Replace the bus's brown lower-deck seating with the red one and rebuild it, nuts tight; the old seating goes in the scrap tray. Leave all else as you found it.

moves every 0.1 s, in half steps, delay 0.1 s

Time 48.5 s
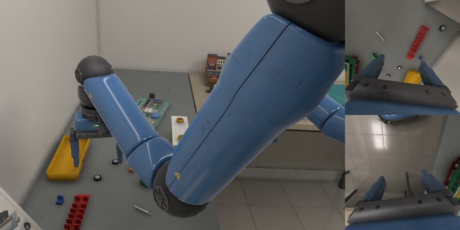C527 R580623461500600500403500475094e619575392 L465614410500600500403500475094e514581352

hold
R500494500 L500494500
R500480500e500482500 L500480500e500482500
R500464500e500464500 L500464500e500464500
R500452500e500456500 L500452500e500456500
R502450498e500458500 L502450498e498458502
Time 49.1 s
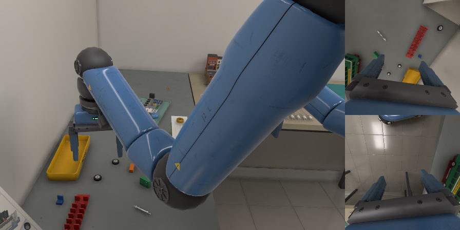C527 R580619461500600500403500475094e619571392 L465610410500600500403500475094e514577352

R500454498e500460500 L502454498e500460500
R500460500e500460500 L500460500e500460500
R500464500e500460500 L500466500e500460500
R500476500e502462498 L500476500e502464498
hold
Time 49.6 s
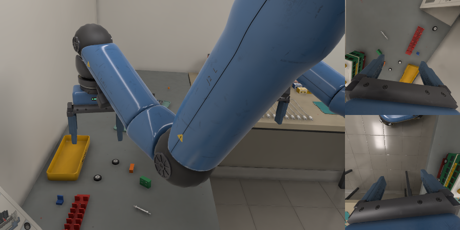C527 R580606461500600500403500475094e619559392 L465597410500600500403500475094e513565352

hold
R500498500
hold
hold
L500498500
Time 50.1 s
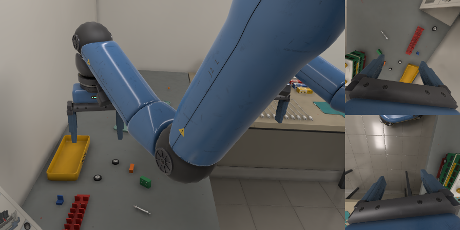C527 R580605461500600500403500475094e619557392 L465597410500600500403500475094e514563352

B502498502
B505496506
B509494510
B512492513
B515489516
B518487519
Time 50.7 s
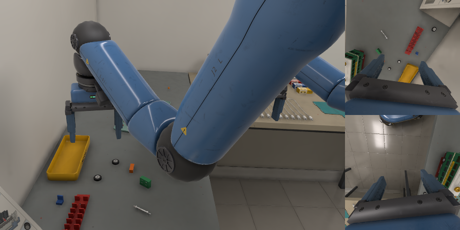C527 R578605464500600500404500473094e618557396 L464597410500600500404500473094e514563353

B521485523
R502500500 B524483526
B526482528
B528481530
B530479532
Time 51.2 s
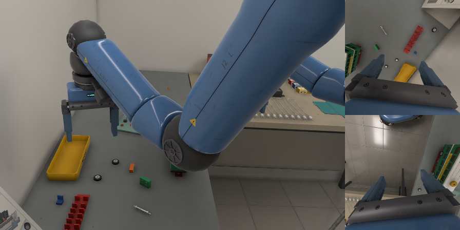C527 R570605476500600500407500464094e616557412 L461597412500600500407500464094e516563360

B532478534
B533477536
B534476537
B535475538
B536475539
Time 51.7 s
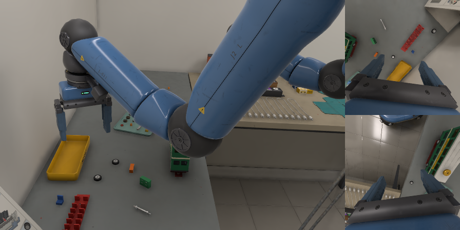C527 R555605492500600500412500452094e610557435 L457597414500600500412500452094e518563370

B536476539
B536476539
B536475539
B535475538
B534477536
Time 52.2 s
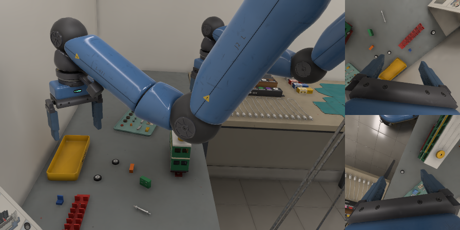C527 R537605507500600500421500439094e599557459 L451597415500600500421500439094e519563381

B533478535
B531478534
B529479532
B527481529
B525483527
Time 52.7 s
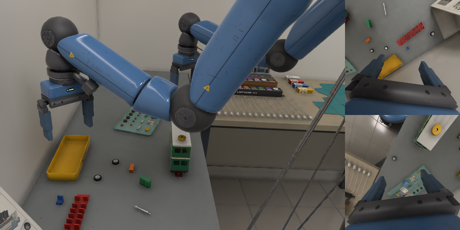C527 R519605519500600500430500429094e587557479 L446597416500600500429500429094e518563391

B522485524
B519486521
B516488518
L502498498 B513490515
B510493511
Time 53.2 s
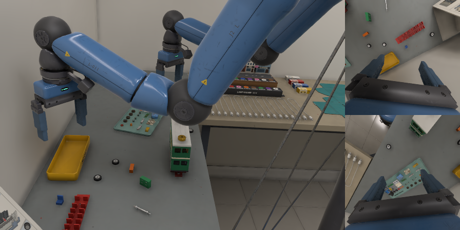C527 R506605525500600500436500423094e578557491 L443597416500600500436500423094e516563397

B507495508
B504497505
hold
hold
hold
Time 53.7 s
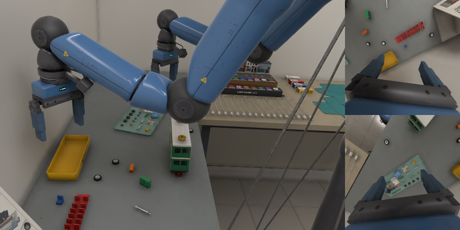C527 R502605526500600500438500421094e575557494 L442597415500600500438500421094e516563399

hold
hold
hold
R506502483500542500460 L513508508500544500460
R513504462500584500460 L531516516500590500460
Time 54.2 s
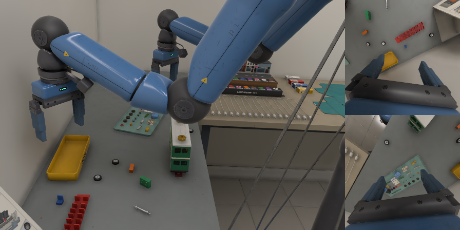C527 R502605526500600500438500421094e575557494 L442597415500600500438500421094e516563399

R522506442500598500460 L546518524500606500460
R528508427500600500500 L557518528500606500500
R530510419500600500500 L564520533500604500460
R530512417498600500500 L566522537500604500469
R530512417498600500500 L566524537500606500500
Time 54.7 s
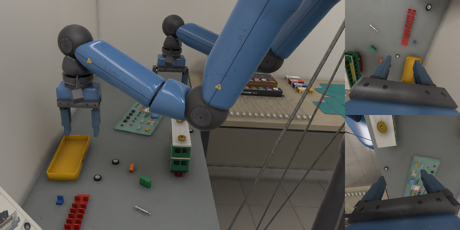C527 R508607509500600500400500498094e583563486 L455602422500600500400500504054e527567399

R530512417500600500500 L566526537500606500500
R528510419500600500460 L568526536500606500500
R526510427498600500462 L566526537500604500500
R522508442498600500500 L562524533502606498500
R516506459500592500500 L557522530500606498500
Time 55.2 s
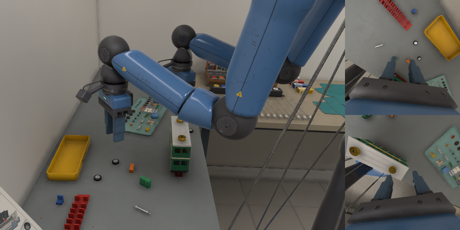C527 R516610487500600500441500581054e594567478 L473609433499600500451500587036e542570396

R507502479500558500500 L544518526500606500500
L531512520502598500500
R498500500498504500500 L518506510502560498500
L507502503500520500500
L500500500500502500500
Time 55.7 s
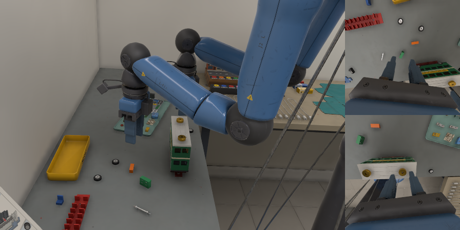C527 R518611481500600500482500598036e596568477 L484613438500600500535500594036e548571393

hold
hold
hold
R502518500
R502536500
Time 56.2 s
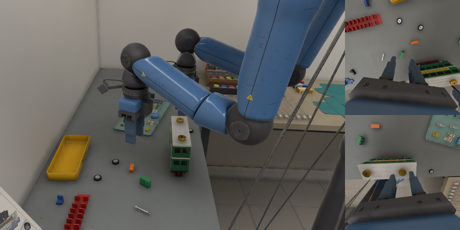C527 R518612481499600500482500598036e596568477 L484613438500600500536500593036e548571393

R500534500502498498500
R498522500
R500518500500500500500
R502516500
R500508500
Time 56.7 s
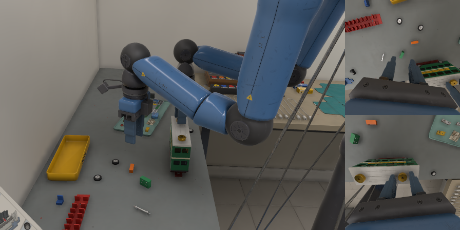C527 R518619481501600500481500598036e597568477 L484613438500600500535500594036e548571393

R500502500
hold
R500500500500500500473
hold
hold
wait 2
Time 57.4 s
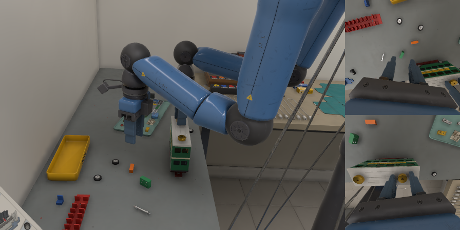C527 R518620481501600500481500598032e597568477 L484613438500600500535500594036e548571393

hold
hold
hold
R500498500500450500500
R500498500500400500500
R500498500500386500500
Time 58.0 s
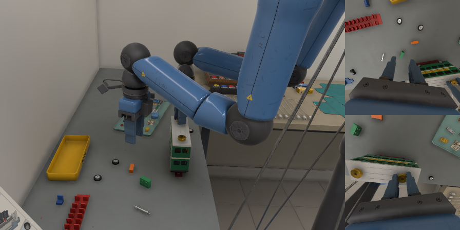C527 R518620481500600500456500590023e597568477 L484613438500600500535500594036e548571393

R500498500500384500500
R500498500500384500500
R500498500500384500500
R500498500500382500500
R500498500500382500500
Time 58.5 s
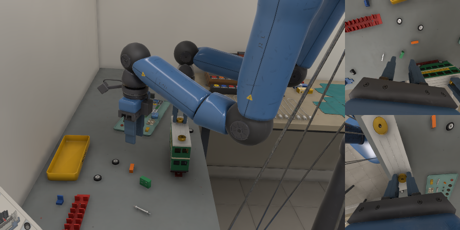C527 R518620481500600501401500512023e597568476 L484613438500600500535500594036e548571393

R500498500500384500500
R500498500500384500500
R500498500500384500500
R500498500500384500500
R500498500500384500500
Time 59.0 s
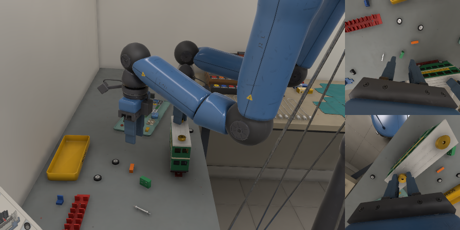C527 R518620481500600500455500411023e597568476 L484613438500600500535500594036e548571393

R500498500500382500500
R500498500500382500500
R500498500500384500500
R500498500500384500500
R500498500500384500500
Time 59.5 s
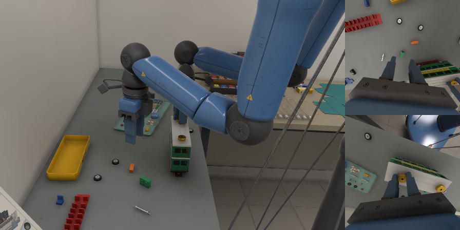C527 R518620481500600500560500420023e597568477 L484613438500600500535500594036e548571393

R500498500500382500500
R500498500500382500500
R500498500500384500500
R500498500500384500500
R500498500500384500500
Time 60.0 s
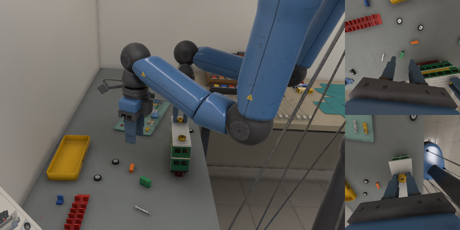C527 R518620481500600499598500519023e597568477 L484613438500600500535500594036e548571393

R500498500500382500500
R500498500500382500500
R500498500500392500510
R500498500500432500500
hold
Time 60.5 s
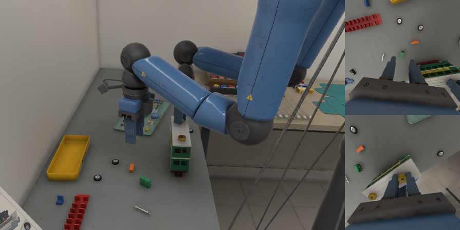C527 R518620481501600500534500594023e597568477 L484613438500600500535500594036e548571393

hold
hold
hold
R502500500500550500500
R502500500500598500500
R500500500500614500500
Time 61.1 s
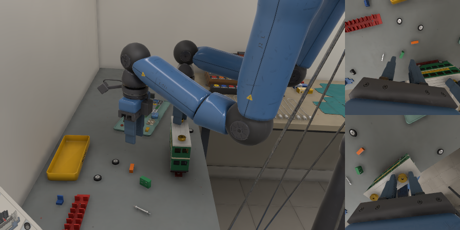C527 R518620481501600500544500590033e597568477 L484613438500600500535500594036e548571393

R500498500500616500500
R500498500500618500500
R500500500500618500500
R500500500500616500500
R500500500500616500500
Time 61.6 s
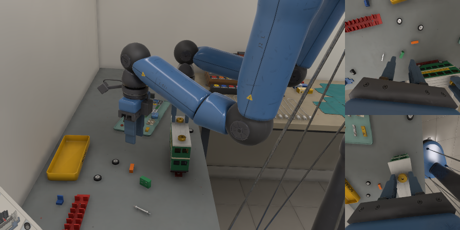C527 R518620481500600499599500490033e597568477 L484613438500600500535500594036e548571393

R500500500500616500500
R500500500500616500500
R500498500500616500500
R500498500500618500500
R500500500500618500500
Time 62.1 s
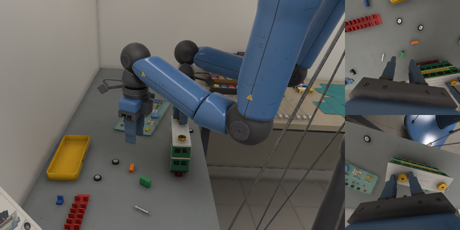C527 R518620482500600500535500406033e597568477 L484613438500600500535500594036e548571393

R500500500500616500500
R500500500500616500500
R500498500500616500500
R500498500498616500500
R500500500498616500500
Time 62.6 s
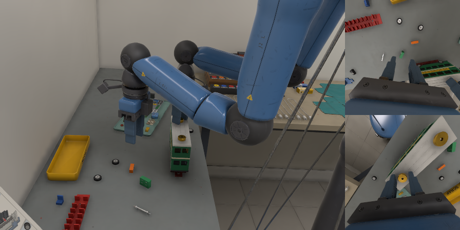C527 R518620482500600500432500427033e597568477 L484613438500600500535500594036e548571393

R502500500500618500500
R502500500500616500500
R500500500500616500500
R500500500500618500500
R500498500500618500500
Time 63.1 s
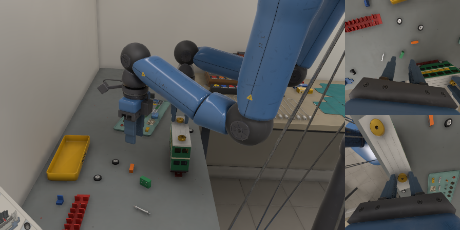C527 R518620482500600500405500530033e597568477 L484613438500600500535500594036e548571393

R500498500500616500480
R500500500500616500500
R502500500500600500500
R500500500500518500500
R500498500500430500500
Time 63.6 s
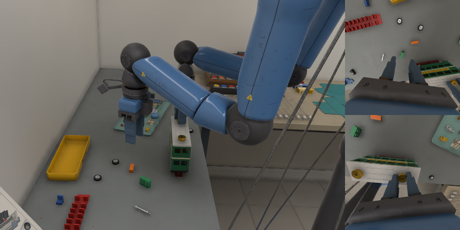C527 R518620481500600500470500595024e597568477 L484613438500600500535500594036e548571393

R500498500500390500500
R500498500500384500500
R500498500500384500500
R500498500500382500500
R500498500500382500500
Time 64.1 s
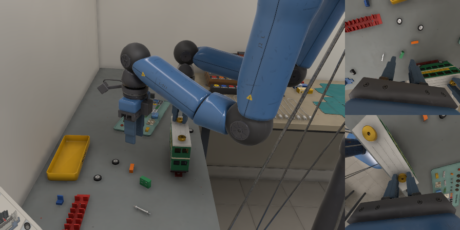C527 R518620482500600500406500534023e597568477 L484613438500600500535500594036e548571393

R500498500500384500500
R500498500500384500500
R500498500500384500500
R500498500500384500500
R500498500500384500500
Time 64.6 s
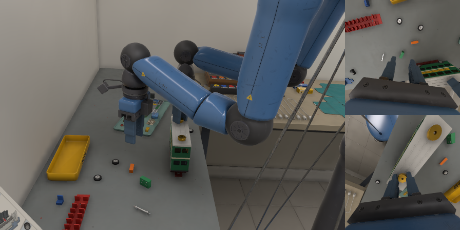C527 R518620481500600500436500423023e597568477 L484613438500600500535500594036e548571393

R500498500500382500500
R500498500500382500500
R500498500500384500500
R500498500500384500500
R500498500500382500500
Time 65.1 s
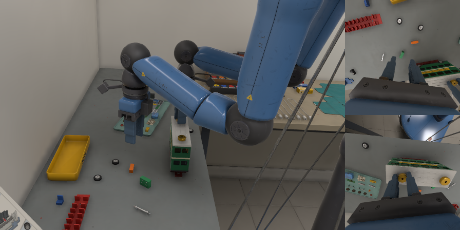C527 R518620481500600500541500409023e597568477 L484613438500600500535500594036e548571393

R500498500500382500500
R500498500500384500500
R500498500500384500500
R500498500500384500500
R500498500500384500500
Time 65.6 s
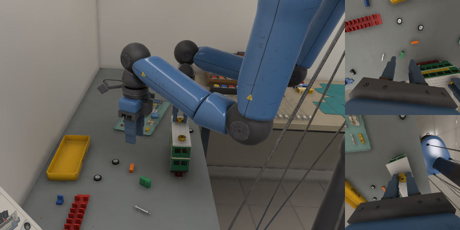C527 R518620481500600500599500486023e597568477 L484613438500600500535500594036e548571393

R500498500500382500500
R500498500500384500500
R500498500500384500500
R500498500500390500510
R500498500500432500509
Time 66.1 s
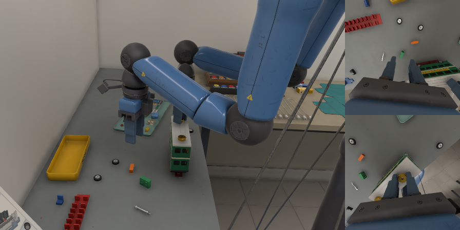C527 R518620481500600500548500588023e597568477 L484613438500600500535500594036e548571393

hold
hold
R502500500500500500500
hold
hold
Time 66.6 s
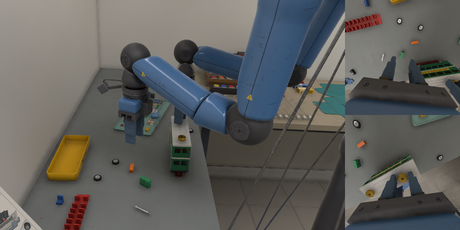C527 R518620481500600500530500596032e597568477 L484613438500600500535500594036e548571393

hold
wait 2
R500500500500550500500
R500500500500598500500
R500500500500614500500
R500498500500616500500
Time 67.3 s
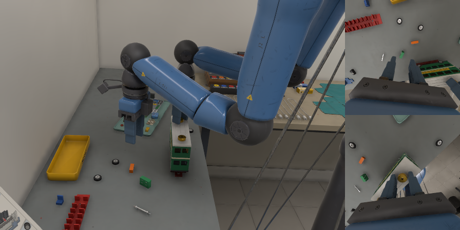C527 R518620481500600500570500571032e597568477 L484613438500600500535500594036e548571393

R500498500500618500500
R500500500500616498500
R500500500500616498500
R500500500500616500500
R500500500500616500500
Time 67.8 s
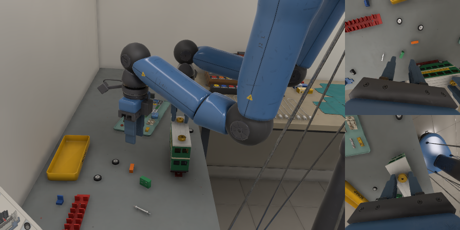C527 R518620481500600500595500468032e597568477 L484613438500600500535500594036e548571393

R500500500500618500500
R500500500500618500500
R500500500500616500500
R500498500500616500500
R500498500500616500500
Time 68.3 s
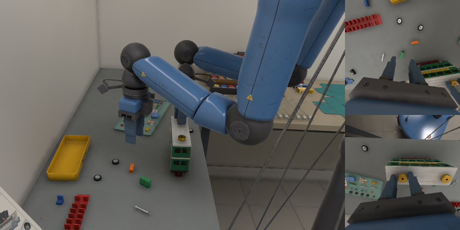C527 R518620482500600500513500401032e597568477 L484613438500600500535500594036e548571393

R500500500500616500500
R502500500500616500500
R500500500500616500500
R500500500500618500500
R500500500500618500500
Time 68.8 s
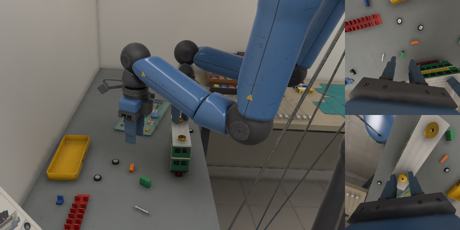C527 R518620482500600500417500444032e597568477 L484613438500600500535500594036e548571393

R500500500500616500500
R500500500500616500500
R502500500500616500500
R502500500500616500500
R500500500500618502481
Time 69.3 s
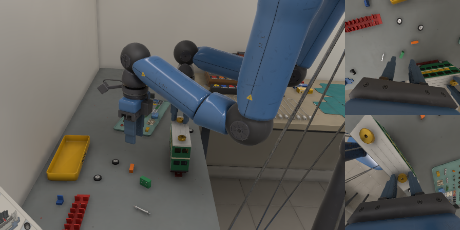C527 R518620482500600500413500550032e597568477 L484613438500600500535500594036e548571393

R500498500500618502500
R500498500500600500500
R500500500500518500500
R500500500500430500500
R500500500500390500500
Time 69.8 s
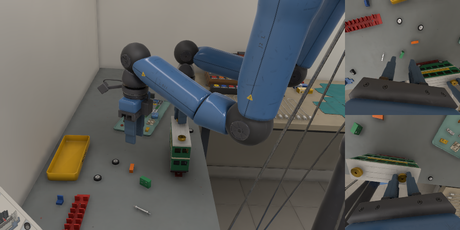C527 R518620481500600500457500590023e597568477 L484613438500600500535500594036e548571393

R500500500500384500500
R500500500500382500500
R500500500500382500500
R500500500500384500500
R500500500500384500500
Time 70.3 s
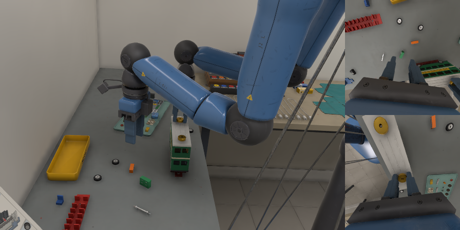C527 R518620482500600500400500501023e597568477 L484613438500600500535500594036e548571393

R500500500500384500500
R500500500500384500500
R500500500500382500500
R500500500500382500500
R502500500500384500500
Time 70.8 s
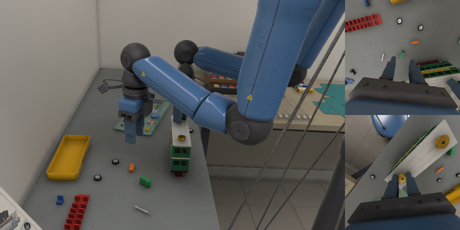C527 R518620481500600500455500411023e597568477 L484613438500600500535500594036e548571393

R502498500500384500500
R502498500500382500500
R502498500500382500500
R502498500500384500500
R502498500500384500500
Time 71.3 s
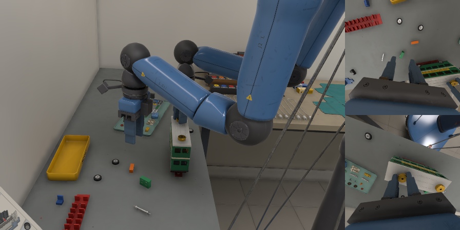C527 R518620481500600500560500420023e597568477 L484613438500600500535500594036e548571393

R500498500500384500500
R500498500500384500500
R500498502500384500500
R500498502500384500500
R500498502500384500500
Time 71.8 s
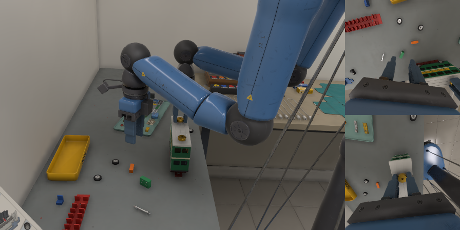C527 R518620481500600500598500518023e597568477 L484613438500600500535500594036e548571393

R500498502500382500500
R500498500500382500500
R500498500500392500510
R500498500500432500509
hold
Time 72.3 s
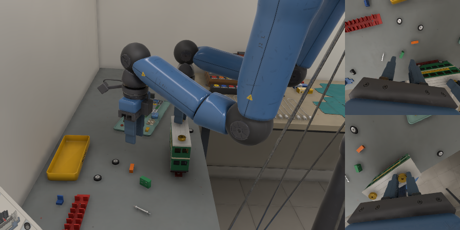C527 R518620481500600500534500594023e597568477 L484613439500600500535500594036e548571393

hold
hold
R500500500500500500500
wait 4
R500500500500550500500
R500500500500600500500
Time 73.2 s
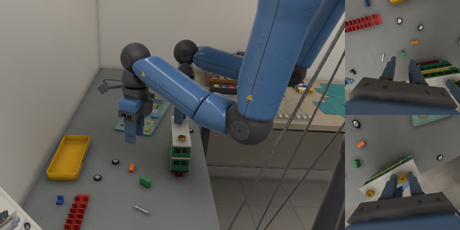C527 R518620481500600500529500596032e597568477 L484613438500600500535500594036e548571393

R500500500500614500500
R502500500500616500500
R502500500500616500500
R500498500500616500500
R500498500500618500500
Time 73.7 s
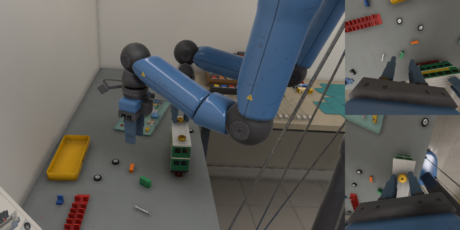C527 R518620481500600500597500523032e597568477 L484613438500600500535500594036e548571393

R500500500500618500500
R500500500500616500500
R500500500500616500500
R500500500500616500500
R500500500500616500500
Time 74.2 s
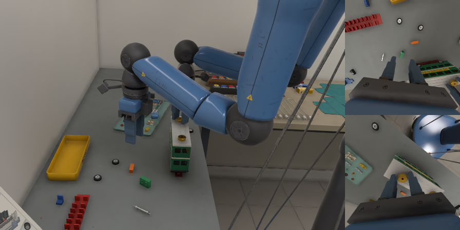C527 R518620481500600500572500430032e597568477 L484613438500600500535500594036e548571393

R500498500500616500500
R500498500500616500500
R500500500500618500500
R500500500500616500500
R500498500500616500500
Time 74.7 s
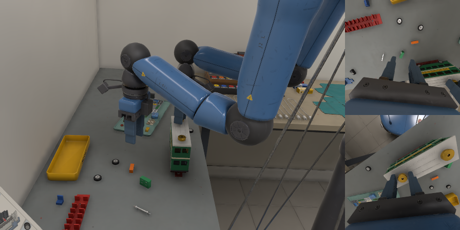C527 R518620482500600500459500409032e597568477 L484613438500600500535500594036e548571393

R500498500500618500500
R500500500500616500500
R502500500500616500500
R502500500500618502500
R500500500500616502500
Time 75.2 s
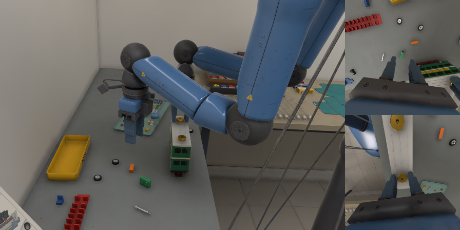C527 R518620482500600500401500485032e597568477 L484613438500600500535500594036e548571393

R500500500500616500500
R500500500500618500481
R500500500500616500500
R500498500500600500500
R500498500500518500500
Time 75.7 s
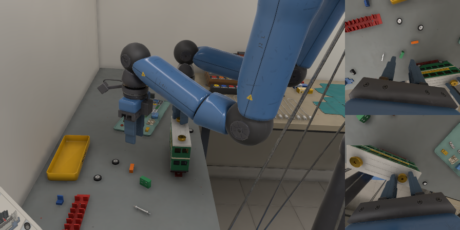C527 R518620482500600500453500588032e597568477 L484613438500600500535500594036e548571393

R500500500500430500500
R500500500500390500500
R500500500500384500500
R500500500500384500500
R500500500500382500500
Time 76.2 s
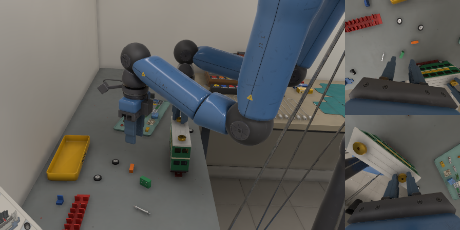C527 R518620481500600500416500554023e597568477 L484613438500600500535500594036e548571393

R500500500500382500500
R500500500500384500500
R500500500500384500500
R500500500500384500500
R500500500500384500500
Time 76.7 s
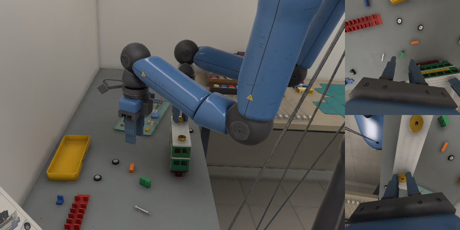C527 R518620481500600500415500448023e597568476 L484613438500600500535500594036e548571393

R500500500500384500500
R500500500500382500500
R500500500500382500500
R500500500500384500500
R500498500500384500500
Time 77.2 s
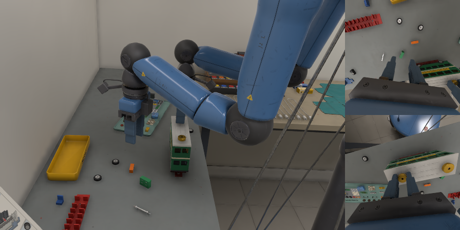C527 R518619481500600500498500400023e597568477 L484613438500600500535500594036e548571393

R500498500500382500500
R500498500500382500500
R500498500500384500500
R500498500500384500500
R500498500500384500500
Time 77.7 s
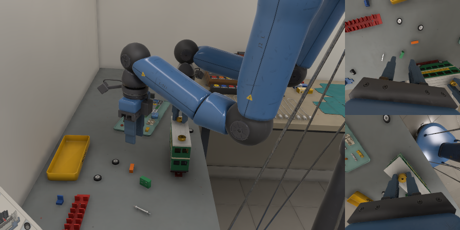C527 R518619481500600499593500464023e597568477 L484613438500600500535500594036e548571393

R500498500500382500500
R500498500500382500500
R500498500500384500500
R500498500500384500500
R500498500500392500510
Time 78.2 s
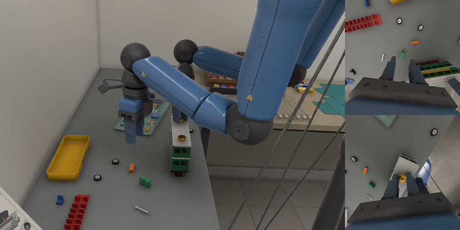C527 R518619481501600500573500568023e597568477 L484613438500600500535500594036e548571393

R500498500500432500509
R500498500500476500500
hold
hold
hold
R502500500500550500500
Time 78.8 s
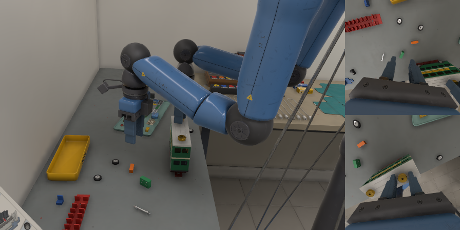C527 R518619481501600500529500596032e597568477 L484613438500600500535500594036e548571393

R502500500500600500500
R500500500500616500500
R500500500500616500500
R500500500500616500500
R500500500500616500500
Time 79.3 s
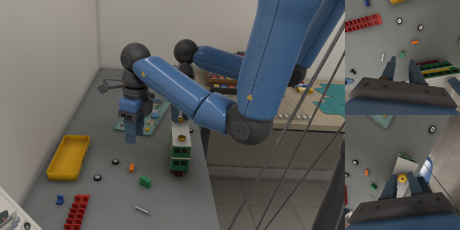C527 R518619481500600499590500544032e597568477 L484613438500600500535500594036e548571393

R500500500500616500500
R500500500500616500500
R500500500500618500500
R500500500500616500500
R500500500500616500500
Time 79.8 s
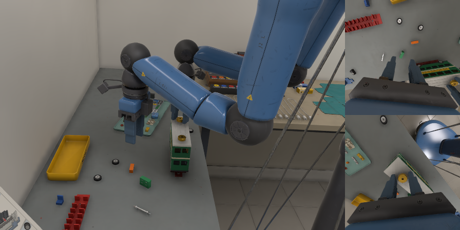C527 R518619482500600499585500448032e597568477 L484613438500600500535500594036e548571393

R500498500500618500500
R502498500500618500500
R502500500500616500500
R500500500500616500500
R500500500498616500500
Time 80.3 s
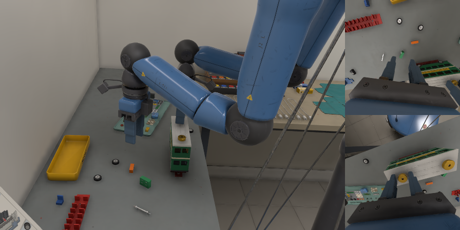C527 R518619482499600500480500402032e598568477 L484613438500600500535500594036e548571393

R500500500498616500500
R500500500500616500500
R500500500500616500500
R500500500500618500500
R500500500500618500500
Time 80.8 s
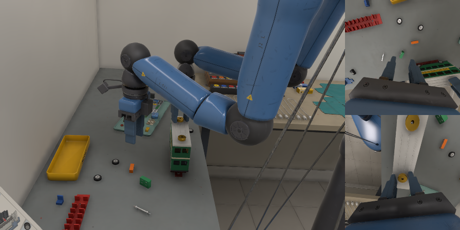C527 R518620482500600500403500474032e597568477 L484613438500600500535500594036e548571393

R500498500500616500500
R500498500500616500500
R500500500500618500481
R502500500500618500500
R502500500500600500500
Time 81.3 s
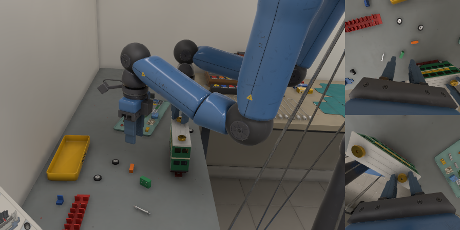C527 R518620482500600500435500576032e597568477 L484613438500600500535500594036e548571393

R500500500500518500500
R500500500500430500500
R500500500500390502500
R500500500500384500500
R500500500500384500500
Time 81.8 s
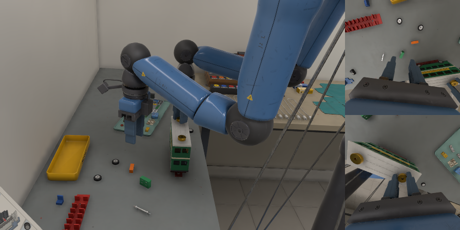C527 R518620482500600500430500571023e597568477 L484613438500600500535500594036e548571393

R500500500500382500500
R500500500500382500500
R500500500500384500500
R500500500500384500500
R500500500500384500500
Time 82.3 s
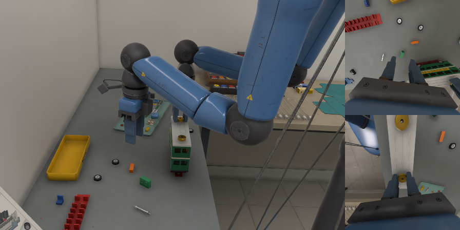C527 R518619482500600500405500468023e597568477 L484613438500600500535500594036e548571393

R500500500500382500500
R500500500500382500500
R502500500500384500500
R502500500500384500500
R502500500500384500500
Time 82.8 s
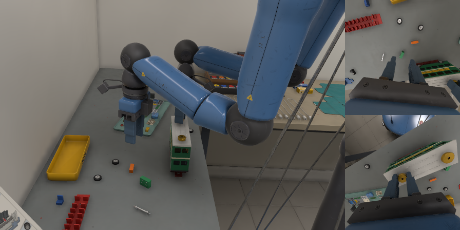C527 R518619481500600500476500403023e597568477 L484613438500600500535500594036e548571393

R502500500500384500500
R500500500500384500500
R500500500500384500500
R500500500500382500500
R500500500500384500500
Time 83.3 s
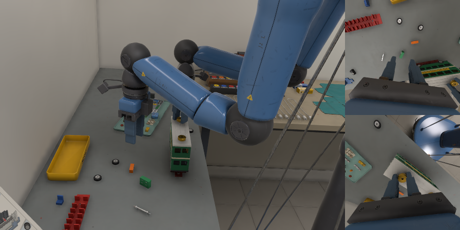C527 R518619481500600499583500444023e597568477 L484613438500600500535500594036e548571393

R500500500500384500500
R500500500500384500500
R500500500500384502500
R500498500500382502500
R500496500500382500500
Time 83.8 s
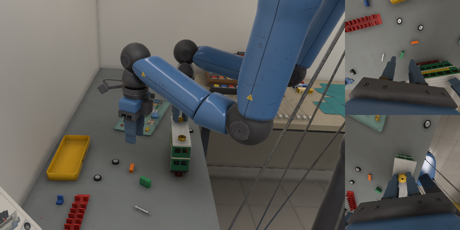C527 R518619481500600500587500550023e597568477 L484613438500600500535500594036e548571393

R500494500500392500500
R500496500500434500500
R500498500500476500500
R500500500
hold
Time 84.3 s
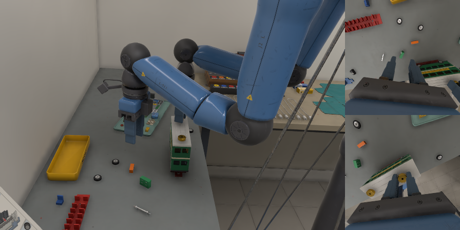C527 R518619481500600500529500596023e597568477 L484613438500600500535500594036e548571393

hold
R499480508 L517500508500510500500
R497464523500502500500 L537498515500520500500
R494474555500510500500 L558498524500524500500
R491494586500518500500 L573498530500524500500
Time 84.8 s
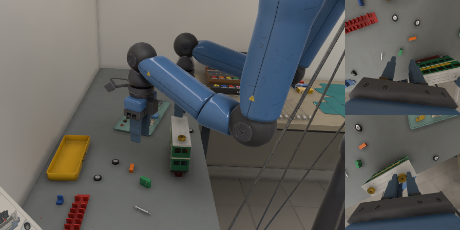C527 R517614485500600500531500595023e596568477 L489613441500600500544500590036e550571392

R488516597500522500500 L580498535500524500500
R487536593502522500500 L582498534500524500500
R489562576502520500500 L580498533500524498500
R492582558502516502500 L573498530500524498500
R495588545502516502500 L558498524502524498500
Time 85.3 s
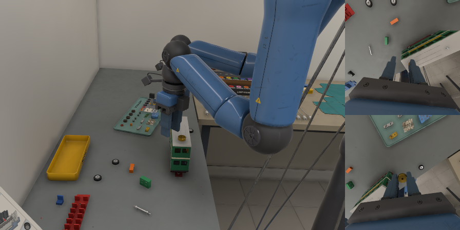C527 R514624509501600499549500587023e590566484 L511613450499600499564501577036e556571386

R495584537500518502500 L541498516502522500500
R498576525500520502500 L522500509500514500500
R498568510502518502500
R498556502502512502500 L500500500
R500544498
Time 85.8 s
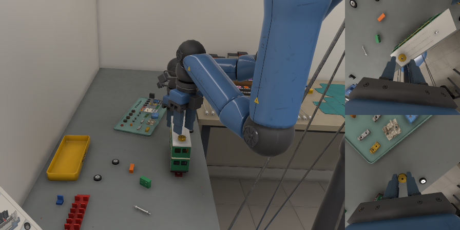C527 R513646516500600500562500578023e585563488 L519613453499600500574501568036e556570384

R502532498500500500500
R500518500500500500512
R500508500
hold
hold
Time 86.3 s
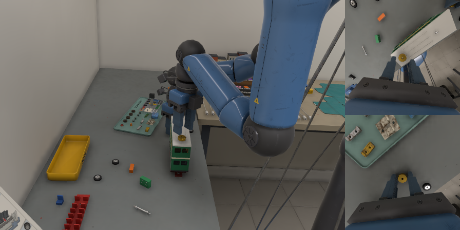C527 R513652516500600500563500577036e582562490 L519613453500600500574500568036e556570384

hold
hold
R502478500 L500514500
R502452500 L498530500
R500428500 L500528500
R500410498500504500540 L500520500
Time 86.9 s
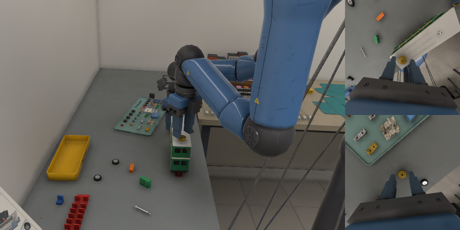C527 R513645516500600500563500577035e584563489 L518617453500600500574500568036e556570384

R504402487500530500540 L500516500
R506404475500560500540 L500514500500500500473
R510414460498572498540
R514424447498576498527 L500502500
R513442454500576498500
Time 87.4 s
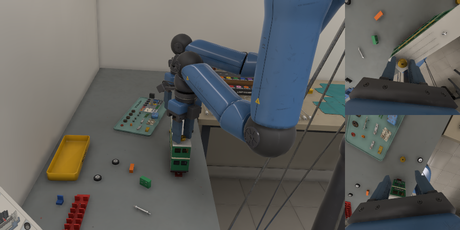C527 R515620510499600500590500543072e591566485 L518620453500600500574500568028e556570383

R511460466500570498500
R505480481500544500500
R501494494
hold
hold
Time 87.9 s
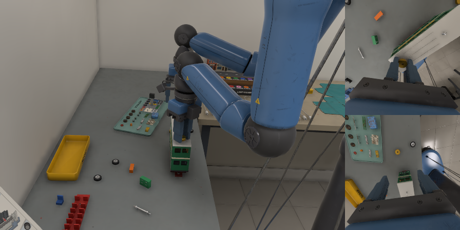C527 R517612503500600501600500503078e593567482 L518620453500600500574500568024e556570383

L500500500500450500500
L500500500500400500500
L500500500500386500500
L500500500500384500500
L500500500500382500500
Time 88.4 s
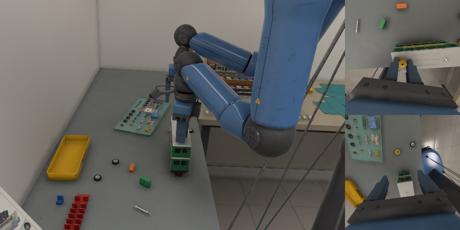C527 R517612503500600501600500504078e593567482 L518620453500600500513500599024e556570383

L500500500500384500500
L500500500500384500500
L500498500500384502500
L500498502500384502500
L500498502500384500500
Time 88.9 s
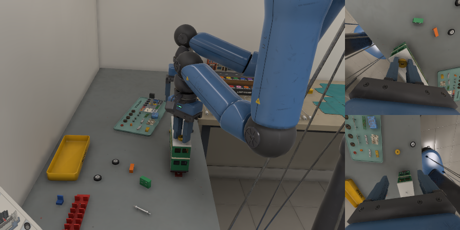C527 R517612503500600501600500504078e593567482 L518620453500600500423500564024e556570383

L500498502500384500500
L500498502500382500500
L500498502500382500500
L500498502500384500500
L500498500500384500500
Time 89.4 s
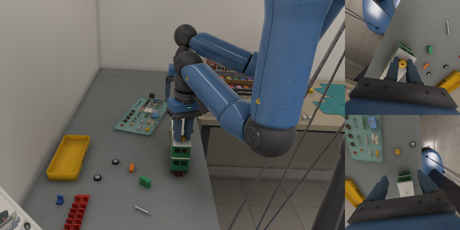C527 R517612503500600501600500504078e593567482 L519620453500600500414500449024e556570383

L500498500500384500500
L500498500500384500500
L500498500500382500500
L500498500500382500500
L500498500500384500500
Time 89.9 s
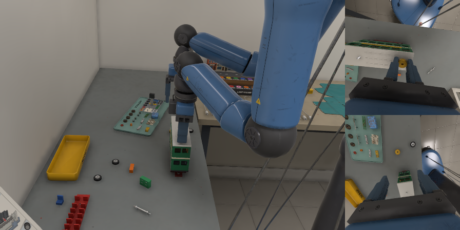C527 R517612503500600501600500504078e593567482 L519620453500600500508500400024e556570383

L500498500498384500500
L500498500498382500500
L500498500500382500500
L500498500500384500500
L500498500500384500500
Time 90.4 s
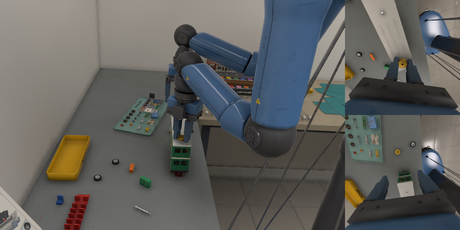C527 R517612503500600501600500504078e593567482 L519620453500600500593500463024e556570383

L500498500500392500510
L500498500500432500509
hold
L500500500500496500500
hold
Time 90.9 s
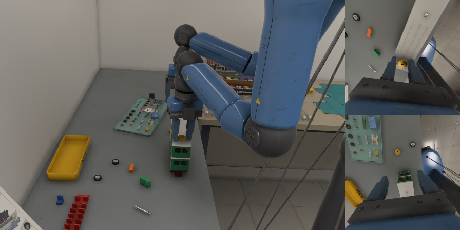C527 R517612503500600501600500504078e593567482 L518620453500600500597500525034e556570383

hold
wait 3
L502498500500550500500
L502498500500600500500
L500500500500616500500
L500500498500616500500
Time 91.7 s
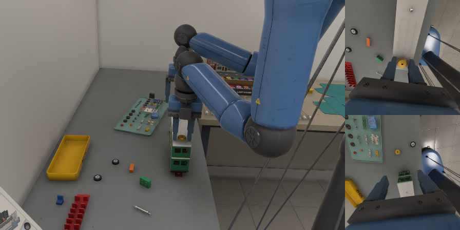C527 R517612503500600501600500504078e593567482 L519620453500600500599500489033e556570383

L500500500500616500500
L500500500500616500500
L500500500500616500500
L500498500500618500500
L500498500500618500500
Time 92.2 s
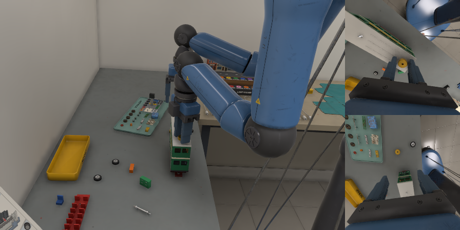C527 R517612503500600501600500504078e593567482 L518620453500600500544500410033e556570383

L500500500500616500500
L500500500500616500500
L500500500500616500500
L500500500500616500500
L500500500500616500500
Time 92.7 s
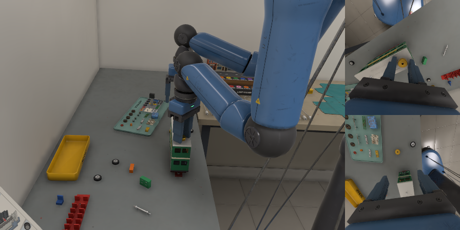C527 R517612503500600501600500504078e593567482 L518620453500600500431500428033e556570383

L500498500500616500500
L502498500500618500500
L502500500500618500500
L500500498500616500500
L500500500500616500500
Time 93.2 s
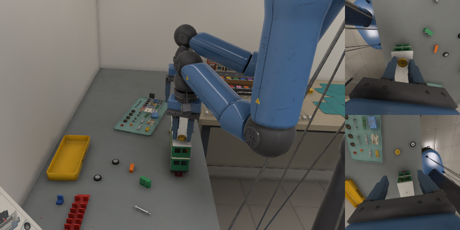C527 R517612503500600501600500504078e593567482 L519620453500600500402500521033e556570383

L500500500500616500500
L500500500500616502500
L500498500500616500500
L500498500500616500500
L500500500500618500481
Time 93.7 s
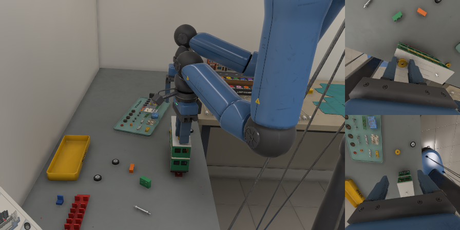C527 R517612503500600501600500504078e593567482 L519620453500600500475500597033e556570383

L500500498500618500500
L500500500500600500500
L500500500500516500500
L500500500500430500500
L500498500500390500500
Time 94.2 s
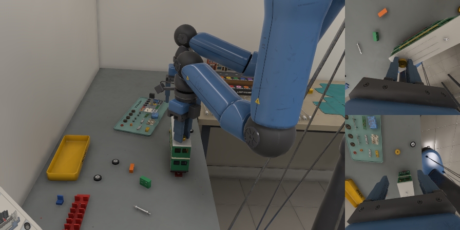C527 R517612503500600501600500504078e593567482 L518620453500600500560500580024e556570383

L500498500500384500500
L500498500500384500500
L500498500500382500500
L500498500500382500500
L500498500500384502500
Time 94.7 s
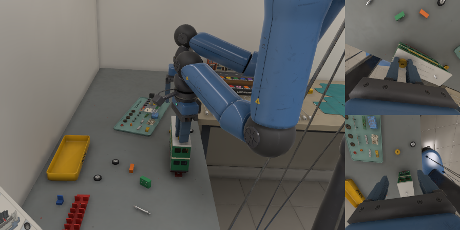C527 R517612503500600501600500504078e593567482 L518620453500600500458500591023e556570383

L500498502500384502500
L500498502500384500500
L500498502500384500500
L500498502500382500500
L500498502500382500500
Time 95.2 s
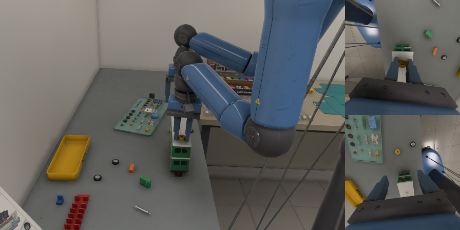C527 R517612503500600501600500504078e593567482 L519620453500600500400500503023e556570383

L500498502500384500500
L500498500500384500500
L500498500500384502500
L500498500500384502500
L500498500500384500500
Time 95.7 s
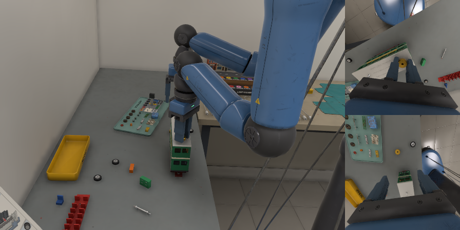C527 R517612503500600501600500504078e593567482 L519620453501600500444500417023e556570383

L500498500500382500500
L500498500500382500500
L500498500500384500500
L500498500500384500500
L500498500500382500500
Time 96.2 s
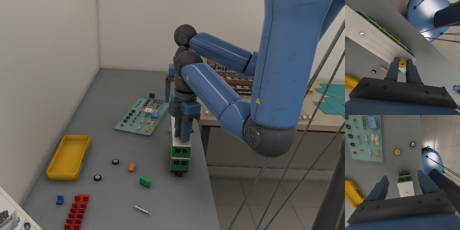C527 R517612503500600501600500504078e593567482 L519620453500600500550500413023e556570383

L500498500500382500500
L500498500500384500500
L500498500500392500510
L500498500500432500500
hold
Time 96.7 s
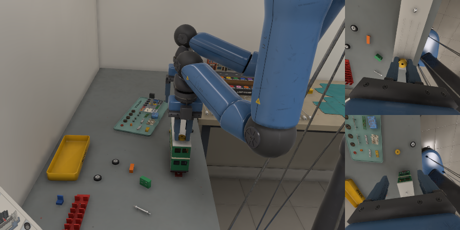C527 R517612503500600501600500504078e593567482 L519620453500600500600500506023e556570383

hold
L500498500500500500500
hold
hold
hold
L500500500500550500500
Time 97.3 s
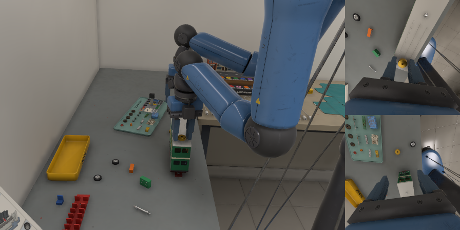C527 R517612503500600501600500504078e593567482 L518620453500600500597500525033e556570383

L500500500500600500500
L502500500500614500500
L502500500500616500500
L500500500500618500500
L500500500500616500500
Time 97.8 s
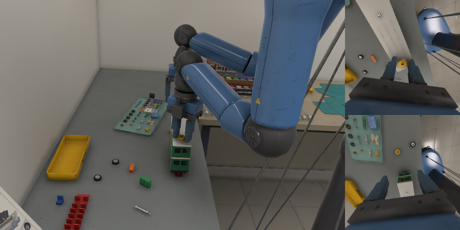C527 R517612503500600501600500504078e593567482 L519620453500600500578500438033e556570383

L500500500500616500500
L500500498500616500500
L500500498500616500500
L500498500500616500500
L500498500500618500500
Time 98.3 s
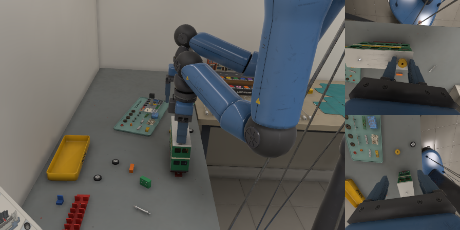C527 R517612503500600501600500504078e593567482 L518620453500600500479500402033e556570383

L500500500500618500500
L500500500500616500500
L500500500500616500500
L500500500500616500500
L502500500500618500500
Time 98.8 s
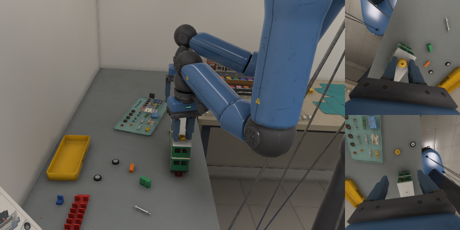C527 R517612503500600501600500504078e593567482 L518620453500600500406500465033e556570383

L502500500500616500500
L500500500500616500500
L500500500500616500500
L500500500500618500500
L500500500500618500500
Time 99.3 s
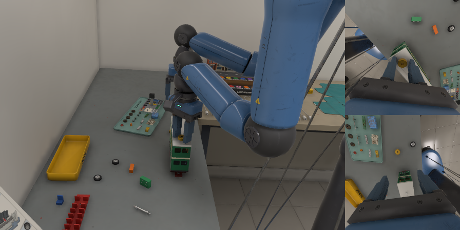C527 R517612503500600501600500504078e593567482 L519620453500600500435500576033e556570383

L500498500500616500500
L500498500500616500500
L500500500502616500481
L500500500502616500500
L500500500500600500500
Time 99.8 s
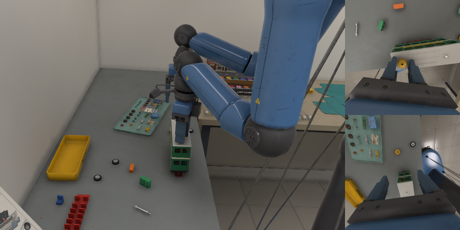C527 R517612503500600501600500504078e593567482 L518620453500600500540500592033e556570383

L500500500500518500500
L500500500500430500500
L500500500500390500500
L500500500500384500500
L500500500500384500500
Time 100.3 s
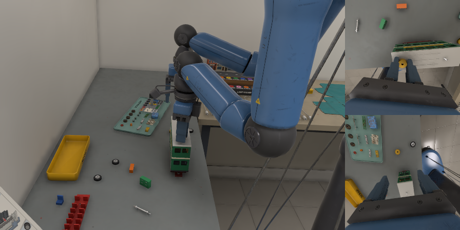C527 R517612503500600501600500504078e593567482 L518620453500600500523500597022e556570383

L500500500500384500500
L500500500500384500500
L500500500500382500500
L500500500500382500500
L500500502500384500500
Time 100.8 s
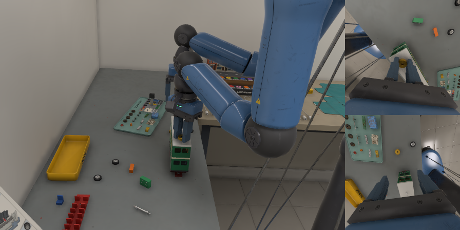C527 R517612503500600501600500504078e593567482 L518620453500600500416500555022e556570383

L500500502500384500500
L500500502500382500500
L500500502500382500500
L500500502500384500500
L500498500500384500500
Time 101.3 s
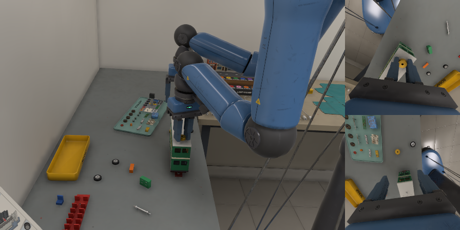C527 R517612503500600501600500504078e593567482 L519620453500600500414500449022e556570383

L500498500500384500500
L500498500500382500500
L500498500500384500500
L500498500500384500500
L500498500500384500500
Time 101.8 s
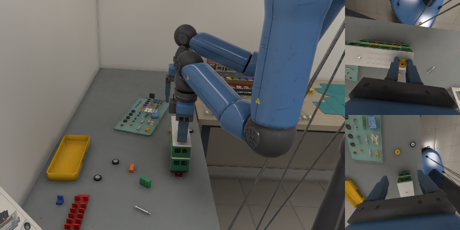C527 R517612503500600501600500504078e593567482 L519620453500600500496500400022e556570383

L500498500500384500500
L500498500500382500500
L500498500500382500500
L500498500500384500500
L500498500500384500500
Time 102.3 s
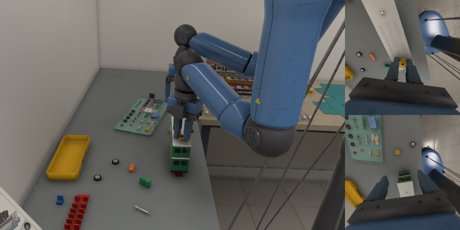C527 R517612503500600501600500504078e593567482 L519620453500600500593500463022e556570383

L500498500500390500511
L500498500500432500500
hold
hold
L500500500500500500500
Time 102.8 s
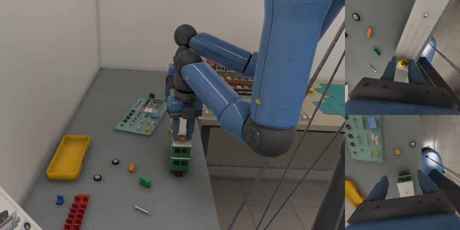C527 R517612503500600501600500504078e593567482 L518620453500600500597500525033e556570383

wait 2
L502500500500550500500
L502500500500600500500
L500500498500616500500
L500500498500616500500
L500500500500616500500
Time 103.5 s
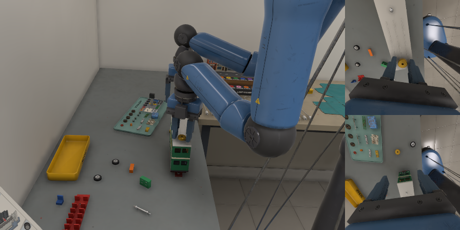C527 R517612503500600501600500504078e593567482 L518620453500600500590500457033e556570383

L500500500500616500500
L500498500500616500500
L500498500500616500500
L500500500500618500500
L500500500500618500500
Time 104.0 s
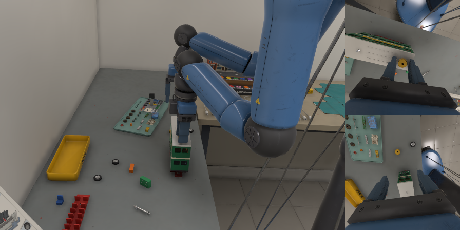C527 R517612503500600501600500504078e593567482 L518620453500600500501500400033e556570383

L500500500500616500500
L500500500500616500500
L502500500500616500500
L502500500500616500500
L500498500500616500500
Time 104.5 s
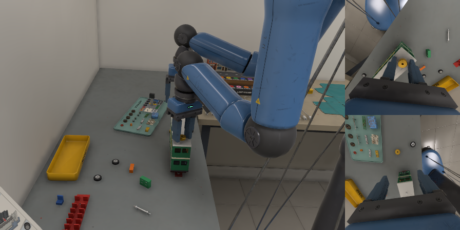C527 R517612503500600501600500504078e593567482 L519620453500600500411500455033e556570383

L500498500500616500500
L500500500500616500500
L500500500500618500500
L500500500500618500500
L500500500500616500500
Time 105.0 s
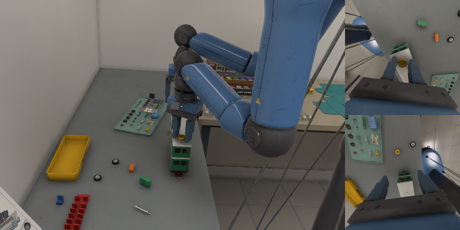C527 R517612503500600501600500504078e593567482 L519620453500600500420500561033e556570383

L500500500500616500500
L500498500500616500500
L500498500500616500500
L500500500500616502481
L500500500500616500500
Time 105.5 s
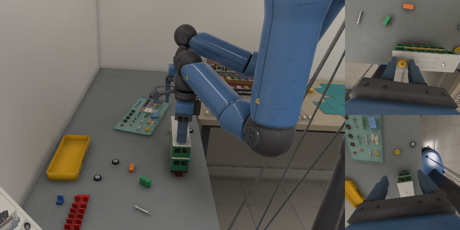C527 R517612503500600501600500504078e593567482 L518620453500600500519500598033e556570384

L500500500500600500500
L500500500500518500500
L500500500500430500500
L500500500500390500500
L500498500500384500500
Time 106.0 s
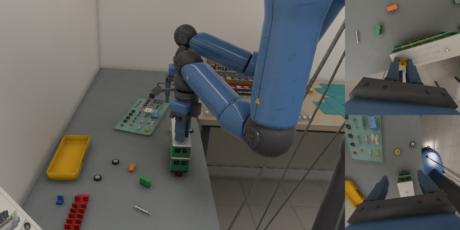C527 R517612503500600501600500504078e593567482 L518620453500600500544500590022e556570383

L500498500500384500500
L500498500500384500500
L500498500500382500500
L500498500500384502500
L500498502500384500500
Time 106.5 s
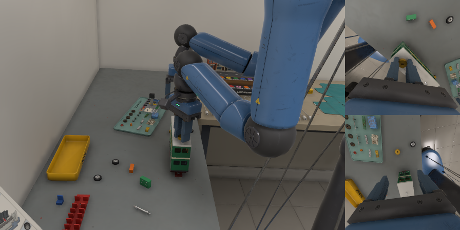C527 R517612503500600501600500504078e593567482 L518620453500600500431500572022e556570383

L500498502500382500500
L500498502500382500500
L500498502500384500500
L500498502500384500500
L500498500500384500500
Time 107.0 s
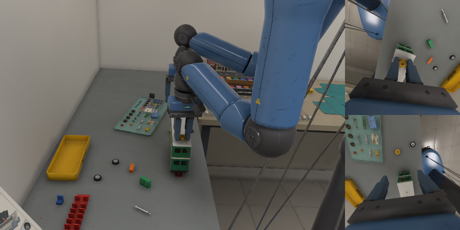C527 R517612503500600501600500504078e593567482 L519620453500600500405500469022e556570383

L500498500500384500500
L500498500500382500500
L500498500500382500500
L500498500500384500500
L500498500500384500500
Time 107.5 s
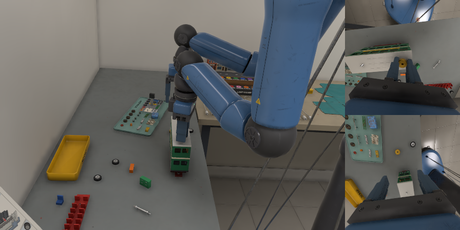C527 R517612503500600501600500504078e593567482 L519620453500600500486500401022e556570383

L500498500500384500500
L500498500500384500500
L500498500500384500500
L500498500500382500500
L500498500500382500500
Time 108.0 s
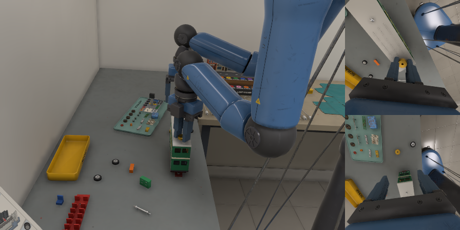C527 R517612503500600501600500504078e593567482 L519620453500600500575500434022e556570383

L500498500500384500500
L500498500500392500511
L500498500500432500500
L500498500500476500500
hold
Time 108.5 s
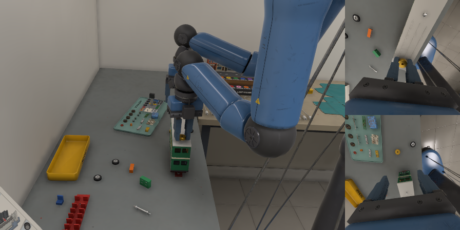C527 R517612503500600501600500504078e593567482 L518620453500600500597500525022e556570383

hold
hold
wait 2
L500500500500550500500
L500500500500600500500
L502500500500616500500
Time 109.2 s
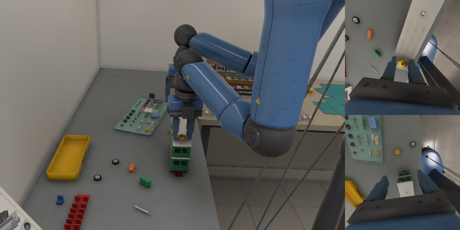C527 R517612503500600501600500504078e593567482 L518619453500600500599500510033e556570383

L502500500500616500500
L500500500500616500500
L500500500500616500500
L500500500500616500500
L500500498500616500500
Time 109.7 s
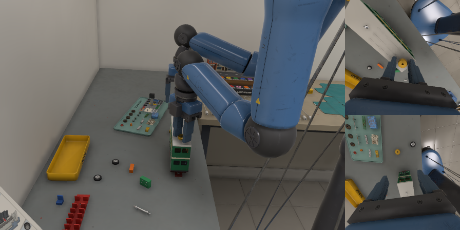C527 R517612503500600501600500504078e593567482 L519619453500600500554500416033e556570383

L500500498500616500500
L500498500500618500500
L500498500500618500500
L500500500500616500500
L500500500500616500500
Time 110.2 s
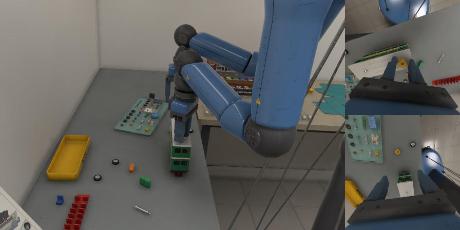C527 R517612503500600501600500504078e593567482 L518619453500600500457500409033e556570383

L500500500500616500500
L500500500500616500500
L502500500500616500500
L502500500500616502500
L500500500500618502500
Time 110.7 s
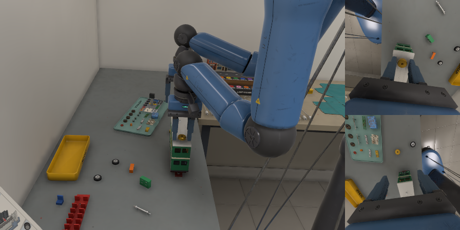C527 R517612503500600501600500504078e593567482 L518620453501600500400501509033e556570383

L500500500500618500500
L500500500500616500500
L500500500500616500500
L500498500500616500500
L500498500500616500500
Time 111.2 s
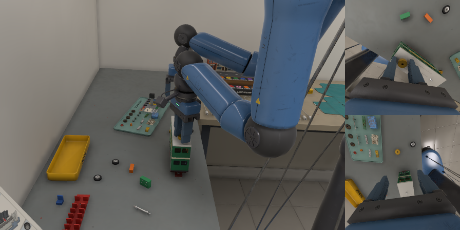C527 R517612503500600501600500504078e593567482 L519620453500600500464500593033e556570383

L500500500500618500481
L500500500500616500500
L500500500500600500500
L500500500500518500500
L500500500500430500500
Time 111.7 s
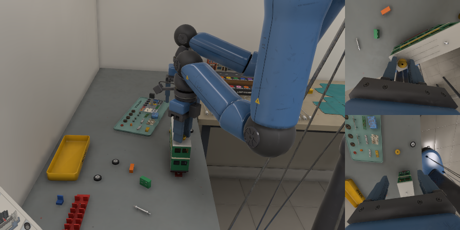C527 R517612503500600501600500504078e593567482 L518620453500600500564500577025e556570384

L500500500500390502500
L500500500500384502500
L502500500500384500500
L502500500500382500500
L500500500500382500500
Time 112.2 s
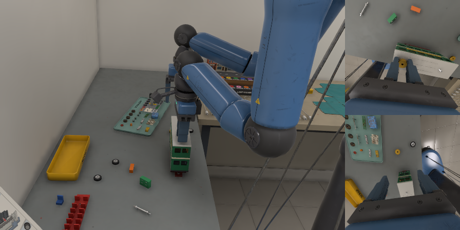C527 R517612503500600501600500504078e593567482 L518620453500600500479500598023e556570383

L500500500500384500500
L500500500500384500500
L500500500500384500500
L500500500500384500500
L500500500500382500500
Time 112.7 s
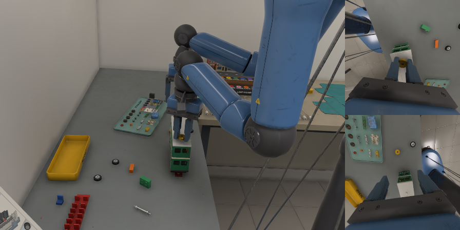C527 R517612503500600501600500504078e593567482 L519620453500600500403500525022e556570383

L500500500500382500500
L500500500500384500500
L500500500500384500500
L500500500500384500500
L500500500500384500500
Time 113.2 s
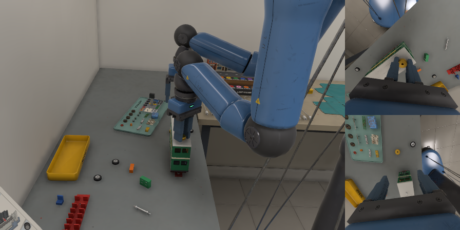C527 R517612503500600501600500504078e593567482 L518620453500600500435500424022e556570383

L500500500500382500500
L500500500500382500500
L500500500500384500500
L500500500500384500500
L500500500500384500500
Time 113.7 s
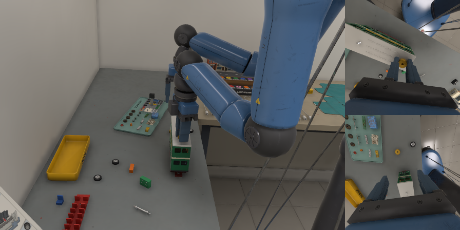C527 R517612503500600501600500504078e593567482 L518620453500600500540500408022e556570383

L500498500500382500500
L500498500500382500500
L500496500500384500500
L500494500500392500500
L500496500500434500500
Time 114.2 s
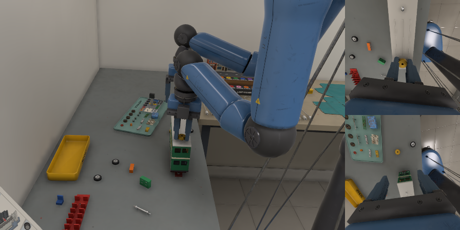C527 R517612503500600501600500504078e593567482 L518619453500600500600500496022e556570383

L500498500500478500500
hold
hold
L499482494
L495466481500498500500
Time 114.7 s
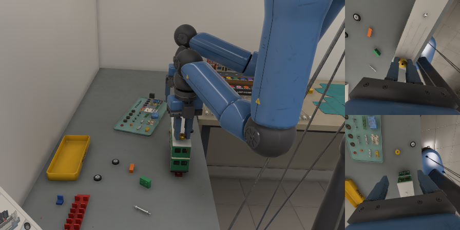C527 R517612503500600501600500504078e593567482 L518619453500600500597500525022e556570383

L486474449498490500500
R501500496 L476496421498484500500
R500498476 L475524411500480500500
R501498451 L476548417500480502500
R504500429 L480570430498480502500
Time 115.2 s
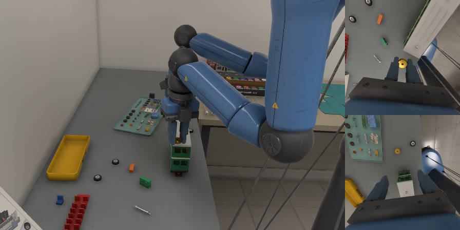C527 R517613503500600500600500504078e593567482 L514615440501600500594499533022e564569377

R505500410 L484582444498480500500
R504500402 L485584456500480500500
R502502401 L489580463500480502500
R503518411498500498500 L495572477498480502500
R504536429 L496564488500482500500
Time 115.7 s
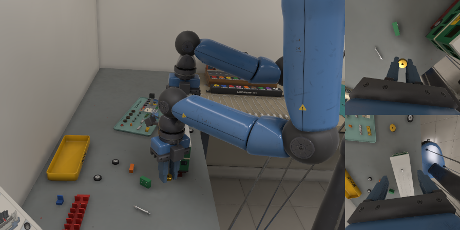C527 R518612480500600501600500504078e597568475 L510635424501600500586499551022e572567376

R502560459 L497552496500488500500
R500578486 L500542500
R500582500 L500528502
R500578502 L500518502500500500514
R500562500 L500508500
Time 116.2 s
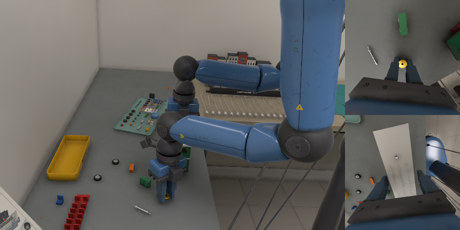C527 R518627467501600500600499504078e597568473 L509651421500600500580500560022e571568377

R500542500
R500526500
R500518500
hold
hold
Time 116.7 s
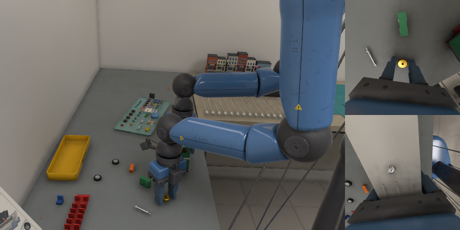C527 R518641467501600500600499504078e596568473 L509652421500600500580500560036e570568378

R500500500500500500468
hold
hold
hold
hold
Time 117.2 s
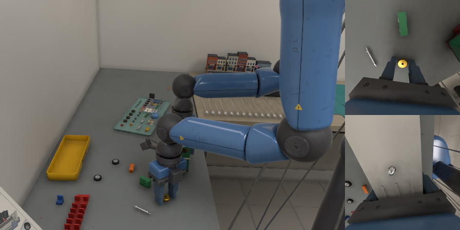C527 R518642467500600500600500504071e596568473 L509652421501600500580500560036e570568378

hold
hold
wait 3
R500478500
R500458500
R500442500
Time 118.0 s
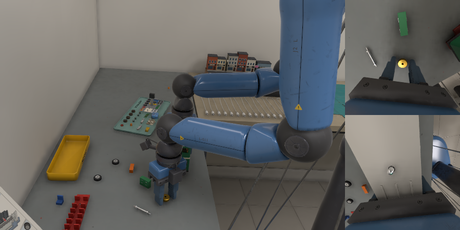C527 R518641467501600500600499504060e596568473 L509652421501600500580500560036e570568378

R500434500
R500432500
R500434500
R500436500
R498438500
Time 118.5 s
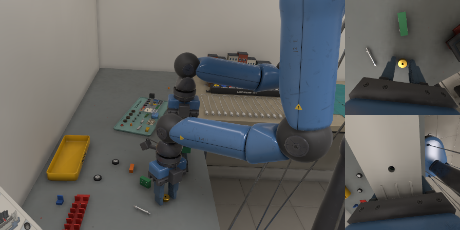C527 R518625467500600500600500504060e598568474 L509652421501600500580500560036e570568378

R498444500
R500452500
R501470506
R500486516
R498492531
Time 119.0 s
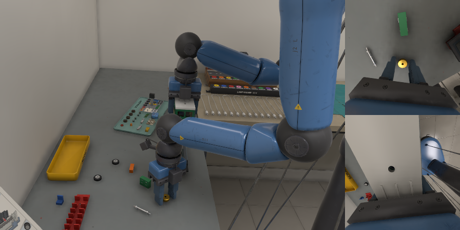C527 R518611468500600500600500504060e596568474 L509652421501600500580500560036e570568378

R498488543 L500496500
R499484559 L500480500
R498482571 L502458500500502502500
R499482575 L502436502500510502500
R499480575 L501420508500520500526
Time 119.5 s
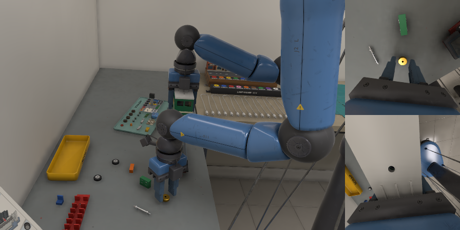C527 R518608481501600499600499504060e595568477 L509647421500600500580500560036e572568377

R497480575 L506418525500522498500
R497480575 L509426547500522500500
R497480575 L512434565500524500500
R497480575 L515440573500524498500
R497480575 L513446577500522498500
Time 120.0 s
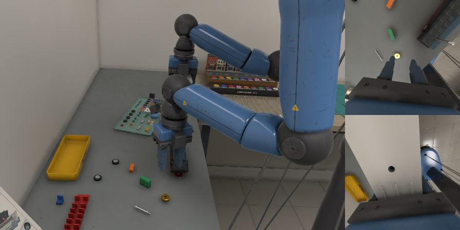C527 R517604502500600499600500504060e591566483 L511627431500600500591501542049e568568375

R497480575 L514454583500522500500
R499480575 L517472588500522500500
R499480573 L519488590502522498500
R499482563 L519496588502522498500
R499486549 L516500581500522500500
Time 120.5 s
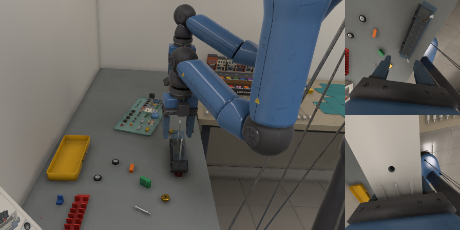C527 R516599523501600499600499504060e585563491 L515617454500600500598500522062e555571386

R499488533 L511504561500524500500
R499490518 L508506539502522500500
R499492506 L505502518502512500500
L503500504
hold
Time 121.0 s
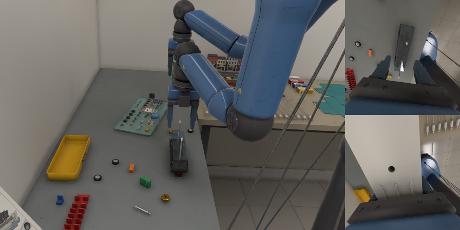C527 R516598532501600500600499504060e583561495 L518618469500600499600500504062e550571397

hold
R502496500
hold
hold
R502494500
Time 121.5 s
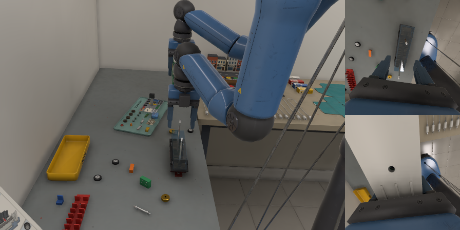C527 R516598532501600500600499504060e583561495 L518618469500600500600500504062e550571397

hold
hold
hold
L502522500
L502546500
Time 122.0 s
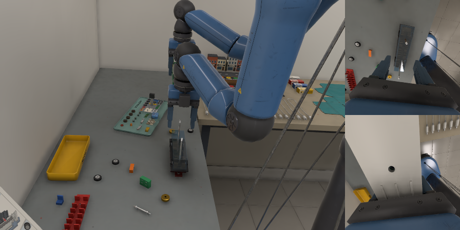C527 R516597532501600500600499504060e583561495 L518619469500600500600500504062e550571397

L500566498
L500574498
L502562498
L502544500
L500528500
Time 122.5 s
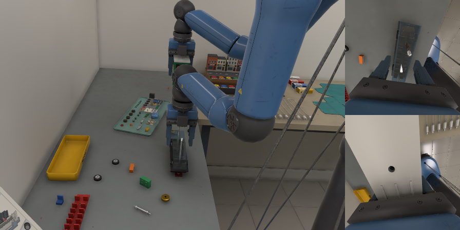C527 R516597532501600500600499504060e583561495 L518636469500600499600500504062e550571396

L500516500
hold
hold
L502500500500500500478
hold
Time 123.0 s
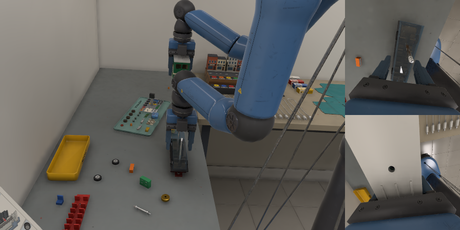C527 R516597532501600500600499504060e583561495 L518639469500600500600500504062e550571397

hold
L500498498
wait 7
L502498498
hold
hold
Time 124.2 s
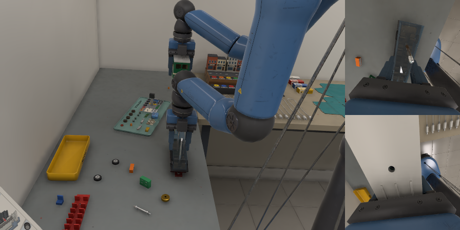C527 R516597532501600500600499504060e583561495 L518639469500600500600500504044e550571396

L502476498
L502452498
L502436498
L500424498
L500418498
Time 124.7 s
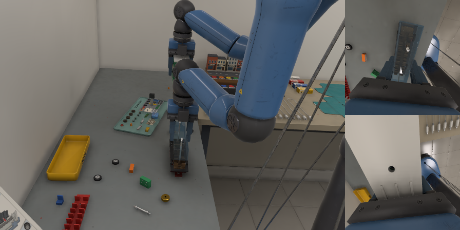C527 R516597532501600500600499504060e583561495 L518630469500600500600500504044e550571396

L496422499
L473434498
L447452498
L429492498
L423532499
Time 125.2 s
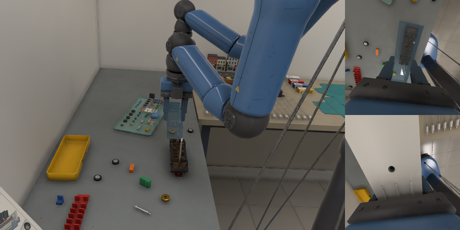C527 R516597532500600500600500504060e583561495 L510611469500600500600500504044e548570399

L435564499
L453584497
L467586497
L475580498502500502500
L486572498
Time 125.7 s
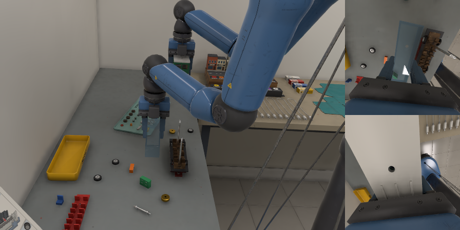C527 R516597532501600500600499504060e583561495 L495631468501600499600499504044e543569404

L494564499
L498552500
L500538500
L502526500
L502516500500500500512
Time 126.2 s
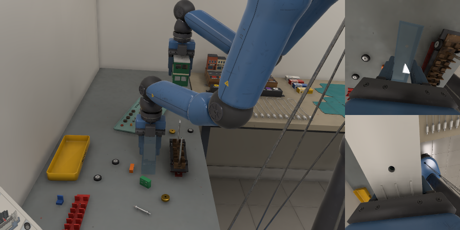C527 R516597532501600500600499504060e583561495 L494646468500600500600500504044e541569406

hold
L500500500
hold
hold
hold
L502478498
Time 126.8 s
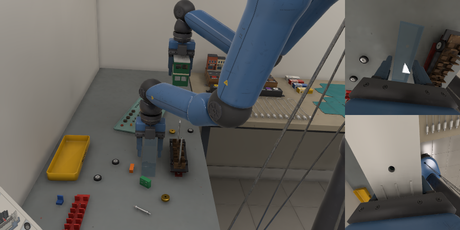C527 R516597532501600500600499504060e583561495 L494647468500600500600500504056e540569407

L502454498
L506432499
L512416500
L524410500
L538412500500500500500
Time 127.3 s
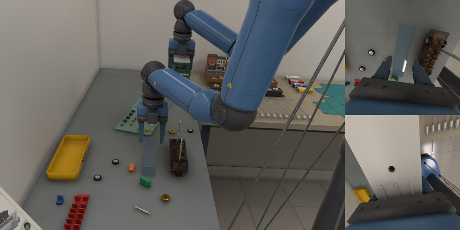C527 R516597532501600500600499504060e583561495 L495631468500600500600500504056e542569404

L559428499
L577452501
L583488502
L579522500
L550554499
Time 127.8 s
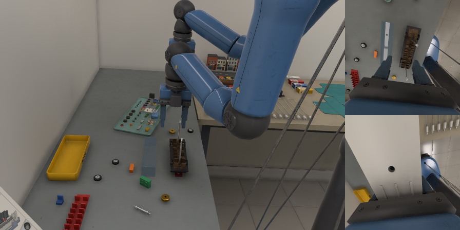C527 R516597532501600500600499504060e583561495 L514619469500600500600500504056e548570398

L520574499
L504580499
L500576500
L500558500
L502538500
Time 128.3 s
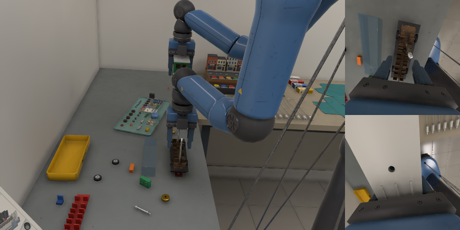C527 R516597532501600500600499504060e583561495 L518637469500600499600500504056e550571396

L502524500
L502514498
L500506498
hold
hold
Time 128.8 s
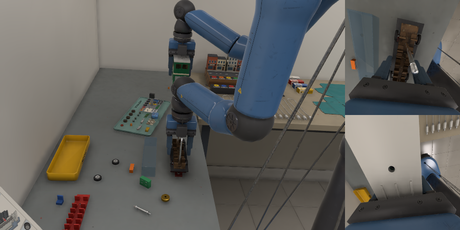C527 R516597532500600500600500504060e583561495 L518644469500600500600500504056e550571397

L502498500500500500468
hold
hold
hold
hold
hold
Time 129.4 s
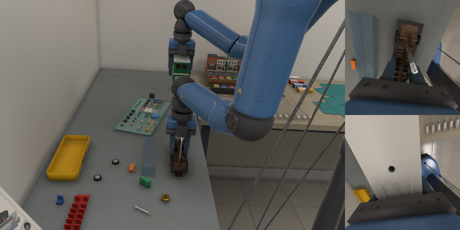C527 R516597532501600500600499504060e583561495 L518644469500600500600500504036e550571397

hold
hold
L500476500
L500448500
L502426498
L502412498
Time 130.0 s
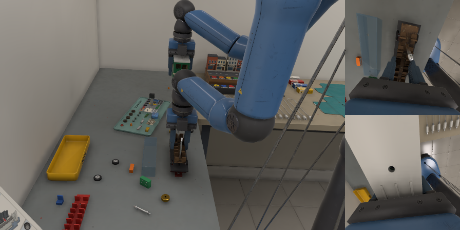C527 R516597532501600500600499504060e583561495 L518636469500600500600500504035e550571396

L500406500
L494408501
L464430505
L429454511
L405476514
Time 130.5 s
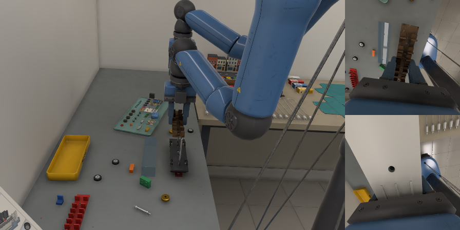C527 R516597532500600500600500504060e583561495 L513614470500600500600500504035e549570398

L395488515
L393492516500500502500
L395492515
L395490515
L395488515
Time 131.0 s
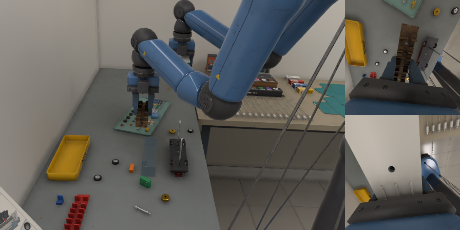C527 R516597532501600500600499504060e583561495 L484611474501600500600499504035e535567412

L395490515
L393490516500498502500
L393490516
L395490515
L397488517
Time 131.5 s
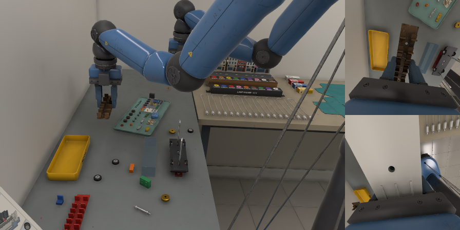C527 R516597532500600500600500504060e583561495 L454609479500600499600500504035e516556424

L403488516
L423492511
L445494508
L472496504
L494496501
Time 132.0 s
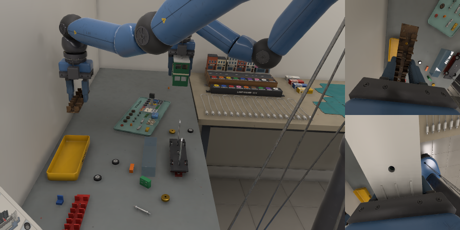C527 R516597532501600500600499504060e583561495 L433607482500600500600500505035e496537434

hold
hold
hold
hold
R500500498 L500502500
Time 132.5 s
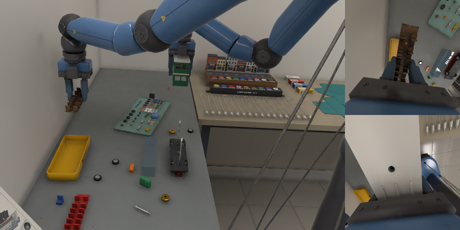C527 R516597532501600500600499504060e583561495 L433607482500600500600500504035e496536434

R502510498e500516500 L502514500e500514500
R502526500e500532500 L502528500e500534500
R502538500e500542500 L502540500e500542500
R500546500e502542500 L500550500e498538500
R500546500e502542500 L500548500e498538500
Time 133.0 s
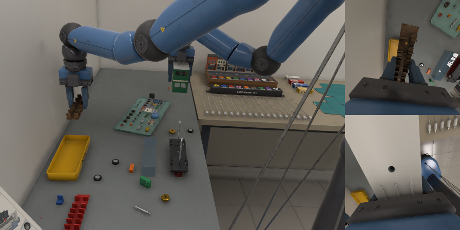C527 R516604532500600500600500504060e583567495 L433613482500600500600500504035e496542434

R500538498e500542500 L500540498e500540500
R502534498e500540500 L500536498e500542500
R502534498e500540500 L502538498e500540500
R502534500e500540500 L502536500e500540500
R500534500e500540500 L502538500e500540500
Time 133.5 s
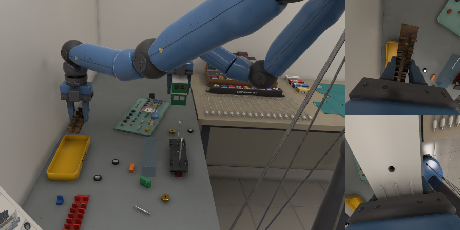C527 R516617532501600500600499504060e583578495 L433627482500600500600500504035e495553434

R500530500e498540500 L500534500e500542500
R500518500e496536503 L500522500e502540498
hold
hold
hold
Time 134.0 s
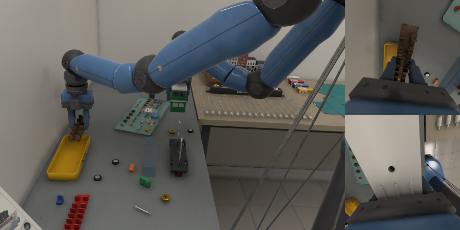C527 R516623532501600500600499504060e583588495 L432633482500600500600500504035e496563434

hold
R502498498
L501500494
L497504478
L494510458
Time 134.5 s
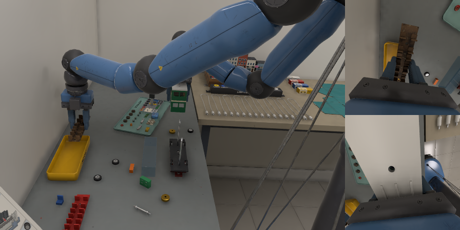C527 R516624532501600500600499504060e583587495 L432633481500600500600500504035e496563434

L491516439
L489518429
L488524429500498500500
L489530439
L495542464
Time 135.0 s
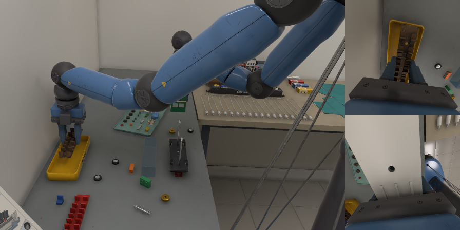C527 R516624532501600500600499504060e583587495 L429639464500600500600500505035e498571424

L498548488
L500542498
L500530500
L502520498
L502512498500500500510
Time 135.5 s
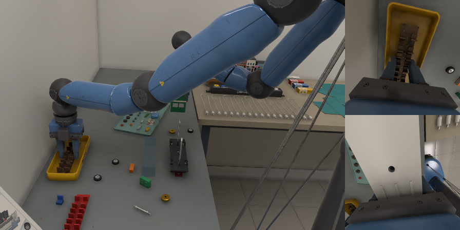C527 R516624532501600500600499504060e583587495 L429650461500600500600500505035e496570423

L502506498500500500509
hold
hold
hold
hold
hold
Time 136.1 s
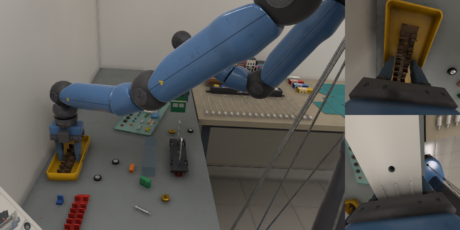C527 R516624532501600500600499504060e583587495 L429651461500600500600500505044e495569423

hold
R500494500 L500498500
R500486500e500490500 L500488500e500490500
R502472500e500474500 L500474500e502476500
R502456500e500462500 L502460500e502466498
R502446498e498458500 L502450498e504464497
R502448498e498458500 L502450498e504464497
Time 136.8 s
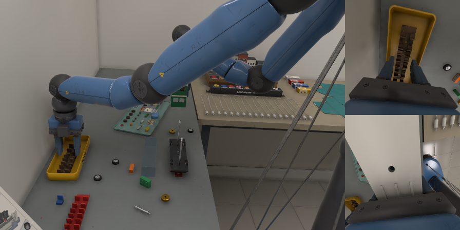C527 R516617532501600500600500504060e583583495 L429644461500600500600500505044e496565423

R502456498e500460500 L502458498e502462498
R500456500e500460500 L502460500e500462500
R500458500e500460500 L500462500e500460500
R500458500e500460500 L500462500e500460500
R502458500e500460500 L502460500e500462500
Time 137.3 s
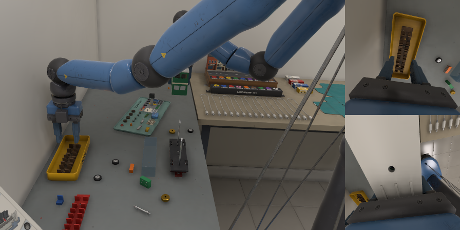C527 R516605532500600500600500504060e583571495 L429633461500600500600500505044e496554423

R502458498e500460500 L502460500e500462500
R502464498e502462500 L502466498e498460500
R502476498e504468497 L500478498e496462501
hold
L500500500
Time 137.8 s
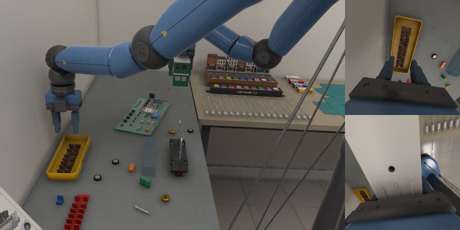C527 R516597532501600500600499504060e583561495 L429625461500600500600500505044e495543423

hold
hold
hold
L509500480
L518504459
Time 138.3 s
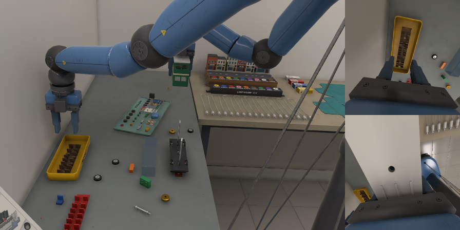C527 R516598532501600500600499504060e583561495 L429625461500600500600500505044e495543423

L527510439
L532510427502500500512
L534512416
L536514414
L538514414
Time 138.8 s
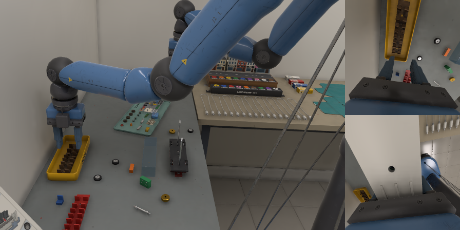C527 R516597532501600500600499504060e583561495 L437628442500600501600500505044e508556411

L536514414498502500500
L536514414
L536514414
L534512416
L533512422
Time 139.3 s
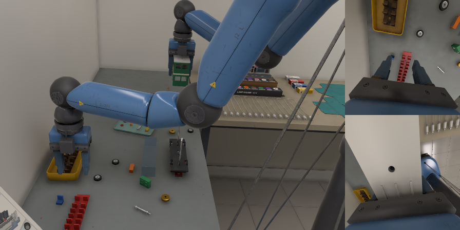C527 R516597532501600500600499504060e583561495 L445632421500600500600500504056e522565399

L525510440
L518506457
L509502478
hold
L500500500500502500500
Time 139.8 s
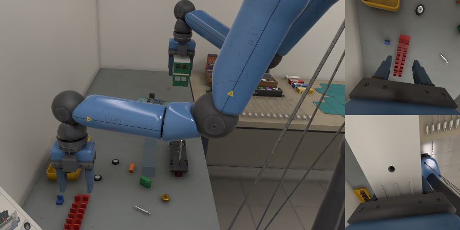C527 R516597532501600500600499504060e583561495 L451634406500600500600500504056e530568394

hold
hold
hold
L500516484
L500536470
L500550470500502500500
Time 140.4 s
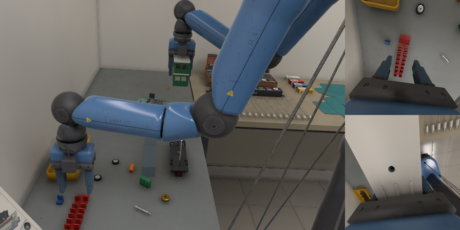C527 R516597532501600500600499504060e583561495 L451635406500600500600500503056e530568394

L498558476
L500554486
L501542496
L500528500
L502516500
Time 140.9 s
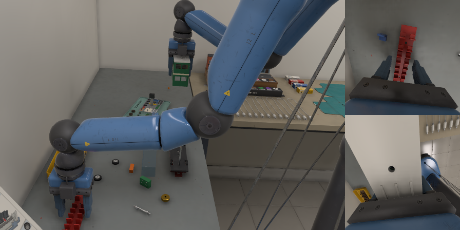C527 R516597532501600500600499504060e583561495 L451650400500600500600500502056e527567393

L502506500
hold
hold
L502500500500500500468
hold
hold
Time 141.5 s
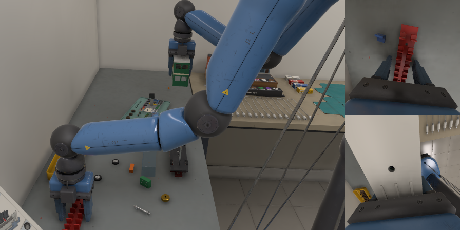C527 R516597532501600500600499504060e583561495 L451652400500600500600500502056e526567393

hold
hold
hold
L500498498
hold
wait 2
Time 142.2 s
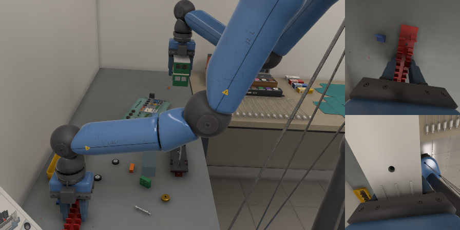C527 R516597532501600500600499504060e583561495 L451652400500600500600500502036e526567393

L502476500
L502448500
L507424505
L514412514
L538428537
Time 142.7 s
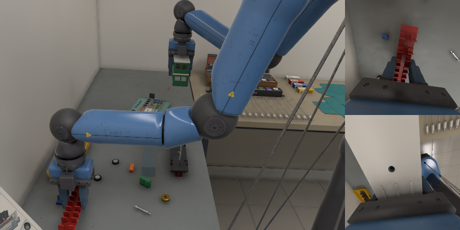C527 R516597532501600500600499504060e583561495 L452640401500600500600500502036e530568393

L559450560
L569464573
L572470574
L574474574
L574474574
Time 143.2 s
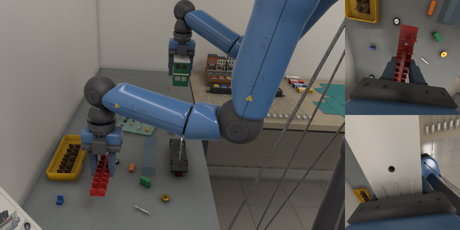C527 R516597532501600500600499504060e583561495 L468627418499600500600501502036e543570393

L574474574
L574474574
L574472574
L574472576
L574474576
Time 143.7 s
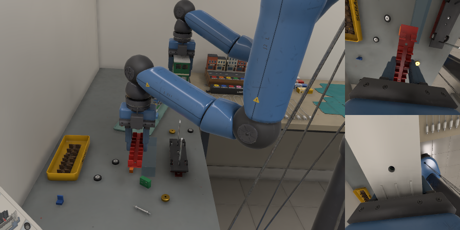C527 R516597532501600500600499504060e583561495 L488620439499600500600501502036e552571391

L574474576502498500500
L574478576
L574482576
L574490574
L569498571500500498500
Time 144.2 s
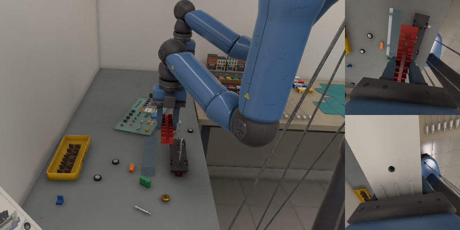C527 R516597532501600500600499504060e583561495 L508614459499600500600501503036e551571392

L550510553
L531518532
L514514514
hold
hold
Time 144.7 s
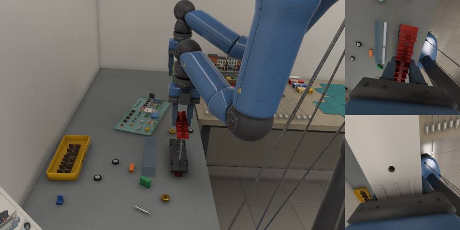C527 R516597532501600500600499504060e583561495 L518616469500600500600500503036e550571397

hold
L502500500
L502504500
L500508500
L500510498
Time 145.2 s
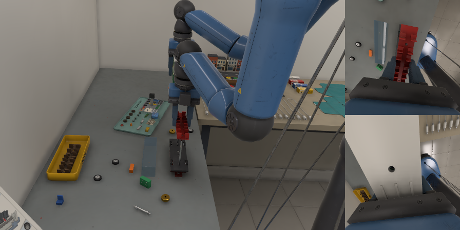C527 R516597532501600500600499504060e583561495 L518617469500600500600500503036e550571397

L502510498
L502510498
L502510500
L500510500
L500508500
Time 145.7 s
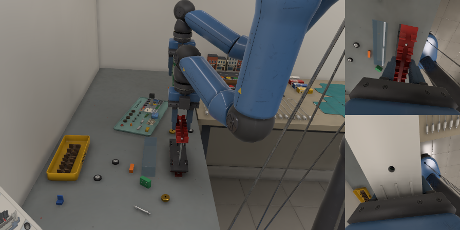C527 R516597532501600500600499504060e583561495 L518620469500600500600500503036e550571396

L502504500
hold
hold
L502518498
L502540498
L502550500
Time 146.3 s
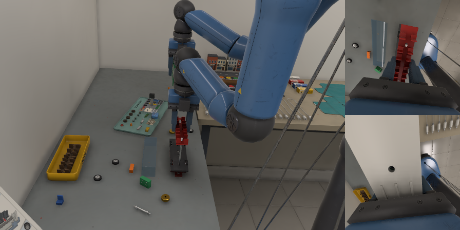C527 R516597532501600500600499504060e583561495 L518623469500600500600500503036e550571396

L500554500
L500556500
L502554500
L502544498
L502530498
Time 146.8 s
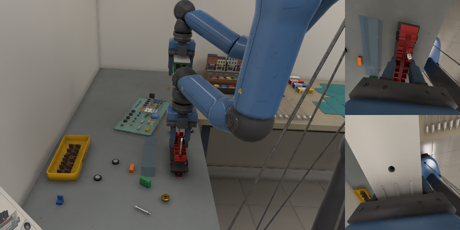C527 R516597532501600500600499504060e583561495 L518638469500600500600500503036e550571397

L502520500
L502512500500500500518
L502506500
hold
hold
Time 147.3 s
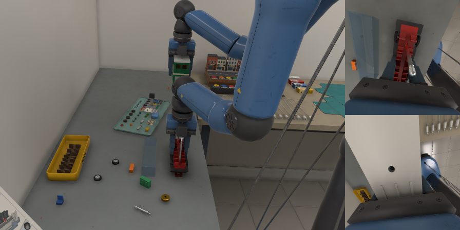C527 R516597532501600500600499504060e583561495 L518644469500600500600500503036e549571397

hold
hold
L500498498
hold
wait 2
L500476500
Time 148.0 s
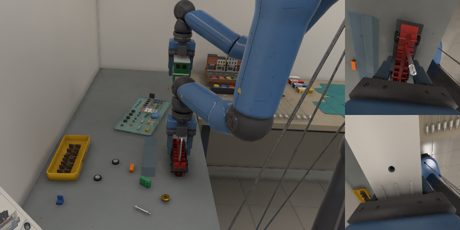C527 R516597532501600500600499504060e583561495 L518644469500600500600500503054e549571397

L500450500
L502426500
L500412498500500500509
L486406500
L468416503
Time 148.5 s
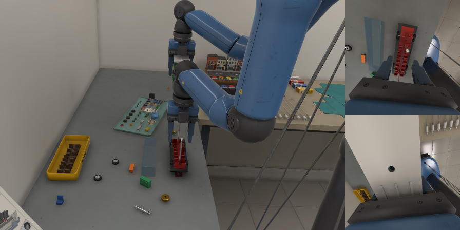C527 R516597532501600500600499504060e583561495 L518629469500600500600500503054e550571396

L436452505
L412494507
L416534506
L436560503
L458558500
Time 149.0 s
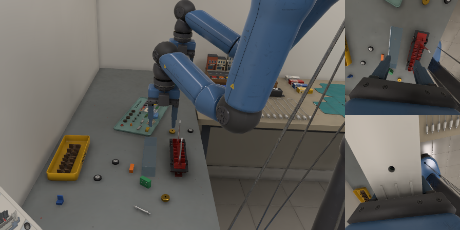C527 R516597532500600500600500504060e583561495 L501621471500600500600500503063e544569404

L474544500
R502494500 L488524500
hold
hold
L502500500
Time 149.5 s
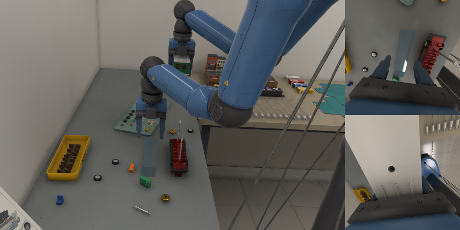C527 R516597532501600500600499504060e583561495 L494631471500600500600500503063e541569407

hold
hold
hold
L502518490
L502536484
L502548486
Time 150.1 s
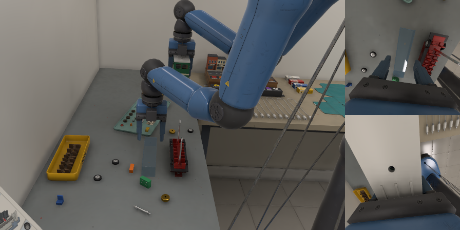C527 R516597532501600500600499504060e583561495 L494634470500600500600500503063e541569406

L501554492
L501548496
L500534498
L500522500
L500514500
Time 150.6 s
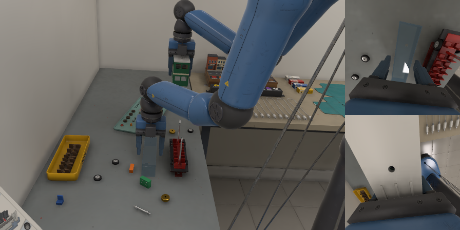C527 R516597532501600500600499504060e583561495 L494646468500600500600500503063e541569406

hold
L502500498
L502498498500500500478
hold
hold
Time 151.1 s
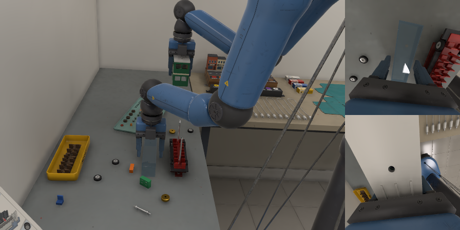C527 R516597532501600500600499504060e583561495 L494647468500600500600500503063e541569406

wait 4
L500500500500500500496
hold
hold
L502478498
L502452498
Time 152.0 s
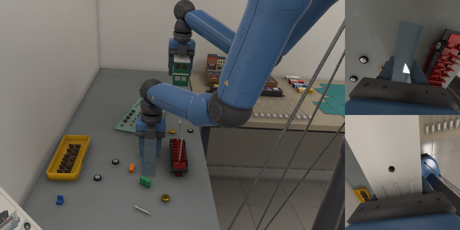C527 R516597532500600500600500504060e583561495 L494647468500600500600500503044e540569407

L506430499
L512414500
L524406500500500500500
L535406501
L542410500
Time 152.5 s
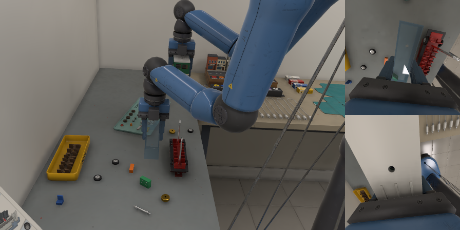C527 R516597532501600500600499504060e583561495 L497628469499600500600501503044e543570403

L551418501
L569448502
L581482502
L567516500
L540540500
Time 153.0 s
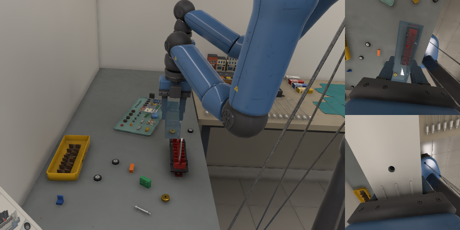C527 R516597532501600500600499504060e583561495 L513611469499600500600501503044e548570399

L518550499
L506544499
L502524498
L500506498
hold
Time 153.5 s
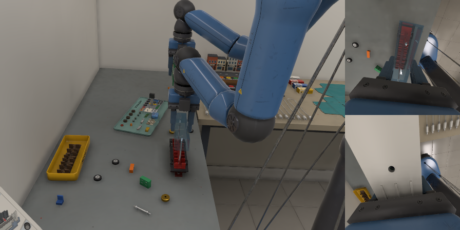C527 R516597532501600500600499504060e583561495 L518622469500600500600500503044e550571396

hold
L502500500
L502504500
L500508500
L500508498
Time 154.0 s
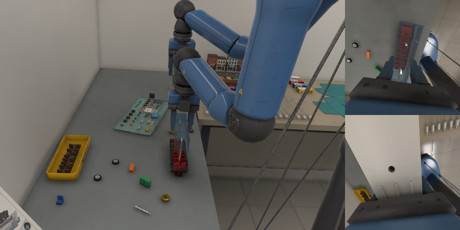C527 R516597532501600500600500504060e583561495 L518622469500600500600500503044e550571396

L500508498
L502510500
L502510500
L502508500
L500508498
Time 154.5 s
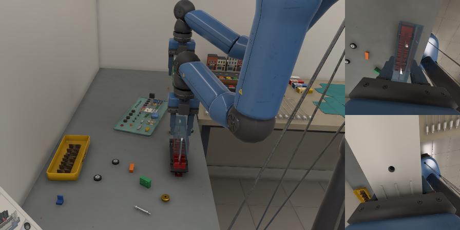C527 R516597532501600500600499504060e583561495 L518625469500600500600500503044e550571396

hold
hold
hold
L502500500
L504498501
hold
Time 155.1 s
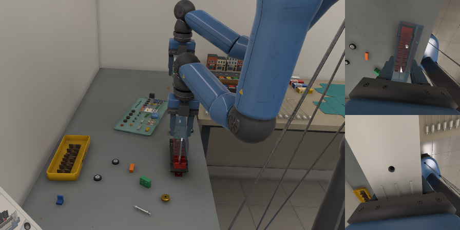C527 R516597532500600500600500504060e583561495 L518626469500600500600500503044e550571396

hold
L502500498
L500502498
L499502496500500500500
L499502496
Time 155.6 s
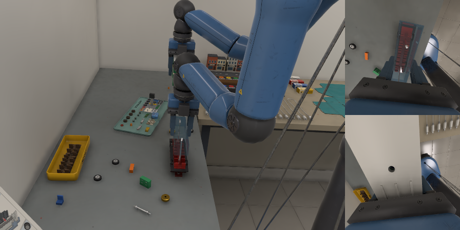C527 R516597532501600500600499504060e583561495 L518626469500600500600500503044e550571396

L499504496
L497504496
L499502496
L502500498
hold
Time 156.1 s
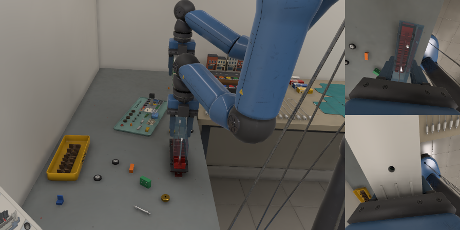C527 R516597532501600500600499504060e583561495 L518626469500600500600500503044e550571395

hold
L502516498
L502532500
L502540500
L500540500
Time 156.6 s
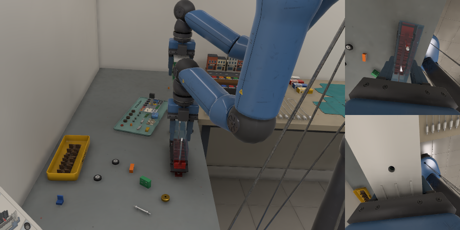C527 R516597532501600500600499504060e583561495 L518631469500600500600500503044e550571396

L500534500
L502524500
L502516500
L502510498500500500514
L500504498
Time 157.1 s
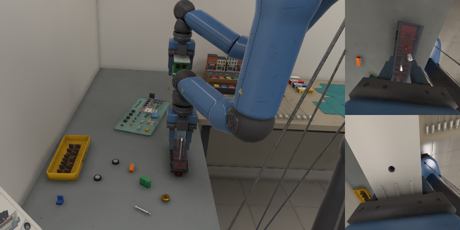C527 R516597532501600500600499504060e583561495 L518639469500600500600500503044e550571396

hold
hold
L502500500
hold
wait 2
L500476498
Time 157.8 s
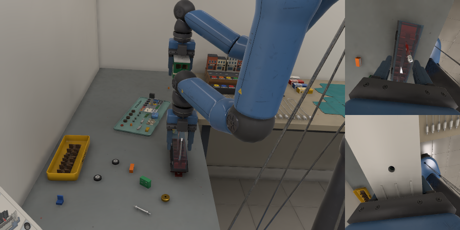C527 R516597532501600500600499504060e583561495 L518639469500600500600500503058e550571396

L500452498500498500500
L502428500500490500500
R502496498 L501414494500482500500
R501498492 L496422470500478500500
R501498482 L490442443500476500500
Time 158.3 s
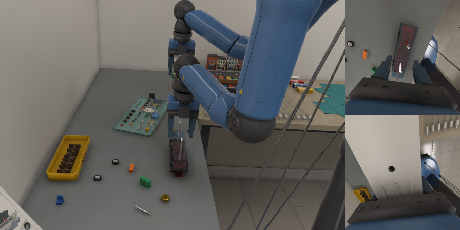C527 R516597532501600500600499504060e583561495 L518625469500600500599500510058e550571395

R501500467 L486470417500476500500
R503504453 L481492402500478500488
R503508439 L483512399498478500500
R504510429 L484528405498478500500
R505512424 L485548413500478500500
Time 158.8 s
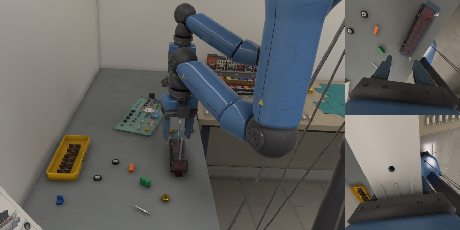C527 R516599522500600500600500503060e586563490 L514618447500600500595500532052e559570381

R503512425 L487564423500476500500
R503512425 L488570431498476500500
R505512424 L489566437498478502500
R503512425 L490552447500478502500
R503512425 L494536462500480500500
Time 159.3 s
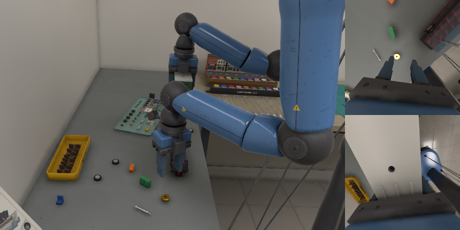C527 R517604501500600500600500503060e592566482 L510634426500600500586500552046e571568375

R503512425 L497518480498488500500
R503512425 L499506494
R503512425
R503510427
R503508437 L500498500
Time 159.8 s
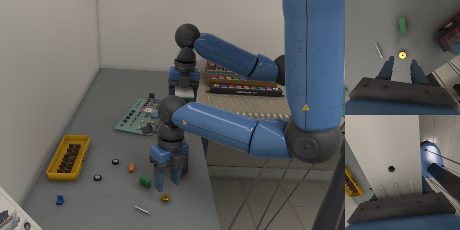C527 R518608480501600500600499503060e595568476 L509639421500600500580500560046e573567376

R503506449
R503504465
R503504479
R501516492
R500530498
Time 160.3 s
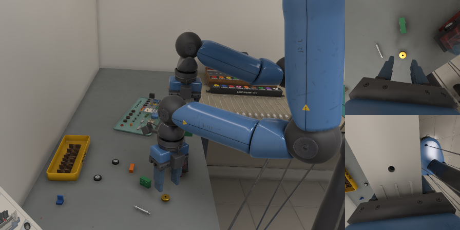C527 R518611467501600500600499503060e596568473 L509639421500600500580500560046e573567376

R500538500
R500540500
R500538500
R502532500
R502516500
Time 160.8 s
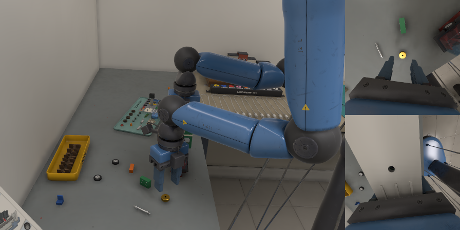C527 R518622467501600500600499504060e597568473 L509639421500600500580500560046e573567376

R500502500
hold
hold
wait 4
R500498500
R500502500
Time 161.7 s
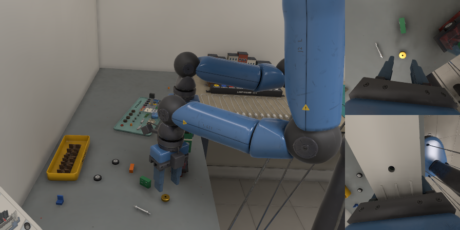C527 R518625467501600500600499504060e598568474 L509639421500600500580500560046e573567376

R500504500
R500506498
R500506498
R500506500
R500504500
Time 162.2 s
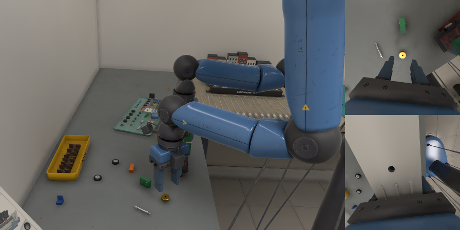C527 R518627467501600500600499504060e598568473 L509639421500600500580500560046e573567376

R500504500
R500504500
hold
R502496500
hold
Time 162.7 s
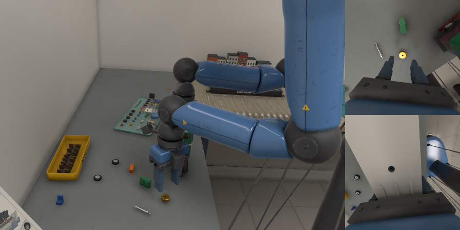C527 R518629467501600500600499504060e597568473 L509639421500600500580500560046e573567376

hold
hold
R500498500
R500500500
R500500500
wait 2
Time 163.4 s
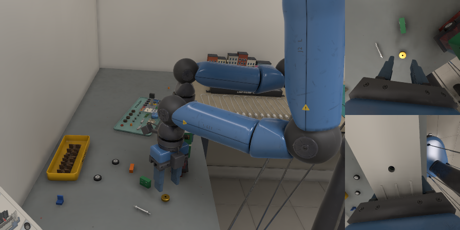C527 R518630467501600500600499504060e598568473 L509639421500600500580500560046e573567376

hold
R500508500
R500518500
R502522500
R500520500
R500518500
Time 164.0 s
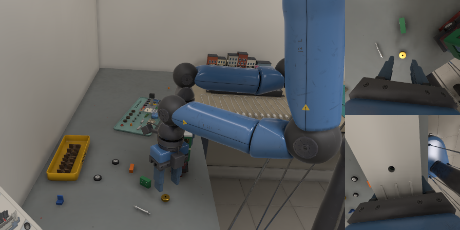C527 R518633467501600500600499504060e597568473 L509639421500600500580500560046e573567376

R500516500
R502512500
R500506498
R500506498
R500506500
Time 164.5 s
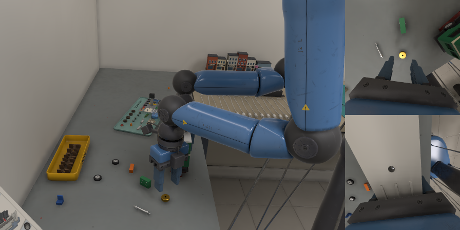C527 R518639467501600500600499504060e597568473 L509639421500600500580500560046e573567376

hold
hold
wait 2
R502498500
R502500500
hold
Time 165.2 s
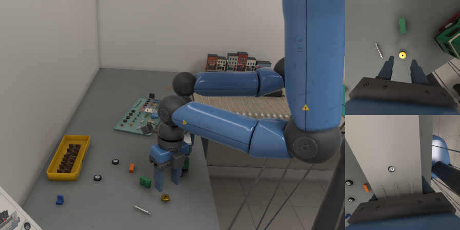C527 R518640467500600500600500504060e597568473 L509639421500600500580500560046e573567376

hold
hold
R500500500 L500522500500500500494
R500508500500500500518 L500546500
L500550500
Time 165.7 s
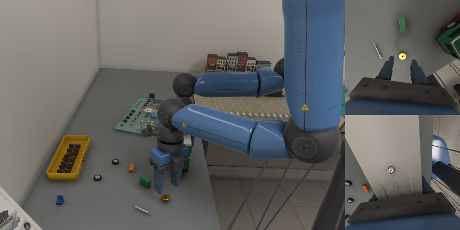C527 R518641467501600500600499504060e597568473 L509643421500600500580500560046e573567376

L500542500
L500530500
L500518502500500500474
L500508502
R500502500 L500502500
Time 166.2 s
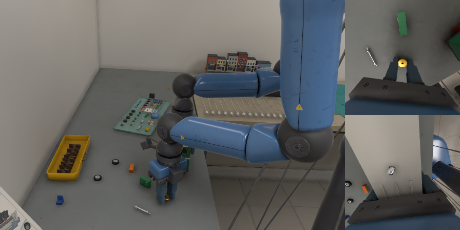C527 R518641467500600500600500504078e596568473 L509652421500600500580500560023e571568377

hold
hold
hold
R502476500
R502450500
R500426498
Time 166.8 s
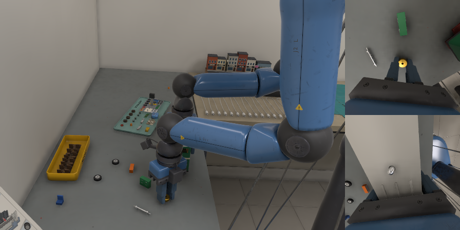C527 R518641467501600500600499504078e597568473 L509652421500600500580500560022e571568377

R498408500 L500498500
R499400506 L500480500
R499404518 L500456500
R494438553 L503432506502508502500
R491474586500498500500 L504416516500516500500
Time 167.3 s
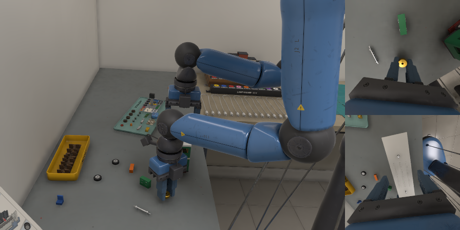C527 R518616469500600500600500504078e597568474 L509647421500600500580500560022e572568377

R490492596500484500500 L509412531500520500500
R491500592500470500468 L512412543500520500500
R491506588500464500500 L515414548500520498500
R490512584502464500500 L514418553500520498500
R493528574502464500500 L518436564500520500500
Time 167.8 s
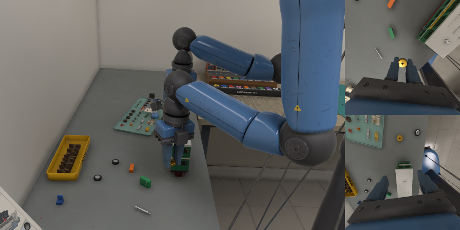C527 R516612491500600499598500519078e593567480 L511626429499600500588501547022e569568374

R493546562502464500500 L524458577500520500500
R495562549500462502500 L526480581500520498500
R496570543500462502500 L523496573502520498500
R495570537502464502500 L516512550502512500500
R496564531502464500500 L508522525
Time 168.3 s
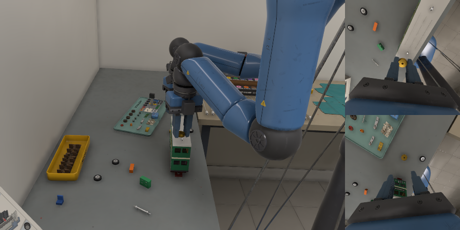C527 R514627510500600499583500555046e590565485 L518614449500600500596500527022e557570382

R500552524500462500500 L501516508
R499536518500466502500
R499520508500480502500
L502500500
hold
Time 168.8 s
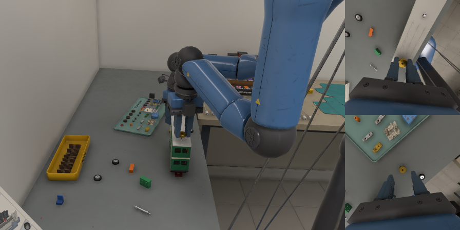C527 R513639516500600500564500577046e586564488 L518617453500600501597500526022e556570383

hold
L500506498
L500512498
L500514498
L502512498
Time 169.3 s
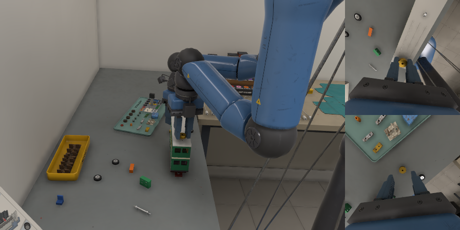C527 R513639516500600500563500577046e586564488 L519618453500600500597500526022e556570383

hold
hold
hold
R500522500500500500494 L502504498498550500500
R500544502 L502506498498600500500
R498550502 L502506498500616500500
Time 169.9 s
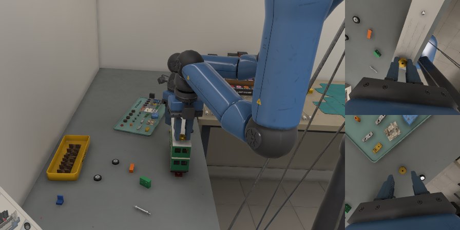C527 R513640516500600500563500577046e586564488 L519619453499600501598500521022e557570383

R498544502 L502506500500618498500
R500530500 L502506500498618500500
R500518500502500500474 L502506498498618500500
R500508500 L504506497500618498500
L504506497500618498500
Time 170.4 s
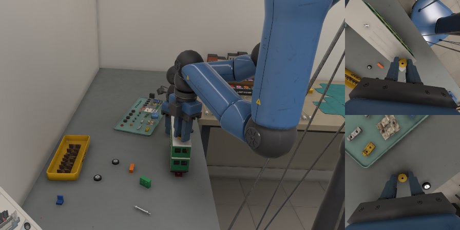C527 R513651516500600500563500577033e581561490 L518619453500600501563501423022e556570383

L504506497498618500500
L504506497498618500500
L504506497498618500500
L504506497498618498500
L503506495498618498500
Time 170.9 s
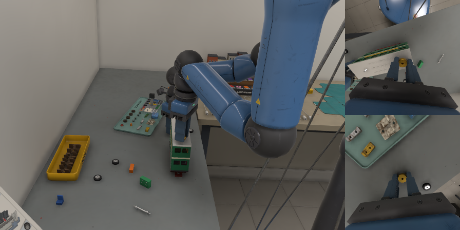C527 R513652516500600500563499577024e581561490 L518619453500600501458500409022e556570383

L503506495498618500500
L503506495498618500500
L501506496498620500500
L501506496498618500500
L501506496498618500500
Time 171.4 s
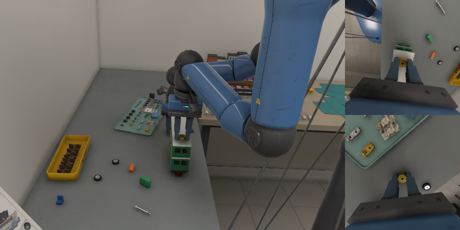C527 R513652516500600500563500577024e581561490 L519619453500600500400500497022e556570383

L501506496498618500500
L499506496498618500500
L499506496500618500500
L500506498500618500500
L500506498498618502500
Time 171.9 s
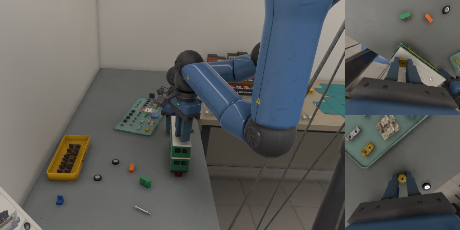C527 R513652516500600500563499577024e581561490 L519619453500600500464500593022e556570383

L500506498500618500500
R500500500 L500506498500618500500
L500506498500610500511
L500506500500570500500
hold
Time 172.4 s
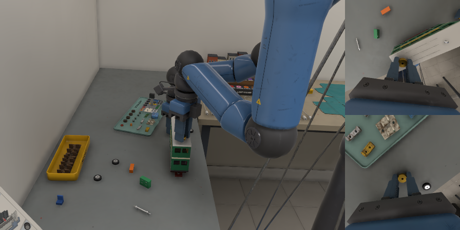C527 R513652516500600500563499577024e581562490 L519619453500600500566500575022e556570383

hold
hold
hold
hold
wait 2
R500502500
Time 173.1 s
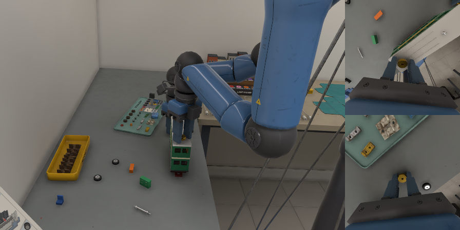C527 R513652516500600500563499577024e581562490 L519620453500600500573500568033e556570383

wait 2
L500500500500452500500
L500500500500402500500
L498498500500384500500
L498498500500384500500
L500500500500384500500
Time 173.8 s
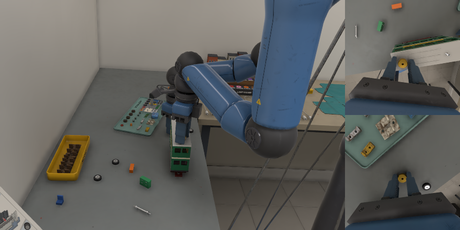C527 R513652516500600500563499577024e581561490 L519620453500600500534500594033e556570383

L500500500500384500500
L500500500500384500500
L500498500500384500500
L500498500500382498500
L500500500500382498500
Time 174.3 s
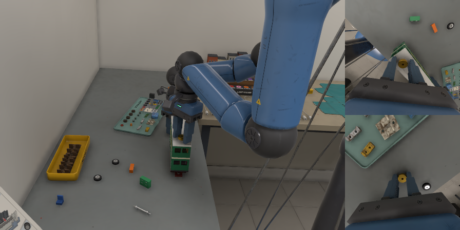C527 R513652516500600500563499577024e581561490 L519620453499600500423499564033e556570383

L500500500500384500500
L500500500500384500500
L500500500500384500500
L500500500500384500500
L500498500500382500500
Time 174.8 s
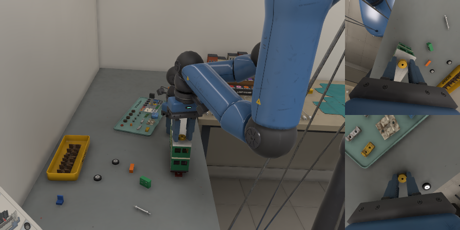C527 R513652516500600500563499577024e581561490 L519620453500600500405500470033e556570383

L500498500500382498500
L500500500500384498500
L500500500500384500500
L500500502500384500500
L500500502500384500500
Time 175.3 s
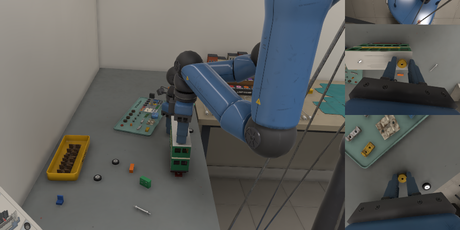C527 R513652516500600500563499577024e581561490 L519620453501600500486500401033e556570383

L500498500500384500500
L500498500500384500500
L500500500500382500500
L500500500500382500481
L500500500500384500500
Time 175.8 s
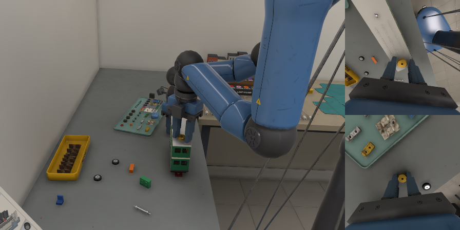C527 R513652516500600500563499577024e581561490 L519620453500600500588500453033e556570383

L500500500500400500500
L500500500500482500500
L500500500500570500500
L500500502500610500500
L502500502500618500500
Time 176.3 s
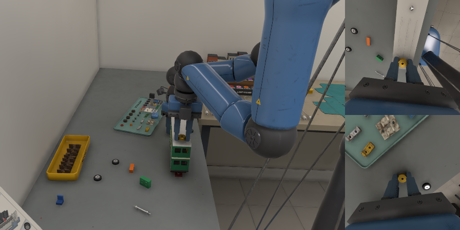C527 R513652516501600500563499577024e581561490 L518620453500600500599500490023e556570383

L502500500500618500500
L502500500500618500500
L502500500500618500500
L502500500500618500500
L504500499500618500500
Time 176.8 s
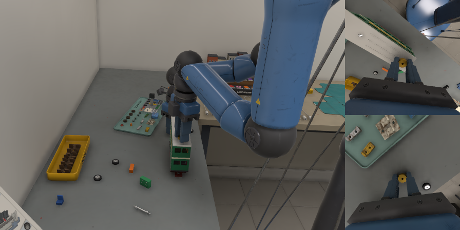C527 R513652516501600500563499577024e581561490 L518620453500600500535500406022e556570383

L504500499500618500500
L504500497500618500500
L504500497500618500500
L504500497498618500500
L502500498498618500500
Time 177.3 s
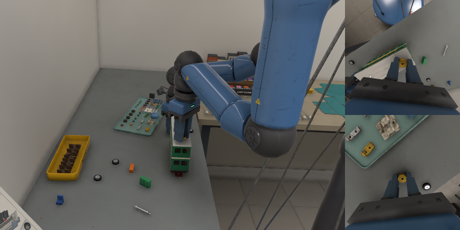C527 R513652516501600500563499577024e581561490 L518620453500600501431500428022e556570383

L502500498498618500500
L502500498498618500500
L502500498498618500500
L501500496498618500500
L501500496498618500500
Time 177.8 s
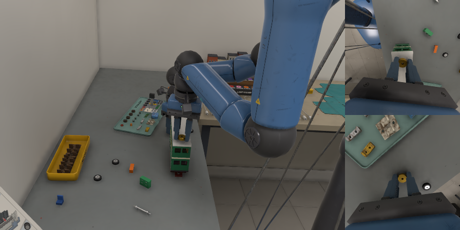C527 R513652516500600500563499577024e581561490 L519620453500600500405500530022e556570383

L500500498498618500500
L500500498500618500500
L500500498500618500500
L500500498500616500500
L500500498500616500500
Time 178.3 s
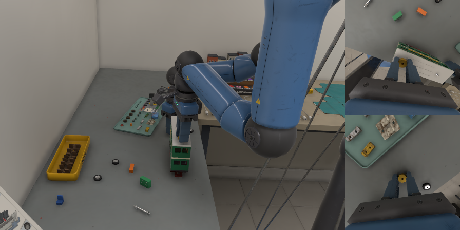C527 R513652516500600500563500577024e581561490 L519620453500600500486500599022e556570383

L500500498500616500500
L500500500500608500511
L500500500500568500500
L500500500500524500500
hold
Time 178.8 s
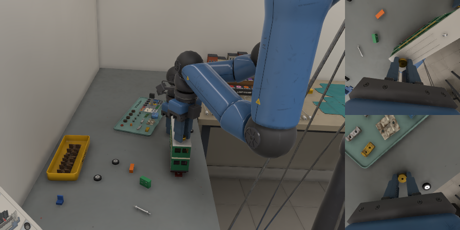C527 R513652516500600500563499577024e581561490 L519620453500600500570500571022e556570383

hold
hold
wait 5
L498500502
hold
hold
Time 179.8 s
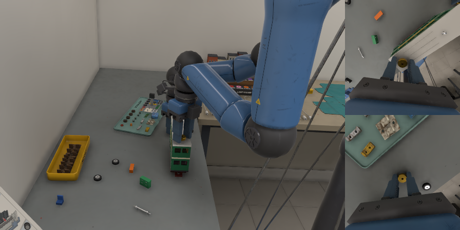C527 R513652516500600500563499577024e581561490 L519620453500600500574500568033e556571383

hold
L500500500500450500500
L500500500500402500500
L500500500500386500500
L500500500500384500500
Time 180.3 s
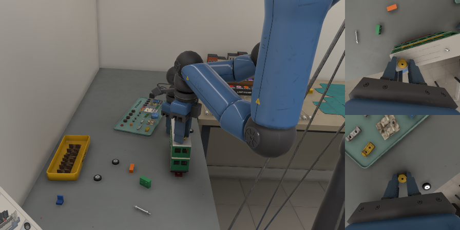C527 R513652516500600500563499577024e581561490 L518620453500600500544500590033e556571383

L500500500500382500500
L500500500500384500500
L500500500500384500500
L500500500500382500500
L500498500498382500500
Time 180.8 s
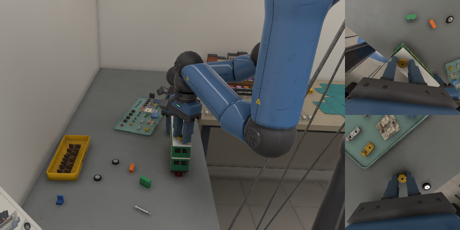C527 R513652516500600500563499577024e581561490 L519620453500600500431500572033e556570383

L500498500498384500500
L500500500500384500500
L500500500500384500500
L500500500500384500500
L500500500500384500500
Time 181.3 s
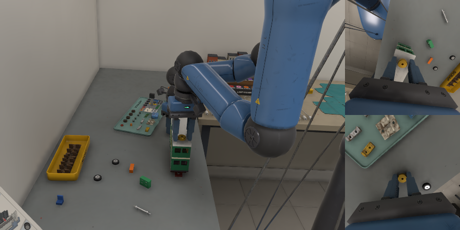C527 R513652516500600500563499577024e581561490 L519620453500600500405500469033e556571383

L500500500500384500500
L500500500500384500500
L500500500500382500500
L500500500500384500500
L500500500500384500500
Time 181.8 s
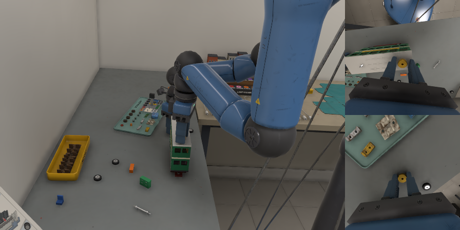C527 R513652516500600500563499577024e581561490 L519620453500600500486500401033e556571383

L500500500500384500500
L500500500500382500500
L500500500500382500500
L500498500500384500500
L500498500500384500481
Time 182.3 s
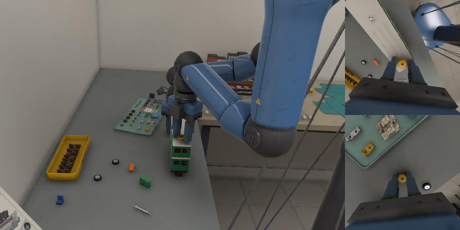C527 R513652516500600500563499577024e581561490 L519620453500600500583500444033e556570383

L500500500500384500500
L500500502500400502500
L500500502500482502500
L500500500500570500500
L500500500500610498500
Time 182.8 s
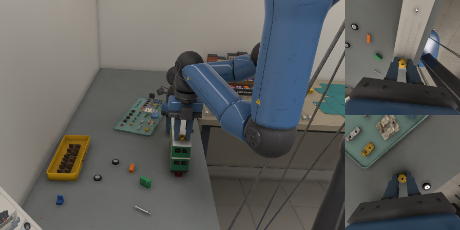C527 R513652516500600500563499577024e581561490 L519620453499600500600501499024e556570383

L500500500500616500500
L500500500500616500500
L500500500500618500500
L500500500500618500500
L500500500500616500500
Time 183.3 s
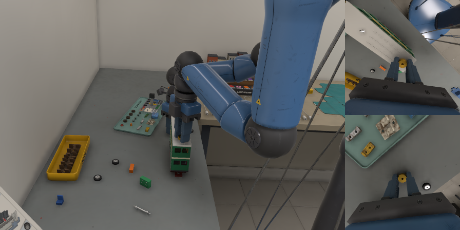C527 R513652516500600500563499577024e581561490 L518620453500600501544501410022e556570383

L500500500500616500500
L500500500498616500500
L500500500498616500500
L500500500500618500500
L500500500500618500500
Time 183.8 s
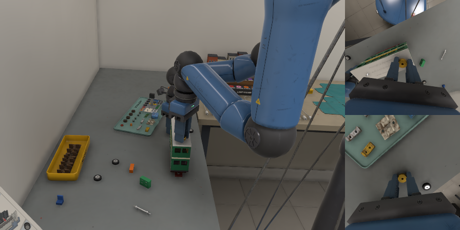C527 R513652516500600500563499577024e581561490 L518620453500600500439500421022e556571383

L500500500500616500500
L500500500500616500500
L500500500500618500500
L500500500500618500500
L500500500500616500500
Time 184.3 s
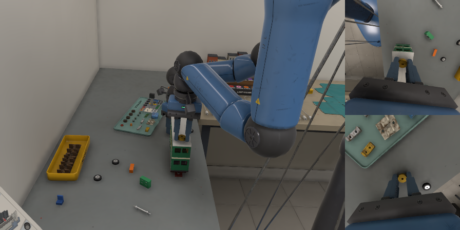C527 R513652516500600500563499577024e581561490 L519620453500600500402500520022e556571383

L500502500500616500500
L500502500500618500500
L500502500500616500500
L500502500500616500500
L500502500500616500500
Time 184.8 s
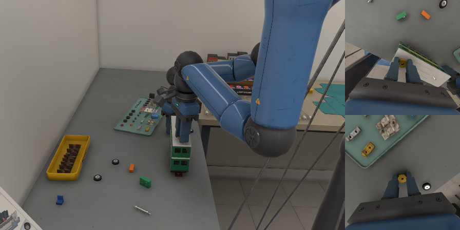C527 R513652516500600500563499577024e581561490 L519620453500600500475500597022e556571383

L500502500500616500500
L500502500500618500500
L500502500500610500511
L500502500500568500500
hold
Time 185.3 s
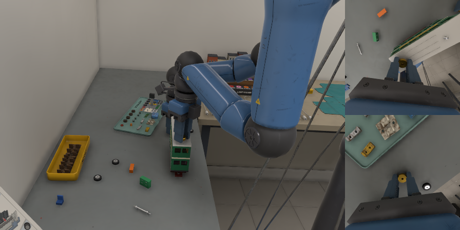C527 R513652516500600500563499577024e581561490 L519620453500600500571500571022e556570383

hold
hold
hold
L500498500500452500500
L500498500500402500500
L500500500500384500500
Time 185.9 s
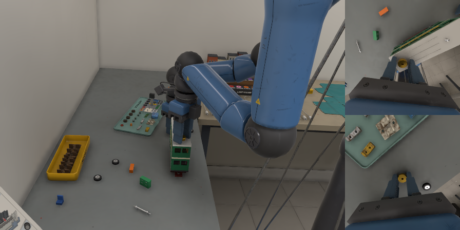C527 R513652516500600500563499577024e581561490 L519620453500600500554500584033e556570383

L500500500500382500500
L500500500500384500500
L500500500500384500500
L500500500500384500500
L500498500500384500500
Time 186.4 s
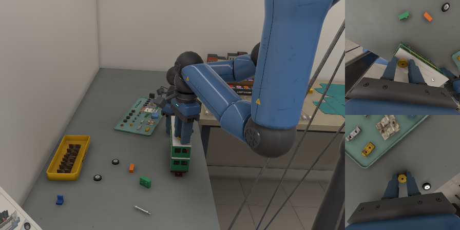C527 R513652516500600500563499577024e581561490 L519620453500600500458500591033e556570383

L500498500500384500500
L500500500500382500500
L500500500500382500500
L500500500500384500500
L500500502500384500500
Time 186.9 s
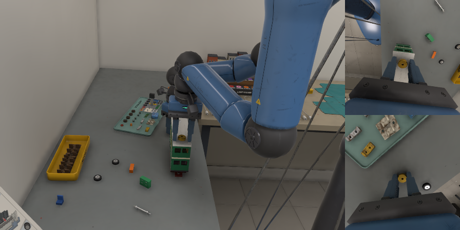C527 R513652516500600500563499577024e581561490 L519620453500600500400500491033e556570383

L500500502500384500500
L498498500500384500500
L498498500500382500500
L500500500500384500500
L500500500500384500500
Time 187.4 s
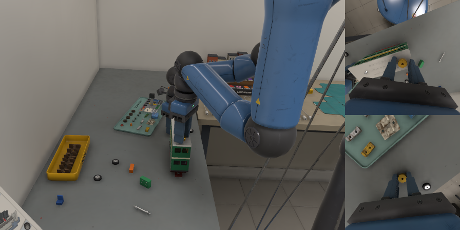C527 R513652516500600500563499577024e581561490 L518620453500600500464500407033e556570383

L500500500500382500500
L500500500500384500500
L500500500500384500500
L500500500502382500500
L500500500502384500500
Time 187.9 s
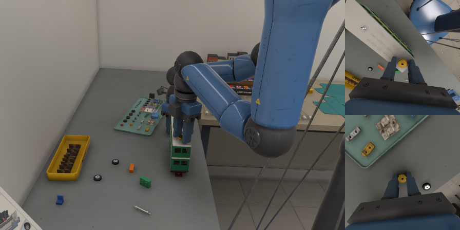C527 R513652516500600500563499577024e581561490 L519620453500600500559500420033e556571383

L500498500500384500481
L500498502500384500500
L500500502500400500500
L500500500500482500500
L500500500500570500500
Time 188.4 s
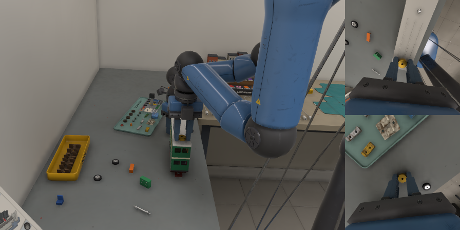C527 R513652516500600500563499577024e581561490 L519620453500600500599500513025e556570383

L500500500500610500500
L500500500500616500500
L500500500500616500500
L500500500500618500490
L500500500500616500500
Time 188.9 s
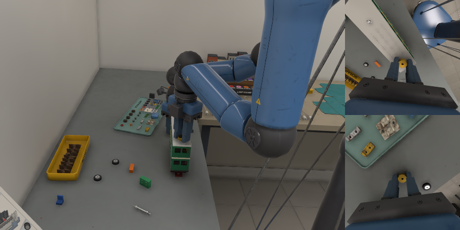C527 R513652516500600500563499577024e581561490 L519620453500600500563500422022e556570383

L500500500500616500500
L500500500500618500500
L500500500500618500500
L500500500500616500500
L500500500500616500500
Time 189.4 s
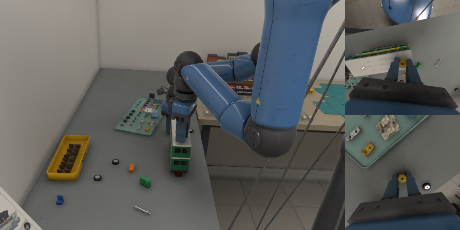C527 R513652516500600500563499577024e581561490 L519620453500600500468500405022e556571383

L500500500500616500500
L500500500500616500500
L500500500500618500500
L500500500500618500500
L500500500500616500500
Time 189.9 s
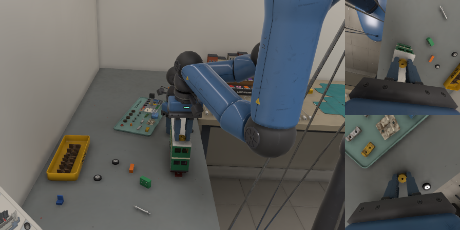C527 R513652516500600500563499577024e581561490 L519620453500600500401500487022e556571383

L500500500500616500500
L500500500500616500500
L500500500500616500500
L500500500500618500500
L500500500500618500500
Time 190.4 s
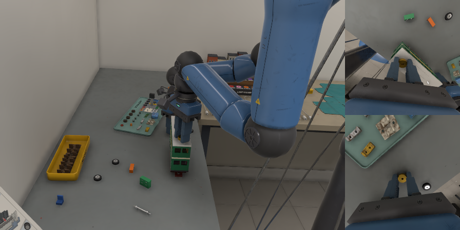C527 R513652516500600500563499577024e581561490 L518620453500600500444500583022e556570383

L500500500500616500500
L500500500500616500500
L500500500500616500500
L500500500500608500511
L500500500500568500500
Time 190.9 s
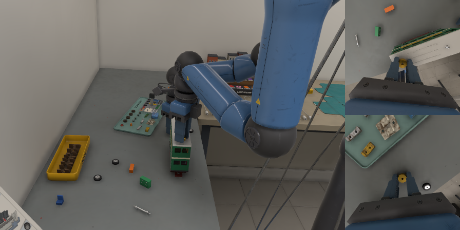C527 R513652516500600500563499577024e581561490 L518620453500600500558500581022e556570383

L500500500500524500500
hold
hold
hold
L500500500500450500500
L500500500500402500500
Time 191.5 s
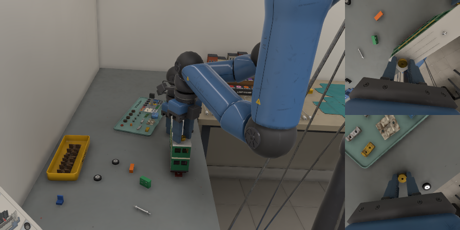C527 R513652516500600500563499577024e581561490 L519620453500600500570500571033e556570383

L500500500500386500500
L500500500500384500500
L500500500500382500500
L500500500500382500500
L500500500500384500500
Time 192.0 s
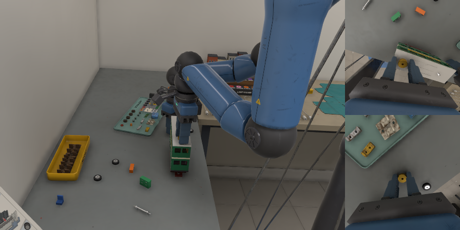C527 R513652516500600500563499577024e581561490 L519620453500600500468500595033e556570383

L500500500500384500500
L500500500500382500500
L500500500500384500500
L500500502500384500500
L500498502500384500500
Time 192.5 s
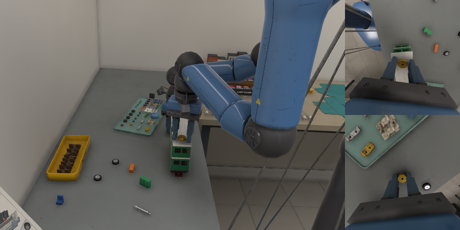C527 R513652516500600500563499577024e581561490 L519620453500600500403500524033e556570383

L500498500500384500500
L500500500500384500500
L500500500500384500500
L500500500500382500500
L500500500502382500500
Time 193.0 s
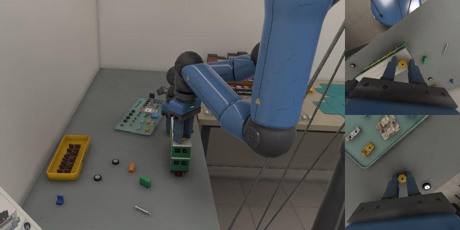C527 R513652516500600500563499577024e581561490 L519620453500600500435500424033e556571383

L500500500502384500500
L500500500500384500500
L500500500500384500500
L500500500500384500500
L500500500500382500500
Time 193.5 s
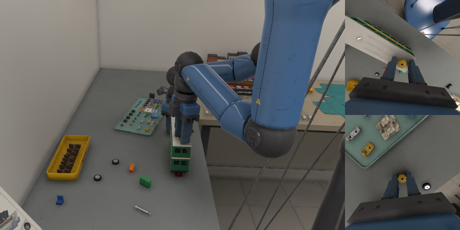C527 R513652516500600500563499577024e581561490 L519620453500600500550500413033e556570383

L498500500500384500500
L498498500500384500476
L500498502500384500500
L500500502500400500500
L500500500500482500500
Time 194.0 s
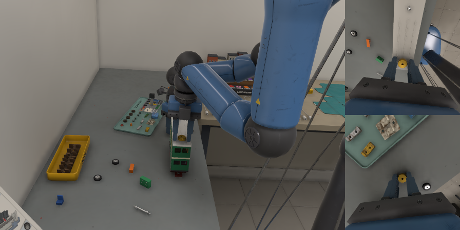C527 R513652516500600500563499577024e581561490 L519620453500600500600500505024e556570383

L500500500500570500500
L500500500500608500500
L500500500500616500500
L500500500500618500500
L500500500500616500500
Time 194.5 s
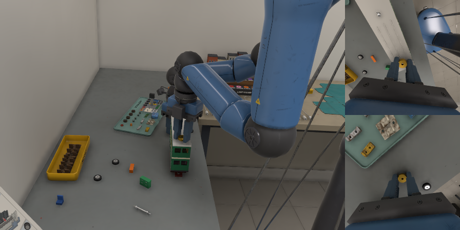C527 R513652516500600500563499577024e581561490 L519620453500600500578500438022e556571383

L500500500500616500500
L500500500500616500500
L500500500500616500500
L500500500500616500500
L500500500500616500500
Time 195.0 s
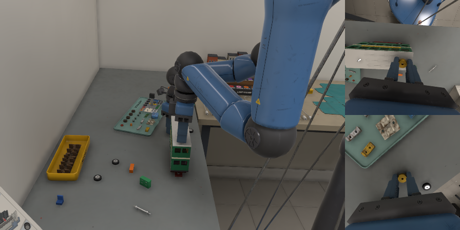C527 R513652516500600500563499577024e581561490 L519620453500600500479500402022e556570383

L500500500500616500500
L500500500500618500500
L500500500500618500500
L500500500500616500500
L500500500500616500500
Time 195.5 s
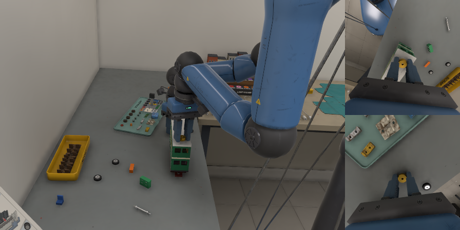C527 R513652516500600500563499577024e581561490 L519620453500600500403500475022e556570383

L500500500500616500500
L500500500498618500500
L500500500498618500500
L500500500500618500500
L500500500500620500500
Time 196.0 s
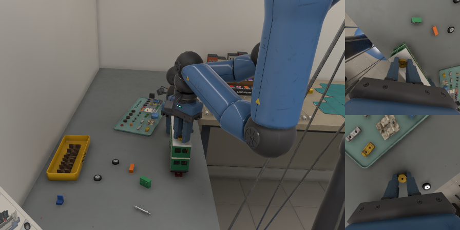C527 R513652516500600500563499577024e581561490 L518620453500600500434500575022e556571383

L500500500500620500500
L502500500500620500500
L502500500500614500500
L500500500500588500500
L498500500500558500500
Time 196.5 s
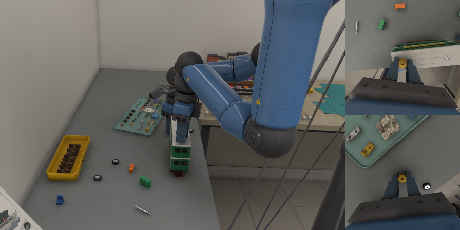C527 R513652516500600500563499577024e581561490 L519620453499600500534500594024e556570383

L500500500500536500500
L500500500500522500500
L500500500500512500500
hold
hold
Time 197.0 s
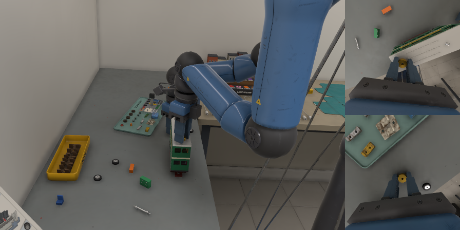C527 R513652516500600500563499577024e581561490 L519620453500600500555500583024e556570383

L500500500500528500500
L500500500500548500500
L500500500500534500500
hold
L500500500500502500500
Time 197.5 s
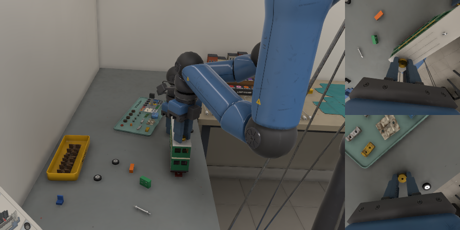C527 R513652516500600500563499577024e581561490 L519620453500600500573500568024e556570383

hold
R500498500 L500498500500500500513
R500480500
R500454498498498500500
R503428492498492500500
R504412483500484500500 L500496500
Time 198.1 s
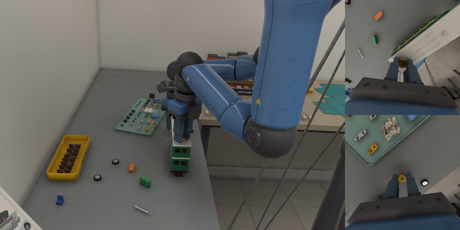C527 R513645516500600500562500578024e584563489 L519620453500600500573500568026e557570383

R506408469500480500500 L500480500
R506408457500480498500 L498464498
R505410451500480498500 L488460486500498500500
R506416445500480498500 L476466471500494498500
R510442428498480500500 L468482462498484498500
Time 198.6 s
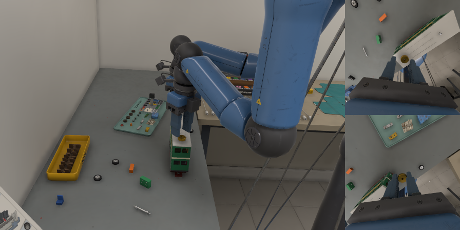C527 R515620506500600500547500588024e591566484 L517613451500600501573500569037e556570383

R513470411498480500500 L466496459498474500534
R513488407500480498500 L466500459500468500500
R510500416500482498500 L466500459500464500500
R508514444498488500500 L466502461498462500500
R504522473 L466504465498464502500
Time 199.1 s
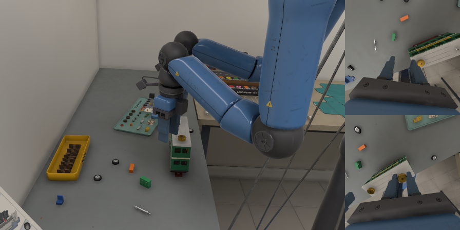C527 R517614483500600500531500595024e595568477 L507612440501600500551499586049e559570382

R501516490 L471502470500464502500
R500506498 L476500475500464500500
L481500479498464500500
L485502482498466500500
L492500489500480500500
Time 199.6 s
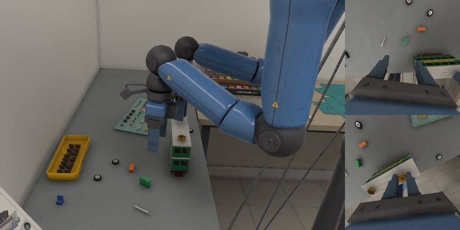C527 R518617482500600499530501595024e597568477 L500612432500600500518500598071e561570383

hold
L500500500
L500500500
R500500500
R500506500
R502512498
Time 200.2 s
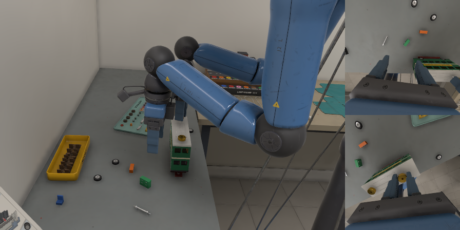C527 R518617482500600499530501595024e597568477 L499612431500600500513500599071e561570384

R502514498
R502512500
R502506500
hold
hold
R502506500500550500500
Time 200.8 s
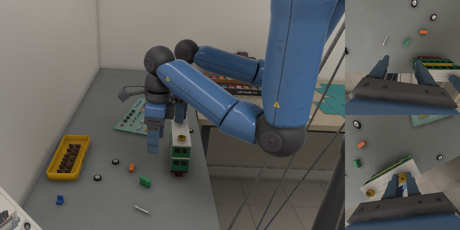C527 R518619481500600500530500595024e597568477 L499612431500600500513500599071e561570384

R502506500500600500500
R502506500500616498500
R502506500500616498500
R502506500500618500500
R502506500500618500500
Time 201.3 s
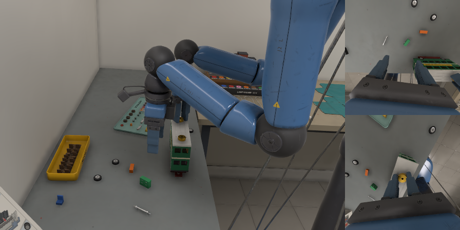C527 R518619481500600500590500544024e597568477 L499612431500600500513500599071e561570384

R502506500498618500500
R502506500498618500500
R502506500500618500500
R502506500500618500500
R502506500498618500500
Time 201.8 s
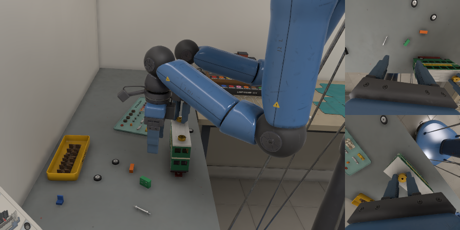C527 R518619481499600500579501439024e597568476 L499612431500600500513500599071e561570384

R502506500498618500500
R502506500500618498500
R502506500500618498500
R502506500498618500500
R502506500498618500500
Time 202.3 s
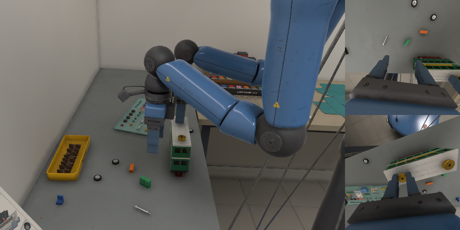C527 R518619481500600501480501402024e597568476 L499612431500600500513500599071e561570384

R502506498500618500500
R502506498500618500500
R502506498498618500500
R502506498498618500500
R500506498498618500500
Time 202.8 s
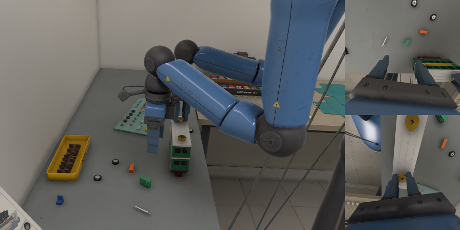C527 R518619482500600501407500464024e597568476 L499612431500600500513500599071e561570384

R500506498498618500500
R500506498498618500500
R500506498498616500500
R500506498500618500500
R500506498500610500510
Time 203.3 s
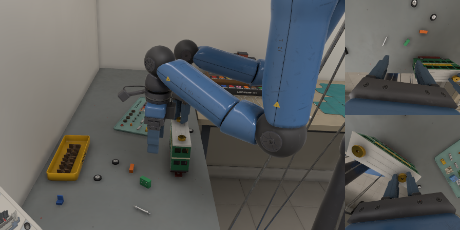C527 R518619481500600500434500575024e597568477 L499612431500600500513500599071e561570384

R500506498500568500509
R500506498500524500500
hold
hold
hold
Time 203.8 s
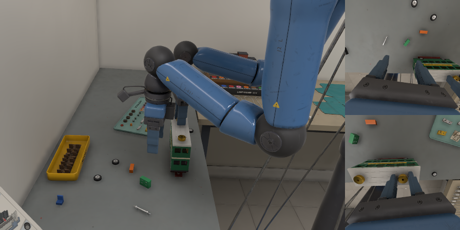C527 R518620481501600500481500598033e597568476 L499612431500600500513500599071e561570384

hold
hold
R500500500500452500500
R500500500500402500500
R500500500500384500500
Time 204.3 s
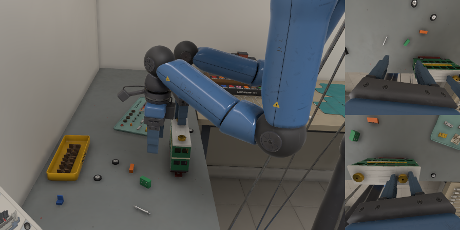C527 R518620481500600500467500594033e597568476 L499612431500600500513500599071e561570384

R500500500500384500500
R500498500500384500500
R500498500500384500500
R500500502500384500500
R500500502500382500500
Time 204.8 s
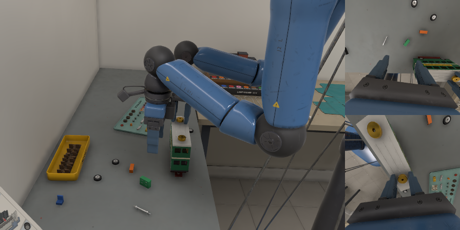C527 R518620481500600501401500513033e597568476 L499612431500600500513500599071e561570384

R500498500500382500500
R500498500500384500500
R500500500500384498500
R500500500500384500500
R500498500500384500500
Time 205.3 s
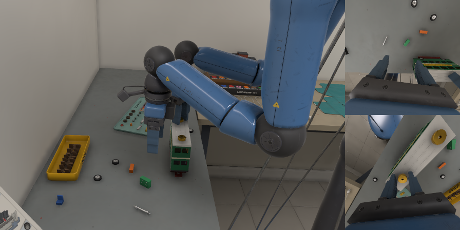C527 R518620481500600500436500423033e597568477 L499612431500600500513500599071e561570384

R500498500500384500500
R500500500500382500500
R500500500500382500500
R500500500500384500500
R500498500500384500500
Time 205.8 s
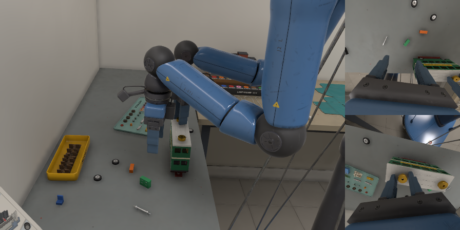C527 R518620481500600500551500414033e597568477 L499612431500600500513500599071e561570384

R500498500500384500500
R500498500500384502500
R500500500500384502500
R500500500500384500500
R500500500500384500500
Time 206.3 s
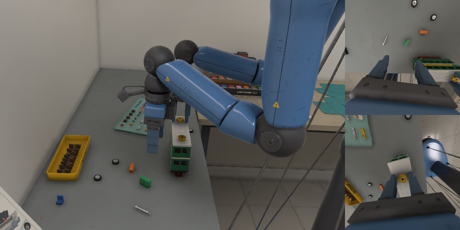C527 R518620482500600499600500507033e597568477 L499612431500600500513500599071e561570384

R500498500500382500481
R502498500500382500500
R500500500500400500500
R500500500500482500500
R500500500500570502500
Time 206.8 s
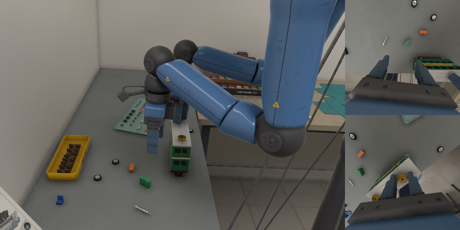C527 R518620482501600499542500591027e597568477 L499612431500600500513500599071e561570384

R500500500500610500500
R500500500500616500500
R500500500500618500500
R500500500500618500500
R500500500500616500500
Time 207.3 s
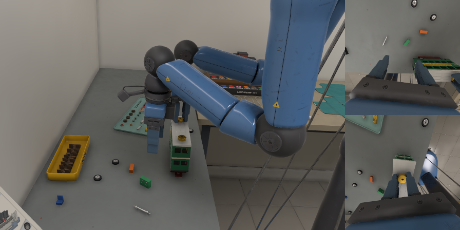C527 R518620482500600499597500523023e597568477 L499612431500600500513500599071e561570384

R500500500500616500500
R498500500500618500500
R498500500500616500500
R498500500500616500500
R498500500500616500500
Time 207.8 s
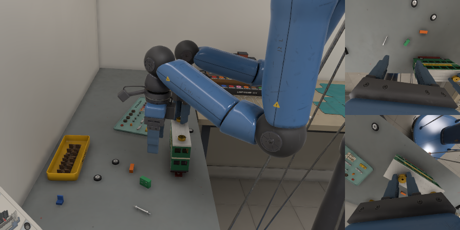C527 R518620482500600500563500423023e597568477 L499612431500600500513500599071e561570384

R498500500500618500500
R498500500500618500500
R498500500500616500500
R498500502500616500500
R498500502500618500500
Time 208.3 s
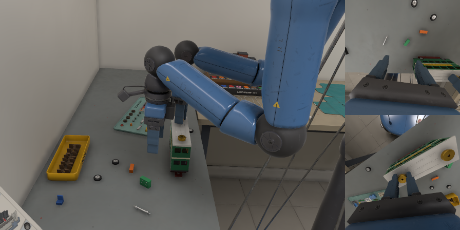C527 R518620481500600500459500409023e597568476 L499612431500600500513500599071e561570384

R498500502500618500500
R498500502500616500500
R498500502500616500500
R498500502500618500500
R498500502500618500500
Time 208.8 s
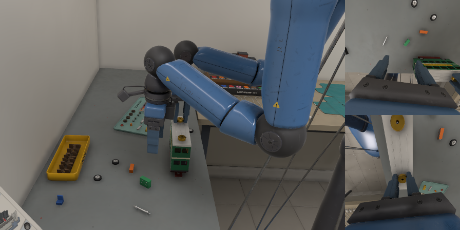C527 R518620481500600500400500497023e597568477 L499612431500600500513500599071e561570384

R500500502500616500500
R500500502500616500500
R500500502500618500500
R500500502500610500510
R500500502500568500500
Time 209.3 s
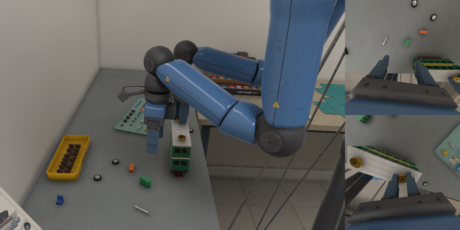C527 R517620481500600500453500588023e597568477 L499612431500600500513500599071e561570384

hold
hold
R500500500500500500500
hold
hold
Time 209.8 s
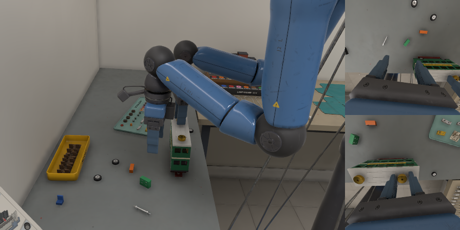C527 R517620482500600500482500598033e597568477 L499612431500600500513500599071e561570384

hold
hold
R502500500500450500500
R502500500500400500500
R500500500500386500500
R500498500500384500500
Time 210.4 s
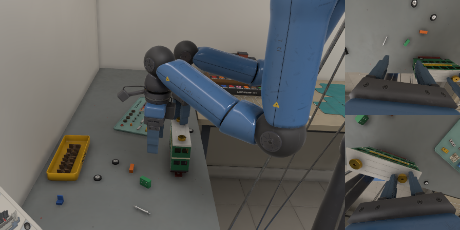C527 R518620482500600500438500579033e597568477 L499612431500600500513500599071e561570384

R500498500500382500500
R500500500500382500500
R500500500500384500500
R500500500500384500500
R500500500500384500500
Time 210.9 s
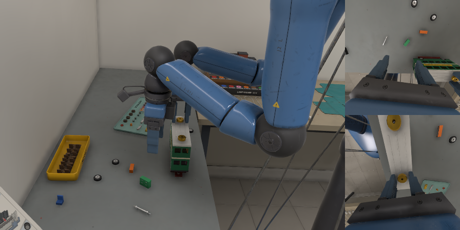C527 R518620482500600500400500490033e597568477 L499612431500600500513500599071e561570384

R500500500500384500500
R500500500500384500500
R500498500500382500500
R500498500500382500500
R500500500500384500500
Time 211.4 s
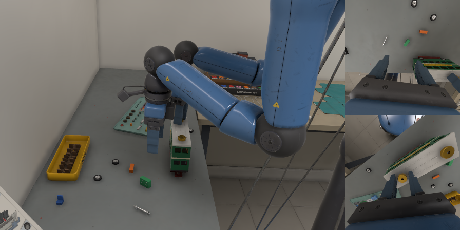C527 R518620482500600500476500403033e597568477 L499612431500600500513500599071e561570384

R500500500500384500500
R500500500500384500500
R500500500500384500500
R500498500500384500500
R500498500500382500500
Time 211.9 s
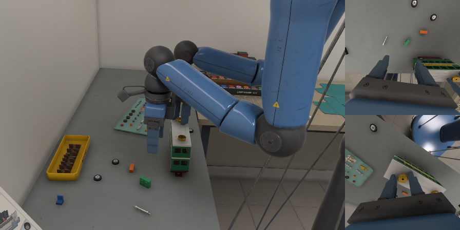C527 R517620482500600499576500435033e597568477 L499612431500600500513500599071e561570384

R500500500500382500500
R502500500500384500500
R502500500500384502500
R500500500500384502500
R500500500500384500480
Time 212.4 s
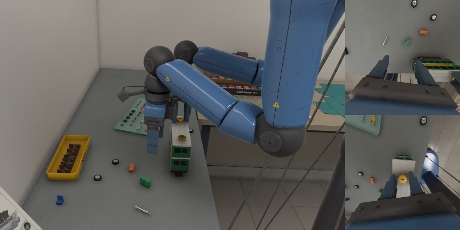C527 R518620482500600499592500540033e597568477 L499612431500600500513500599071e561570384

R500498500500382500500
R500498500500400500500
R500500500500482500500
R500500500500570500500
R500500500500610500500
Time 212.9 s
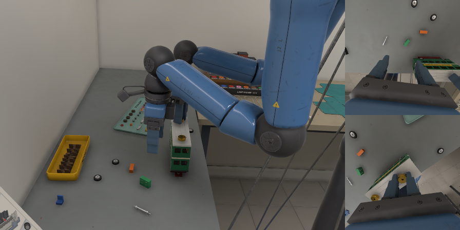C527 R517620482500600500554500584023e597568477 L499612431500600500513500599071e561570384

R500500500500616500500
R500500500500616500500
R500500500500618500500
R500500500500618500500
R500500500500616500500
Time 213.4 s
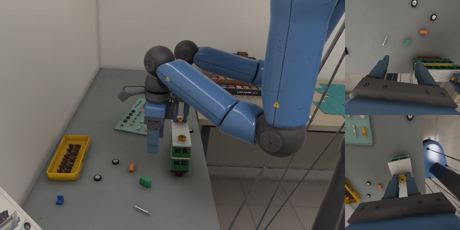C527 R518620482500600500600500500023e597568477 L499612431500600500513500599071e561570384

R498500500500616500500
R498502500500616500500
R498502500500616500500
R498500500500618500500
R498502500500618500500
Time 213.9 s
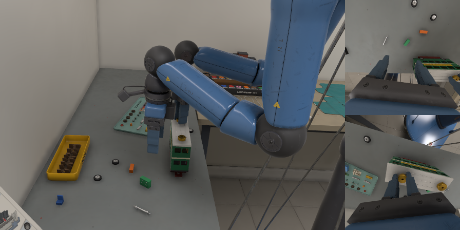C527 R518620481500600500535500406022e597568477 L499612431500600500513500599071e561570384

R498502500500616500500
R498502500500616500500
R498502502500616500500
R498502502500616500500
R498502502500618500500
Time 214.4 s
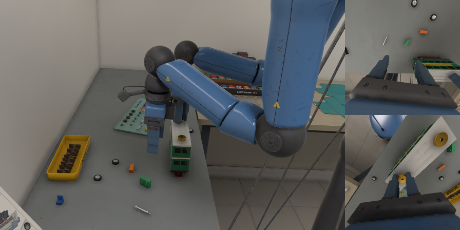C527 R518620481500600500440500420022e597568477 L499612431500600500513500599071e561570384

R498502502500618500500
R498502502500616500500
R498502502500616500500
R500502502500618500500
R500502502500618500500
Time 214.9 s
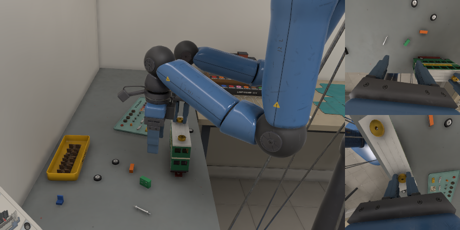C527 R518620481500600500405500530022e597568477 L499612431500600500513500599071e561570384

R500502502500616500500
R500502502500616500500
R500502502500610500511
R500502502500568500500
hold
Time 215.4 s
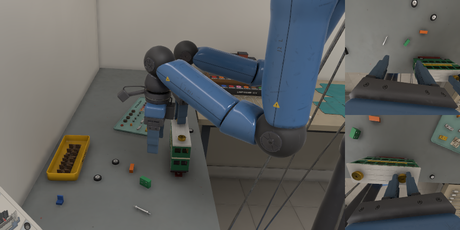C527 R518620481500600500478500597022e597568477 L499612431500600500513500599071e561570384

hold
R500500500498500500500
hold
R500498498500500500500
hold
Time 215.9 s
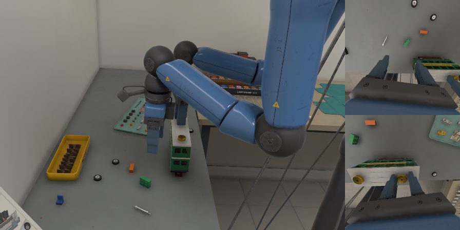C527 R518620482500600499482501598033e597568477 L499612431500600500513500599071e561570384

R500500500
R500500500500492500500
R500500500500450500500
R500500500500406500500
R502498500500388500500
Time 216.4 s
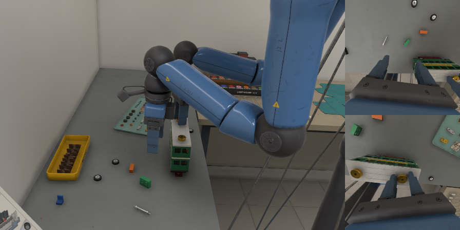C527 R517620482500600500457500590033e597568477 L499612431500600500513500599071e561570384

R502498500500384500500
R500500500500384500500
R500500500500382500500
R500500500500382500500
R500500500500384500500
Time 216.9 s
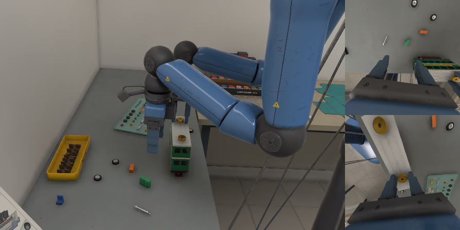C527 R518620482500600500400500501033e597568477 L499612431500600500513500599071e561570384

R500498500500384500500
R500498500500384500500
R500500500500384500500
R500500500500382500500
R500500500500384500500
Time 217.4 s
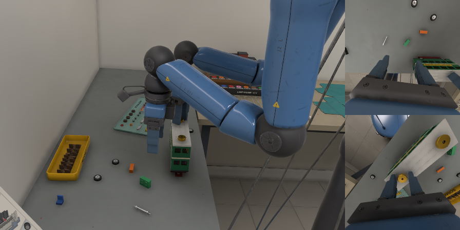C527 R518620482500600500455500411033e597568477 L499612431500600500513500599071e561570384

R500498500500384500500
R500498500500382500500
R500500500500382500500
R500500500500384500500
R500498500500384500500
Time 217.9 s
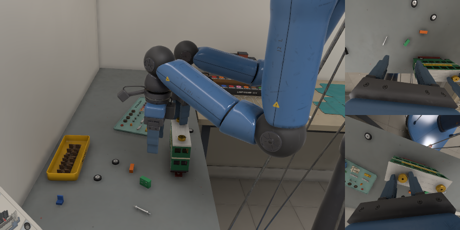C527 R518620482500600500560500420033e597568477 L499612431500600500513500599071e561570384

R500498500500384500500
R500500500500384500500
R500500500500384500500
R500500500500382500500
R502500500500382500500
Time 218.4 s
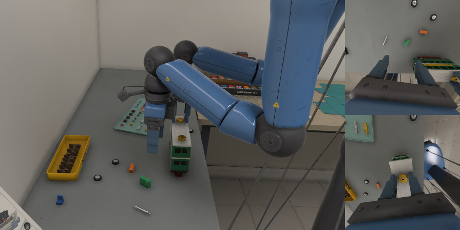C527 R517620482500600500600500507033e597568477 L499612431500600500513500599071e561570384

R502500500500384502481
R500498500500384502500
R500498500500400500500
R500500500500482500500
R500500500500570500500
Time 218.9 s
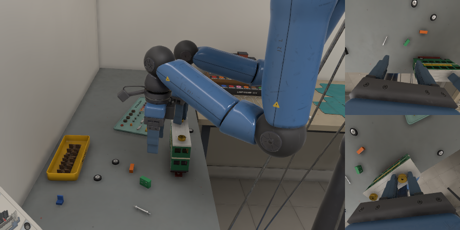C527 R518620482500600500541500591024e597568477 L499612431500600500513500599071e561570384

R500500500500610500500
R500500500500618500500
R500500500500618500500
R500500500500616500500
R500500500500616500500
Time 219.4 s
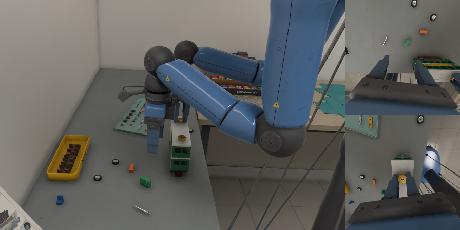C527 R518620482500600500599500511022e597568477 L499612431500600500513500599071e561570384

R500500500500616500500
R498500500500616500500
R498500500500618500500
R498500500500618500500
R498500500500616500500
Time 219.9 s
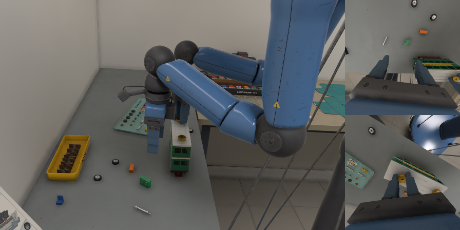C527 R518620482500600500554500416022e597568477 L499612431500600500513500599071e561570384

R498500500500616500500
R498500500500618500500
R498500500500618500500
R498500502500616500500
R498500502500616500500
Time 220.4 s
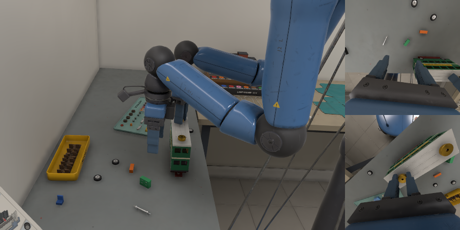C527 R518620481500600500449500414022e597568477 L499612431500600500513500599071e561570384

R498500502500616500500
R498500502500618500500
R498500502500618500500
R498500502500616500500
R498500502500616500500
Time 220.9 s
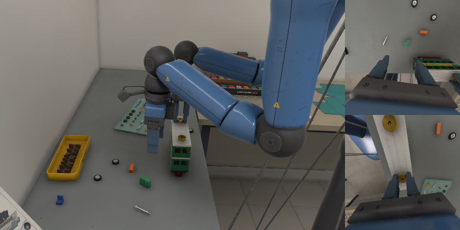C527 R518620481500600500400500508022e597568477 L499612431500600500513500599071e561570384

R500500502500618500500
R500500502500616500500
R500500502500616498500
R500502502500610498511
R500500502500568500500
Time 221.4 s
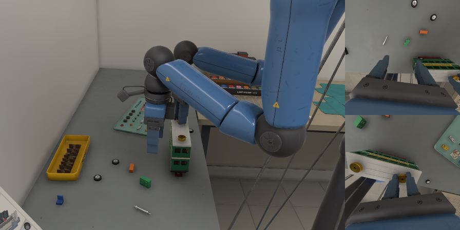C527 R517620481500600500463500593022e597568477 L499612431500600500513500599071e561570384

R500500502500522500500
hold
R500500500500500500500
hold
hold
hold
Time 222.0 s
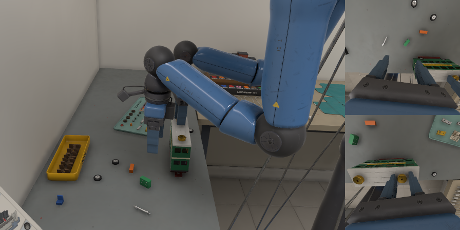C527 R517620482500600500482500598033e597568477 L499612431500600500513500599071e561570384

R502500500500450500500
R500500500500400500500
R500500500500386500500
R500500500500384500500
R500500500500384500500
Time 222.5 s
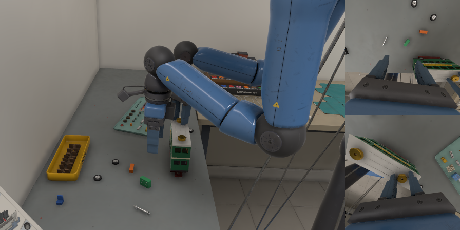C527 R518620482500600500423500563033e597568477 L499612431500600500513500599071e561570384

R500500500500384500500
R500498500500382500500
R500498500500382500500
R500500500500384500500
R500500500500384500500
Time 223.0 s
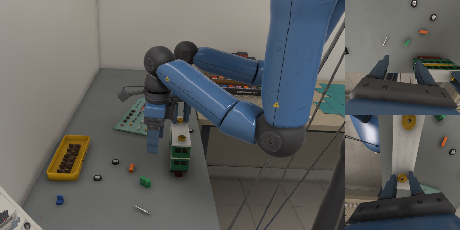C527 R518620482500600500409500458033e597568477 L499612431500600500513500599071e561570384

R502500498500384500500
R500500498500384500500
R500500500500384500500
R500498500500382500500
R500498500500382500500
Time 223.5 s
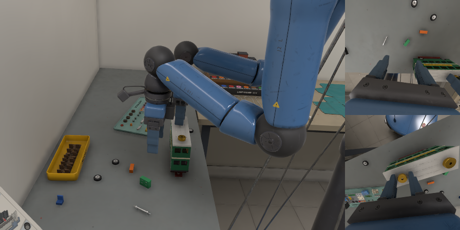C527 R518620481500600500497500400033e597568477 L499612431500600500513500599071e561570384

R500500500500384500500
R500500500500384500500
R500500500500384500500
R500500500500384500500
R502500500500384500500
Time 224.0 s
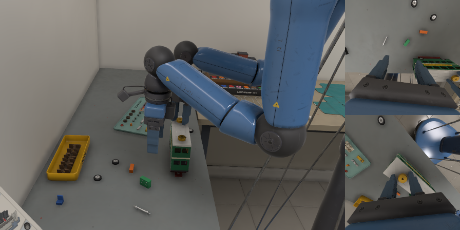C527 R518620481500600499588500453033e597568477 L499612431500600500513500599071e561570384

R502498500500382502500
R500498500500382502500
R500500500500384500500
R500500500500384500476
R500500498500384500500
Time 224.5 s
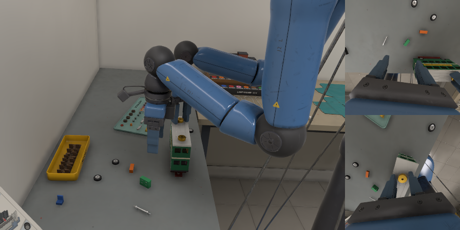C527 R518620481500600499581500559033e597568477 L499612431500600500513500599071e561570384

R500500498500400500500
R500500500500482500500
R500498500500570500500
R502498498500608500500
R500498498500616500500
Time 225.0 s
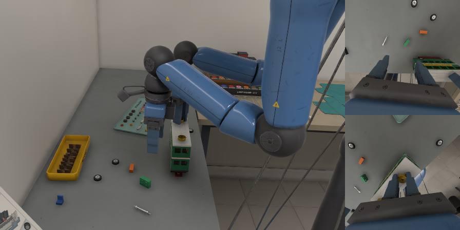C527 R518621482500600500570500571022e597568477 L499612431500600500513500599071e561570384

R500498498500616500500
R500498498500616500500
R500498498500616500500
R500498498500616500500
R500498498500618500500
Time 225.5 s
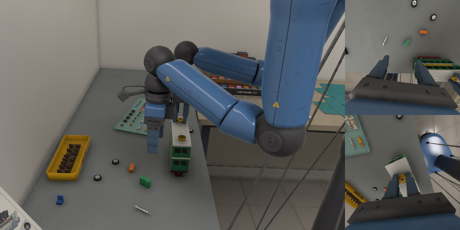C527 R518621482500600500595500468022e597568477 L499612431500600500513500599071e561570384

R500498498500616500500
R500498498500616500500
R500498498500616500500
R500498498500616500500
R500498498500618500500
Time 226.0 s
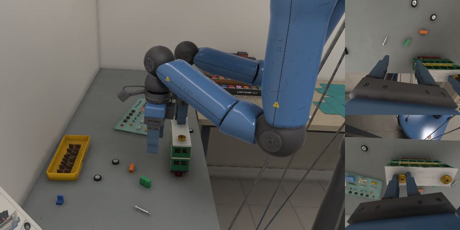C527 R518621481500600500514500401022e597568477 L499612431500600500513500599071e561570384

R500498498500618500500
R500498498500616500500
R500498498500616500500
R500498500500618500500
R500498500500618500500
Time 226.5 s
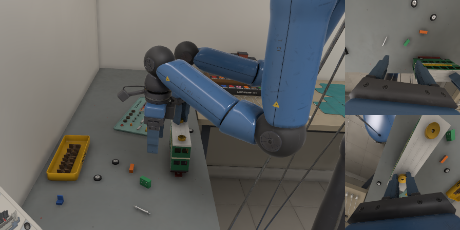C527 R518621481500600500417500443022e597568476 L499612431500600500513500599071e561570384

R500498500500618500500
R500498500500620500500
R500498500500620500500
R500498500500620500500
R500500500500614500500
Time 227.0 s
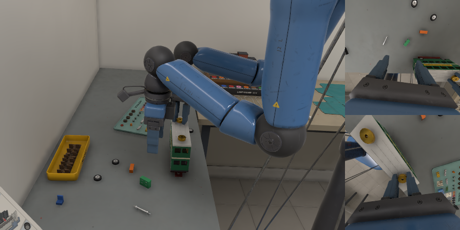C527 R518620481500600500413500549023e597568476 L499612431500600500513500599071e561570384

R500500500500588500500
R502500500500558500500
R502500500500536500500
R502500500500522500500
hold
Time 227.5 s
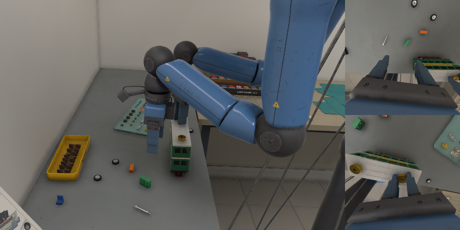C527 R518620481500600500458500591023e597568477 L499612431500600500513500599071e561570384

R502500500500502500500
hold
hold
R500500498500524500500
R500500498500546500500
R502500500500534500500
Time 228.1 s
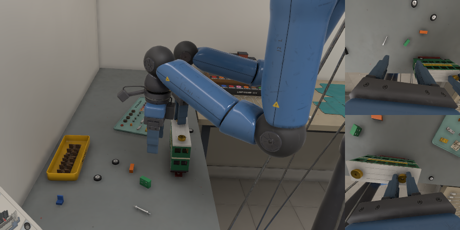C527 R517620481500600500472500596022e597568477 L499612431500600500513500599071e561570384

hold
hold
R502500500500504500514
hold
hold
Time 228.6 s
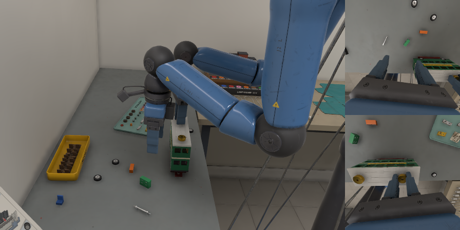C527 R517620481500600500480500598022e597568477 L499612431500600500513500599071e561570384

hold
hold
hold
R498494500
R500478500
R501462504
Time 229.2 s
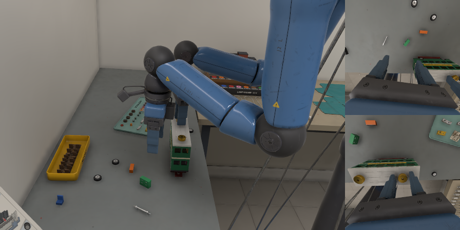C527 R518620481500600500482500598036e597568477 L499612431500600500513500599071e561570384

R500460524500496500500
R497468549500494500500
R496484571500494500500
R496498583500494500534
R496504571500494500500
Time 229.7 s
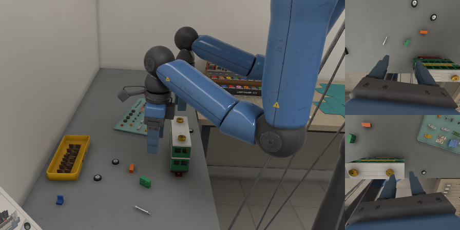C527 R517612494500600500478500597036e595568479 L499612431500600500513500599071e561570384

R497502551500494500500
R500500526
hold
hold
hold
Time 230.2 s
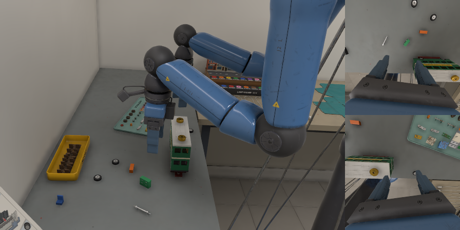C527 R517612503500600500475500597070e593567482 L499612431500600500513500599071e561570384

hold
hold
hold
hold
hold
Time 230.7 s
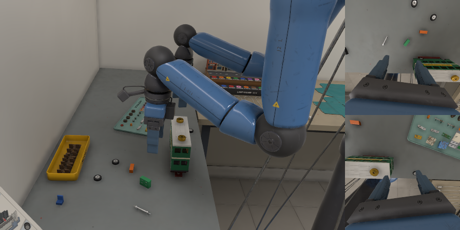C527 R517612503500600500475500597070e593567482 L499612431500600500513500599071e561570384

hold
hold
hold
hold
hold
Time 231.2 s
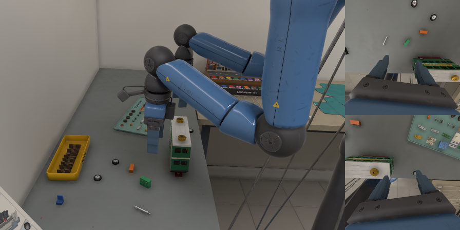C527 R517612503500600500475500597070e593567482 L499612431500600500513500599071e561570384

done
